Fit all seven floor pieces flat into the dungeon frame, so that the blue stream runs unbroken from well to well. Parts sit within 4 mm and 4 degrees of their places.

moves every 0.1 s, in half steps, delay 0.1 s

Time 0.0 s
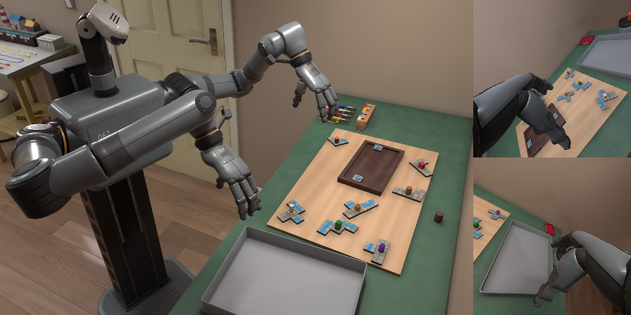C536 R492655428501600500567499425096t517487622i529606624m506607625r482607621e403616394 L549649513500600500433500574096t517513622i529394623m506393625r482393621e496660588

hold
R500494500 L500494500
R500482500e500482500 L500482500e500482500
R500468500e500466500 L500468500e497466501
R498454499e500456500 L497454501e500456500
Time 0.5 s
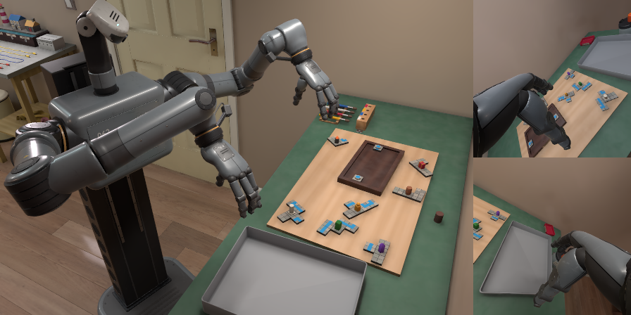C536 R493652428501600500567499425096t517487622i529606624m506607625r482607621e403615394 L549646513500600500433500574096t517513622i529394623m506393625r482393621e496658587

R497446501e499454502 L497446501e505452498
R500454500e500458500 L500454500e503458499
R500458500e500458500 L500458500e501458498
R500458500e500458500 L500458500e500458500
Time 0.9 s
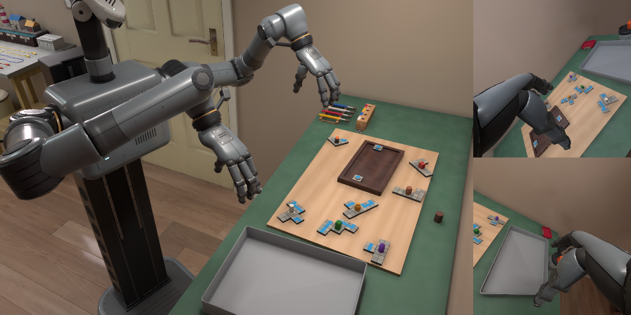C536 R492642428501600500566499425096t517487622i529606624m506607625r482607621e403605394 L548635513500600500433500574096t517513622i529394623m506393625r482393621e496649587

R500460500e500460500 L500460500e500460500
R500464500e500462500 L498464499e497462501
R499474502e501466498 L498474499e495468502
Re501480498 L500488500e495482502
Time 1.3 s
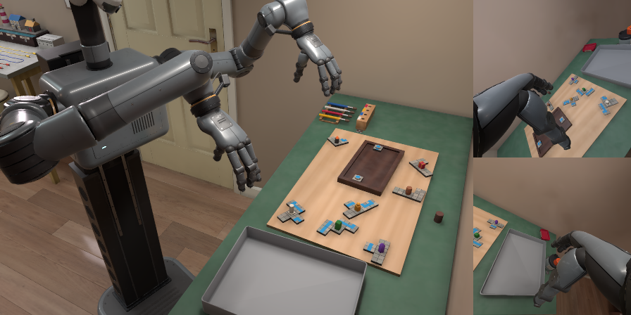C536 R493633428501600500567499425096t517487622i529606624m506607625r482607621e403596394 L548627513500600500433500574096t517513622i529394623m506393625r482393621e496640587

R500498500
hold
hold
hold
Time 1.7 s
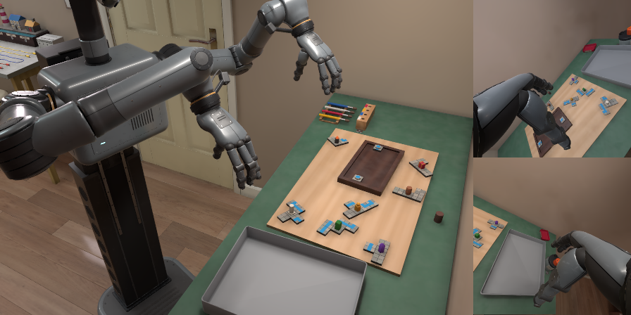C536 R493633428501600500567499425096t517487622i529606623m506607625r482607621e403594394 L549626513500600500433500574096t517513622i529394623m506393625r482393621e495638588

hold
B500500506
B500500516
R500500500 B500500530
R501500503 L500500504 B500500542
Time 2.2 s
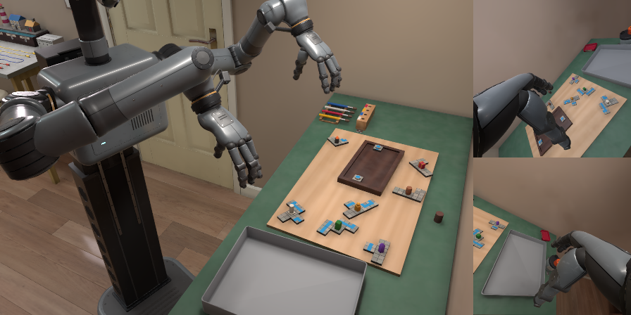C536 R494633429501600500568499427096t517487622i529606624m506607625r482607621e405594394 L548626516500600500432500573096t517513622i529394623m506393625r482393621e494638589

R502500505 B500500552
L500500504 B500500559
R501498503 B500500566
L499498502 B500500572
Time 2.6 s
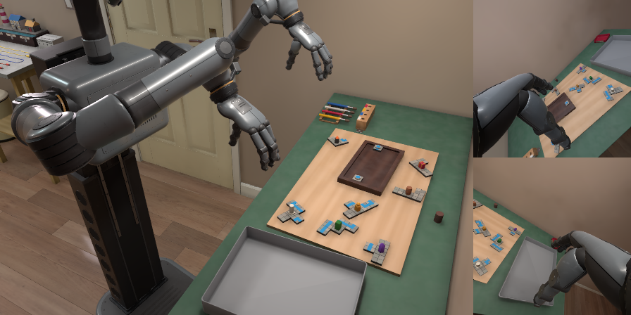C536 R505633445501600500578499437096t517487622i529606623m506607625r482607621e422594396 L546626538500600500422500562096t517513622i529394623m506393625r482393621e481638603

B500500576
B500500578
B500500577
B500500577
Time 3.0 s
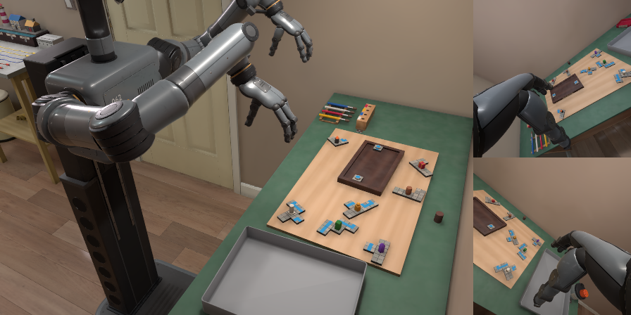C536 R517633470501600500590499456096t517487622i529606623m506607625r482607621e447594405 L536626571500600500410500544096t517513622i529394623m506393625r482393621e459638619

B500500573
B500500568
B500500561
B500500552
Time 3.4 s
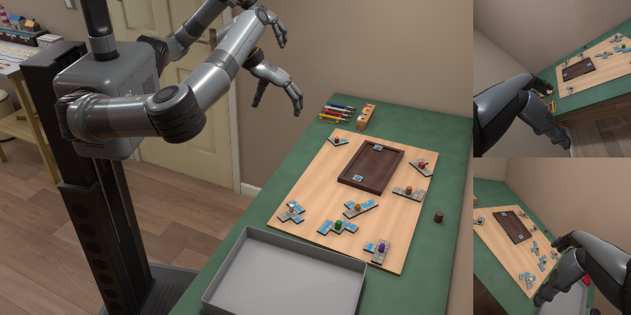C536 R522633498501600500597499477096t517487622i529606623m506607625r482607621e469594418 L519626600500600500403500522096t517513622i529394623m506393625r482393621e433638630

B500500542
R499500497 B500500531
R500500496 L502500496 B500500519
L503500495 B501500508
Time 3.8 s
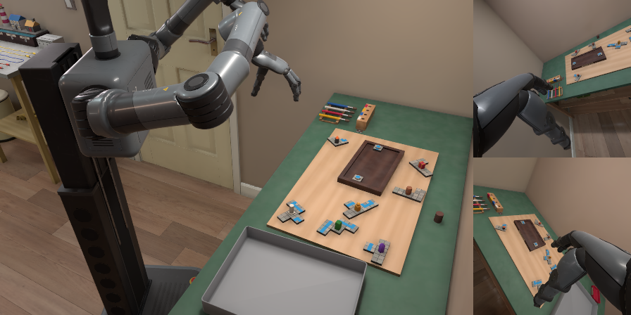C536 R523633515501600500600499490096t517487622i529606623m506607625r482607621e481594429 L505626616500600500400500509096t517513622i529394623m506393625r482393621e416638633

R500500496 L503498495 B508500501
B523500499
B538500500
B546500500
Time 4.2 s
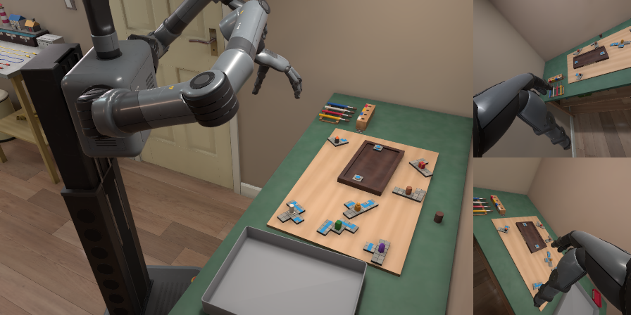C536 R525632516502600500600498492096t517487622i529606624m506607625r482607621e486594429 L507625616501600500400501508096t517513622i529394623m506393625r482393621e419638633

B546500500
B537500500
B523500500
B507500498
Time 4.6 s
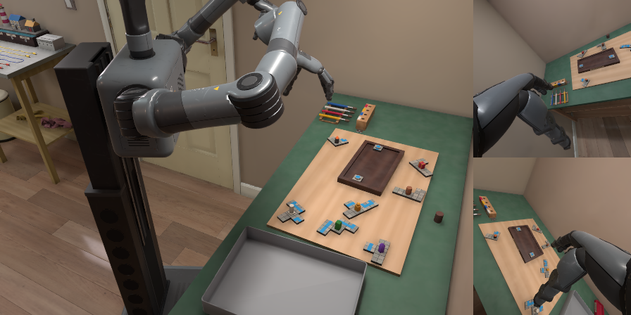C536 R548634514500600500600500492096t517487622i529606623m506607625r482607621e505594428 L530627615499600500400499508096t517513622i529394623m506393625r482393621e438638632

B500500492
B498500482
B499500470
R514506494 L513504495 B500500459
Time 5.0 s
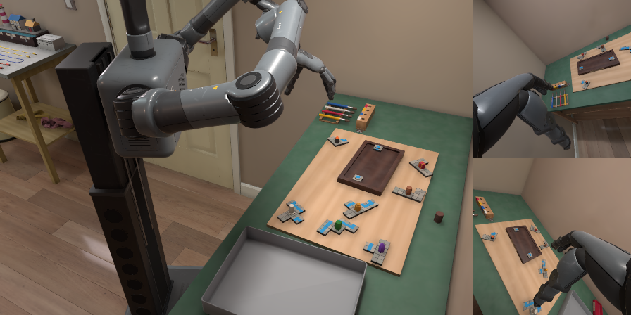C536 R546632512501600500599499490096t517487622i529606623m506607625r482607621e505594426 L530625613501600500400501510096t517513622i529394623m506393625r482393621e442638631

L514504494 B501500450
B501500443
R492496498 B500500437
R491496500 B500500431
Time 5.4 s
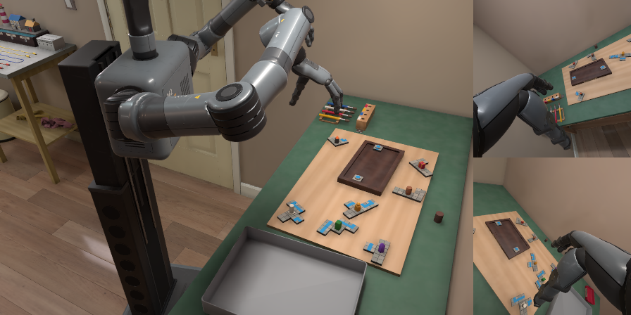C536 R548633493500600500597500476096t517487622i529606623m506607625r482607621e492594415 L547626595500600500403500524096t517513622i529394623m506393625r482393621e460637627

R496498498 L498498499 B500500426
B500500423
B500500419
L499500497 B500500419
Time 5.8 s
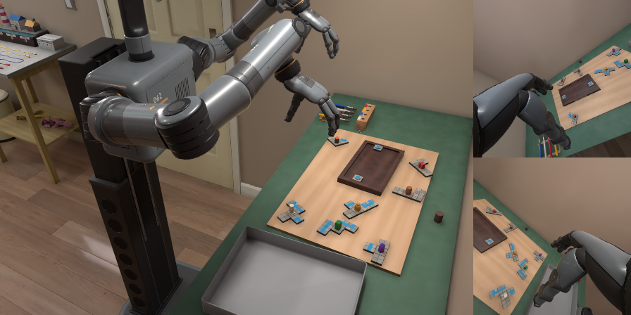C536 R541633466501600500589499455096t517487622i529606623m506607625r482607621e470594402 L562626567500600500410500544096t517513622i529394623m506393625r482393621e485637616

B500500421
B500500423
B500500426
B500500431
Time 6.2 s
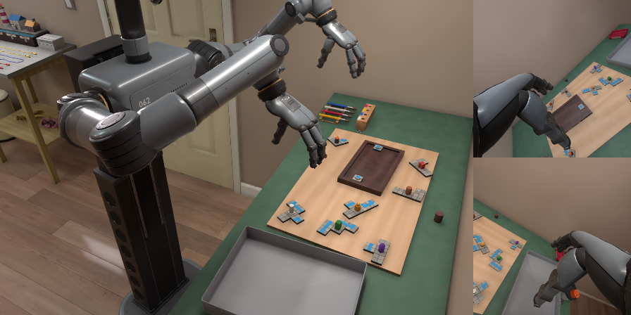C536 R527633439501600500576499435096t517487622i529606623m506607625r482607621e443594393 L572626531500600500424500565096t517513622i529394623m506393625r482393621e509637598

B500500438
B500500444
R499500502 L498498504 B500500453
B500500462
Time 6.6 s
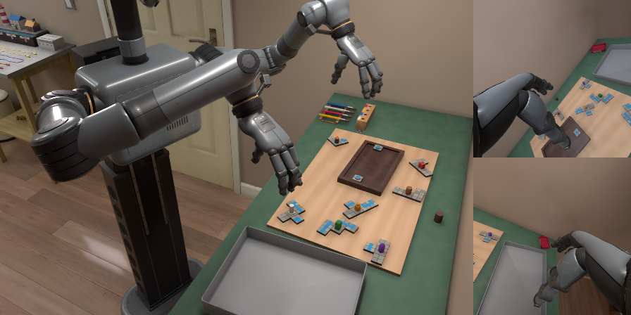C536 R512633420501600500562499421096t517487622i529606623m506607625r482607621e421594391 L574626501500600500438500578096t517513622i529394623m506393625r482393621e525637579

B500500472
R503500504 B500500482
L502500505 B500500492
hold
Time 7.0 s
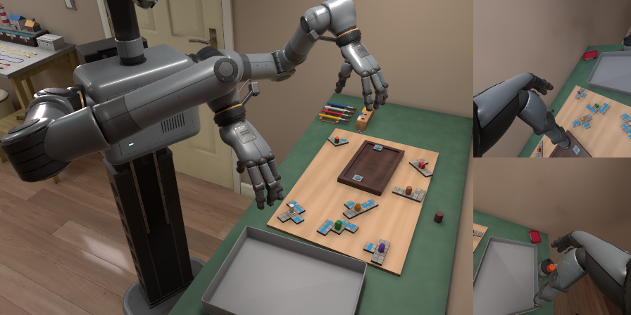C536 R504633412501600500554499416096t517487622i529606623m506607625r482607621e410594392 L572626488500600500445500584096t517513622i529394623m506393625r482393621e531637570

hold
hold
hold
L499500497
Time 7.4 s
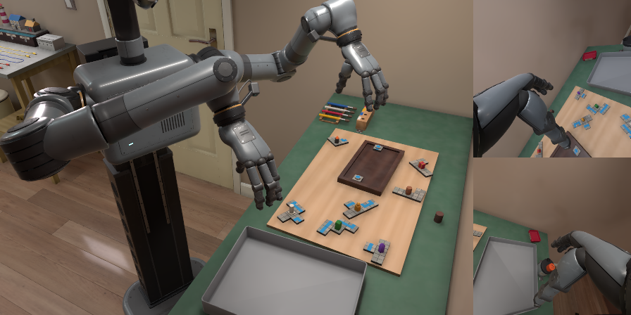C536 R504633412501600500554499416096t517487622i529606623m506607625r482607621e410594392 L572626488500600500445500584096t517513622i529394623m506393625r482393621e532638569

hold
L500500500
hold
hold
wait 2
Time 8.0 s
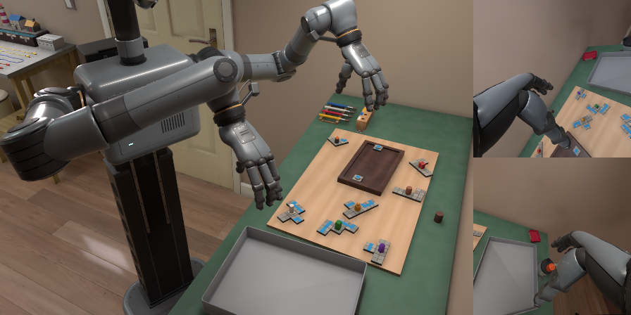C536 R504633412501600500554499416096t517487622i529606623m506607625r482607621e410594392 L572626488500600500445500584096t517513622i529394623m506393625r482393621e531638569

Lr501516502
Lr504543493
Lr505562466
Lr503548449
Lr501523458
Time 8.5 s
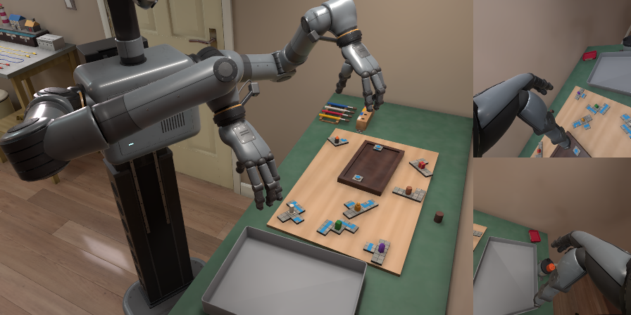C536 R504633412501600500554499416096t517487622i529606623m506607625r482607621e410594392 L572626488500600500445500584096t517513622i529394623m506393625r486437613e531638569

hold
Lr500501493
Lt500499500i500501500m500502500r500500495
L503506499t500493502i499507501m500507500
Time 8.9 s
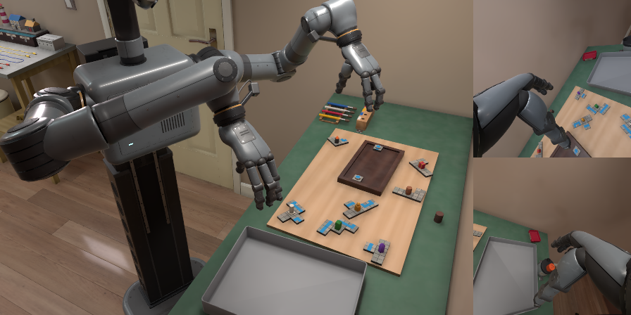C536 R504633412501600500554499416096t517487622i529606623m506607625r482607621e410594392 L572626488500600500445500584096t517513622i529394623m506393625r487460571e532638569

L508514502t500488502i499511501m500512500
L525532503500502500500t500486502i499514501m500512500
L547554505500506500500t500490500i499512500m500512500
L567566508500506500500t500494500i499512500m500512500
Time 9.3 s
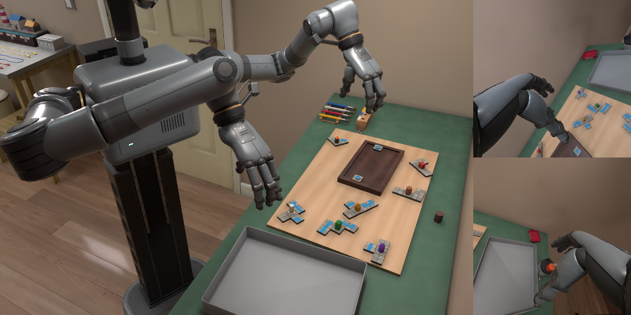C536 R503633412501600500554499416096t517487622i529606623m506607625r482607621e410594392 L575630488500600500446500584082t517503624i528405625m506404625r487460567e531639570

L580568510500506500500i499511500m500512500
L586566511501508498500t500497498i499512500m500512500
L587564509501508498500t500492499i499512500m500512500
L589562510501508498500t500489500i499512500m500512500
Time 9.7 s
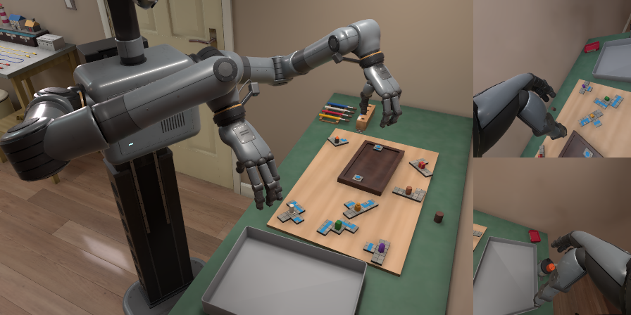C536 R504633412501600500554499416096t517487622i529606623m506607625r482607621e410594392 L591644491499600500451499587060t517496624i527420625m506419625r487460567e530642569

L589562510499508497500t500488500i499505500m500507500
L589564510499508497500t500489500i500505500m500505500
L587564509501508498500t500489500m500503500
L578566509501506498500t499500500m500501500
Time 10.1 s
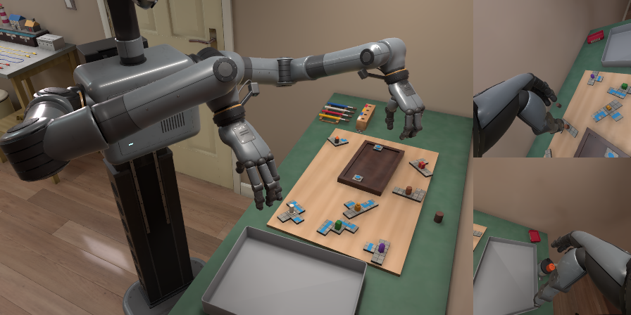C536 R503633412501600499554499416096t517487622i529606623m506607625r482607621e410594392 L611658493500600500456500590037t517483624i526430625m506430625r487460567e535641564

L568570507499506497500t500497499i500503499m500504499r500500498
L547572505t500497500i500500499m500501500r500500499
L528574502t500497500i500501500m500501500e505514480
L511574501501502498500t500495500i500502500m500501500r500500499
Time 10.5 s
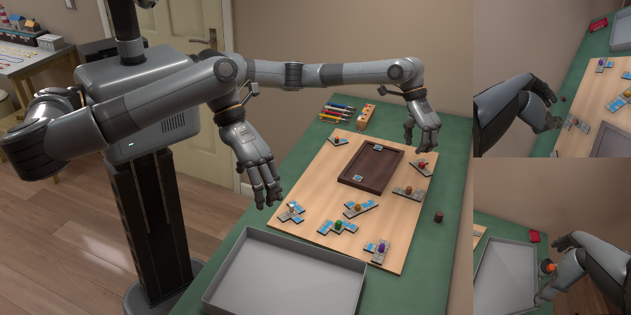C536 R504633412501600500554499416096t517487622i529606623m506607625r482607621e410594392 L625673495500600500460500592028t517478623i525434624m506433624r487460566e540642555

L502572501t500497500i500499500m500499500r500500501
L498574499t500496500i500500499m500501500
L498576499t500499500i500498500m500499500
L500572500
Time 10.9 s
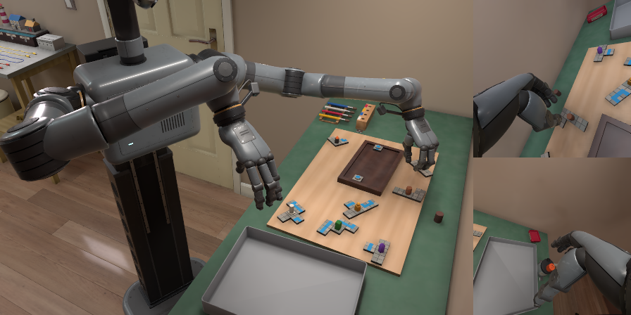C536 R503633412501600500554499416096t517487622i529606623m506607625r482607621e410594392 L627690495500600500461500592024t517474623i525434624m506433624r487460566e539646553

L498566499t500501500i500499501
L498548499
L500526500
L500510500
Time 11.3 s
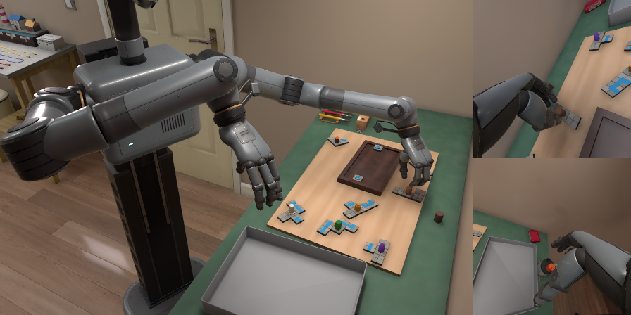C536 R504633412501600500554499416096t517487622i529606623m506607625r482607621e410594392 L627704495500600500461500592025t517474623i525432625m506432624r487460567e537651550

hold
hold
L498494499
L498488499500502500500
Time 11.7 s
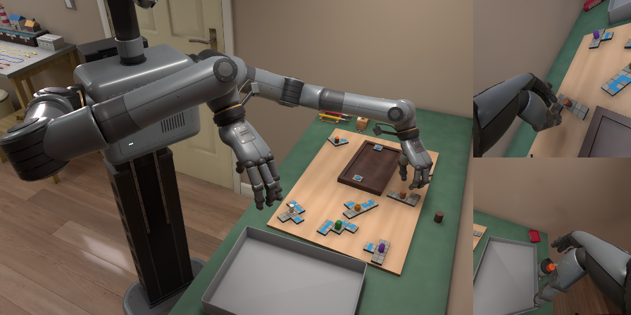C536 R504633412501600500554499416096t517487622i529606623m506607625r482607621e410594392 L627705495500600500461500592025t517474623i525433625m506432624r487460567e537652550

L494484495500506500500
L486482487500510500500
L482488482500512500500
L480498481499514502500
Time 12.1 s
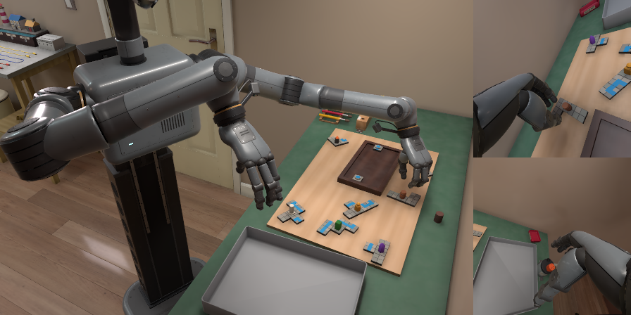C536 R504633412501600500554499416096t517487622i529606623m506607625r482607621e410594392 L625702493501600500466500594025t517474623i525433625m506432624r487460567e537651550

L483510485499512502500
L489516490500508500500
L494516495
L498510499
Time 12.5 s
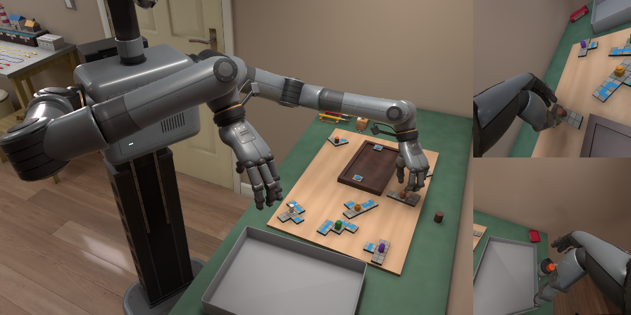C536 R504633412501600500554499416096t517487622i529606623m506607625r482607621e410594392 L622704490500600500473500596025t517474623i525433625m506432624r487460567e537652550

hold
hold
hold
L500504500
L500510500
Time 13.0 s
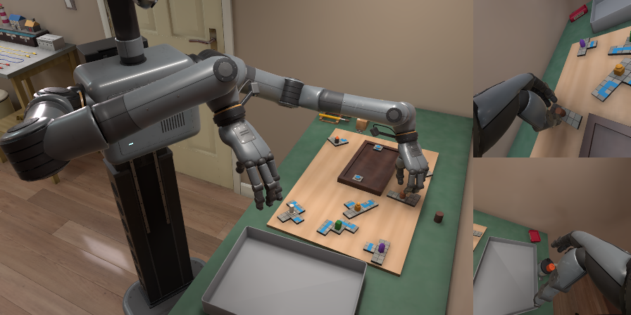C536 R504633412501600500554499416096t517487622i529606623m506607625r482607621e410594392 L622705490500600500473500596025t517474623i525433625m506432624r487460567e537653549

L500516500
L498522499
L499524497
L500520500t500497500i500503500m500502500
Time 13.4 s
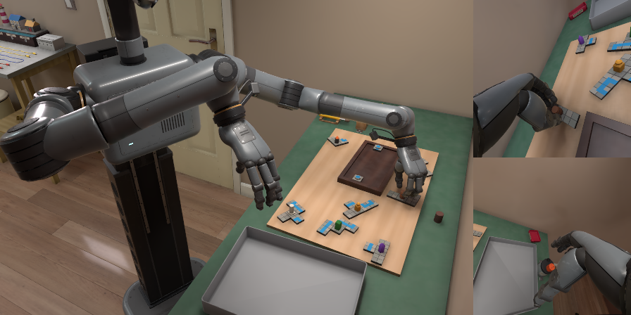C536 R504633412501600500554499416096t517487622i529606623m506607625r482607621e410594392 L622709490500600500473500596025t517474623i525433625m506432624r487460567e537654548

L500514500t500495500i500505500m500505500
L500510500i499505500
Lt500496500i499505500m500505500
Lt500496500i499505500m500505500
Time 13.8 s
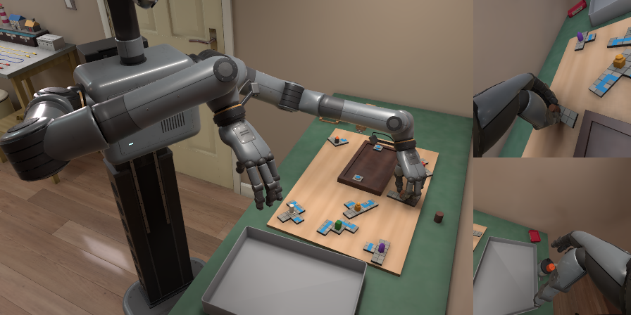C536 R504633412501600500554499416096t517487622i529606623m506607625r482607621e410594392 L622712490500600500473500596016t517470623i525437625m506437624r487460567e537655547

Lt500496500i499506500m500505500
Lt500501500i500501500m500505500
Lm500505500
Lt500497499i500503499m500501500
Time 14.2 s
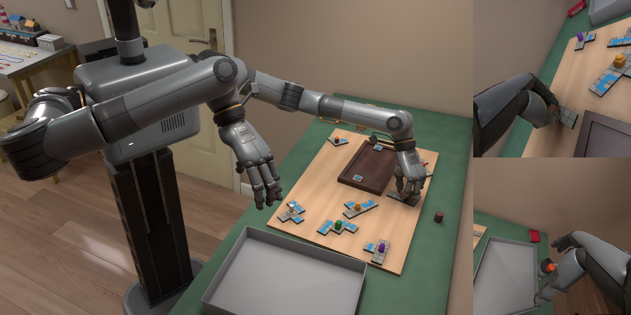C536 R503633412501600500554499416096t517487622i529606623m506607625r482607621e410594392 L622712490500600500473500596012t517469624i525440625m506442625r487460567e537655547

Lt501491498i500506499m500501499r500500499
Lm500500499r500500497
L500496500i500504499
L500488500t501493499r500500497
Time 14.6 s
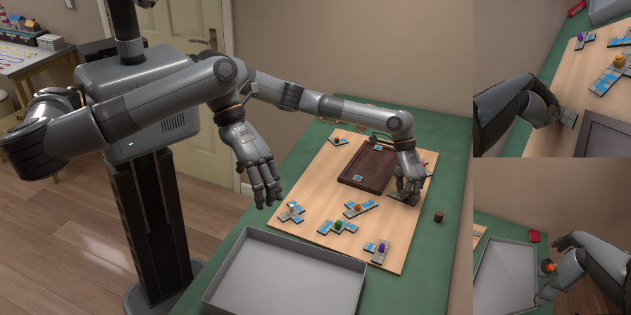C536 R504633412501600500554499416096t517487622i529606623m506607625r482607621e410594392 L622712490500600500473500596010t517468624i525442625m506442625r487460565e537655547

L500476500m500502499r500500497
L498466499t501494499
L498460499
L500458500i500505498r500499498
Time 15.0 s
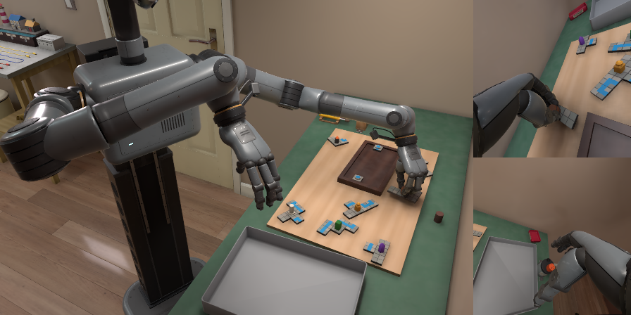C536 R504633412501600500554499416096t517487622i529606623m506607625r482607621e410594392 L622707490500600500473500596010t517468624i525441625m506442625r487460562e537654548

L500468500t501493498i500506498m500503499
L499482502t501492497r500499498
L501490503r500499498
L500496500t501492498r500499498
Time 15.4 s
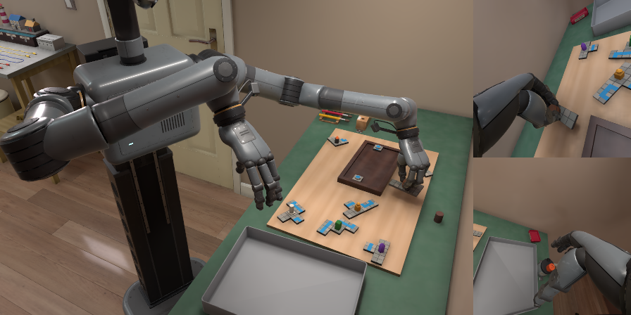C536 R504633412501600500554499416096t517487622i529606623m506607625r482607621e410594392 L622701490500600500473500596009t516467624i525441625m506442625r487459560e537652550

Lm500503498r500499498
hold
L500498500
L500494504500496500500
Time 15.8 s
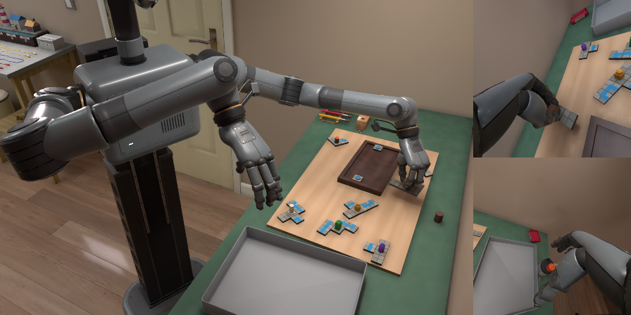C536 R504633412501600500554499416096t517487622i529606623m506607625r482607621e410594392 L622701490500600500473500596009t516467624i525441625m506442624r487458557e537651550

L502490510500490500500
L505490527498476499500
L507492546498458499500e474500549
L509496564499438497500
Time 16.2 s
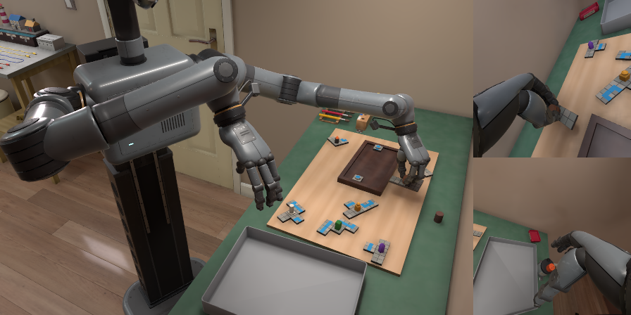C536 R504633412501600500554499416096t517487622i529606623m506607625r482607621e410594392 L623699494500600500460500592009t516467624i525441625m506442624r487458557e536651553

L510498579499424497500
L511500586499418497500
L514500589499412497500
L514500589499410497500
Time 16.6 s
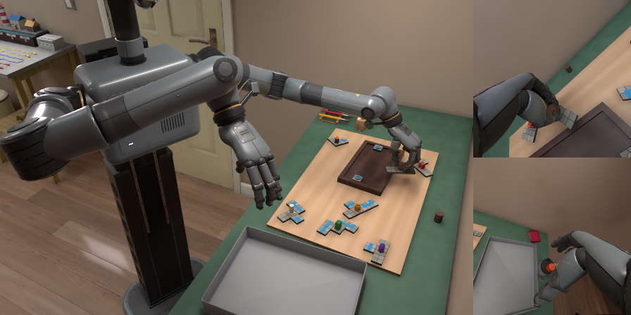C536 R504633412501600500554499416096t517487622i529606623m506607625r482607621e410594392 L625699512502600500417501555009t516467624i525441625m506442624r487458557e526653566

L515500588501412498500
L516500586504414497500
L515502579504420497500
L510506565503434499500
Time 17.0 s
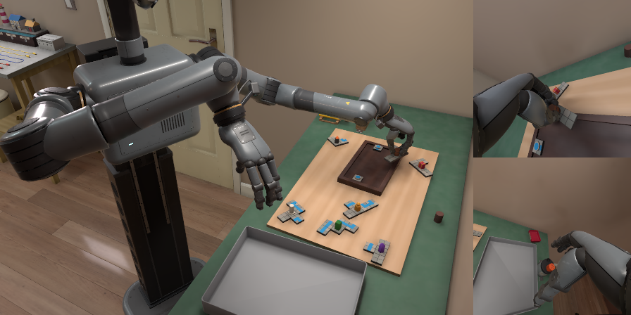C536 R504633412501600500554499416096t517487622i529606623m506607625r482607621e410594392 L628699531503600501400503493009t516467624i525441625m506442624r487458557e520659567

L507510548503452499500
L505522527503472499500
L502530510503488499500
L499528502503496499500
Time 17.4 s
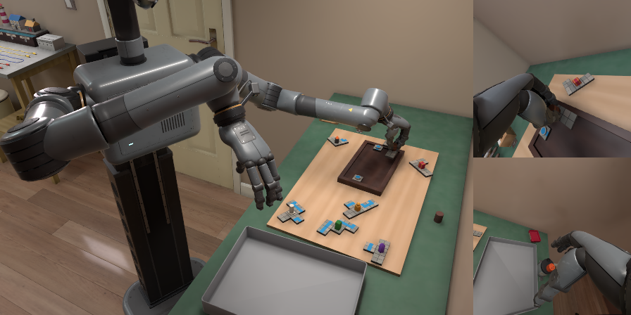C536 R504633412501600500554499416096t517487622i529606623m506607625r482607621e410594392 L629702540503600503407504463009t516467624i525441625m506442624r487458557e521662563

L498518499
hold
Lt503492498i499506498m500502499
hold
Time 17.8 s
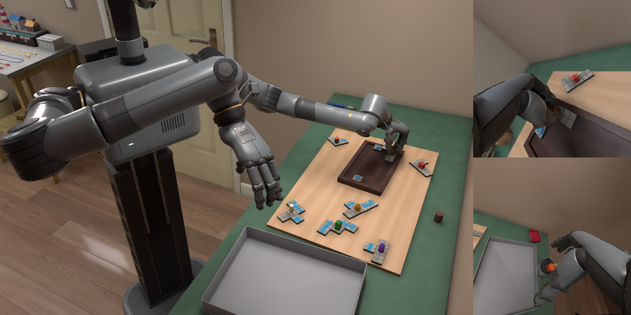C536 R504633412501600500554499416096t517487622i529606623m506607625r482607621e410594392 L629706540503600504408505462009t516467624i525441625m506442624r487458557e520663562

hold
L499500502499498502500
L500500504
L501502503
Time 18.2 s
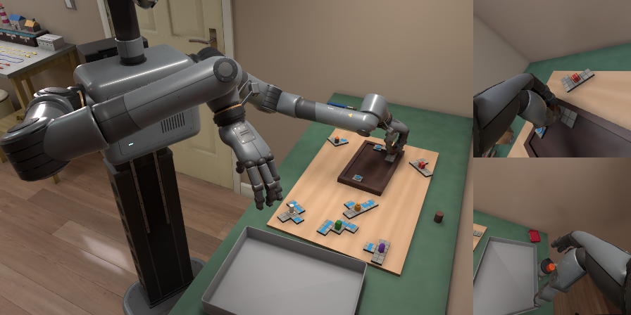C536 R504633412501600500554499416096t517487622i529606623m506607625r482607621e410594392 L629706541503600504408504461010t517468624i525441625m506442624r487458557e520663562

L500504500
L498506499
L500508500
L502508501
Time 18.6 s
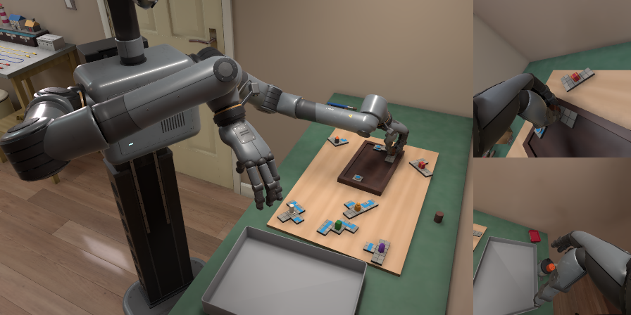C536 R504633412501600500554499416096t517487622i529606623m506607625r482607621e410594392 L629707541503600504408504461010t517468624i525441625m506442624r487458557e520663562

L504506502500498500500t500492498
L503504504
L504504502
L502502501
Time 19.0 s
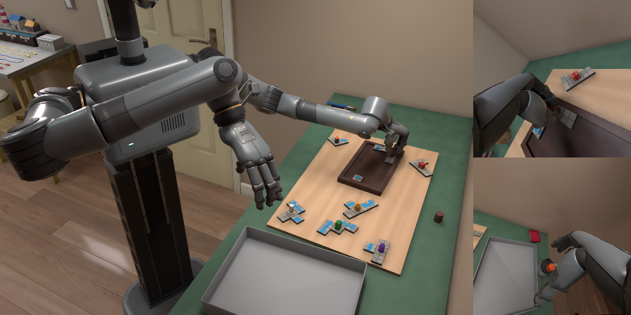C536 R504633412501600500554499416096t517487622i529606623m506607625r482607621e410594392 L630709541502600504408504460009t516467624i525441625m506442624r487458557e521664561

L500502500
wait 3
Lt501496499i500503499m500501500
L500502500t501500500i500500501m500501500
Lt500501500i500499500m500499500
Lt500502500i500498500m500498500
Lt500502500i500498499m500497500
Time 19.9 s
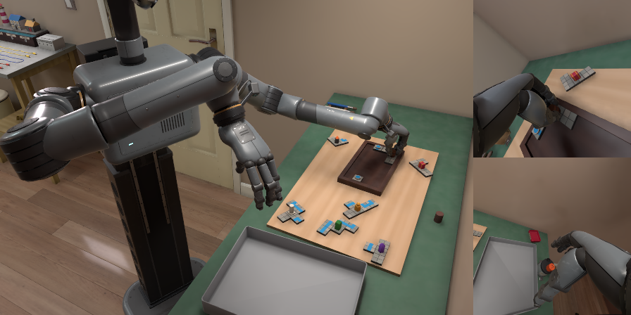C536 R503633412501600500554499416096t517487622i529606623m506607625r482607621e410594392 L630709541503600504408504460011t516469624i525440626m506441625r487458557e521664561

L500498500t500503500i500497500m500497500
L500490500t500506500i501492500m500493500r500501503
L499478502t500504500i501493500r500502506
L496466503498502499500i500496499r500502507
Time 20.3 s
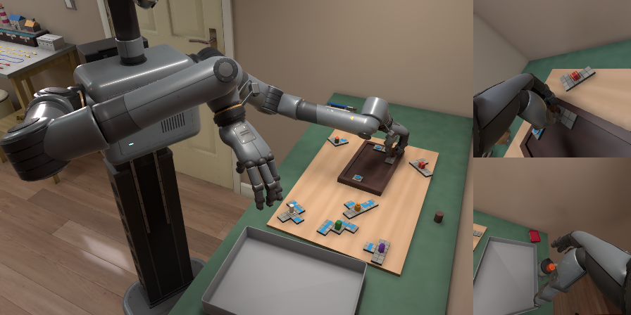C536 R504633412501600500554499416096t517487622i529606623m506607625r482607621e410594392 L630709541502600504408504460019t516472624i525436625m506437624r487458558e521664561

L493460505497508501500r500501505
L480472517499524502500r500500504
L465486525499542502500t501500500
L449498540498562504500
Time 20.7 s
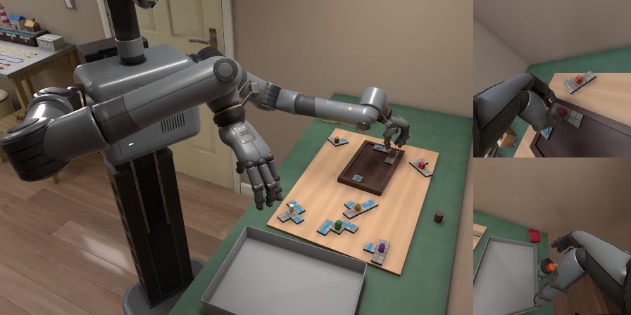C536 R504633412501600500554499416096t517487622i529606623m506607625r482607621e410594392 L628701543503600503405503469025t516474624i525433624m506433625r487460565e519662565

L438500550498578504500
L431500555497586501500
L429500554497588501500
L432500553498586504500
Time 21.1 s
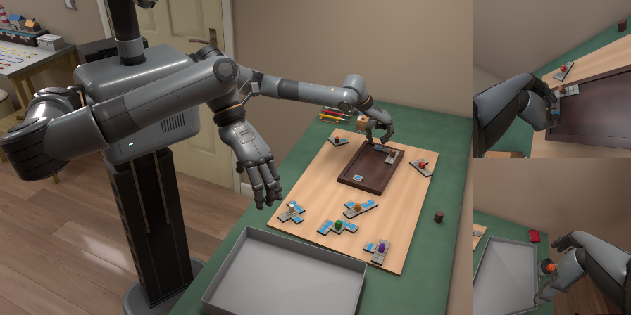C536 R504633412501600500554499416096t517487622i529606623m506607625r482607621e410594392 L615701552502600501403502523025t517474624i525433624m506433625r487460566e505654582

L434500552498586504500
L432500551498588504500
L431500549498590504500
L438500545498582504500
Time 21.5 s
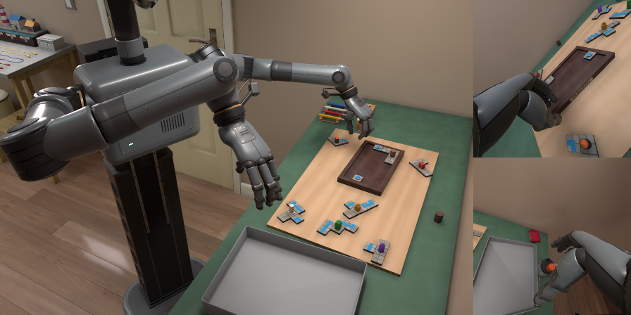C536 R504633412501600500554499416096t517487622i529606623m506607625r482607621e410594392 L600701563501600500437501578025t517474624i525433624m506433625r487460566e499645589

L447500541499570502500
L461508530501552503500
L476516517500532504500
L488518507500516504500
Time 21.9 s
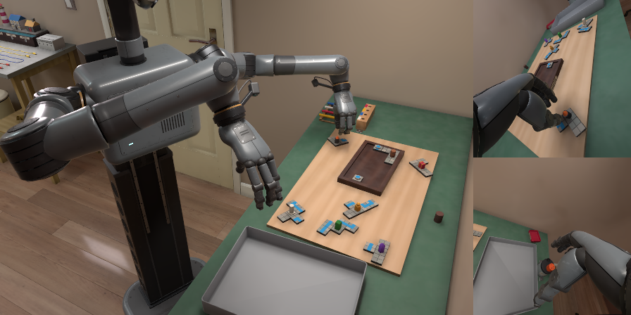C536 R503633412501600500554499416096t517487622i529606623m506607625r482607621e410594392 L589702571502600500484500599025t517474624i525433624m506433625r487460566e501644589

L495514502
L497508501
hold
hold
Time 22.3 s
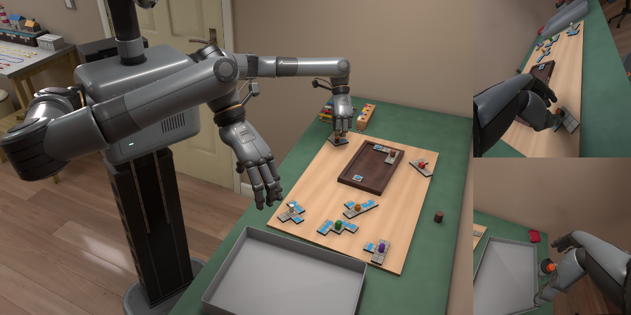C536 R504633412501600500554499416096t517487622i529606623m506607625r482607621e410594392 L587704572500600500491500600025t517474624i525433624m506433625r487460566e502644588

hold
L504504497
L504510495
L504518497
L501524498501500498500
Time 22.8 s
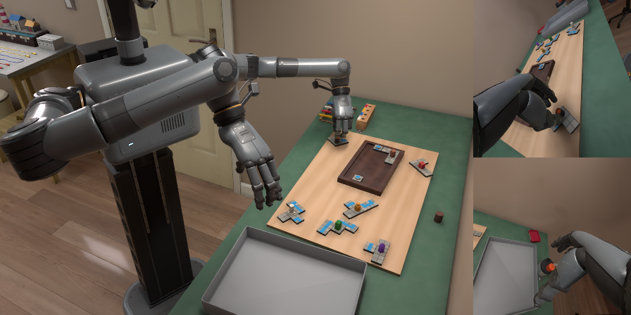C536 R504633412501600500554499416096t517487622i529606623m506607625r482607621e410594392 L588706572500600500491500600025t517474624i525433624m506433625r487460566e503645587

L500526500
L497522501t500496500i500502500m500503500
L500516500t500494500i500504500m500505500
L500510500m500505500
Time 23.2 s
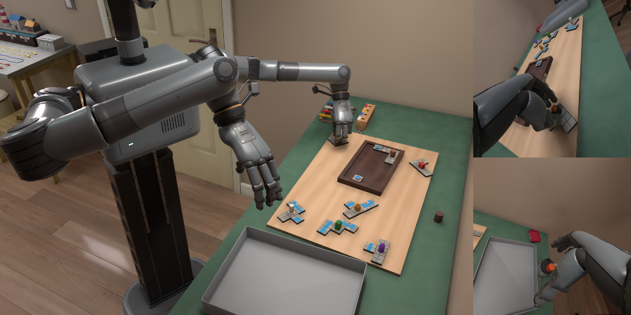C536 R504633412501600500554499416096t517487622i529606623m506607625r482607621e410594392 L588711572500600500491500600024t517474624i525433624m506433625r487460566e504647586

Lt500495500i500504500m500505500
Lt500495500i500504500m500505500
Lt500495500i500504500m500505500
Lt500495500i500504500m500505500
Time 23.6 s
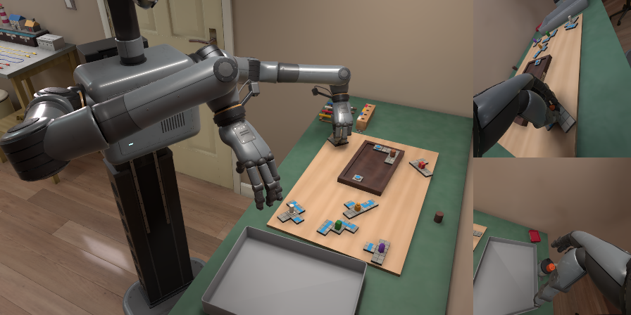C536 R504633412501600500554499416096t517487622i529606623m506607625r482607621e410594392 L588712572500600500491500600012t517467624i525438624m506440625r487460566e504647586

Lt500498499i500501500m500501499
Lt500494497i500502499m500502498r500500499
Lt501491497i500502499m500503498r500500497
Lt501492498
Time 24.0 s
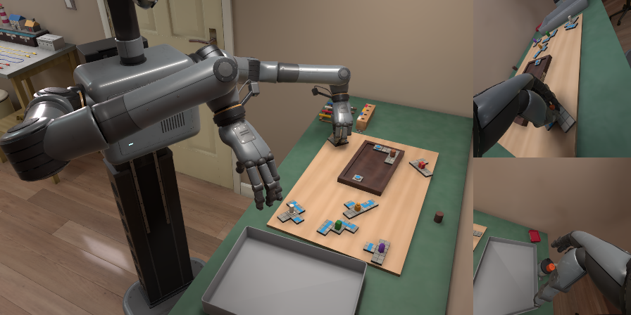C536 R504633412501600500554499416096t517487622i529606623m506607625r482607621e410594392 L588712572500600500491500600009t517466623i525439625m506441624r487460566e504647586

L500494500i500503499r500500497
L500488500r500500497
L500476500i500504499
L500466500r500500497
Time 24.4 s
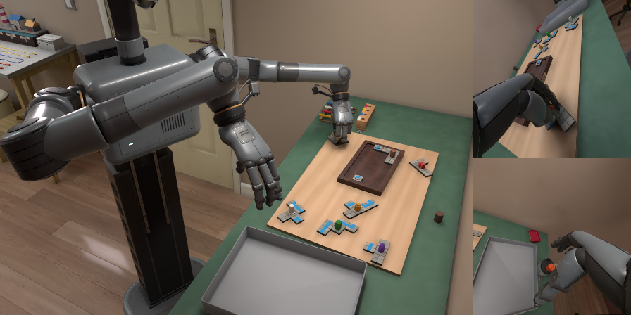C536 R504633412501600500554499416096t517487622i529606623m506607625r482607621e410594392 L588710572500600500491500600008t517465624i525439624m506441625r487460562e504647586

L500460500
L498460499r500500497
L498470499
L500480500
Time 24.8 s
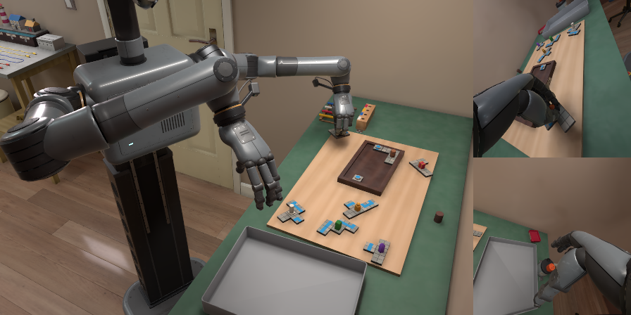C536 R504633412501600500554499416096t517487622i529606623m506607625r482607621e410594392 L588702572500600500491500600008t517465624i525439625m506441625r487460559e502644588

Lr500499499
L500496500
hold
hold
L499494497
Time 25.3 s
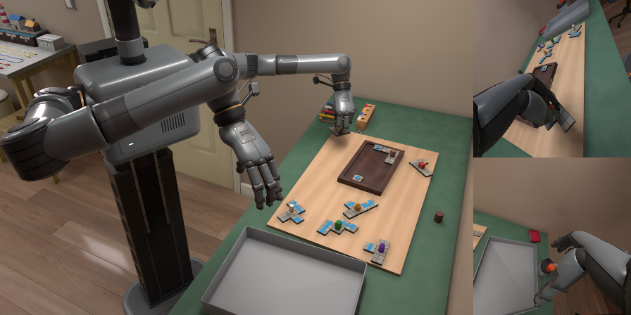C536 R504633412501600500554499416096t517487622i529606623m506607625r482607621e410594392 L588701572500600500491500600008t517465624i525439625m506441625r487459558e502644588

L502488492500498500500
L505486476500492500500
L510488458500488500500e498496504
L515492434500482500500
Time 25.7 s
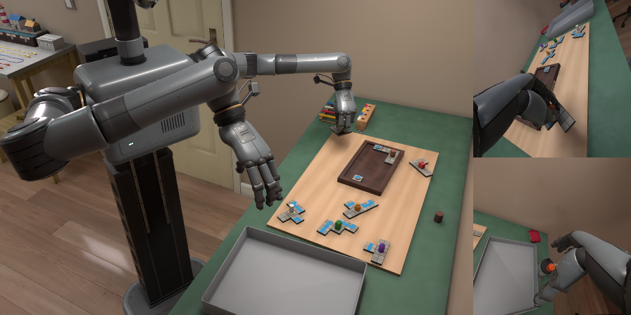C536 R504633412501600500554499416096t517487622i529606623m506607625r482607621e410594392 L589698568500600500487500599008t517465624i525439625m506441625r487459558e502643589

L521496412500476500500
L525498399498474499500
L525498394498472499500
L524500396498472499500e518502491
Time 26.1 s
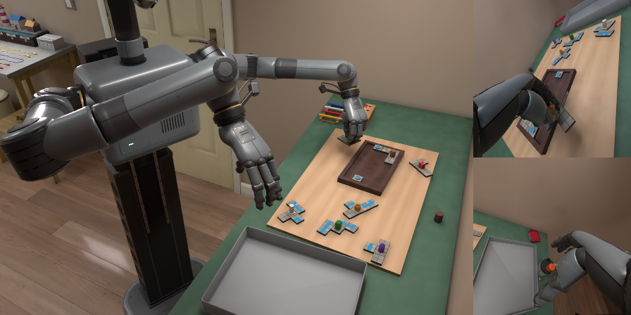C536 R504633412501600500554499416096t517487622i529606623m506607625r482607621e410594392 L594698549499600500470500595008t517465624i525439625m506441625r487459558e503644588

L523498393498472499500
L524498392498472499500
L525498394499472497500
L524498401501472498500
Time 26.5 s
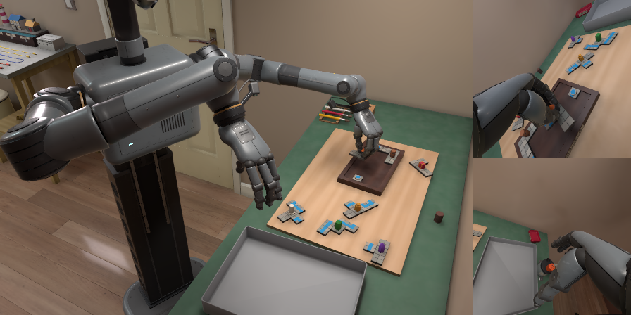C536 R503633412501600499554499416096t517487622i529606623m506607625r482607621e410594392 L599698526499600499450501587008t517465624i525439625m506441625r487459558e508645585

L521498408501474498500
L516504427498482499500
L511512450498488499500e520506481
L506526474499492497500
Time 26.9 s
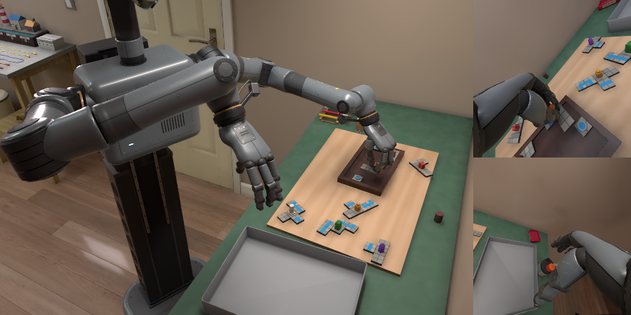C536 R504633412501600500554499416096t517487622i529606623m506607625r482607621e410594392 L604699508499600499437501577008t517465624i525439625m506441625r487459558e516647579

L503536490
L498532499
L499520502500500500500
hold
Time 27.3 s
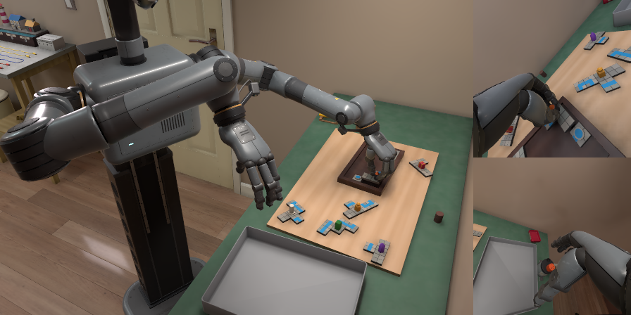C536 R504633412501600500554499416096t517487622i529606623m506607625r482607621e410594392 L604705506500600499435501576008t517465624i525439625m506441625r487459558e517649577

hold
hold
hold
L501502498
L501506498
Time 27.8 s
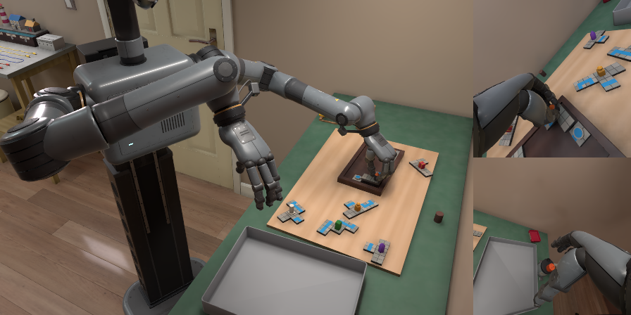C536 R504633412501600500554499416096t517487622i529606623m506607625r482607621e410594392 L605706506500600498434501576008t517465624i525439625m506441625r487459558e517649577

L499508497
L498510499
L498508499
L499508497
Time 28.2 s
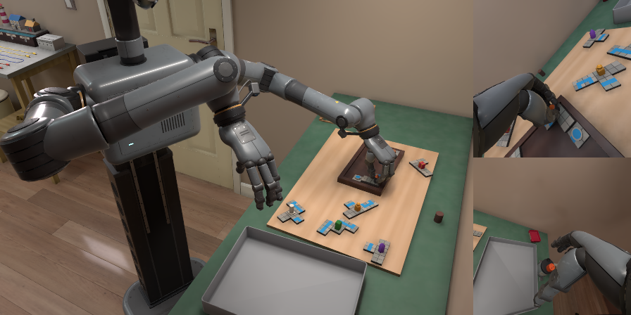C536 R504633412501600500554499416096t517487622i529606623m506607625r482607621e410594392 L605708505500600498434501576008t517465624i525439625m506441625r487459558e517650576

L500506496
L498504495500502500500
L499502497
L500502500
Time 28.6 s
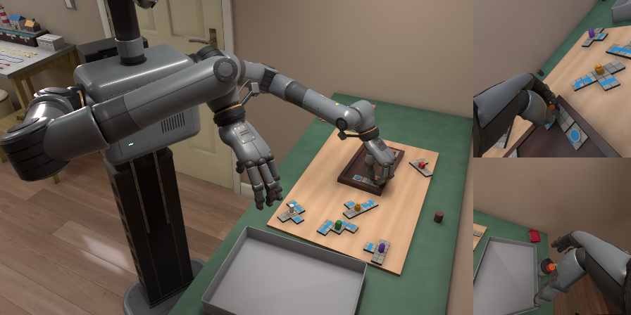C536 R504633412501600500554499416096t517487622i529606623m506607625r482607621e410594392 L604709504500600499435501576008t517465624i525439624m506442625r487459558e518651576

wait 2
L500502500t500497499i500502499m500502499
Lt501500500i500500501m500501500
Lt500501500i500499500m500499500
L500502500t500501500i500498500m500498500
Lt500502500i500497500m500497500
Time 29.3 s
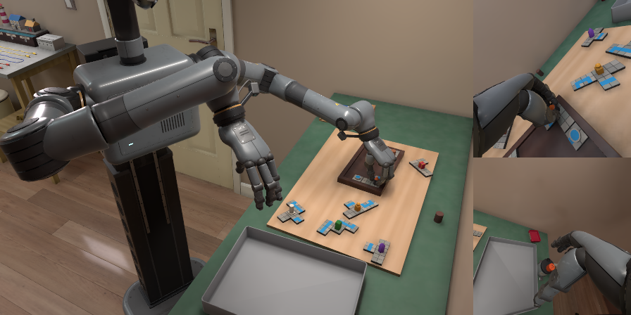C536 R503633412501600500554499416096t517487622i529606623m506607625r482607621e410594392 L605709505500600498435501576010t517466624i525439625m506441625r487459558e518651575

L500498500t500503500i500497500m500496500
L500490500t500507500i501494500m500493500r500501503
L498478499i500496500m500494500r500501505
L498462499r500501506
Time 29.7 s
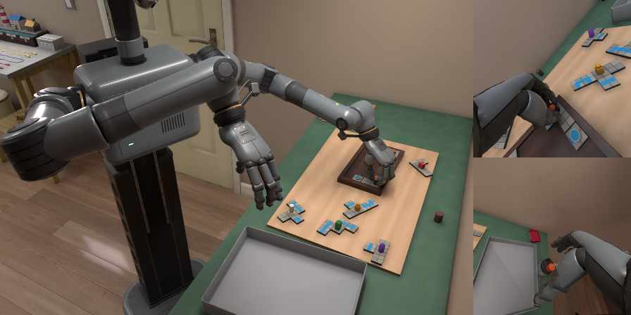C536 R504633412501600500554499416096t517487622i529606623m506607625r482607621e410594392 L605709505500600498435501576018t517470624i525435625m506437625r487459558e518650576

L499450497500504500500r500500506
L492460489502518501500
L483478480502534501500
L472492466500554500500r500500501
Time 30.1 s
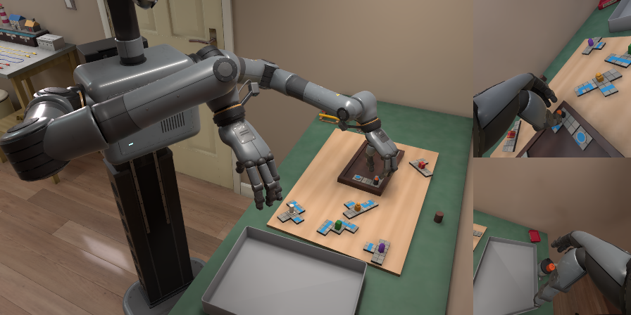C536 R503633412501600500554499416096t517487622i529606623m506607625r482607621e410594392 L604700503500600499440501580025t517474624i525432625m506433625r487460565e519647577

L463498453500574500500
L455500447502586501500
L454498444500590500500
L454498444499590502500
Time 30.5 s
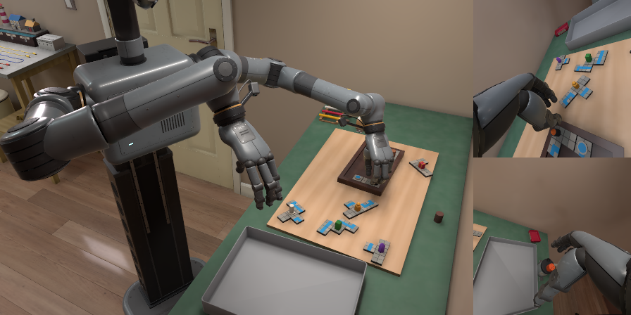C536 R504633412501600499554499416096t517487622i529606623m506607625r482607621e410594392 L596699494500600500487500599025t517474624i525432625m506433625r487460566e526645572

L454498444501588503500
L459500451502578501500
L467504459500566500500
L477514473500542500500
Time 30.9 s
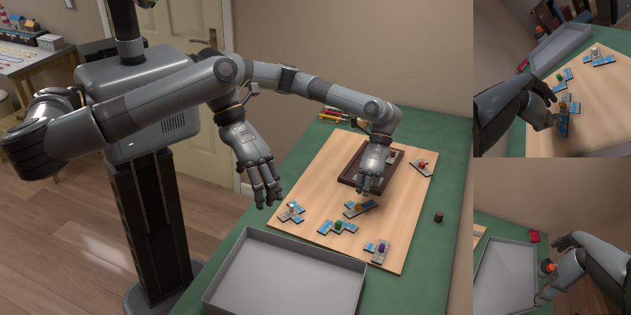C536 R504633412501600499554499416096t517487622i529606623m506607625r482607621e410594392 L586699482500600500549500587025t517474624i525432625m506433625r487460566e536645559

L486522487500522500500
L493522496500510500500
L498514499
L500508500
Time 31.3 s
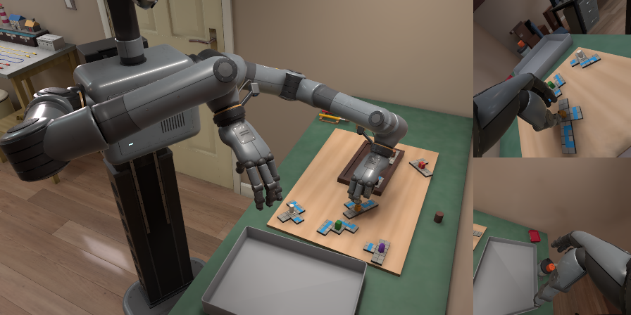C536 R503633412501600500554499416096t517487622i529606623m506607625r482607621e410594392 L583703478500600500567500574025t517474624i525432625m506433625r487460566e538648553

hold
hold
hold
L501504498
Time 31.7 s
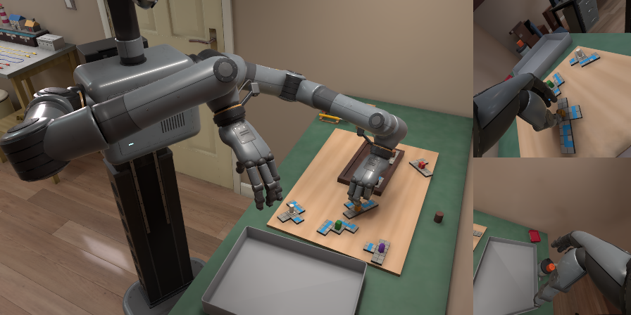C536 R504633412501600500554499416096t517487622i529606623m506607625r482607621e410594392 L583704478500600500567500574025t517474624i525432625m506433625r487460566e538648553

L501510498
L501520498
L501526498
L500528500
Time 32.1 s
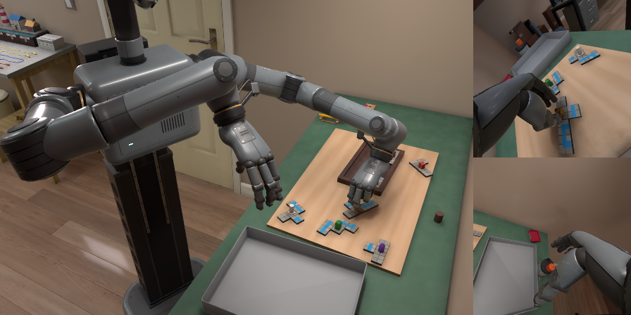C536 R504633412501600500554499416096t517487622i529606623m506607625r482607621e410594392 L583708478500600500567500574025t517474624i525432625m506433625r487460566e538649552

L499524502t500496500i500504500m500503500
L500518500t500494500i499506500m500505500
L500510500m500505500
L500504500t500495500i499506500m500505500
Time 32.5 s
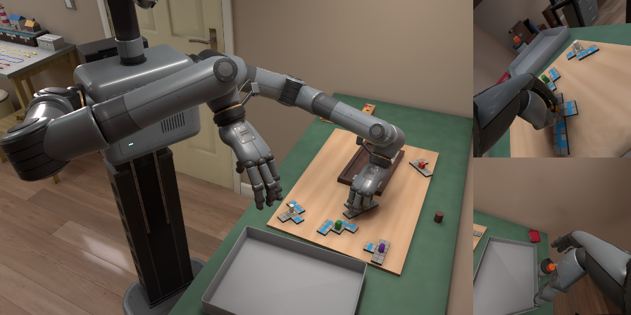C536 R504633412501600500554499416096t517487622i529606623m506607625r482607621e410594392 L584712478500600500567500574017t517470624i525436625m506436625r487460566e537651550

Lt500495500i499506500m500505500
Lt500495500i499506500m500505500
Lt500500499i500501500m500506500
Lt500500499m500506499
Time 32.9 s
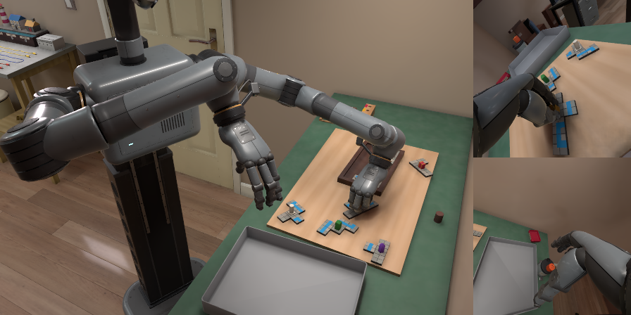C536 R503633412501600500554499416096t517487622i529606623m506607625r482607621e410594392 L584713478500600500567500574010t517467624i525441626m506441625r487460566e537651550

Li500500499m500506499
Lt500495499i500504499m500502499
Lt501491498i499506498m500502498r500500498
L498494499t500492499r500500497
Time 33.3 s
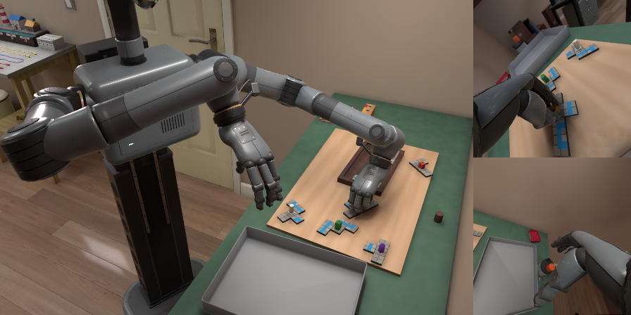C536 R504633412501600500554499416096t517487622i529606623m506607625r482607621e410594392 L584713478500600500567500574009t517468624i524442625m506445625r487460566e537651550

L498488499
L500476500i500504499r500500497
L500466500t501493498r500500497
L500460500
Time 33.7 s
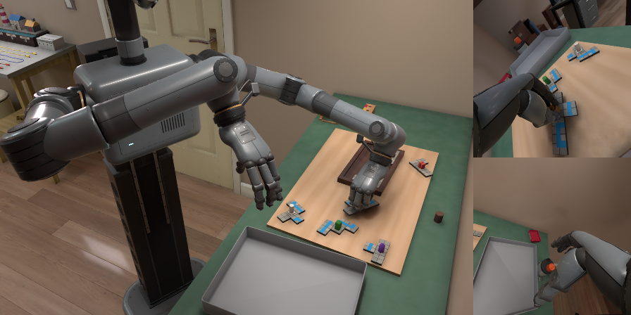C536 R504633412501600500554499416096t517487622i529606623m506607625r482607621e410594392 L584709478500600500567500574008t516467624i524442625m506444624r487460563e538650551

L500460500i500505499r500499498
L500468500t502492498i500506498m500503499r500499498
L499480502r500499498
Lr500499498
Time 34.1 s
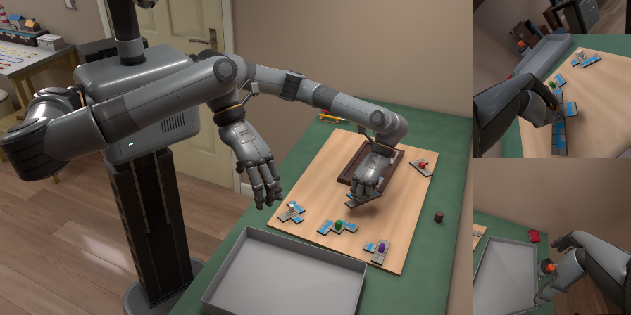C536 R504633412501600500554499416096t517487622i529606623m506607625r482607621e410594392 L584702478500600500567500574007t517467624i524442625m506445624r487459560e538648552

L500496500r500499498
Lt501491497
hold
hold
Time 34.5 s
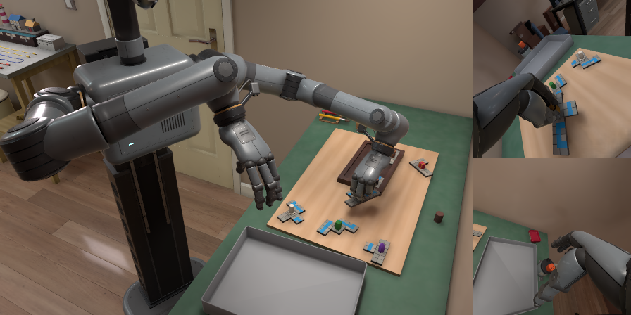C536 R504633412501600500554499416096t517487622i529606623m506607625r482607621e410594392 L584701478500600500567500574007t517467624i524442625m506445624r487458558e538647553

L500492500
L499484502500498500500e504488506
L503480508500490500500
L505480516500478500500
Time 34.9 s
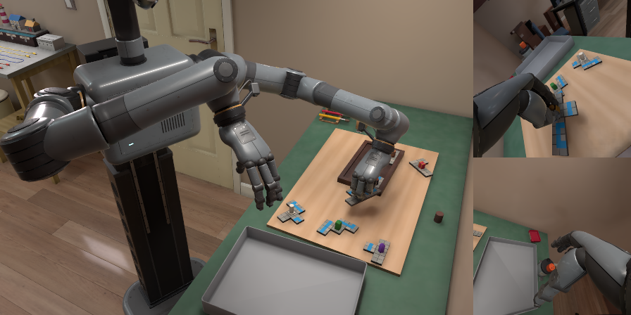C536 R504633412501600500554499416096t517487622i529606623m506607625r482607621e410594392 L584699478500600500566500575007t517467623i524442625m506445624r487458557e539646553

L510486529500458500500
L516494546502440501500
L519500556502426501500
L522500560500418500500
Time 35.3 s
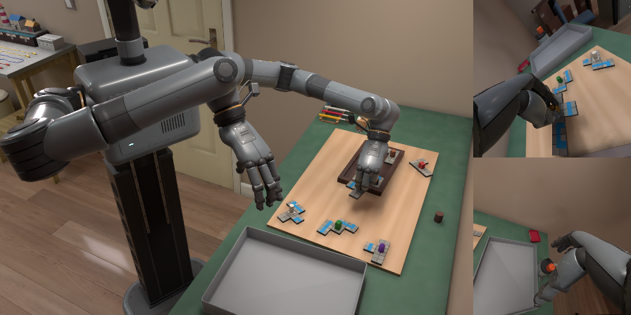C536 R504633412501600500554499416096t517487622i529606623m506607625r482607621e410594392 L586697486499600501535499594007t517467623i524442625m506445624r487458557e534644563

L524498561500414500500
L523498562500412500500
L521500562502414501500
L521500562502414501500
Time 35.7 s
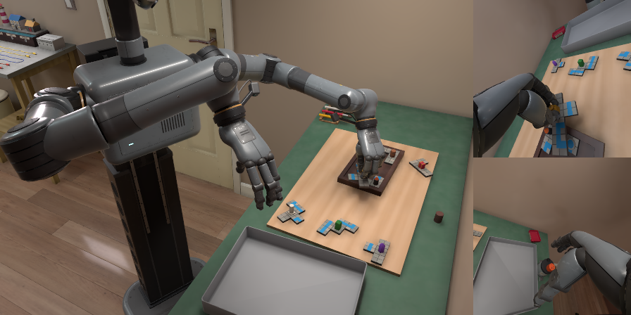C536 R504633412501600500554499416096t517487622i529606623m506607625r482607621e410594392 L591697500498600501471499596007t517467623i524442625m506445624r487458557e521643578

L524500561500412500500
L524500561500414500500
L522502560502414501500
L522502560502412501500i499507498m500501500
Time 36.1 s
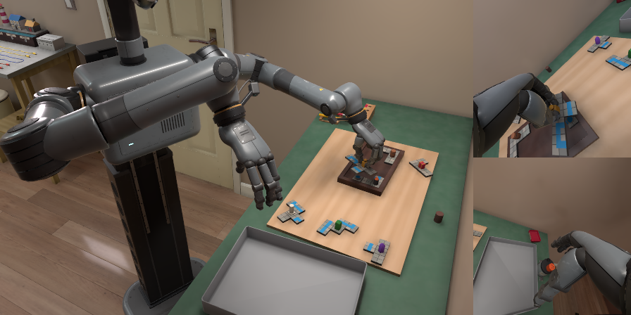C536 R504633412501600500554499416096t517487622i529606623m506607625r482607621e410594392 L596696513498600499419498559007t517467623i524442625m506445624r487458557e509645585

L525502559500412500500
L525502559500412500500
L522502560501412503500
L524502561501412503500
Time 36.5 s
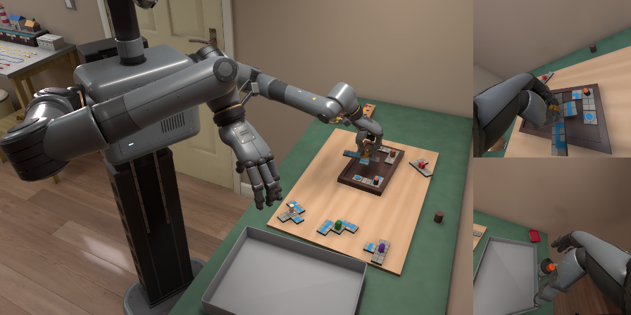C536 R504633412501600500554499416096t517487622i529606623m506607625r482607621e410594392 L601696527498600497400498496007t516467623i524442625m506444625r487458557e504654582

L524502561502412501500e527528464
L524502561502412501500e533522460
L524500561502412501500e541520453
L523500558501414503500e544518450
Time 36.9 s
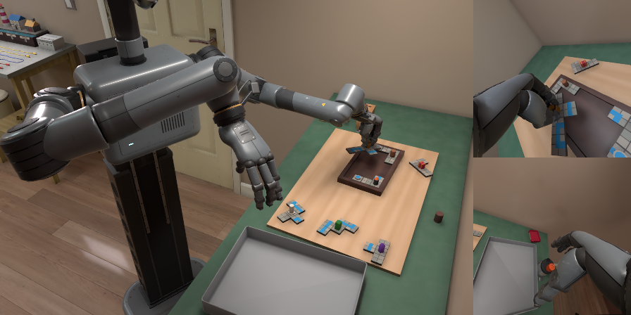C536 R504633412501600500554499416096t517487622i529606623m506607625r482607621e410594392 L606696541501600495423497436007t516467623i524442625m506444625r487458557e508660575

L521500553501422503500e546514451
L518502545502432501500e542508456
L511512532502450501500
L505522518500470500500
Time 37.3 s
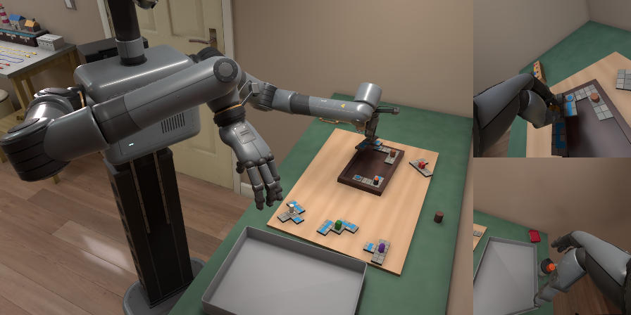C536 R504633412501600500554499416096t517487622i529606623m506607625r482607621e410594392 L611697552503600496468497405007t516467623i524442625m506444625r487458557e517663565

L501532507500486500500
L499538502
L500530500
L501516498
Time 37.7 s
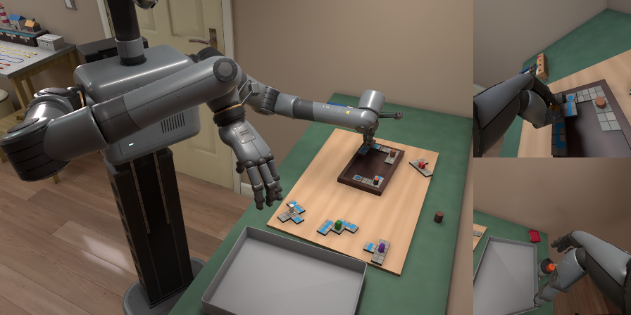C536 R504633412501600500554499416096t517487622i529606623m506607625r482607621e410594392 L611705554503600496478496403007t516467623i524442625m506444625r487458557e519665562

L500506500t502492498m500502499
L498502499
hold
hold
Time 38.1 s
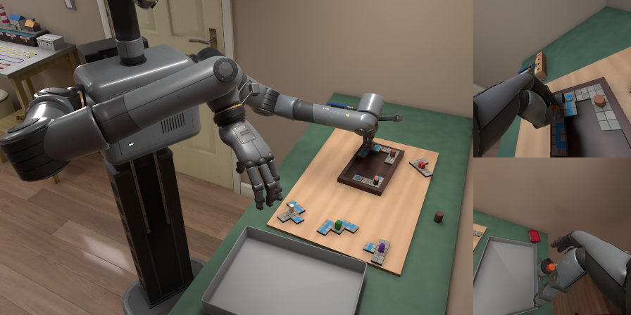C536 R504633412501600500554499416096t517487622i529606623m506607625r482607621e410594392 L611706554503600496477497403007t517467624i524442625m506444625r487458557e518666561

L500500500502498501500
L501502498504496500500
L501502498
L500504500
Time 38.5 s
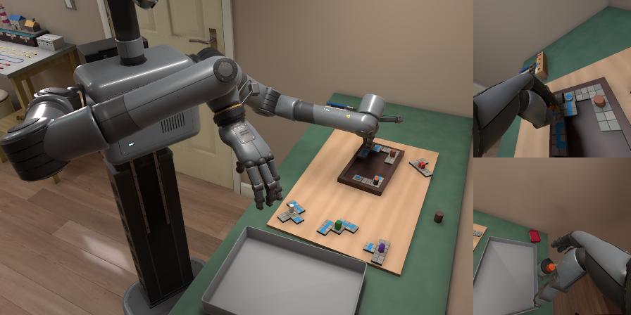C536 R504633412501600500554499416096t517487622i529606623m506607625r482607621e410594392 L611707554503600498479498402007t517467624i524442625m506444625r487458557e519666561

L500506500
L497508501
L499506502500502500500
L500506504
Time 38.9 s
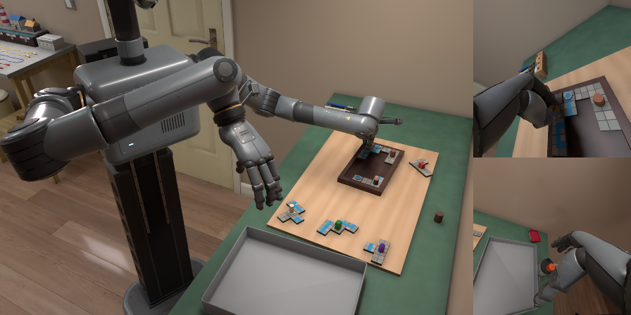C536 R504633412501600500554499416096t517487622i529606623m506607625r482607621e410594392 L611708554503600498479498402007t517467624i524442625m506444625r487458557e519666560

L500506504500502500500
L498504504
L499502502
L499502502
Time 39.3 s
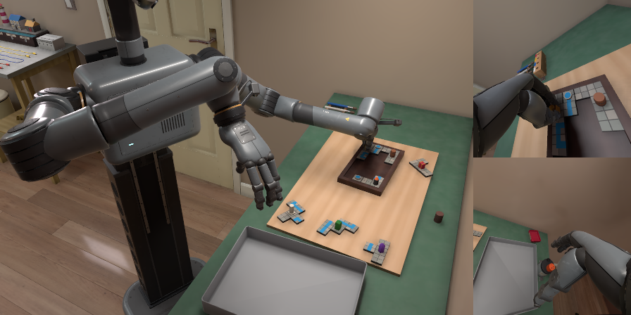C536 R504633412501600500554499416096t517487622i529606623m506607625r482607621e410594392 L611709555503600498478499403007t517467624i524442625m506444625r487458557e518666561

hold
hold
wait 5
L497502501t501496499i500504499m500501500
Lt499500500i500501500m500500501
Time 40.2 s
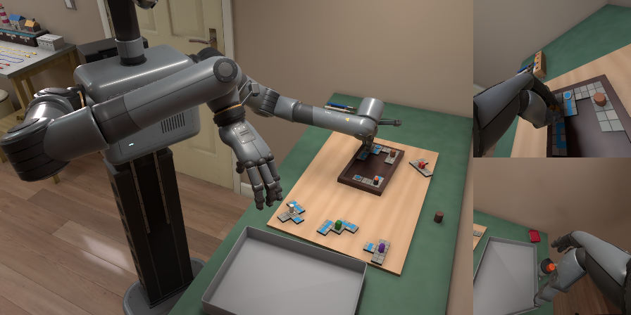C536 R504633412501600500554499416096t517487622i529606623m506607625r482607621e410594392 L611710555503600498478499403007t517467624i524442625m506445624r487458557e518666561

Lt500501500i500499500m500499500
Lt500502500i500498500m500498500
L500502500500502500500t500502500i500497500m500497500
L500498500t500503500i500497500m500496500
L500490500t500507500i501491500m500490500r500501503
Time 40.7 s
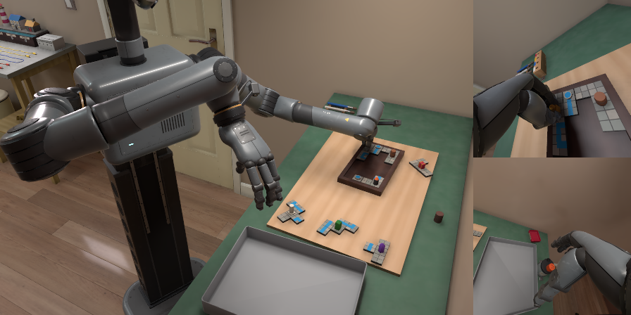C536 R504633412501600500554499416096t517487622i529606623m506607625r482607621e410594392 L611710555503600498477499403012t517470624i525440625m506443625r487458557e518666561

L500482500t500505500i501493500m500491500r500502506
L500464500t500502500i500495499m500493500r500502507
L504450497500502500500r500501505e511482510
L511456492502510501500r500500503
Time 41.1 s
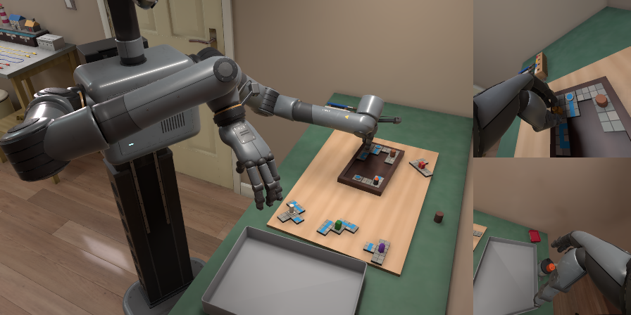C536 R504633412501600500554499416096t517487622i529606623m506607625r482607621e410594392 L611706555503600498477499403026t517475624i525432625m506433625r487460563e518666562

L523472485501520503500r500500502
L541488471501538503500
L558498459500554500500r500500501
L569500449500566500500
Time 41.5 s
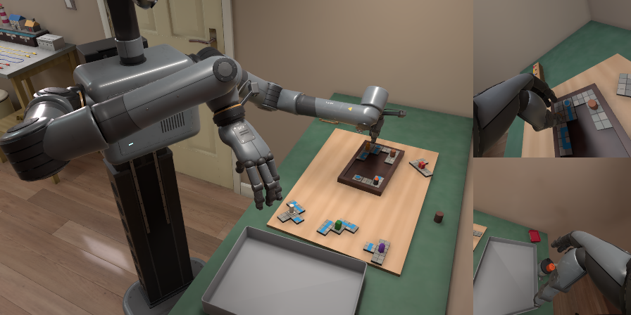C536 R503633412501600500554499416096t517487622i529606623m506607625r482607621e410594392 L616699551501600498461499408025t517474624i525432625m506432625r487460566e522661563

L577500444500576500500
L581500444500578500500
L581500444500578500500e538466481
L577498444501576498500e542466474
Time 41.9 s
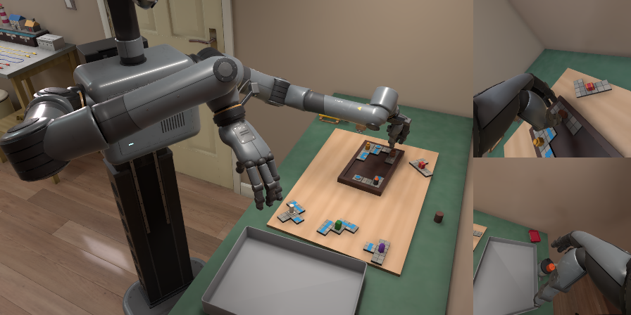C536 R503633412501600500554499416096t517487622i529606623m506607625r482607621e410594392 L633699540499600498420499441025t517474624i525432625m506432625r487460567e528656560

L569500449501568498500
L555504460499552497500
L540510473499536497500
L520522486501520498500
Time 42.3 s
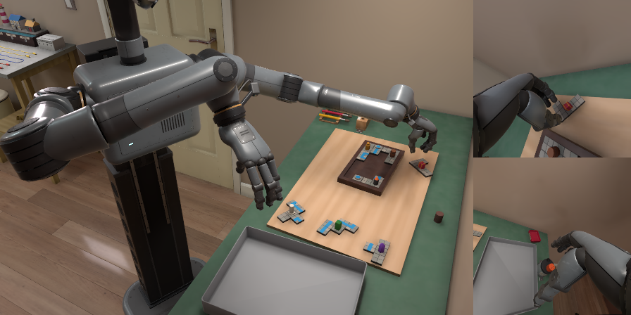C536 R504633412501600500554499416096t517487622i529606623m506607625r482607621e410594392 L648700529499600500401499486025t517474624i525432625m506432625r487460567e537650553

L507530495501508498500
L501528498
L500516500
L500506500
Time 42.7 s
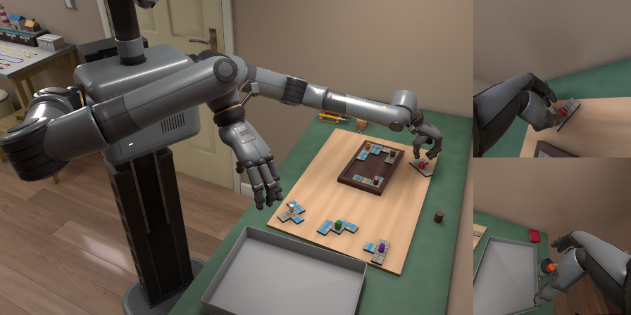C536 R504633412501600500554499416096t517487622i529606623m506607625r482607621e410594392 L651705528500600500400500495025t517474624i525432625m506432625r487460567e539650548

hold
L498500499
hold
hold
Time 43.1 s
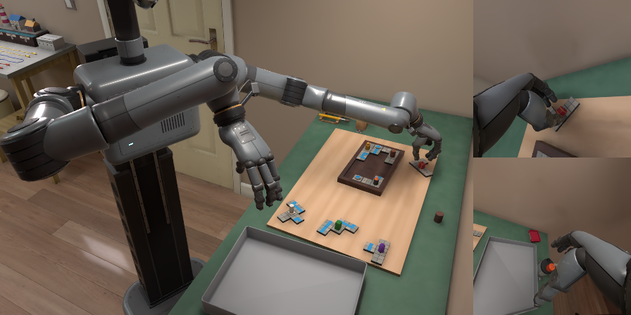C536 R504633412501600500554499416096t517487622i529606623m506607625r482607621e410594392 L651706528500600500400500495025t517474624i525432625m506432625r487460567e539651548

L501502498
L499508497500502500500
L499516497
L498520499
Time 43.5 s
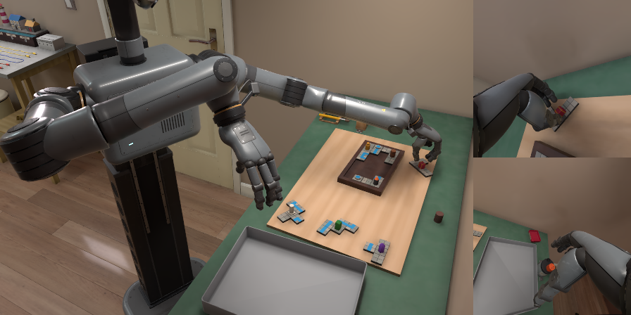C536 R504633412501600500554499416096t517487622i529606623m506607625r482607621e410594392 L651707527500600500400500496025t517474624i525432625m506432625r487460567e539651548

L500520500
L500518500t500496500i500502500m500503500
L500514500t500494500i500504500m500505500
L500510500t500494500i500504500m500505500
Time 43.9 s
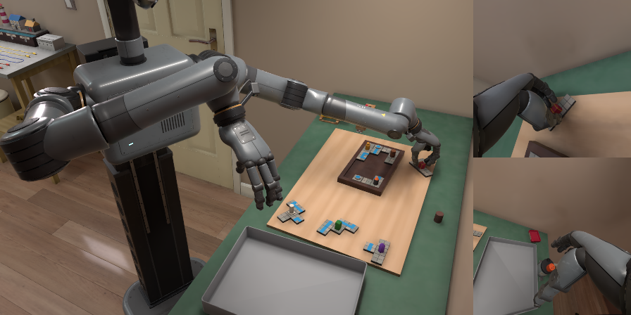C536 R504633412501600500554499416096t517487622i529606623m506607625r482607621e410594392 L651712527500600500400500496023t517472624i525433625m506434625r487460567e539652546

Lt500495500i500505500m500505500
Lt500495500i500505500m500505500
Lt500497500i500502500m500505500
Lt500500499i500499500m500506500
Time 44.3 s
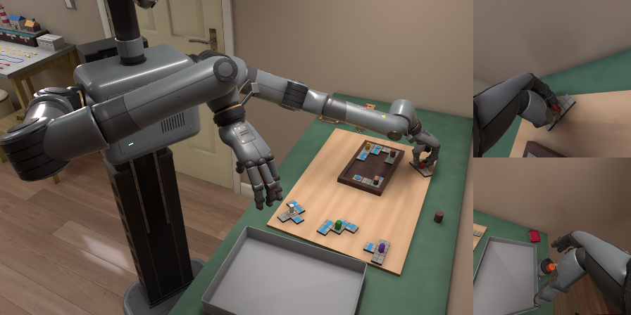C536 R504633412501600500554499416096t517487622i529606623m506607625r482607621e410594392 L651713527500600500400500496012t517467624i525437625m506440625r487460567e539653545

Lt500497499i500502499m500501499
Lt501492498i500504499m500502498r500500499
Lt501488497i500505499m500502498r500500497
Lt501490497
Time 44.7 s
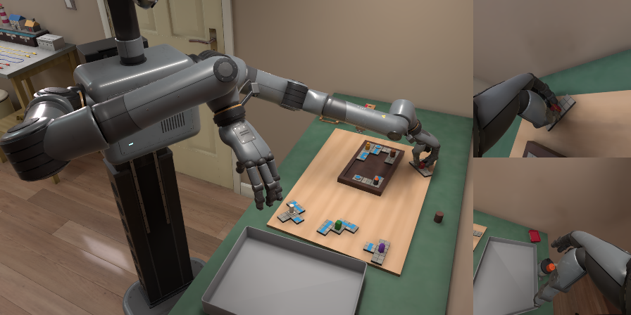C536 R504633412501600500554499416096t517487622i529606623m506607625r482607621e410594392 L651713527500600500400500496011t517467624i525438625m506441625r487460566e539653545

L498494499t501491498m500504499r500500497
L498488499r500500497
L500476500t501492498i500505499m500504498r500500497
L499464502
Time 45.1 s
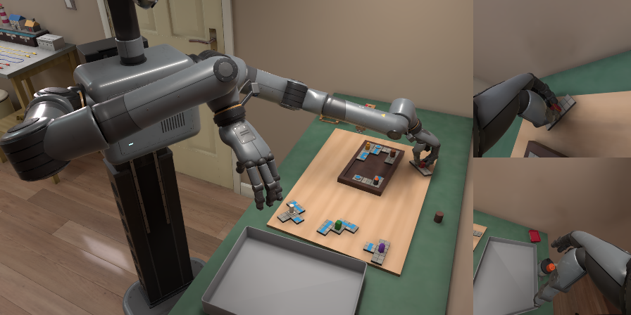C536 R504633412501600500554499416096t517487622i529606623m506607625r482607621e410594392 L651711527500600500400500496010t516466624i525438625m506441625r487460562e539652546

L499458502r500500497
L500460500
L500470500
L500480500r500499499
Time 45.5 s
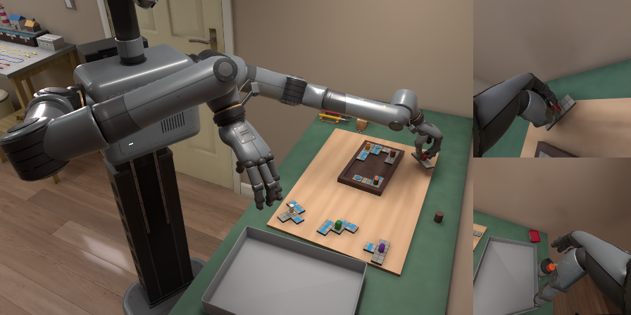C536 R504633412501600500554499416096t517487622i529606623m506607625r482607621e410594392 L650703527500600500400500496010t516466624i525438625m506441625r487460559e539650549

hold
L500496500
Lr500499499
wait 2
L497492501
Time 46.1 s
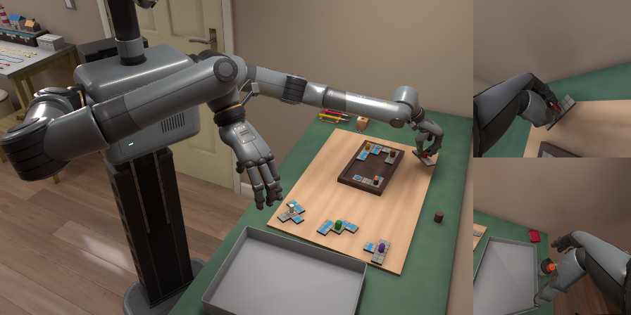C536 R504633412501600500554499416096t517487622i529606623m506607625r482607621e410594392 L651701527500600500400500496010t516466624i525438625m506441625r487458557e539649549

L496484500
L485476499500506500500
L470476498500512500500
L445486499500522500500
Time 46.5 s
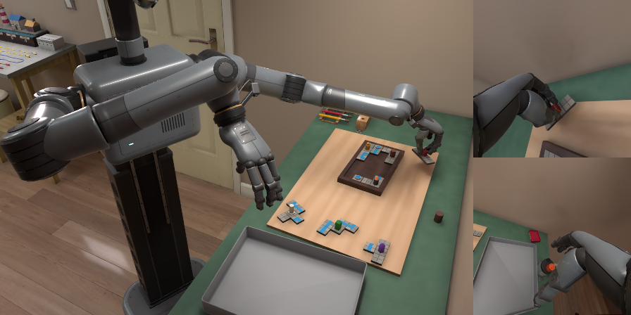C536 R504633412501600500554499416096t517487622i529606623m506607625r482607621e410594392 L649698527500600500400500498010t516466624i525438625m506441625r487458557e538649552

L423496498499530502500e450500578
L405500498497536501500
L397500496497542501500
L393500496499544502500
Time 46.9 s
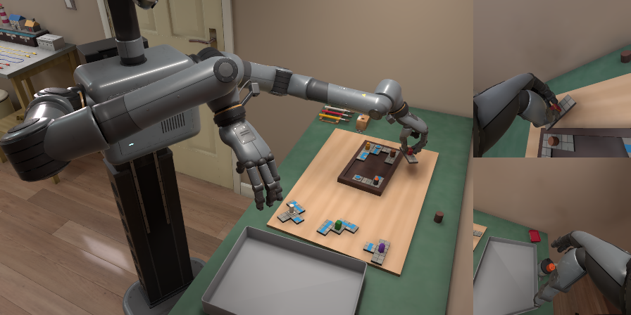C536 R504633412501600500554499416096t517487622i529606623m506607625r482607621e410594392 L634696526501600500402501518010t516466624i525438625m506441625r487458557e527649568

L394500494499544502500
L392500494499544502500
L395500495499542502500
L403500497499540502500
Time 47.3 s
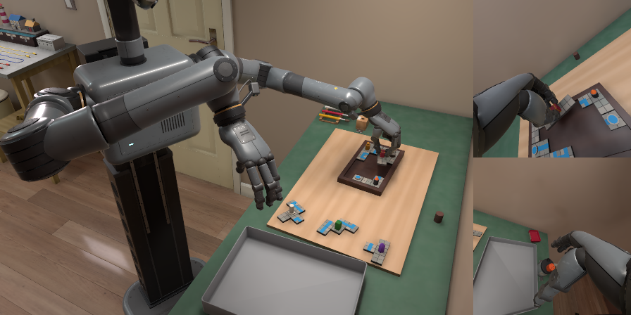C536 R504633412501600500554499416096t517487622i529606623m506607625r482607621e410594392 L611696525501600500413501549010t516466624i525438625m506441625r487458557e512648581

L417502497499534502500
L439510497499524502500
L462522497499516502500
L481534497499508502500
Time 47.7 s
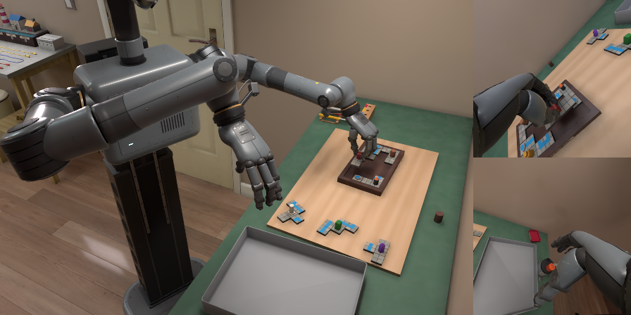C536 R503633412501600500554499416096t517487622i529606623m506607625r482607621e410594392 L593697524501600500428501569010t516466624i525438625m506441625r487458557e501646588

L494542499499504502500
L498534499
L500518500
L500506500
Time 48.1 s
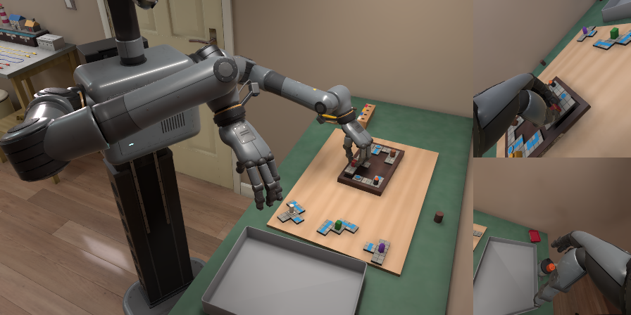C536 R504633412501600500554499416096t517487622i529606623m506607625r482607621e410594392 L591705523500600500431500572010t516466624i525438625m506441625r487458557e499648588

hold
hold
hold
L499502502
L499506502
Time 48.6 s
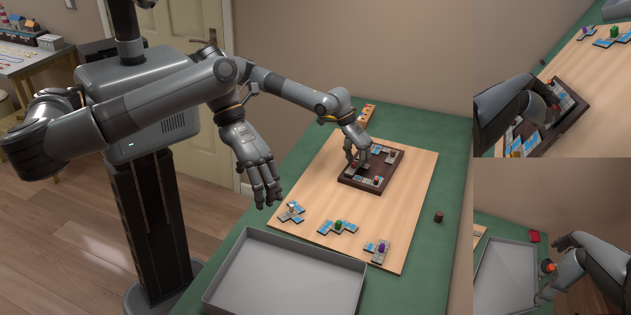C536 R504633412501600500554499416096t517487622i529606623m506607625r482607621e410594392 L591705523500600500431500572010t516466624i525438625m506441625r487458557e499648587

L500508500500498500500
L498508499t502492498i500506498m500504499
L498508499
L496506498
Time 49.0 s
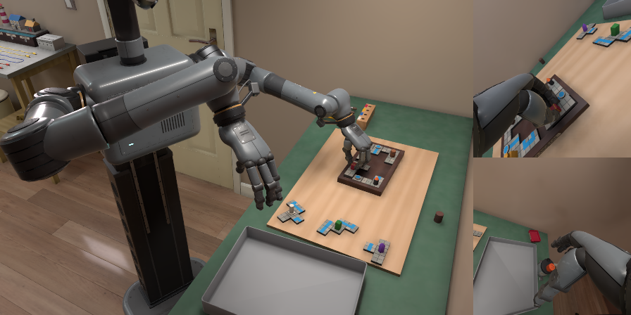C536 R504633412501600500554499416096t517487622i529606623m506607625r482607621e410594392 L591707524500600499430500571010t516466624i525438625m506441625r487458557e499649587

L496504498500498500500
L496504498
L496504498500498500500
hold
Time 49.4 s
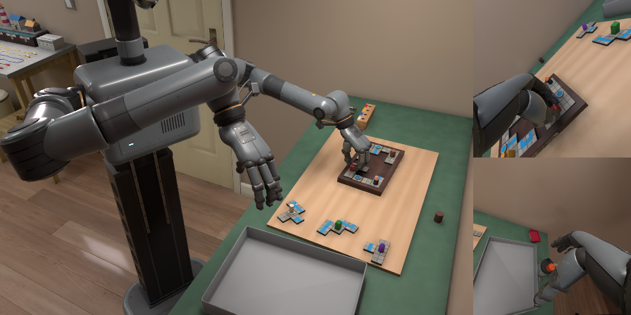C536 R504633412501600500554499416096t517487622i529606623m506607625r482607621e410594392 L590709523500600499429500571010t517466624i525438625m506441625r487458557e498650587

hold
L499502502t501494498i500504499m500502499
L499504502t500498500i500501500m500501500
Lt500501500i500499500m500499500
Lt500501500i500499500m500499500
L499502502t500502500i500498500m500498500
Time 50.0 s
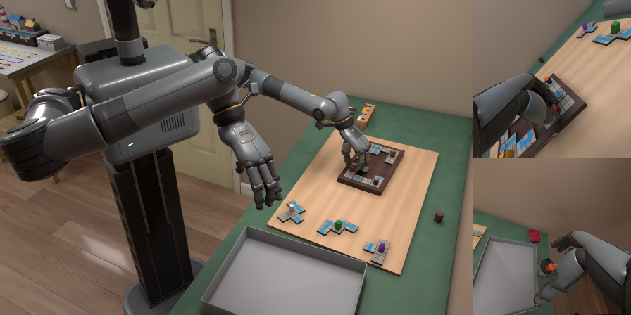C536 R503633412501600500554499416096t517487622i529606623m506607625r482607621e410594392 L590709523500600499429501570012t516467624i525437625m506440625r487458557e498650587

L500500500t500503500i500498500m500497500
L500490500t500506500i501494500m500493500r500500501
L498478499t500506500m500493500r500501505
L498462499500502500500i500497500r500502506
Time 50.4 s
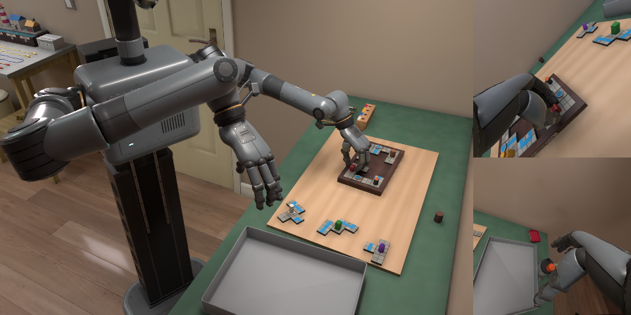C536 R504633412501600500554499416096t517487622i529606623m506607625r482607621e410594392 L590708523500600499429500570021t516472624i525433625m506435625r487458558e498650587

L497452496500506500500i500501500r500502506
L485462486500516500500t501500500r500501505
L472482475500528500500
L455492460500546500500
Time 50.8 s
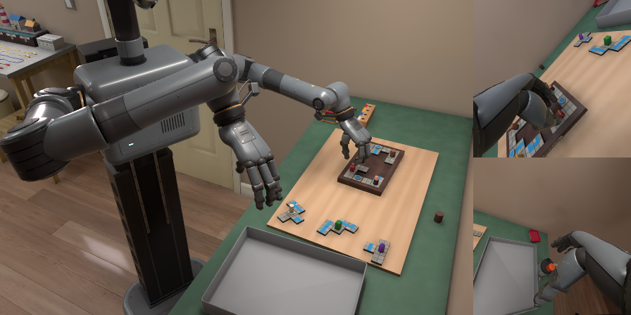C536 R504633412501600500554499416096t517487622i529606623m506607625r482607621e410594392 L588700521500600500435500576026t517474624i525433625m506432625r487460565e499646589

L439498448500562500500
L427498440500572500500
L422500437500574500500
L419500433499576502500
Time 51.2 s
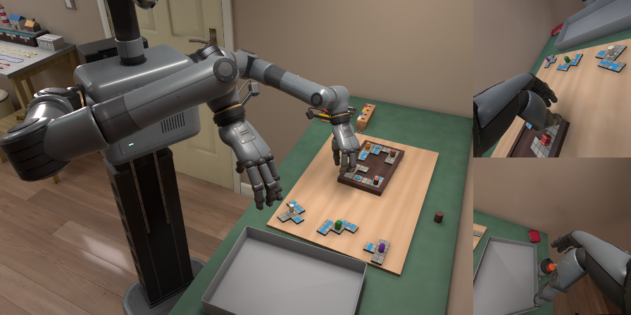C536 R504633412501600500554499416096t517487622i529606623m506607625r482607621e410594392 L574699509501600500477500597025t517474624i525433625m506432625r487460566e502643589

L417498433499576502500
L413498433499578502500e550492475
L412500434500576500500e555492469
L409500435500574500500e561490463
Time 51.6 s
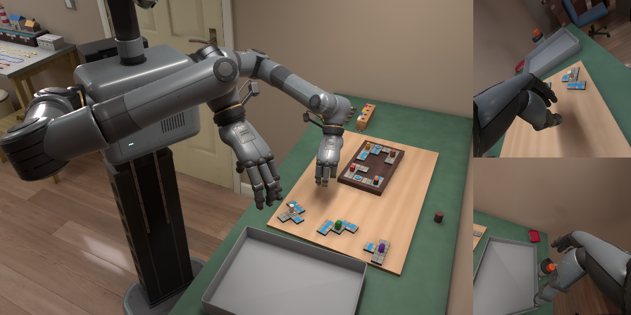C536 R504633412501600499554499416096t517487622i529606623m506607625r482607621e410594392 L556699495500600500534500594025t517474624i525433625m506432625r487460566e510641585

L410498438500572500500
L418498444499566502500
L430502452499556502500
L453512468500538500500
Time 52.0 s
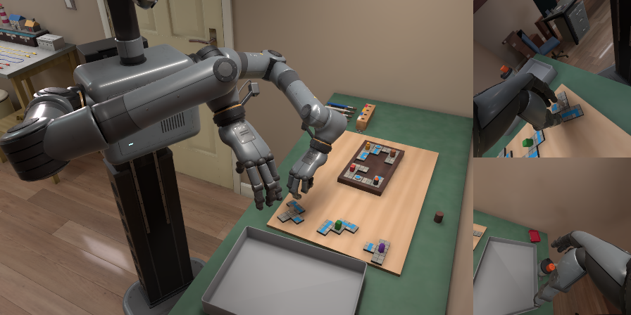C536 R503633412501600499554499416096t517487622i529606623m506607625r482607621e410594392 L538700482500600500576500565025t517474624i525433625m506432625r487460566e524640577

L473520482500520500500
L487520494500508500500
L496514498
L500508500499500502500
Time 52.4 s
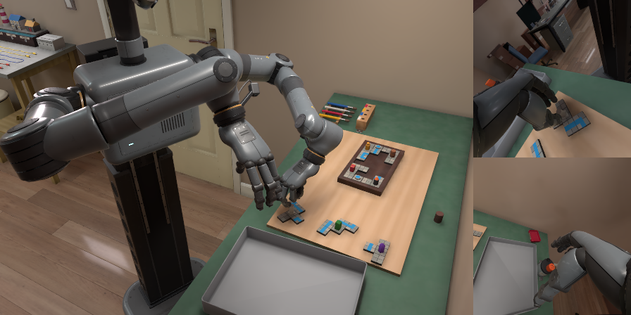C536 R504633412501600500554499416096t517487622i529606623m506607625r482607621e410594392 L532703478501600500585499553025t517474624i525433625m506432625r487460566e529641571

hold
hold
hold
hold
L500504500
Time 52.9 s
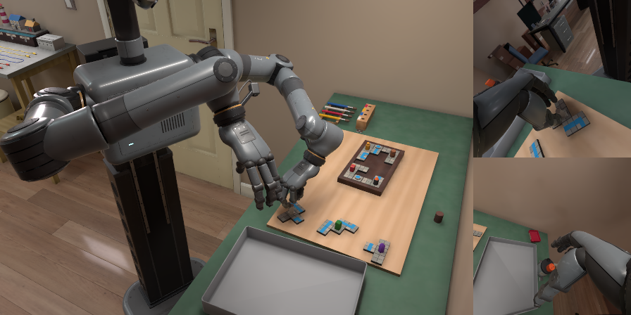C536 R504633412501600500554499416096t517487622i529606623m506607625r482607621e410594392 L533704478500600500585500553025t517474624i525433625m506432625r487460566e529642571

L500510500
L501518498
L500524500
L500526500
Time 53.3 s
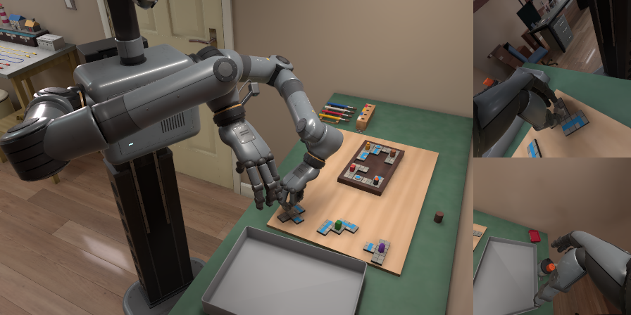C536 R504633412501600500554499416096t517487622i529606623m506607625r482607621e410594392 L533707478500600500585500553025t517474624i525433625m506432625r487460566e529642570

L498524499t500495500i500504500m500504500
L498516499t500493500i499506500m500506500
L500510500t500493499i499506499m500506499
L500506500501500498500t500493499i499506499m500506499
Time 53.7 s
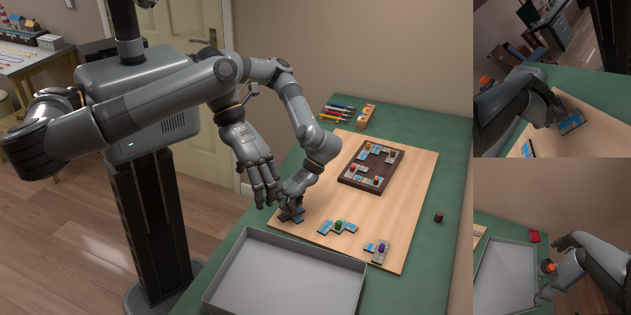C536 R504633412501600500554499416096t517487622i529606623m506607625r482607621e410594392 L533711478500600500585500553016t517469624i525437625m506436625r487460566e528644569

Lt500495500i499506500m500506500
Li500504500m500505500
Lt500502500i500499500m500505500
Lt500498499i500502499m500501499
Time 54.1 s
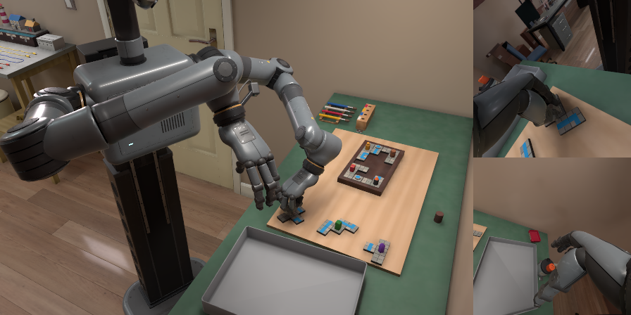C536 R503633412501600500554499416096t517487622i529606623m506607625r482607621e410594392 L533712478500600500585500553008t517466624i525441625m506442625r487460566e528645569

Lt500493498i500504499m500502499r500500499
Lt501491498r500500497
L500498500
L500494500t501494498r500500497
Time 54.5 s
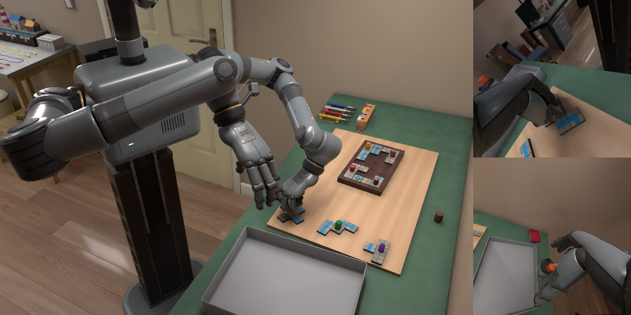C536 R504633412501600500554499416096t517487622i529606623m506607625r482607621e410594392 L533712478500600500585500553006t517465624i525442625m506442625r487460564e528645569

L500488500i500504499m500503499r500500497
L500476500
L500466500
L500460500r500499499
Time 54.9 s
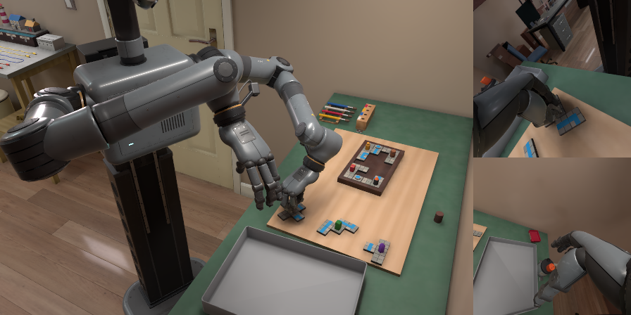C536 R504633412501600500554499416096t517487622i529606623m506607625r482607621e410594392 L533708478501600500585499553006t517465624i524442625m506443625r487460561e529644570

L500462500t501493498r500499499
L500470500t501492498i500505498m500503498r500499498
L500480500r500499498e504488502
L500490500r500499498e504490500
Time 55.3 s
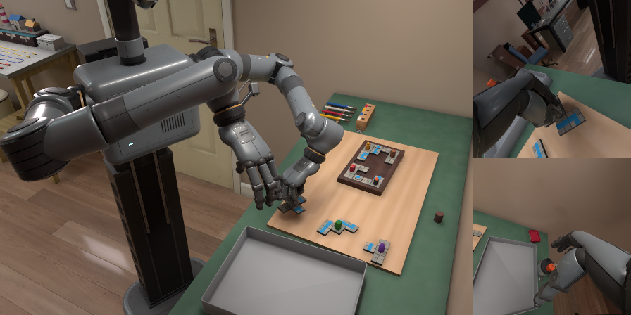C536 R503633412501600500554499416096t517487622i529606623m506607625r482607621e410594392 L533701478501600500585499553006t517465624i524442625m506443625r487459560e529641571

hold
Lr500499499
hold
L500498500
L500492500
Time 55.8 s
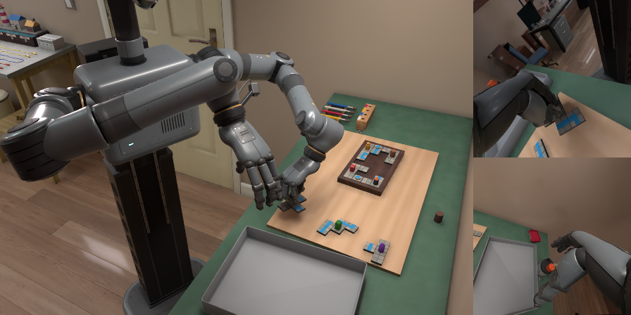C536 R504633412501600500554499416096t517487622i529606623m506607625r482607621e410594392 L533700478500600500585500553006t517465624i524442625m506443624r486457558e529640571

L504486502500498500500
L514480507500490500500
L529480514500478500500
L554488526500460500500
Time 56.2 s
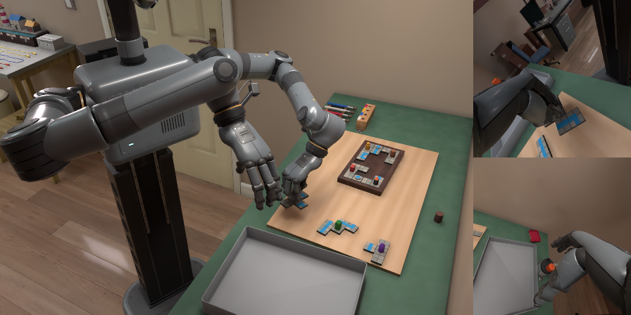C536 R504633412501600500554499416096t517487622i529606623m506607625r482607621e410594392 L535697479501600500582499558006t517465624i524442625m506443624r486457558e529639572

L576496535500442500500
L589500541502432501500
L593500546502428501500
L594500549501424498500
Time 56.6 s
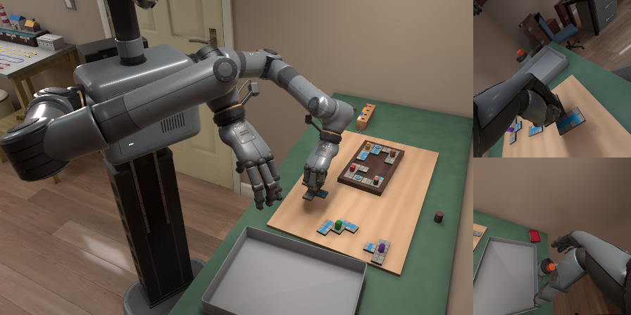C536 R504633412501600500554499416096t517487622i529606623m506607625r482607621e410594392 L552696487499600501549500587006t517465624i524442625m506443624r486457558e521640579

L594500549501420498500
L592500549501418498500
L591500551501416498500e471498517
L586500551501414498500
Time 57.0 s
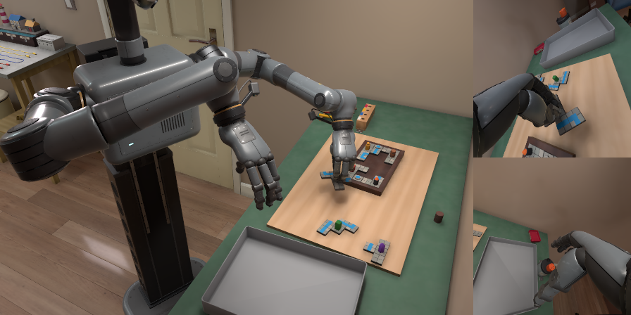C536 R504633412501600500554499416096t517487622i529606623m506607625r482607621e410594392 L572696498499600501490499599006t517465624i524442625m506443624r486457558e512641585

L583500550500414500500
L579500548500414500500
L575500546503414499500
L571500546503414499500
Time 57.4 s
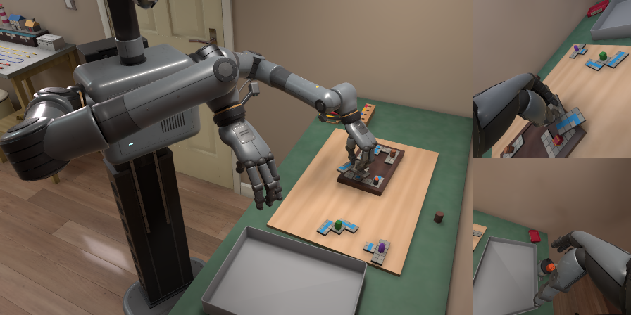C536 R504633412501600500554499416096t517487622i529606623m506607625r482607621e410594392 L590696510498600500431498573006t517465624i524442625m506443624r486457558e507643586

L567500546501414498500
L560500545501414498500
L558500546503412499500
L553500546503412499500e533530460
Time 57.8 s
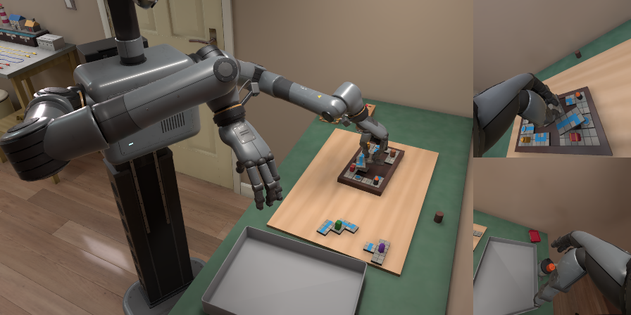C536 R504633412501600500554499416096t517487622i529606623m506607625r482607621e410594392 L604696521498600499401498516006t517465624i524442625m506443624r486457558e508651581

L550498544503412499500e539522457
L543498544503414499500e542520451
L540496542503416499500e546518447
L532496538503424499500e543512448
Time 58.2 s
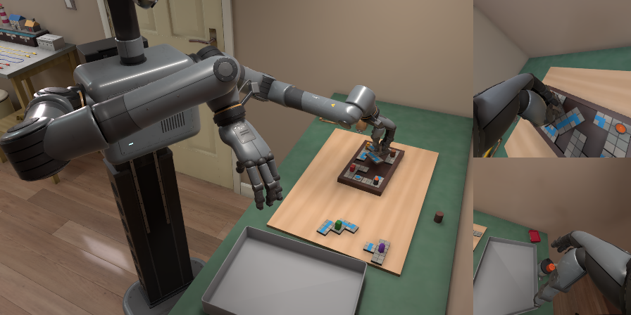C536 R504633412501600499554499416096t517487622i529606623m506607625r482607621e410593392 L614696532498600497412497452006t517465624i524442625m506443624r486457558e516657572

L524498532501434498500e539508452
L516508521501454498500
L509520513502472501500
L504532506502486501500
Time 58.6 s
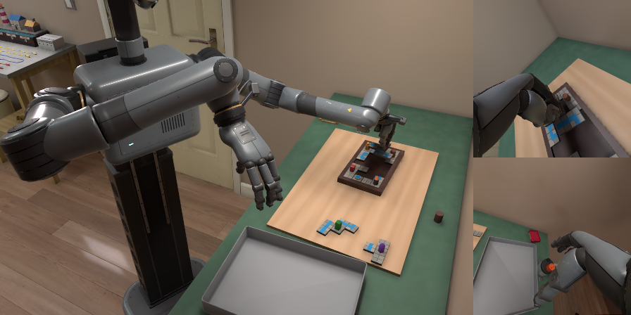C536 R504633412501600500554499416096t517487622i529606623m506607625r482607621e410594392 L619698539500600497441497420006t517465624i524442625m506443624r486457558e523659563

L499538502
L498530499
L499516497
hold
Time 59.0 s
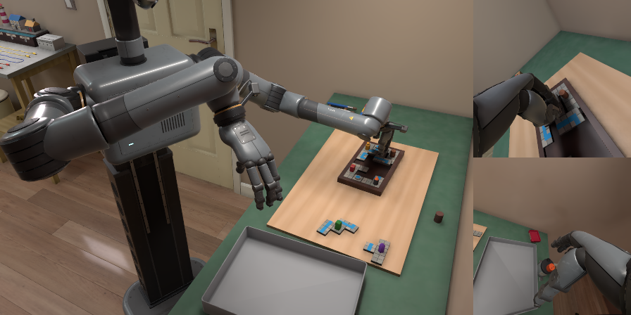C536 R504633412501600500554499416096t517487622i529606623m506607625r482607621e410594392 L619705540500600498444498417006t517465624i524442625m506443624r486457558e524662560

hold
L499500502
Li500505499m500502500
hold
L501502498
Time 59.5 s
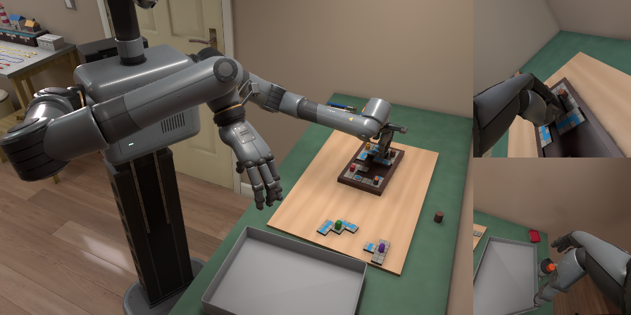C536 R504633412501600500554499416096t517487622i529606623m506607625r482607621e410594392 L619705540500600498444498417006t517465624i524442625m506443625r486457558e523662560

L501506498
L499508497
L498508499
L502508501
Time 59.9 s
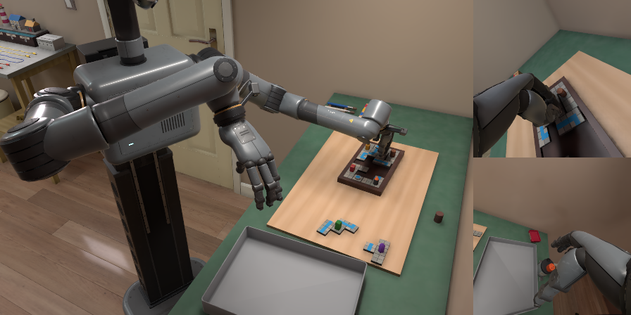C536 R504633412501600500554499416096t517487622i529606623m506607625r482607621e410594392 L619707539499600498444498417006t517465624i524442625m506443625r486457558e524662560

L504506502
L504504502
L502504501500498500500
L502502501
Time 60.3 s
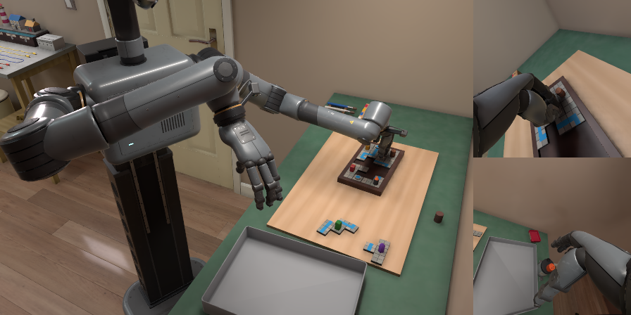C536 R504633412501600500554499416096t517487622i529606623m506607625r482607621e410594392 L620708540499600498444498417006t517465624i524442625m506443625r486457558e524662559

L500502500
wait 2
L500504500t501496499i500503499m500501499
Lt500499500i500500501m500501500
Lt500501500i500499500m500499500
Lt500502500i500498500m500498500
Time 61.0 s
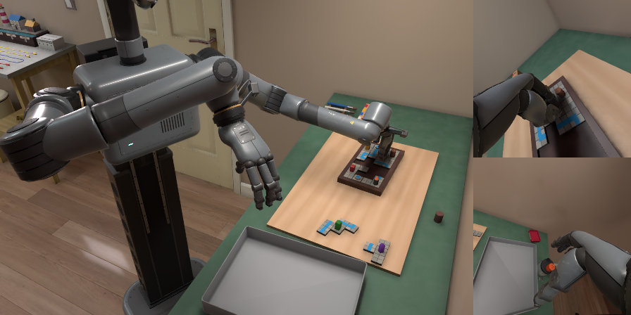C536 R503633412501600500554499416096t517487622i529606623m506607625r482607621e410594392 L620709540500600498445498417007t517466624i524442626m506443625r486457558e524663559

Lt500502500i500498499m500497500
L500500500t500503500i500497500m500496500
L500490500t500508500i501491500m500491500r500501503
L500478500t500506500r500502506
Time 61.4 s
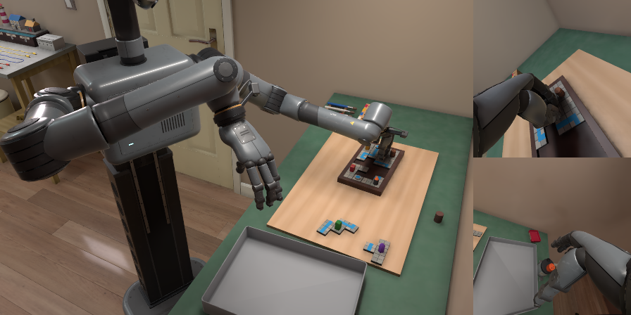C536 R504633412501600500554499416096t517487622i529606623m506607625r482607621e410594392 L620709540499600497445498417013t517469624i525439625m506439625r486457558e524663559

L498462499r500502507
L497452496500502500500r500501505e505484512
L494460481500506500500r500500503
L487478463500512500500r500500502
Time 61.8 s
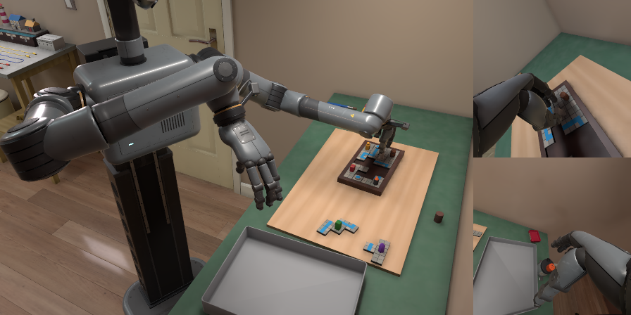C536 R504633412501600500554499416096t517487622i529606623m506607625r482607621e410594392 L620701539500600498444498417025t516474624i525432625m506432625r487460565e525661560

L479492438500520500500i500501500
L473498418500524500500
L469500405500528500500
L467500399500532500500e506504487
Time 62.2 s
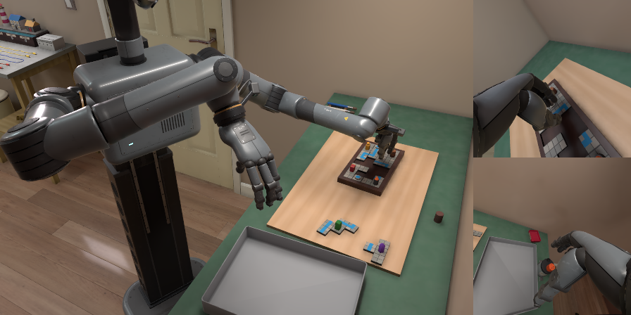C536 R504633412501600500554499416096t517487622i529606623m506607625r482607621e410594392 L615699524500600498432498427025t516474624i525433625m506432625r487460566e524662559

L467498399500532500500e510502485
L467498399500532500500e511504478
L467498399500532500500e512504475
L467500399500532500500
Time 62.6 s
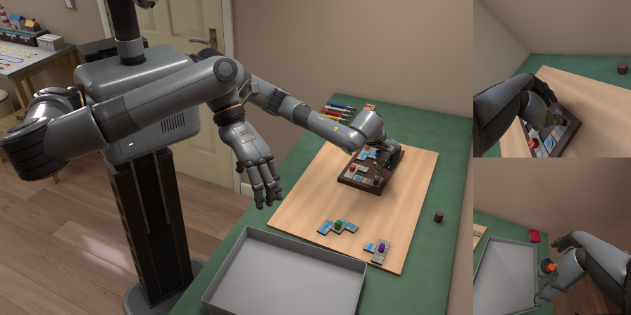C536 R504633412501600499554499416096t517487622i529606623m506607625r482607621e410594392 L608699502499600499416499446025t516474624i525433625m506432625r487460566e526663556

L466500396500532500500
L466500396500532500500
L465498398500532500500
L467498399498532499500e518500460
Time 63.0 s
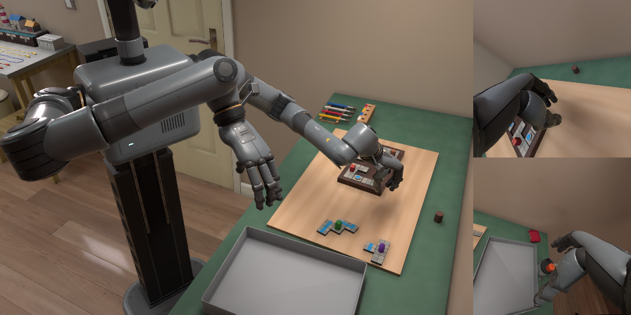C536 R504633412501600499554499416096t517487622i529606623m506607625r482607621e410594392 L602699479499600500405499468025t516474624i525433625m506432625r487460566e529664548

L467498399498532499500
L467500399500532500500
L467500399500532500500
L468498402500530500500
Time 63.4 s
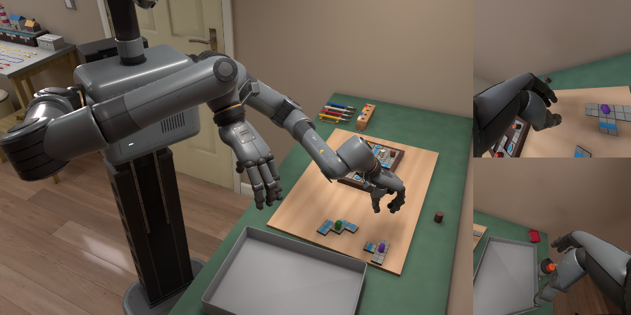C536 R504633412501600499554499416096t517487622i529606623m506607625r482607621e410594392 L595699457500600500400500491025t516474624i525433625m506432625r487460566e533664538

L471500414498526499500
L476502430498522499500
L484512456497516501500
L492522476500508500500e501500489
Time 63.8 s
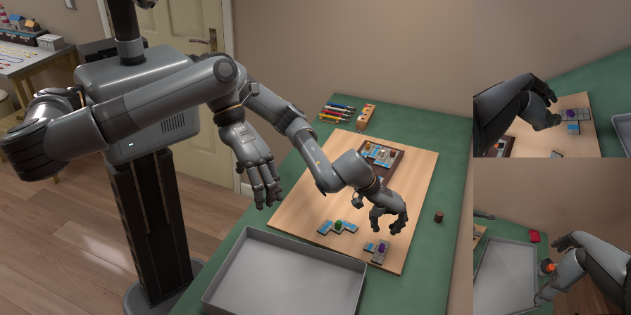C536 R503633412501600500554499416096t517487622i529606623m506607625r482607621e410594392 L589700439500600500401500510025t516474624i525433625m506432625r487460566e535665527

L496522489500504500500
L501514498
L499508502
hold
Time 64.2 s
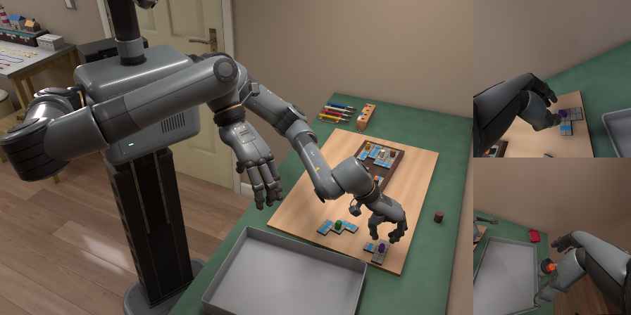C536 R504633412501600500554499416096t517487622i529606623m506607625r482607621e410594392 L589704437500600500401500513025t516474624i525433625m506432625r487460566e535665525

hold
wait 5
L503504499
L504510500
L502522501
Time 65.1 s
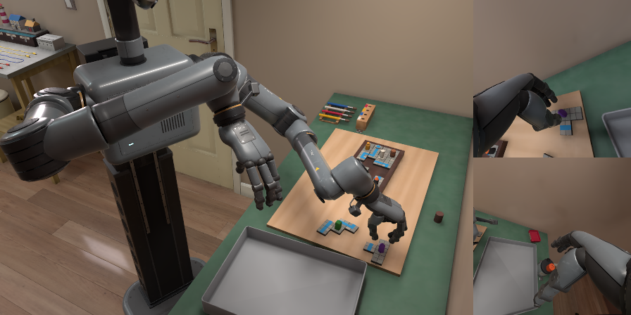C536 R503633412501600500554499416096t517487622i529606623m506607625r482607621e410594392 L589704437500600500401500513025t516474624i525433625m506432625r487460566e534665525

L500530500
L500532500
L500526500t500496500i500504500m500503500
L500520500t500494500i499507500m500506500
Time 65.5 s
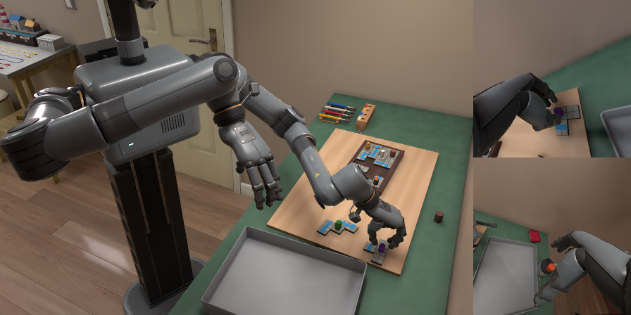C536 R504633412501600500554499416096t517487622i529606623m506607625r482607621e410594392 L589710437500600500401500513025t516474624i525433625m506432625r487460566e533667525

L500512500t500494500
L499506502t500494500i499507500m500506500
Lt500494500i499507500m500506500
Lt500496500i500503500m500506500
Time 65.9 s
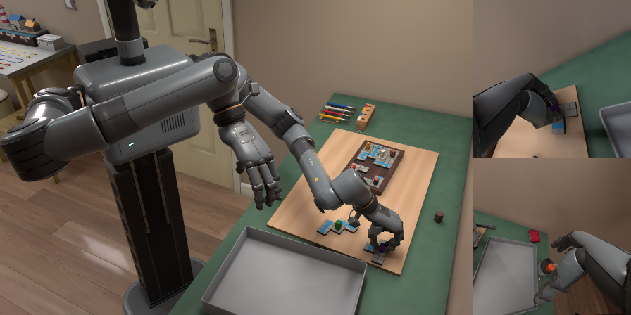C536 R504633412501600500554499416096t517487622i529606623m506607625r482607621e410594392 L589713437500600500401500513013t516468624i525440625m506438625r487460566e533667525

L500500500t501499500i500501499m500506500
Lt501495498i500506498m500501499
Lt501490497i499508498m500502498r500500499
Lr500500497
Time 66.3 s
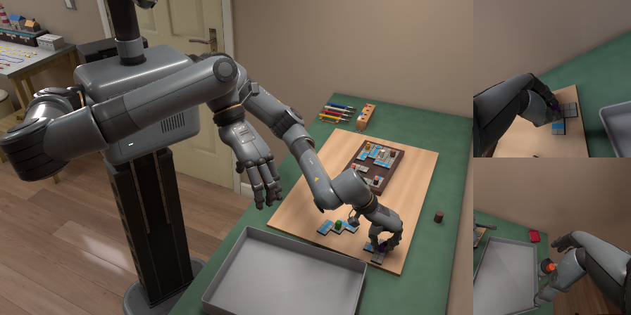C536 R503633412501600500554499416096t517487622i529606623m506607625r482607621e410594392 L589713437500600500401500513009t516468625i525441625m506443626r487460566e533667525

Lt501491498
L500496500r500500497
L500488500r500500497
L500476500
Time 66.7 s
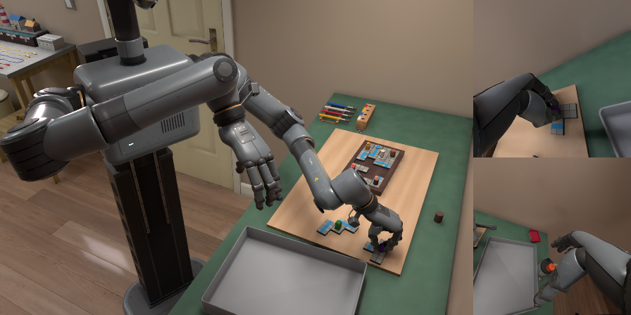C536 R503633412501600500554499416096t517487622i529606623m506607625r482607621e410594392 L589713437500600500401500513009t516467624i524442626m506442625r487460563e533667525

L500464500r500499497
L500458500
L500460500t502490498m500503499r500499498
L498470499t502489497r500499498
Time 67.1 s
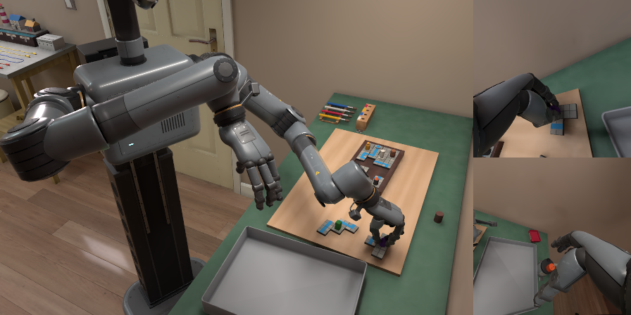C536 R504633412501600500554499416096t517487622i529606623m506607625r482607621e410594392 L589706437500600500401500513009t516467624i524442626m506442625r487459560e534666525

L500480500
L500490500
Li499508497r500500499
hold
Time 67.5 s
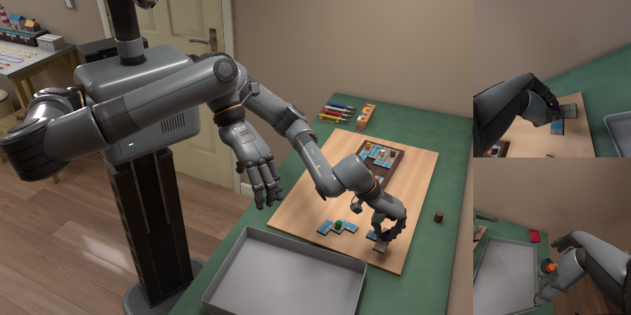C536 R504633412501600500554499416096t517487622i529606623m506607625r482607621e410594392 L589701437500600500401500513008t516467624i524442626m506442625r487458558e534665525

hold
L499490502e505492503
L500480504500502500500
L504472515500508500500
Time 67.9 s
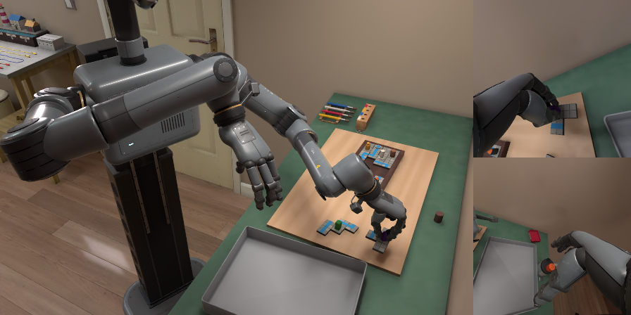C536 R504633412501600500554499416096t517487622i529606623m506607625r482607621e410594392 L589701437500600500401500513008t516467624i524442626m506442625r487458557e535665525

L506470532500514500500
L510480556500524500500
L514494580500536500500
L517500597497544501500
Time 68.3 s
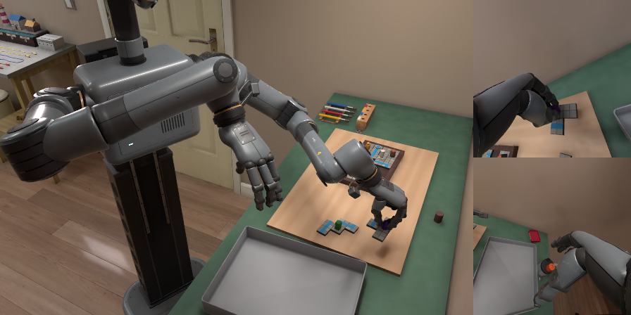C536 R503633412501600500554499416096t517487622i529606623m506607625r482607621e410594392 L591695444500600500403500524008t516467624i524442626m506442625r487458557e536662534

L519500603497548501500
L520500605500550500500
L518500605500550500500
L519500607500550500500
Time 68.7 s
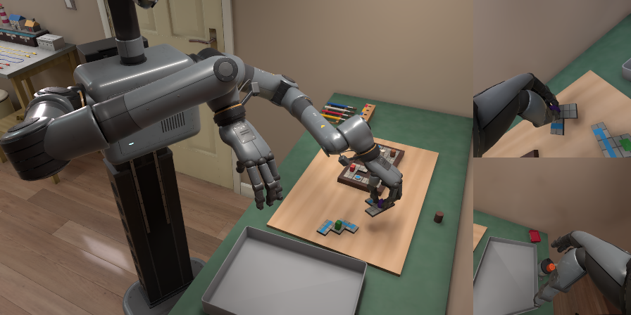C536 R504633412501600500554499416096t517487622i529606623m506607625r482607621e410594392 L594695466501600499417501556008t516467624i524442626m506442625r487458557e531653560

L520500608500548500500
L521500606500548500500e472456553
L520502605499550502500e476474535
L519502607499550502500e483488521
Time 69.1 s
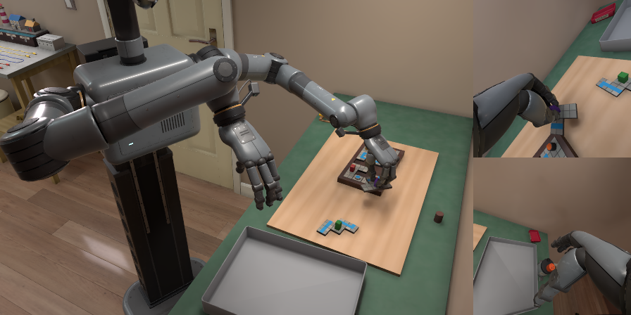C536 R504633412501600500554499416096t517487622i529606623m506607625r482607621e410594392 L598695489501600498444502583008t516467624i524442626m506442625r487458557e524641575

L520500605502550501500e489502508
L518502605502552501500e502508496
L517502602501552503500
L516502595501546503500
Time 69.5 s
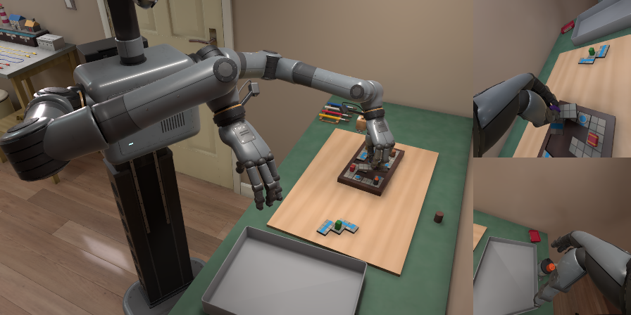C536 R503633412501600500554499416096t517487622i529606623m506607625r482607621e410594392 L602695512501600497479503598008t516467624i524442626m506442625r487458557e522640578

L514502580501540503500
L508512557501530503500
L503524535501518503500
L498536517501508503500
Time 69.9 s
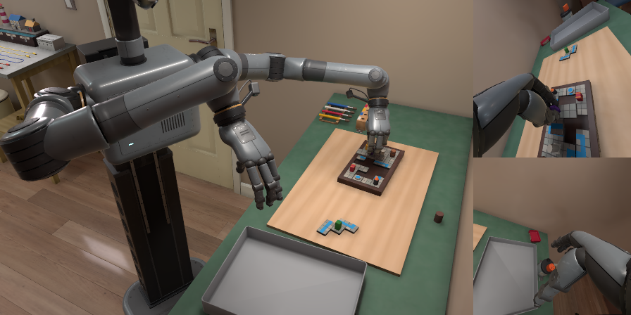C536 R504633412501600500554499416096t517487622i529606623m506607625r482607621e410594392 L605696529500600496508504600008t516467624i524442626m506442625r487458557e526640574

L497542505501504503500
L499534502
L500518500
hold
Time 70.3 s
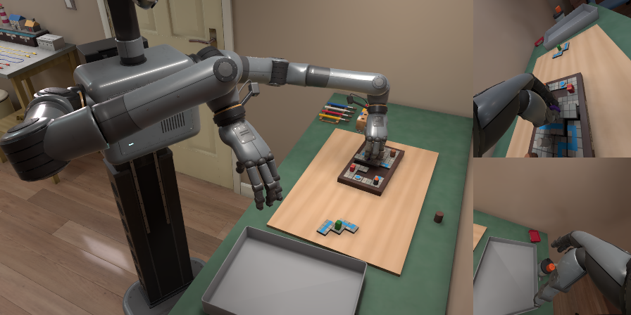C536 R504633412501600500554499416096t517487622i529606623m506607625r482607621e410594392 L605704531498600496512504599008t516467624i524442626m506442625r487458557e527643571

L498500499
hold
Lt503489497i499507498m500504498
L500500500
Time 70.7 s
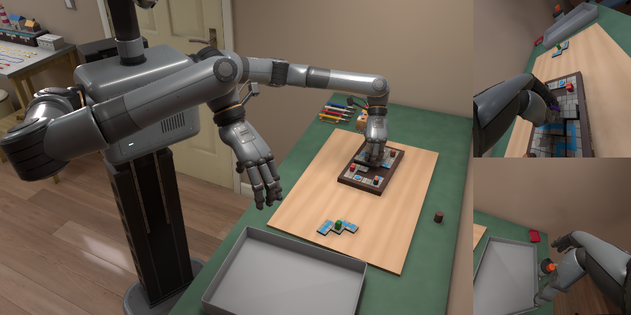C536 R503633412501600500554499416096t517487622i529606623m506607625r482607621e410594392 L605705531498600496512504599008t516467624i524442626m506442625r487458557e527644571

L500502500500498500500
L501504498500496500500
L498504499
L498504499
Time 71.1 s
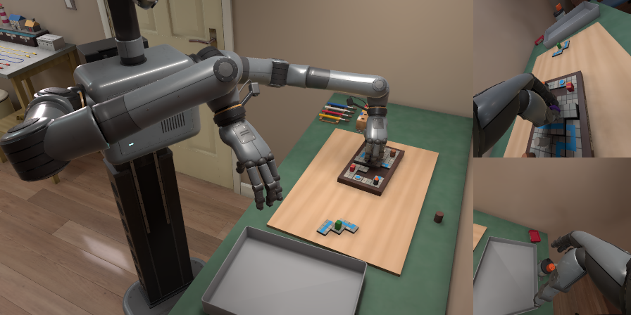C536 R504633412501600500554499416096t517487622i529606623m506607625r482607621e410594392 L605705531498600496510504599008t516467624i524442626m506443625r487458557e527644571

L500504500
L500506500
L500508500
L499508502
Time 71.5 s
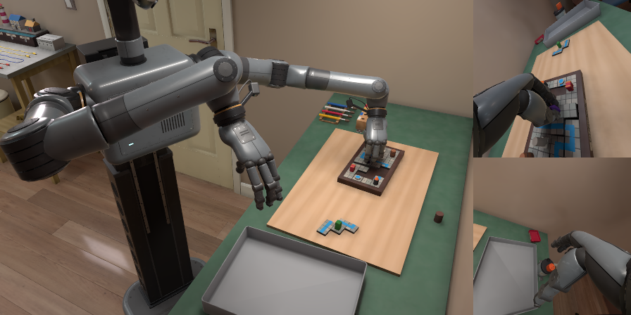C536 R504633412501600500554499416096t517487622i529606623m506607625r482607621e410594392 L605707531498600496510504599008t516467624i524442626m506443625r487458557e527645571

L499506502
L499502502
L499502502
hold
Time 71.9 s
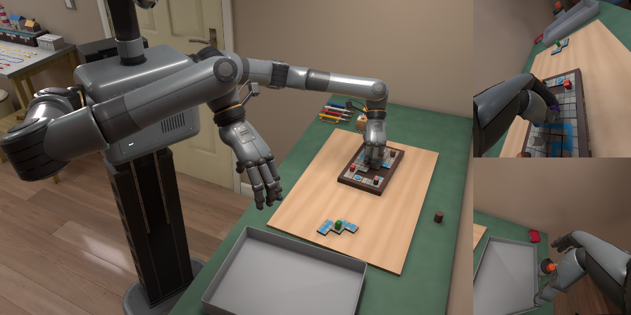C536 R504633412501600500554499416096t517487622i529606623m506607625r482607621e410594392 L605708531498600496510504599008t516467624i524442626m506443625r487458557e527645570

hold
hold
L500502500t501495499i500504499m500502500
Lt501500500i500501500m500501500
L499502502t500501500i500499500m500499500
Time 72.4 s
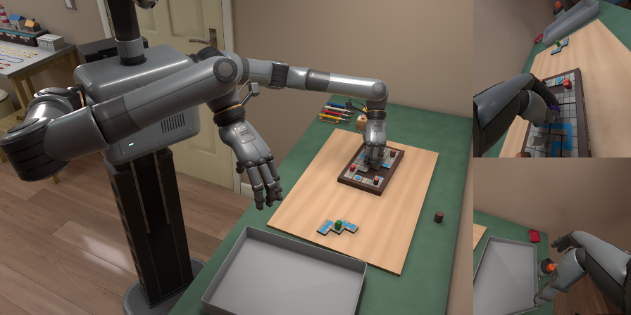C536 R504633412501600500554499416096t517487622i529606623m506607625r482607621e410594392 L605709531498600496510504599008t516467624i524442626m506442625r487458557e527645570

L499502502500502500500t500501500i500498500m500498500
Lt500502500i500497500m500497500
L500500500500500500500t500503500i500497500m500497500
L500490500t500507499i501491499m500492499r500501503
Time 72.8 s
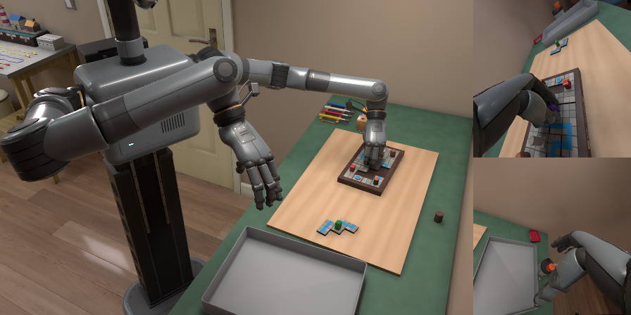C536 R504633412501600500554499416096t517487622i529606623m506607625r482607621e410594392 L605709532498600496511504599013t516469624i525439626m506440625r487458557e527645570

L500480500r500501505
L499464497t501503500i501495499m500495500r500502506e498478513
L496454494500502500500t501501500r500501506
L488462483501506498500t501499500
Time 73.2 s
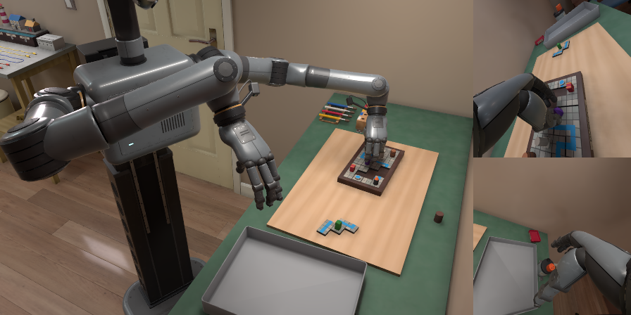C536 R504633412501600500554499416096t517487622i529606623m506607625r482607621e410594392 L605703531498600497511504599026t516475624i525432625m506433624r487460563e527643572

L481480466501510498500r500500503
L469492445500514500500
L459498429500520500500
L450498415500524500500
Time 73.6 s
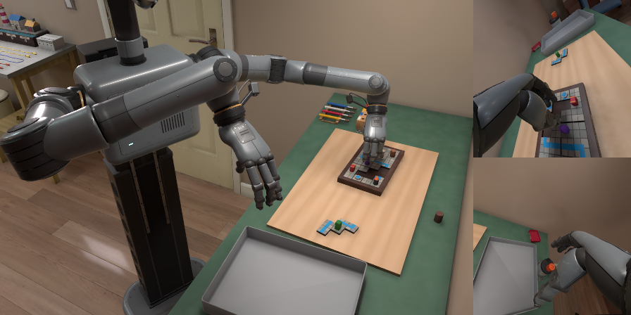C536 R504633412501600500554499416096t517487622i529606623m506607625r482607621e410594392 L600699522499600497520503598025t517474624i525432625m506432625r487460567e526642573

L448498410500526500500e510500489
L447498409500526500500e514498485
L447498407500526500500e517502479
L448500410500526500500e519506474
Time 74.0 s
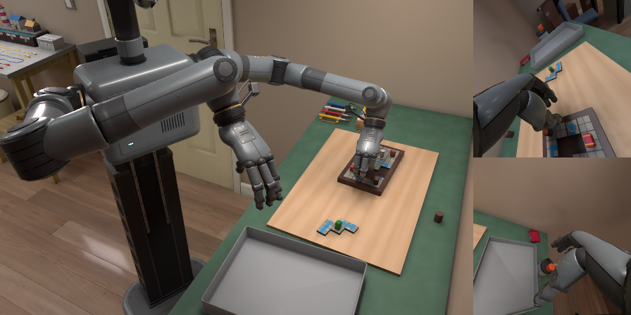C536 R503633412501600499554499416096t517487622i529606623m506607625r482607621e410593392 L589699502499600499539502592025t517474624i525432625m506432625r487460567e528642571

L448500410500526500500e521506470
L448498410500526500500
L447498409500526500500
L447498409499526497500
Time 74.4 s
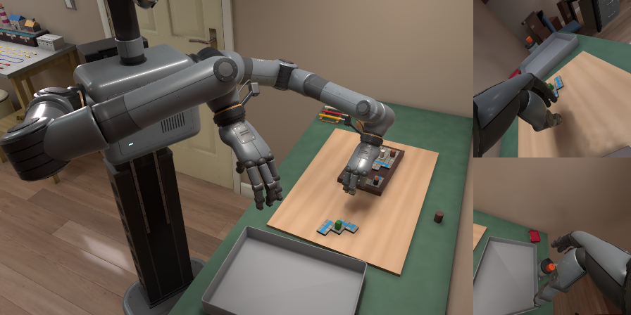C536 R504633412501600499554499416096t517487622i529606623m506607625r482607621e410594392 L578699482499600500556501583025t517474624i525432625m506432625r487460567e533643564

L449500413499524497500
L454500422500522500500
L461502434500520500500
L473510455498514499500
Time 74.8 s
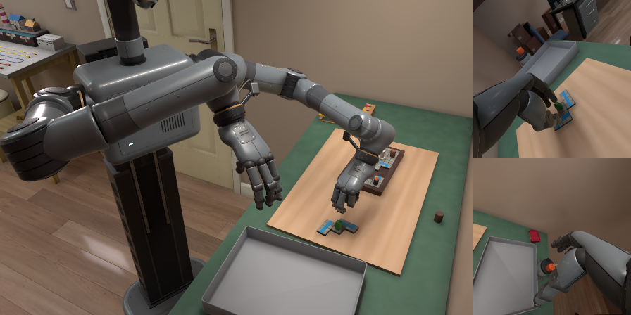C536 R503633412501600499554499416096t517487622i529606623m506607625r482607621e410594392 L567699464500600501570500571025t517474624i525432625m506432625r487460567e538647553

L485518477498506499500
L494520490
L499514497
hold
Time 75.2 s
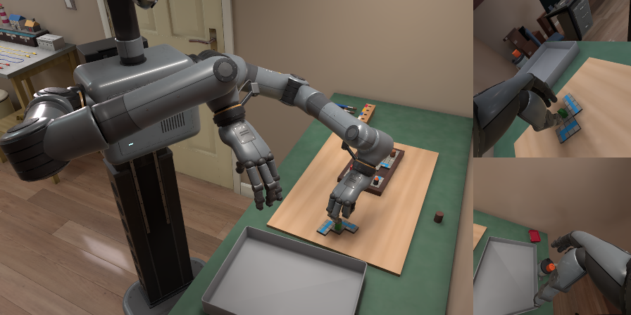C536 R504633412501600500554499416096t517487622i529606623m506607625r482607621e410594392 L565703459500600500573500568025t517474624i525432625m506432625r487460567e539650548

L499502502
hold
hold
L500504500500502500500
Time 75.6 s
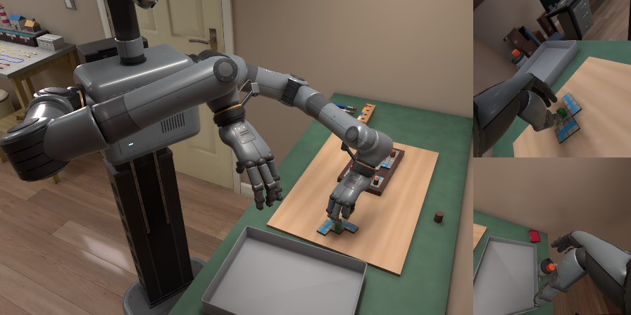C536 R504633412501600500554499416096t517487622i529606623m506607625r482607621e410594392 L565704460500600500573500568025t517474624i525432625m506432625r487460567e539650548

L500510500
L500520500
L500528500
L500528500
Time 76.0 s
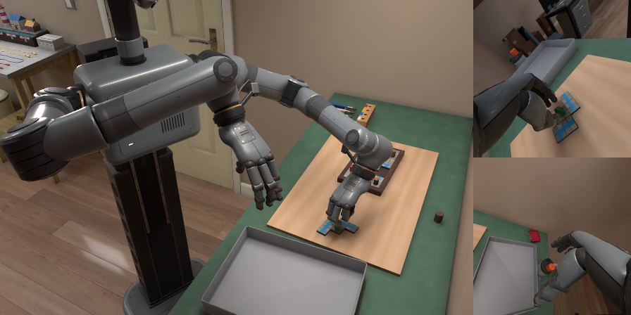C536 R504633412501600500554499416096t517487622i529606623m506607625r482607621e410594392 L565707460500600500574500568025t517474624i525432625m506432625r487460567e539651547

L500524500t500497500i500504500m500503500
L500518500t500495500i499506500m500505500
L498512499m500505500
Lt500495500i499506500m500505500
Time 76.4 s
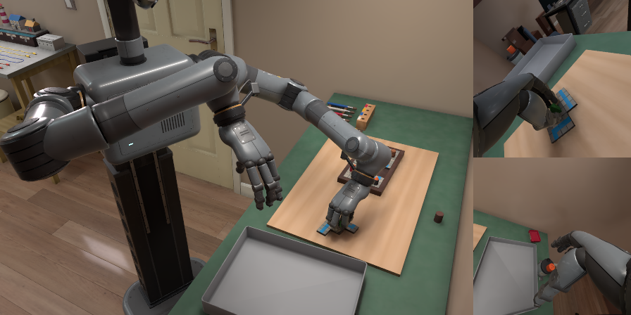C536 R504633412501600500554499416096t517487622i529606623m506607625r482607621e410594392 L565712459500600500574500568018t517471624i525436625m506436625r487460567e538653546

Lt500496500i499506500m500505500
Lt500496500i499506500m500505500
Lt500501500i500501499m500506500
Lm500506500
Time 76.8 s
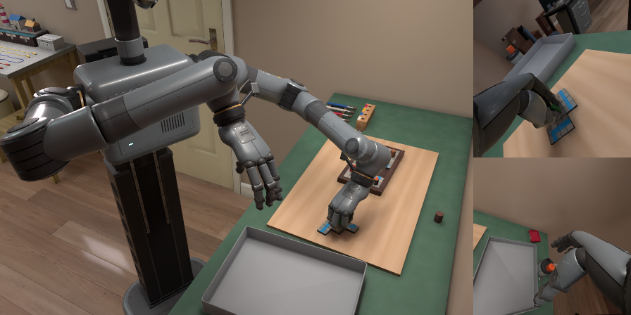C536 R503633412501600500554499416096t517487622i529606623m506607625r482607621e410594392 L565712459500600500574500568011t517468624i525441626m506441625r487460567e538653546

Lt500494499i500505499m500501499
Lt501489497i499507499m500501498r500500497
Lt500492498i500505499m500499498
L500496500t501492498m500501499r500500497
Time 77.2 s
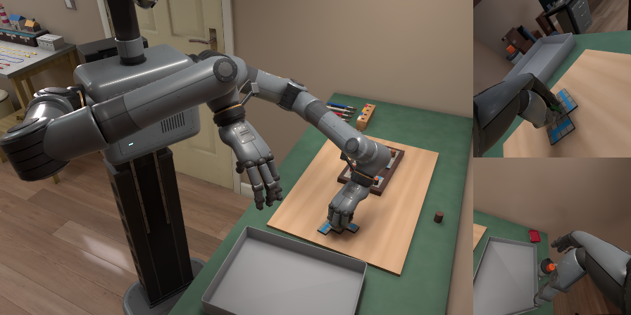C536 R504633412501600500554499416096t517487622i529606623m506607625r482607621e410594392 L565712459500600500574500568010t517468624i524442625m506442625r487460565e538653546

L500490500m500502499r500500497
L500476500e508484506
L500464500r500499497
L500458500i500505498
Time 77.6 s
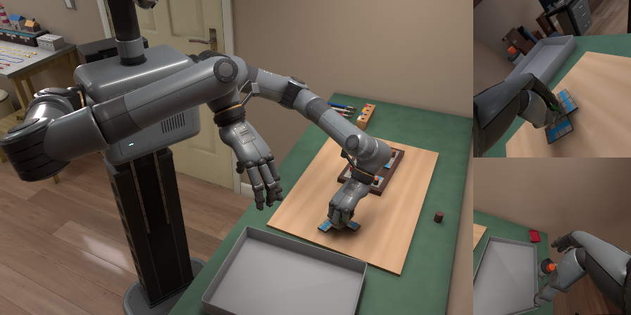C536 R504633412501600500554499416096t517487622i529606623m506607625r482607621e410594392 L565709459500600500574500568010t516468624i525442625m506442624r487460562e539652547

L500460500t502492498i499506498m500503499r500499498
L500470500t502491498r500499498
L500480500r500499498
L500490500r500499498
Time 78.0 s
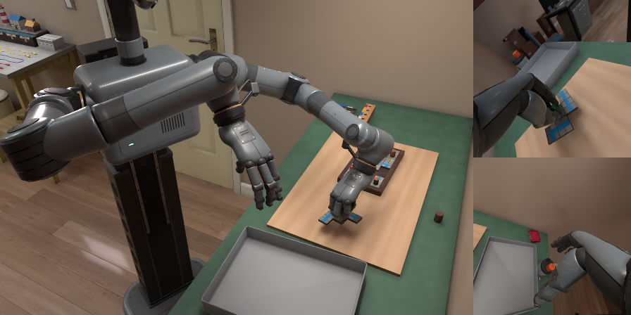C536 R504633412501600500554499416096t517487622i529606623m506607625r482607621e410594392 L565701459500600500574500568009t516468624i525442625m506442624r487458559e540649548

hold
hold
L498492499
L499484502500496500500
L507478508500488500500
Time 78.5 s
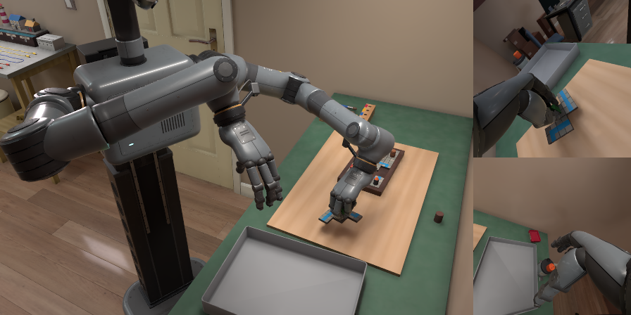C536 R504633412501600500554499416096t517487622i529606623m506607625r482607621e410594392 L565700459500600500574500568009t516468624i525442625m506442624r487458558e540648548

L515476514500476500500
L527484527502458501500
L539494539502440501500
L545500549500424500500
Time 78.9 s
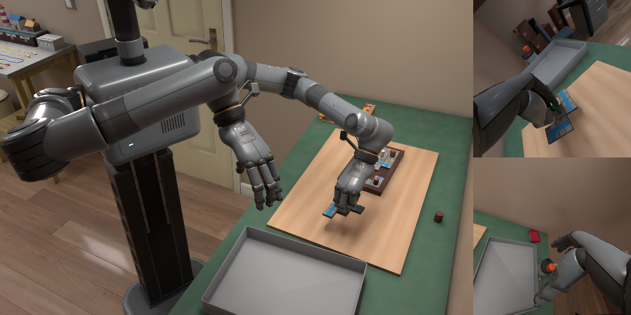C536 R504633412501600500554499416096t517487622i529606623m506607625r482607621e410594392 L568696463500600500560500580009t516468624i525442625m506442624r487458558e539645554

L548500552500416500500
L547500554500414500500
L547498554500412500500
L546500556500412500500e452504548
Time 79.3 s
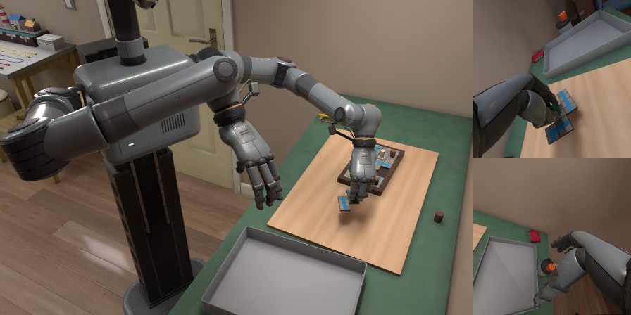C536 R504633412501600500554499416096t517487622i529606623m506607625r482607621e410594392 L578696474499600500503500600009t516468624i525442625m506442624r487458558e530642569

L542500554500414500500e454518535
L541500553500412500500
L541500553500410500500
L539500553500412500500
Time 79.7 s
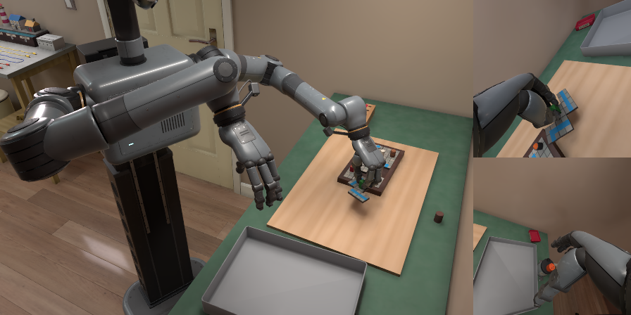C536 R504633412501600500554499416096t517487622i529606623m506607625r482607621e410594392 L588696486498600499440499580009t516468624i525442625m506442624r487458558e520645577

L536502553502412501500
L535500555502412501500
L533500554500412500500
L533502554500412500500e504534469
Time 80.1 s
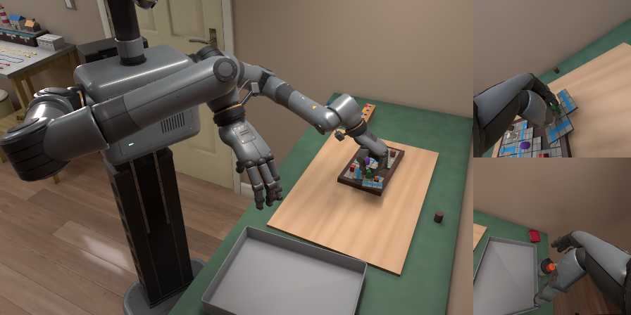C536 R504633412501600500554499416096t517487622i529606623m506607625r482607621e410594392 L596696499498600497404499526009t516468624i525442625m506442624r487458558e515654576

L530502553502412501500e516528463
L529500554502412501500t502491498i499507498e521526457
L526500555500414500500e523526453
L521500548500422500500e523522453
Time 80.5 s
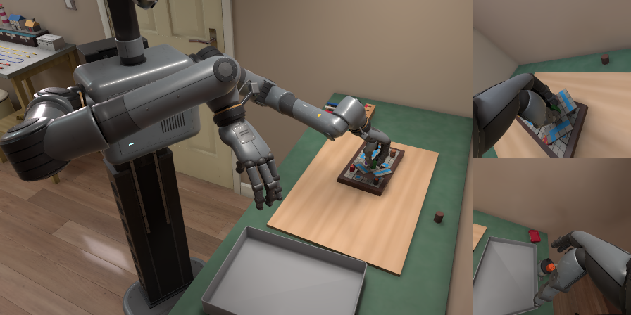C536 R504633412501600500554499416096t517487622i529606623m506607625r482607621e410594392 L603696511501600495408499461009t516468624i525442625m506442624r487458558e517661568

L517502542502432501500e522518455
L511512528502452501500e515512465
L505524516502472501500
L501534507500486500500
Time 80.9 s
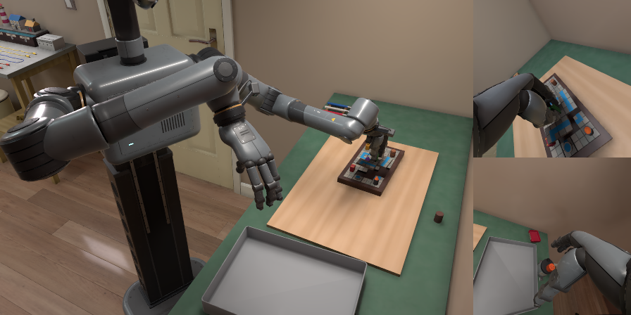C536 R504633412501600500554499416096t517487622i529606623m506607625r482607621e410594392 L607697521503600495438498422009t517468624i524442625m506442624r487458558e520665560

L499540502
L498532499m500502500
L498516499
L500506500
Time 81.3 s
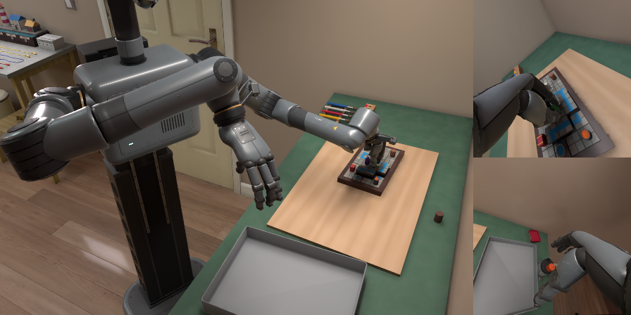C536 R504633412501600500554499416096t517487622i529606623m506607625r482607621e410594392 L607705522503600495443498418009t517468624i524442625m506442625r487458558e519667558

hold
hold
hold
L497500501500498500500
hold
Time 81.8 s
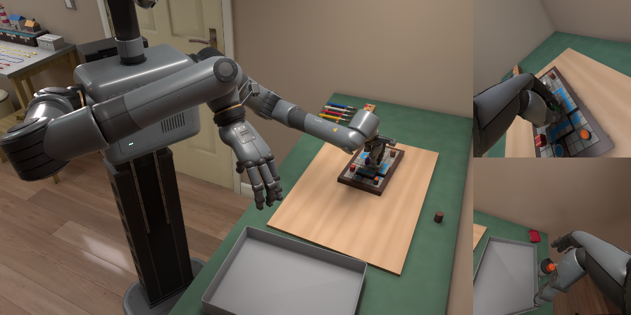C536 R504633412501600500554499416096t517487622i529606623m506607625r482607621e410594392 L607705522503600495443498418009t517468624i524442625m506442625r487458558e519667558

L497502501
L499504502
L500506500
L498508499
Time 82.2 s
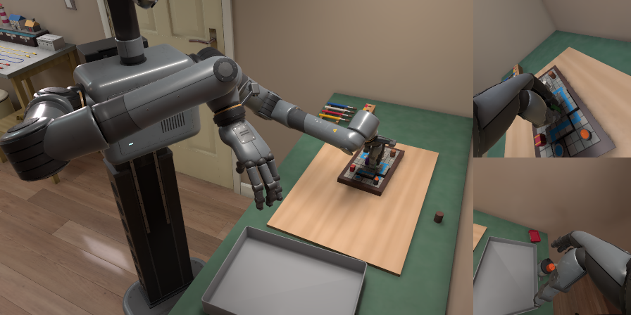C536 R504633412501600500554499416096t517487622i529606623m506607625r482607621e410594392 L607706522503600496444498417009t517468624i524442625m506442625r487458558e519667558

L498508499
L500506500
L500504500
L498504499
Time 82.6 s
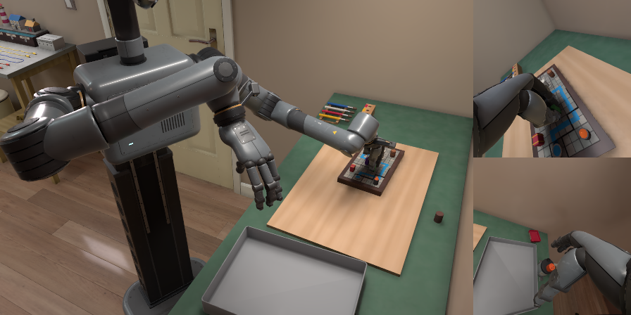C536 R504633412501600500554499416096t517487622i529606623m506607625r482607621e410594392 L607708522503600495444498417009t517468624i524442625m506442625r487458558e519668558

hold
L500502500
hold
hold
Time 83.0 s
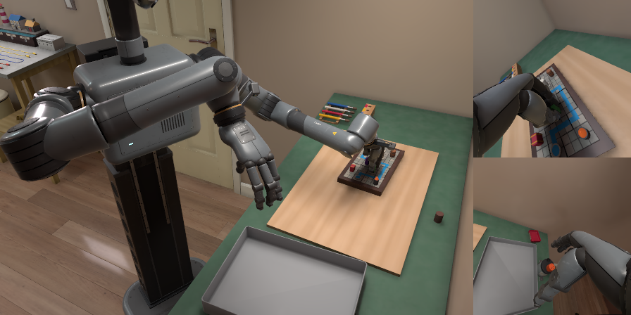C536 R504633412501600500554499416096t517487622i529606623m506607625r482607621e410594392 L607709522503600495444498417009t517468624i524442625m506442625r487458558e519668557

Lt503491498
hold
L499500502t502493498i500505498m500501499
Lt500498500i500502500m500501500
L500502500t500501500i500499500m500499500
Lt500501500i500499500m500498500
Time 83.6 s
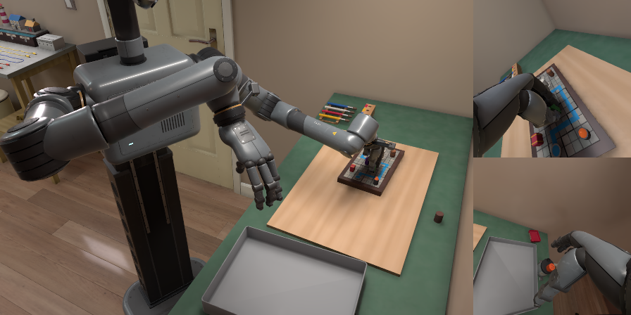C536 R504633412501600500554499416096t517487622i529606623m506607625r482607621e410594392 L607709522503600495444498417011t517469624i525441625m506442625r487458558e519668558

Lt500502500i500498500m500497500
Lt500502500i500497500m500497500
L500498500t500505500i501493500m500494500r500501501
L500492500t500505499i501492499m500493499r500501505
L500482500t500503499i501494499
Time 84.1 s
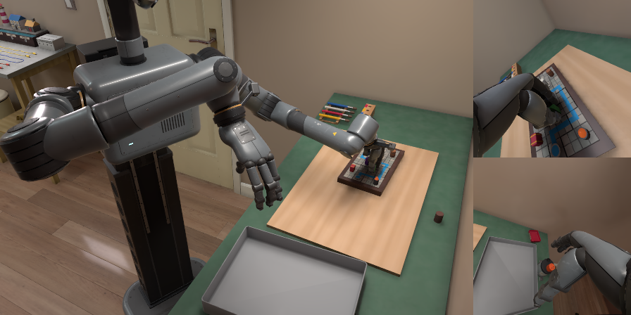C536 R504633412501600500554499416096t517487622i529606623m506607625r482607621e410594392 L607709522503600495444498417017t517472624i525438625m506438625r487458558e519668557

L500462500i500498500m500497500r500501506
L497444501502500501500t500501500i500499500m500498500r500501505e514486507
L490432506t500506500i501494500m500493500e512482512
L482426514502500501500t500512500i501488500m500488500e504484515
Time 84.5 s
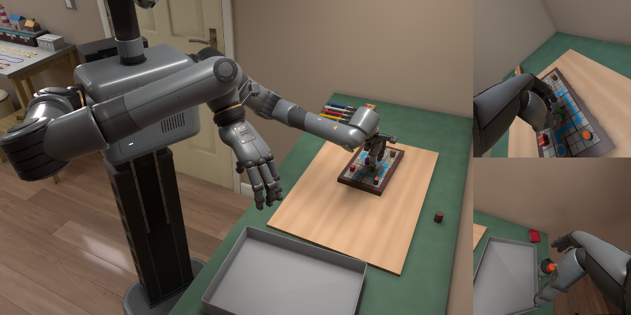C536 R504633412501600500554499416096t517487622i529606623m506607625r482607621e410594392 L607702522503600496444498417026t516474624i525432625m506432624r487460565e520666558

L465428525501498503500t500516500i502484500m500484500e490490524
L448432537503498504500t500518500i502483500m500483500
L438448545504500502500t500513500i501488500m500487500
L435466546e457488552
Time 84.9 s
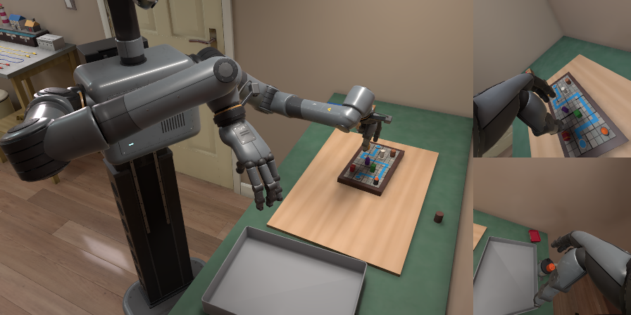C536 R504633412501600500554499416096t517487622i529606623m506607625r482607621e410594392 L600686527502600497444499417058t516490624i527416625m506416625r487460566e518664564

L445484540503500504500e463478553
L459496529i500499500e472478540
L477502515e484486523
L491502505502500501500e497490512
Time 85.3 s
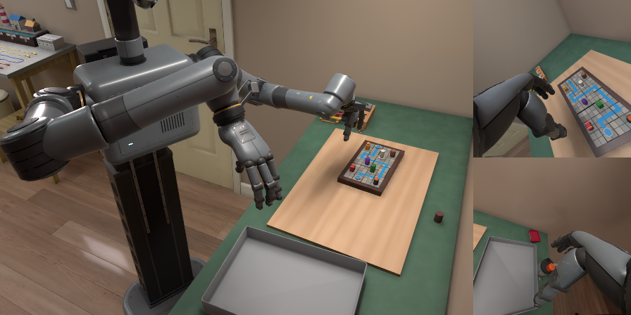C536 R503633412501600500554499416096t517487622i529606623m506607625r482607621e410594392 L587681535501600499444500417072t516498624i528409625m506408625r487460566e509661574

Le503494504
L500500500
hold
hold
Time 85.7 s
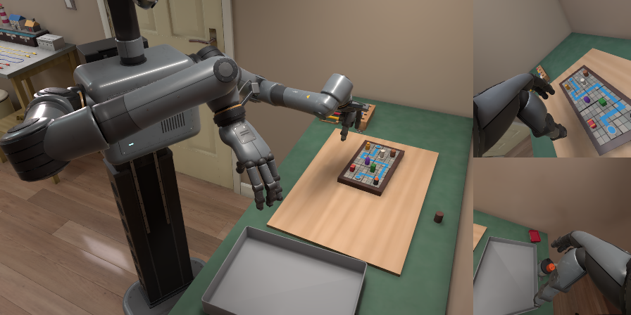C536 R504633412501600500554499416096t517487622i529606623m506607625r482607621e410594392 L586681536501600500444500417073t516498624i528409625m506408625r487460566e509659575

hold
hold
hold
hold
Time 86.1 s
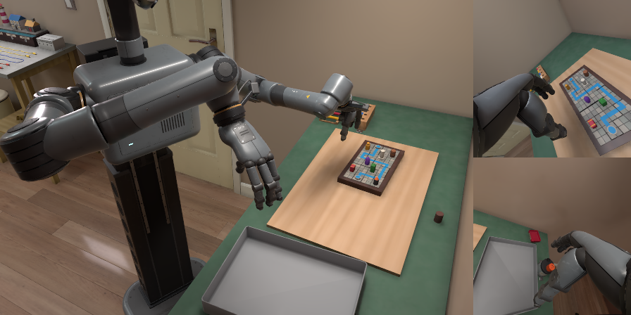C536 R504633412501600500554499416096t517487622i529606623m506607625r482607621e410594392 L586681536501600500444500417073t516498624i528409625m506408625r487460566e509659575

hold
hold
hold
hold
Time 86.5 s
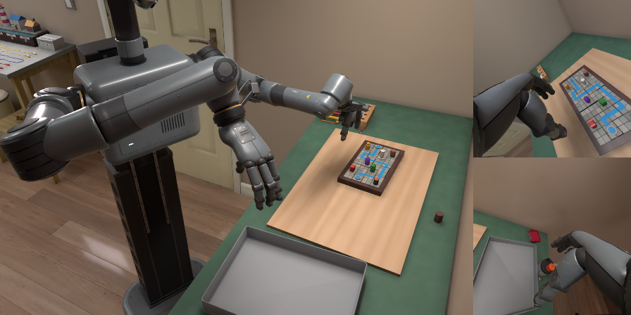C536 R503633412501600500554499416096t517487622i529606623m506607625r482607621e410594392 L586681536501600500444500417073t516498624i528409625m506408625r487460566e509659575

done
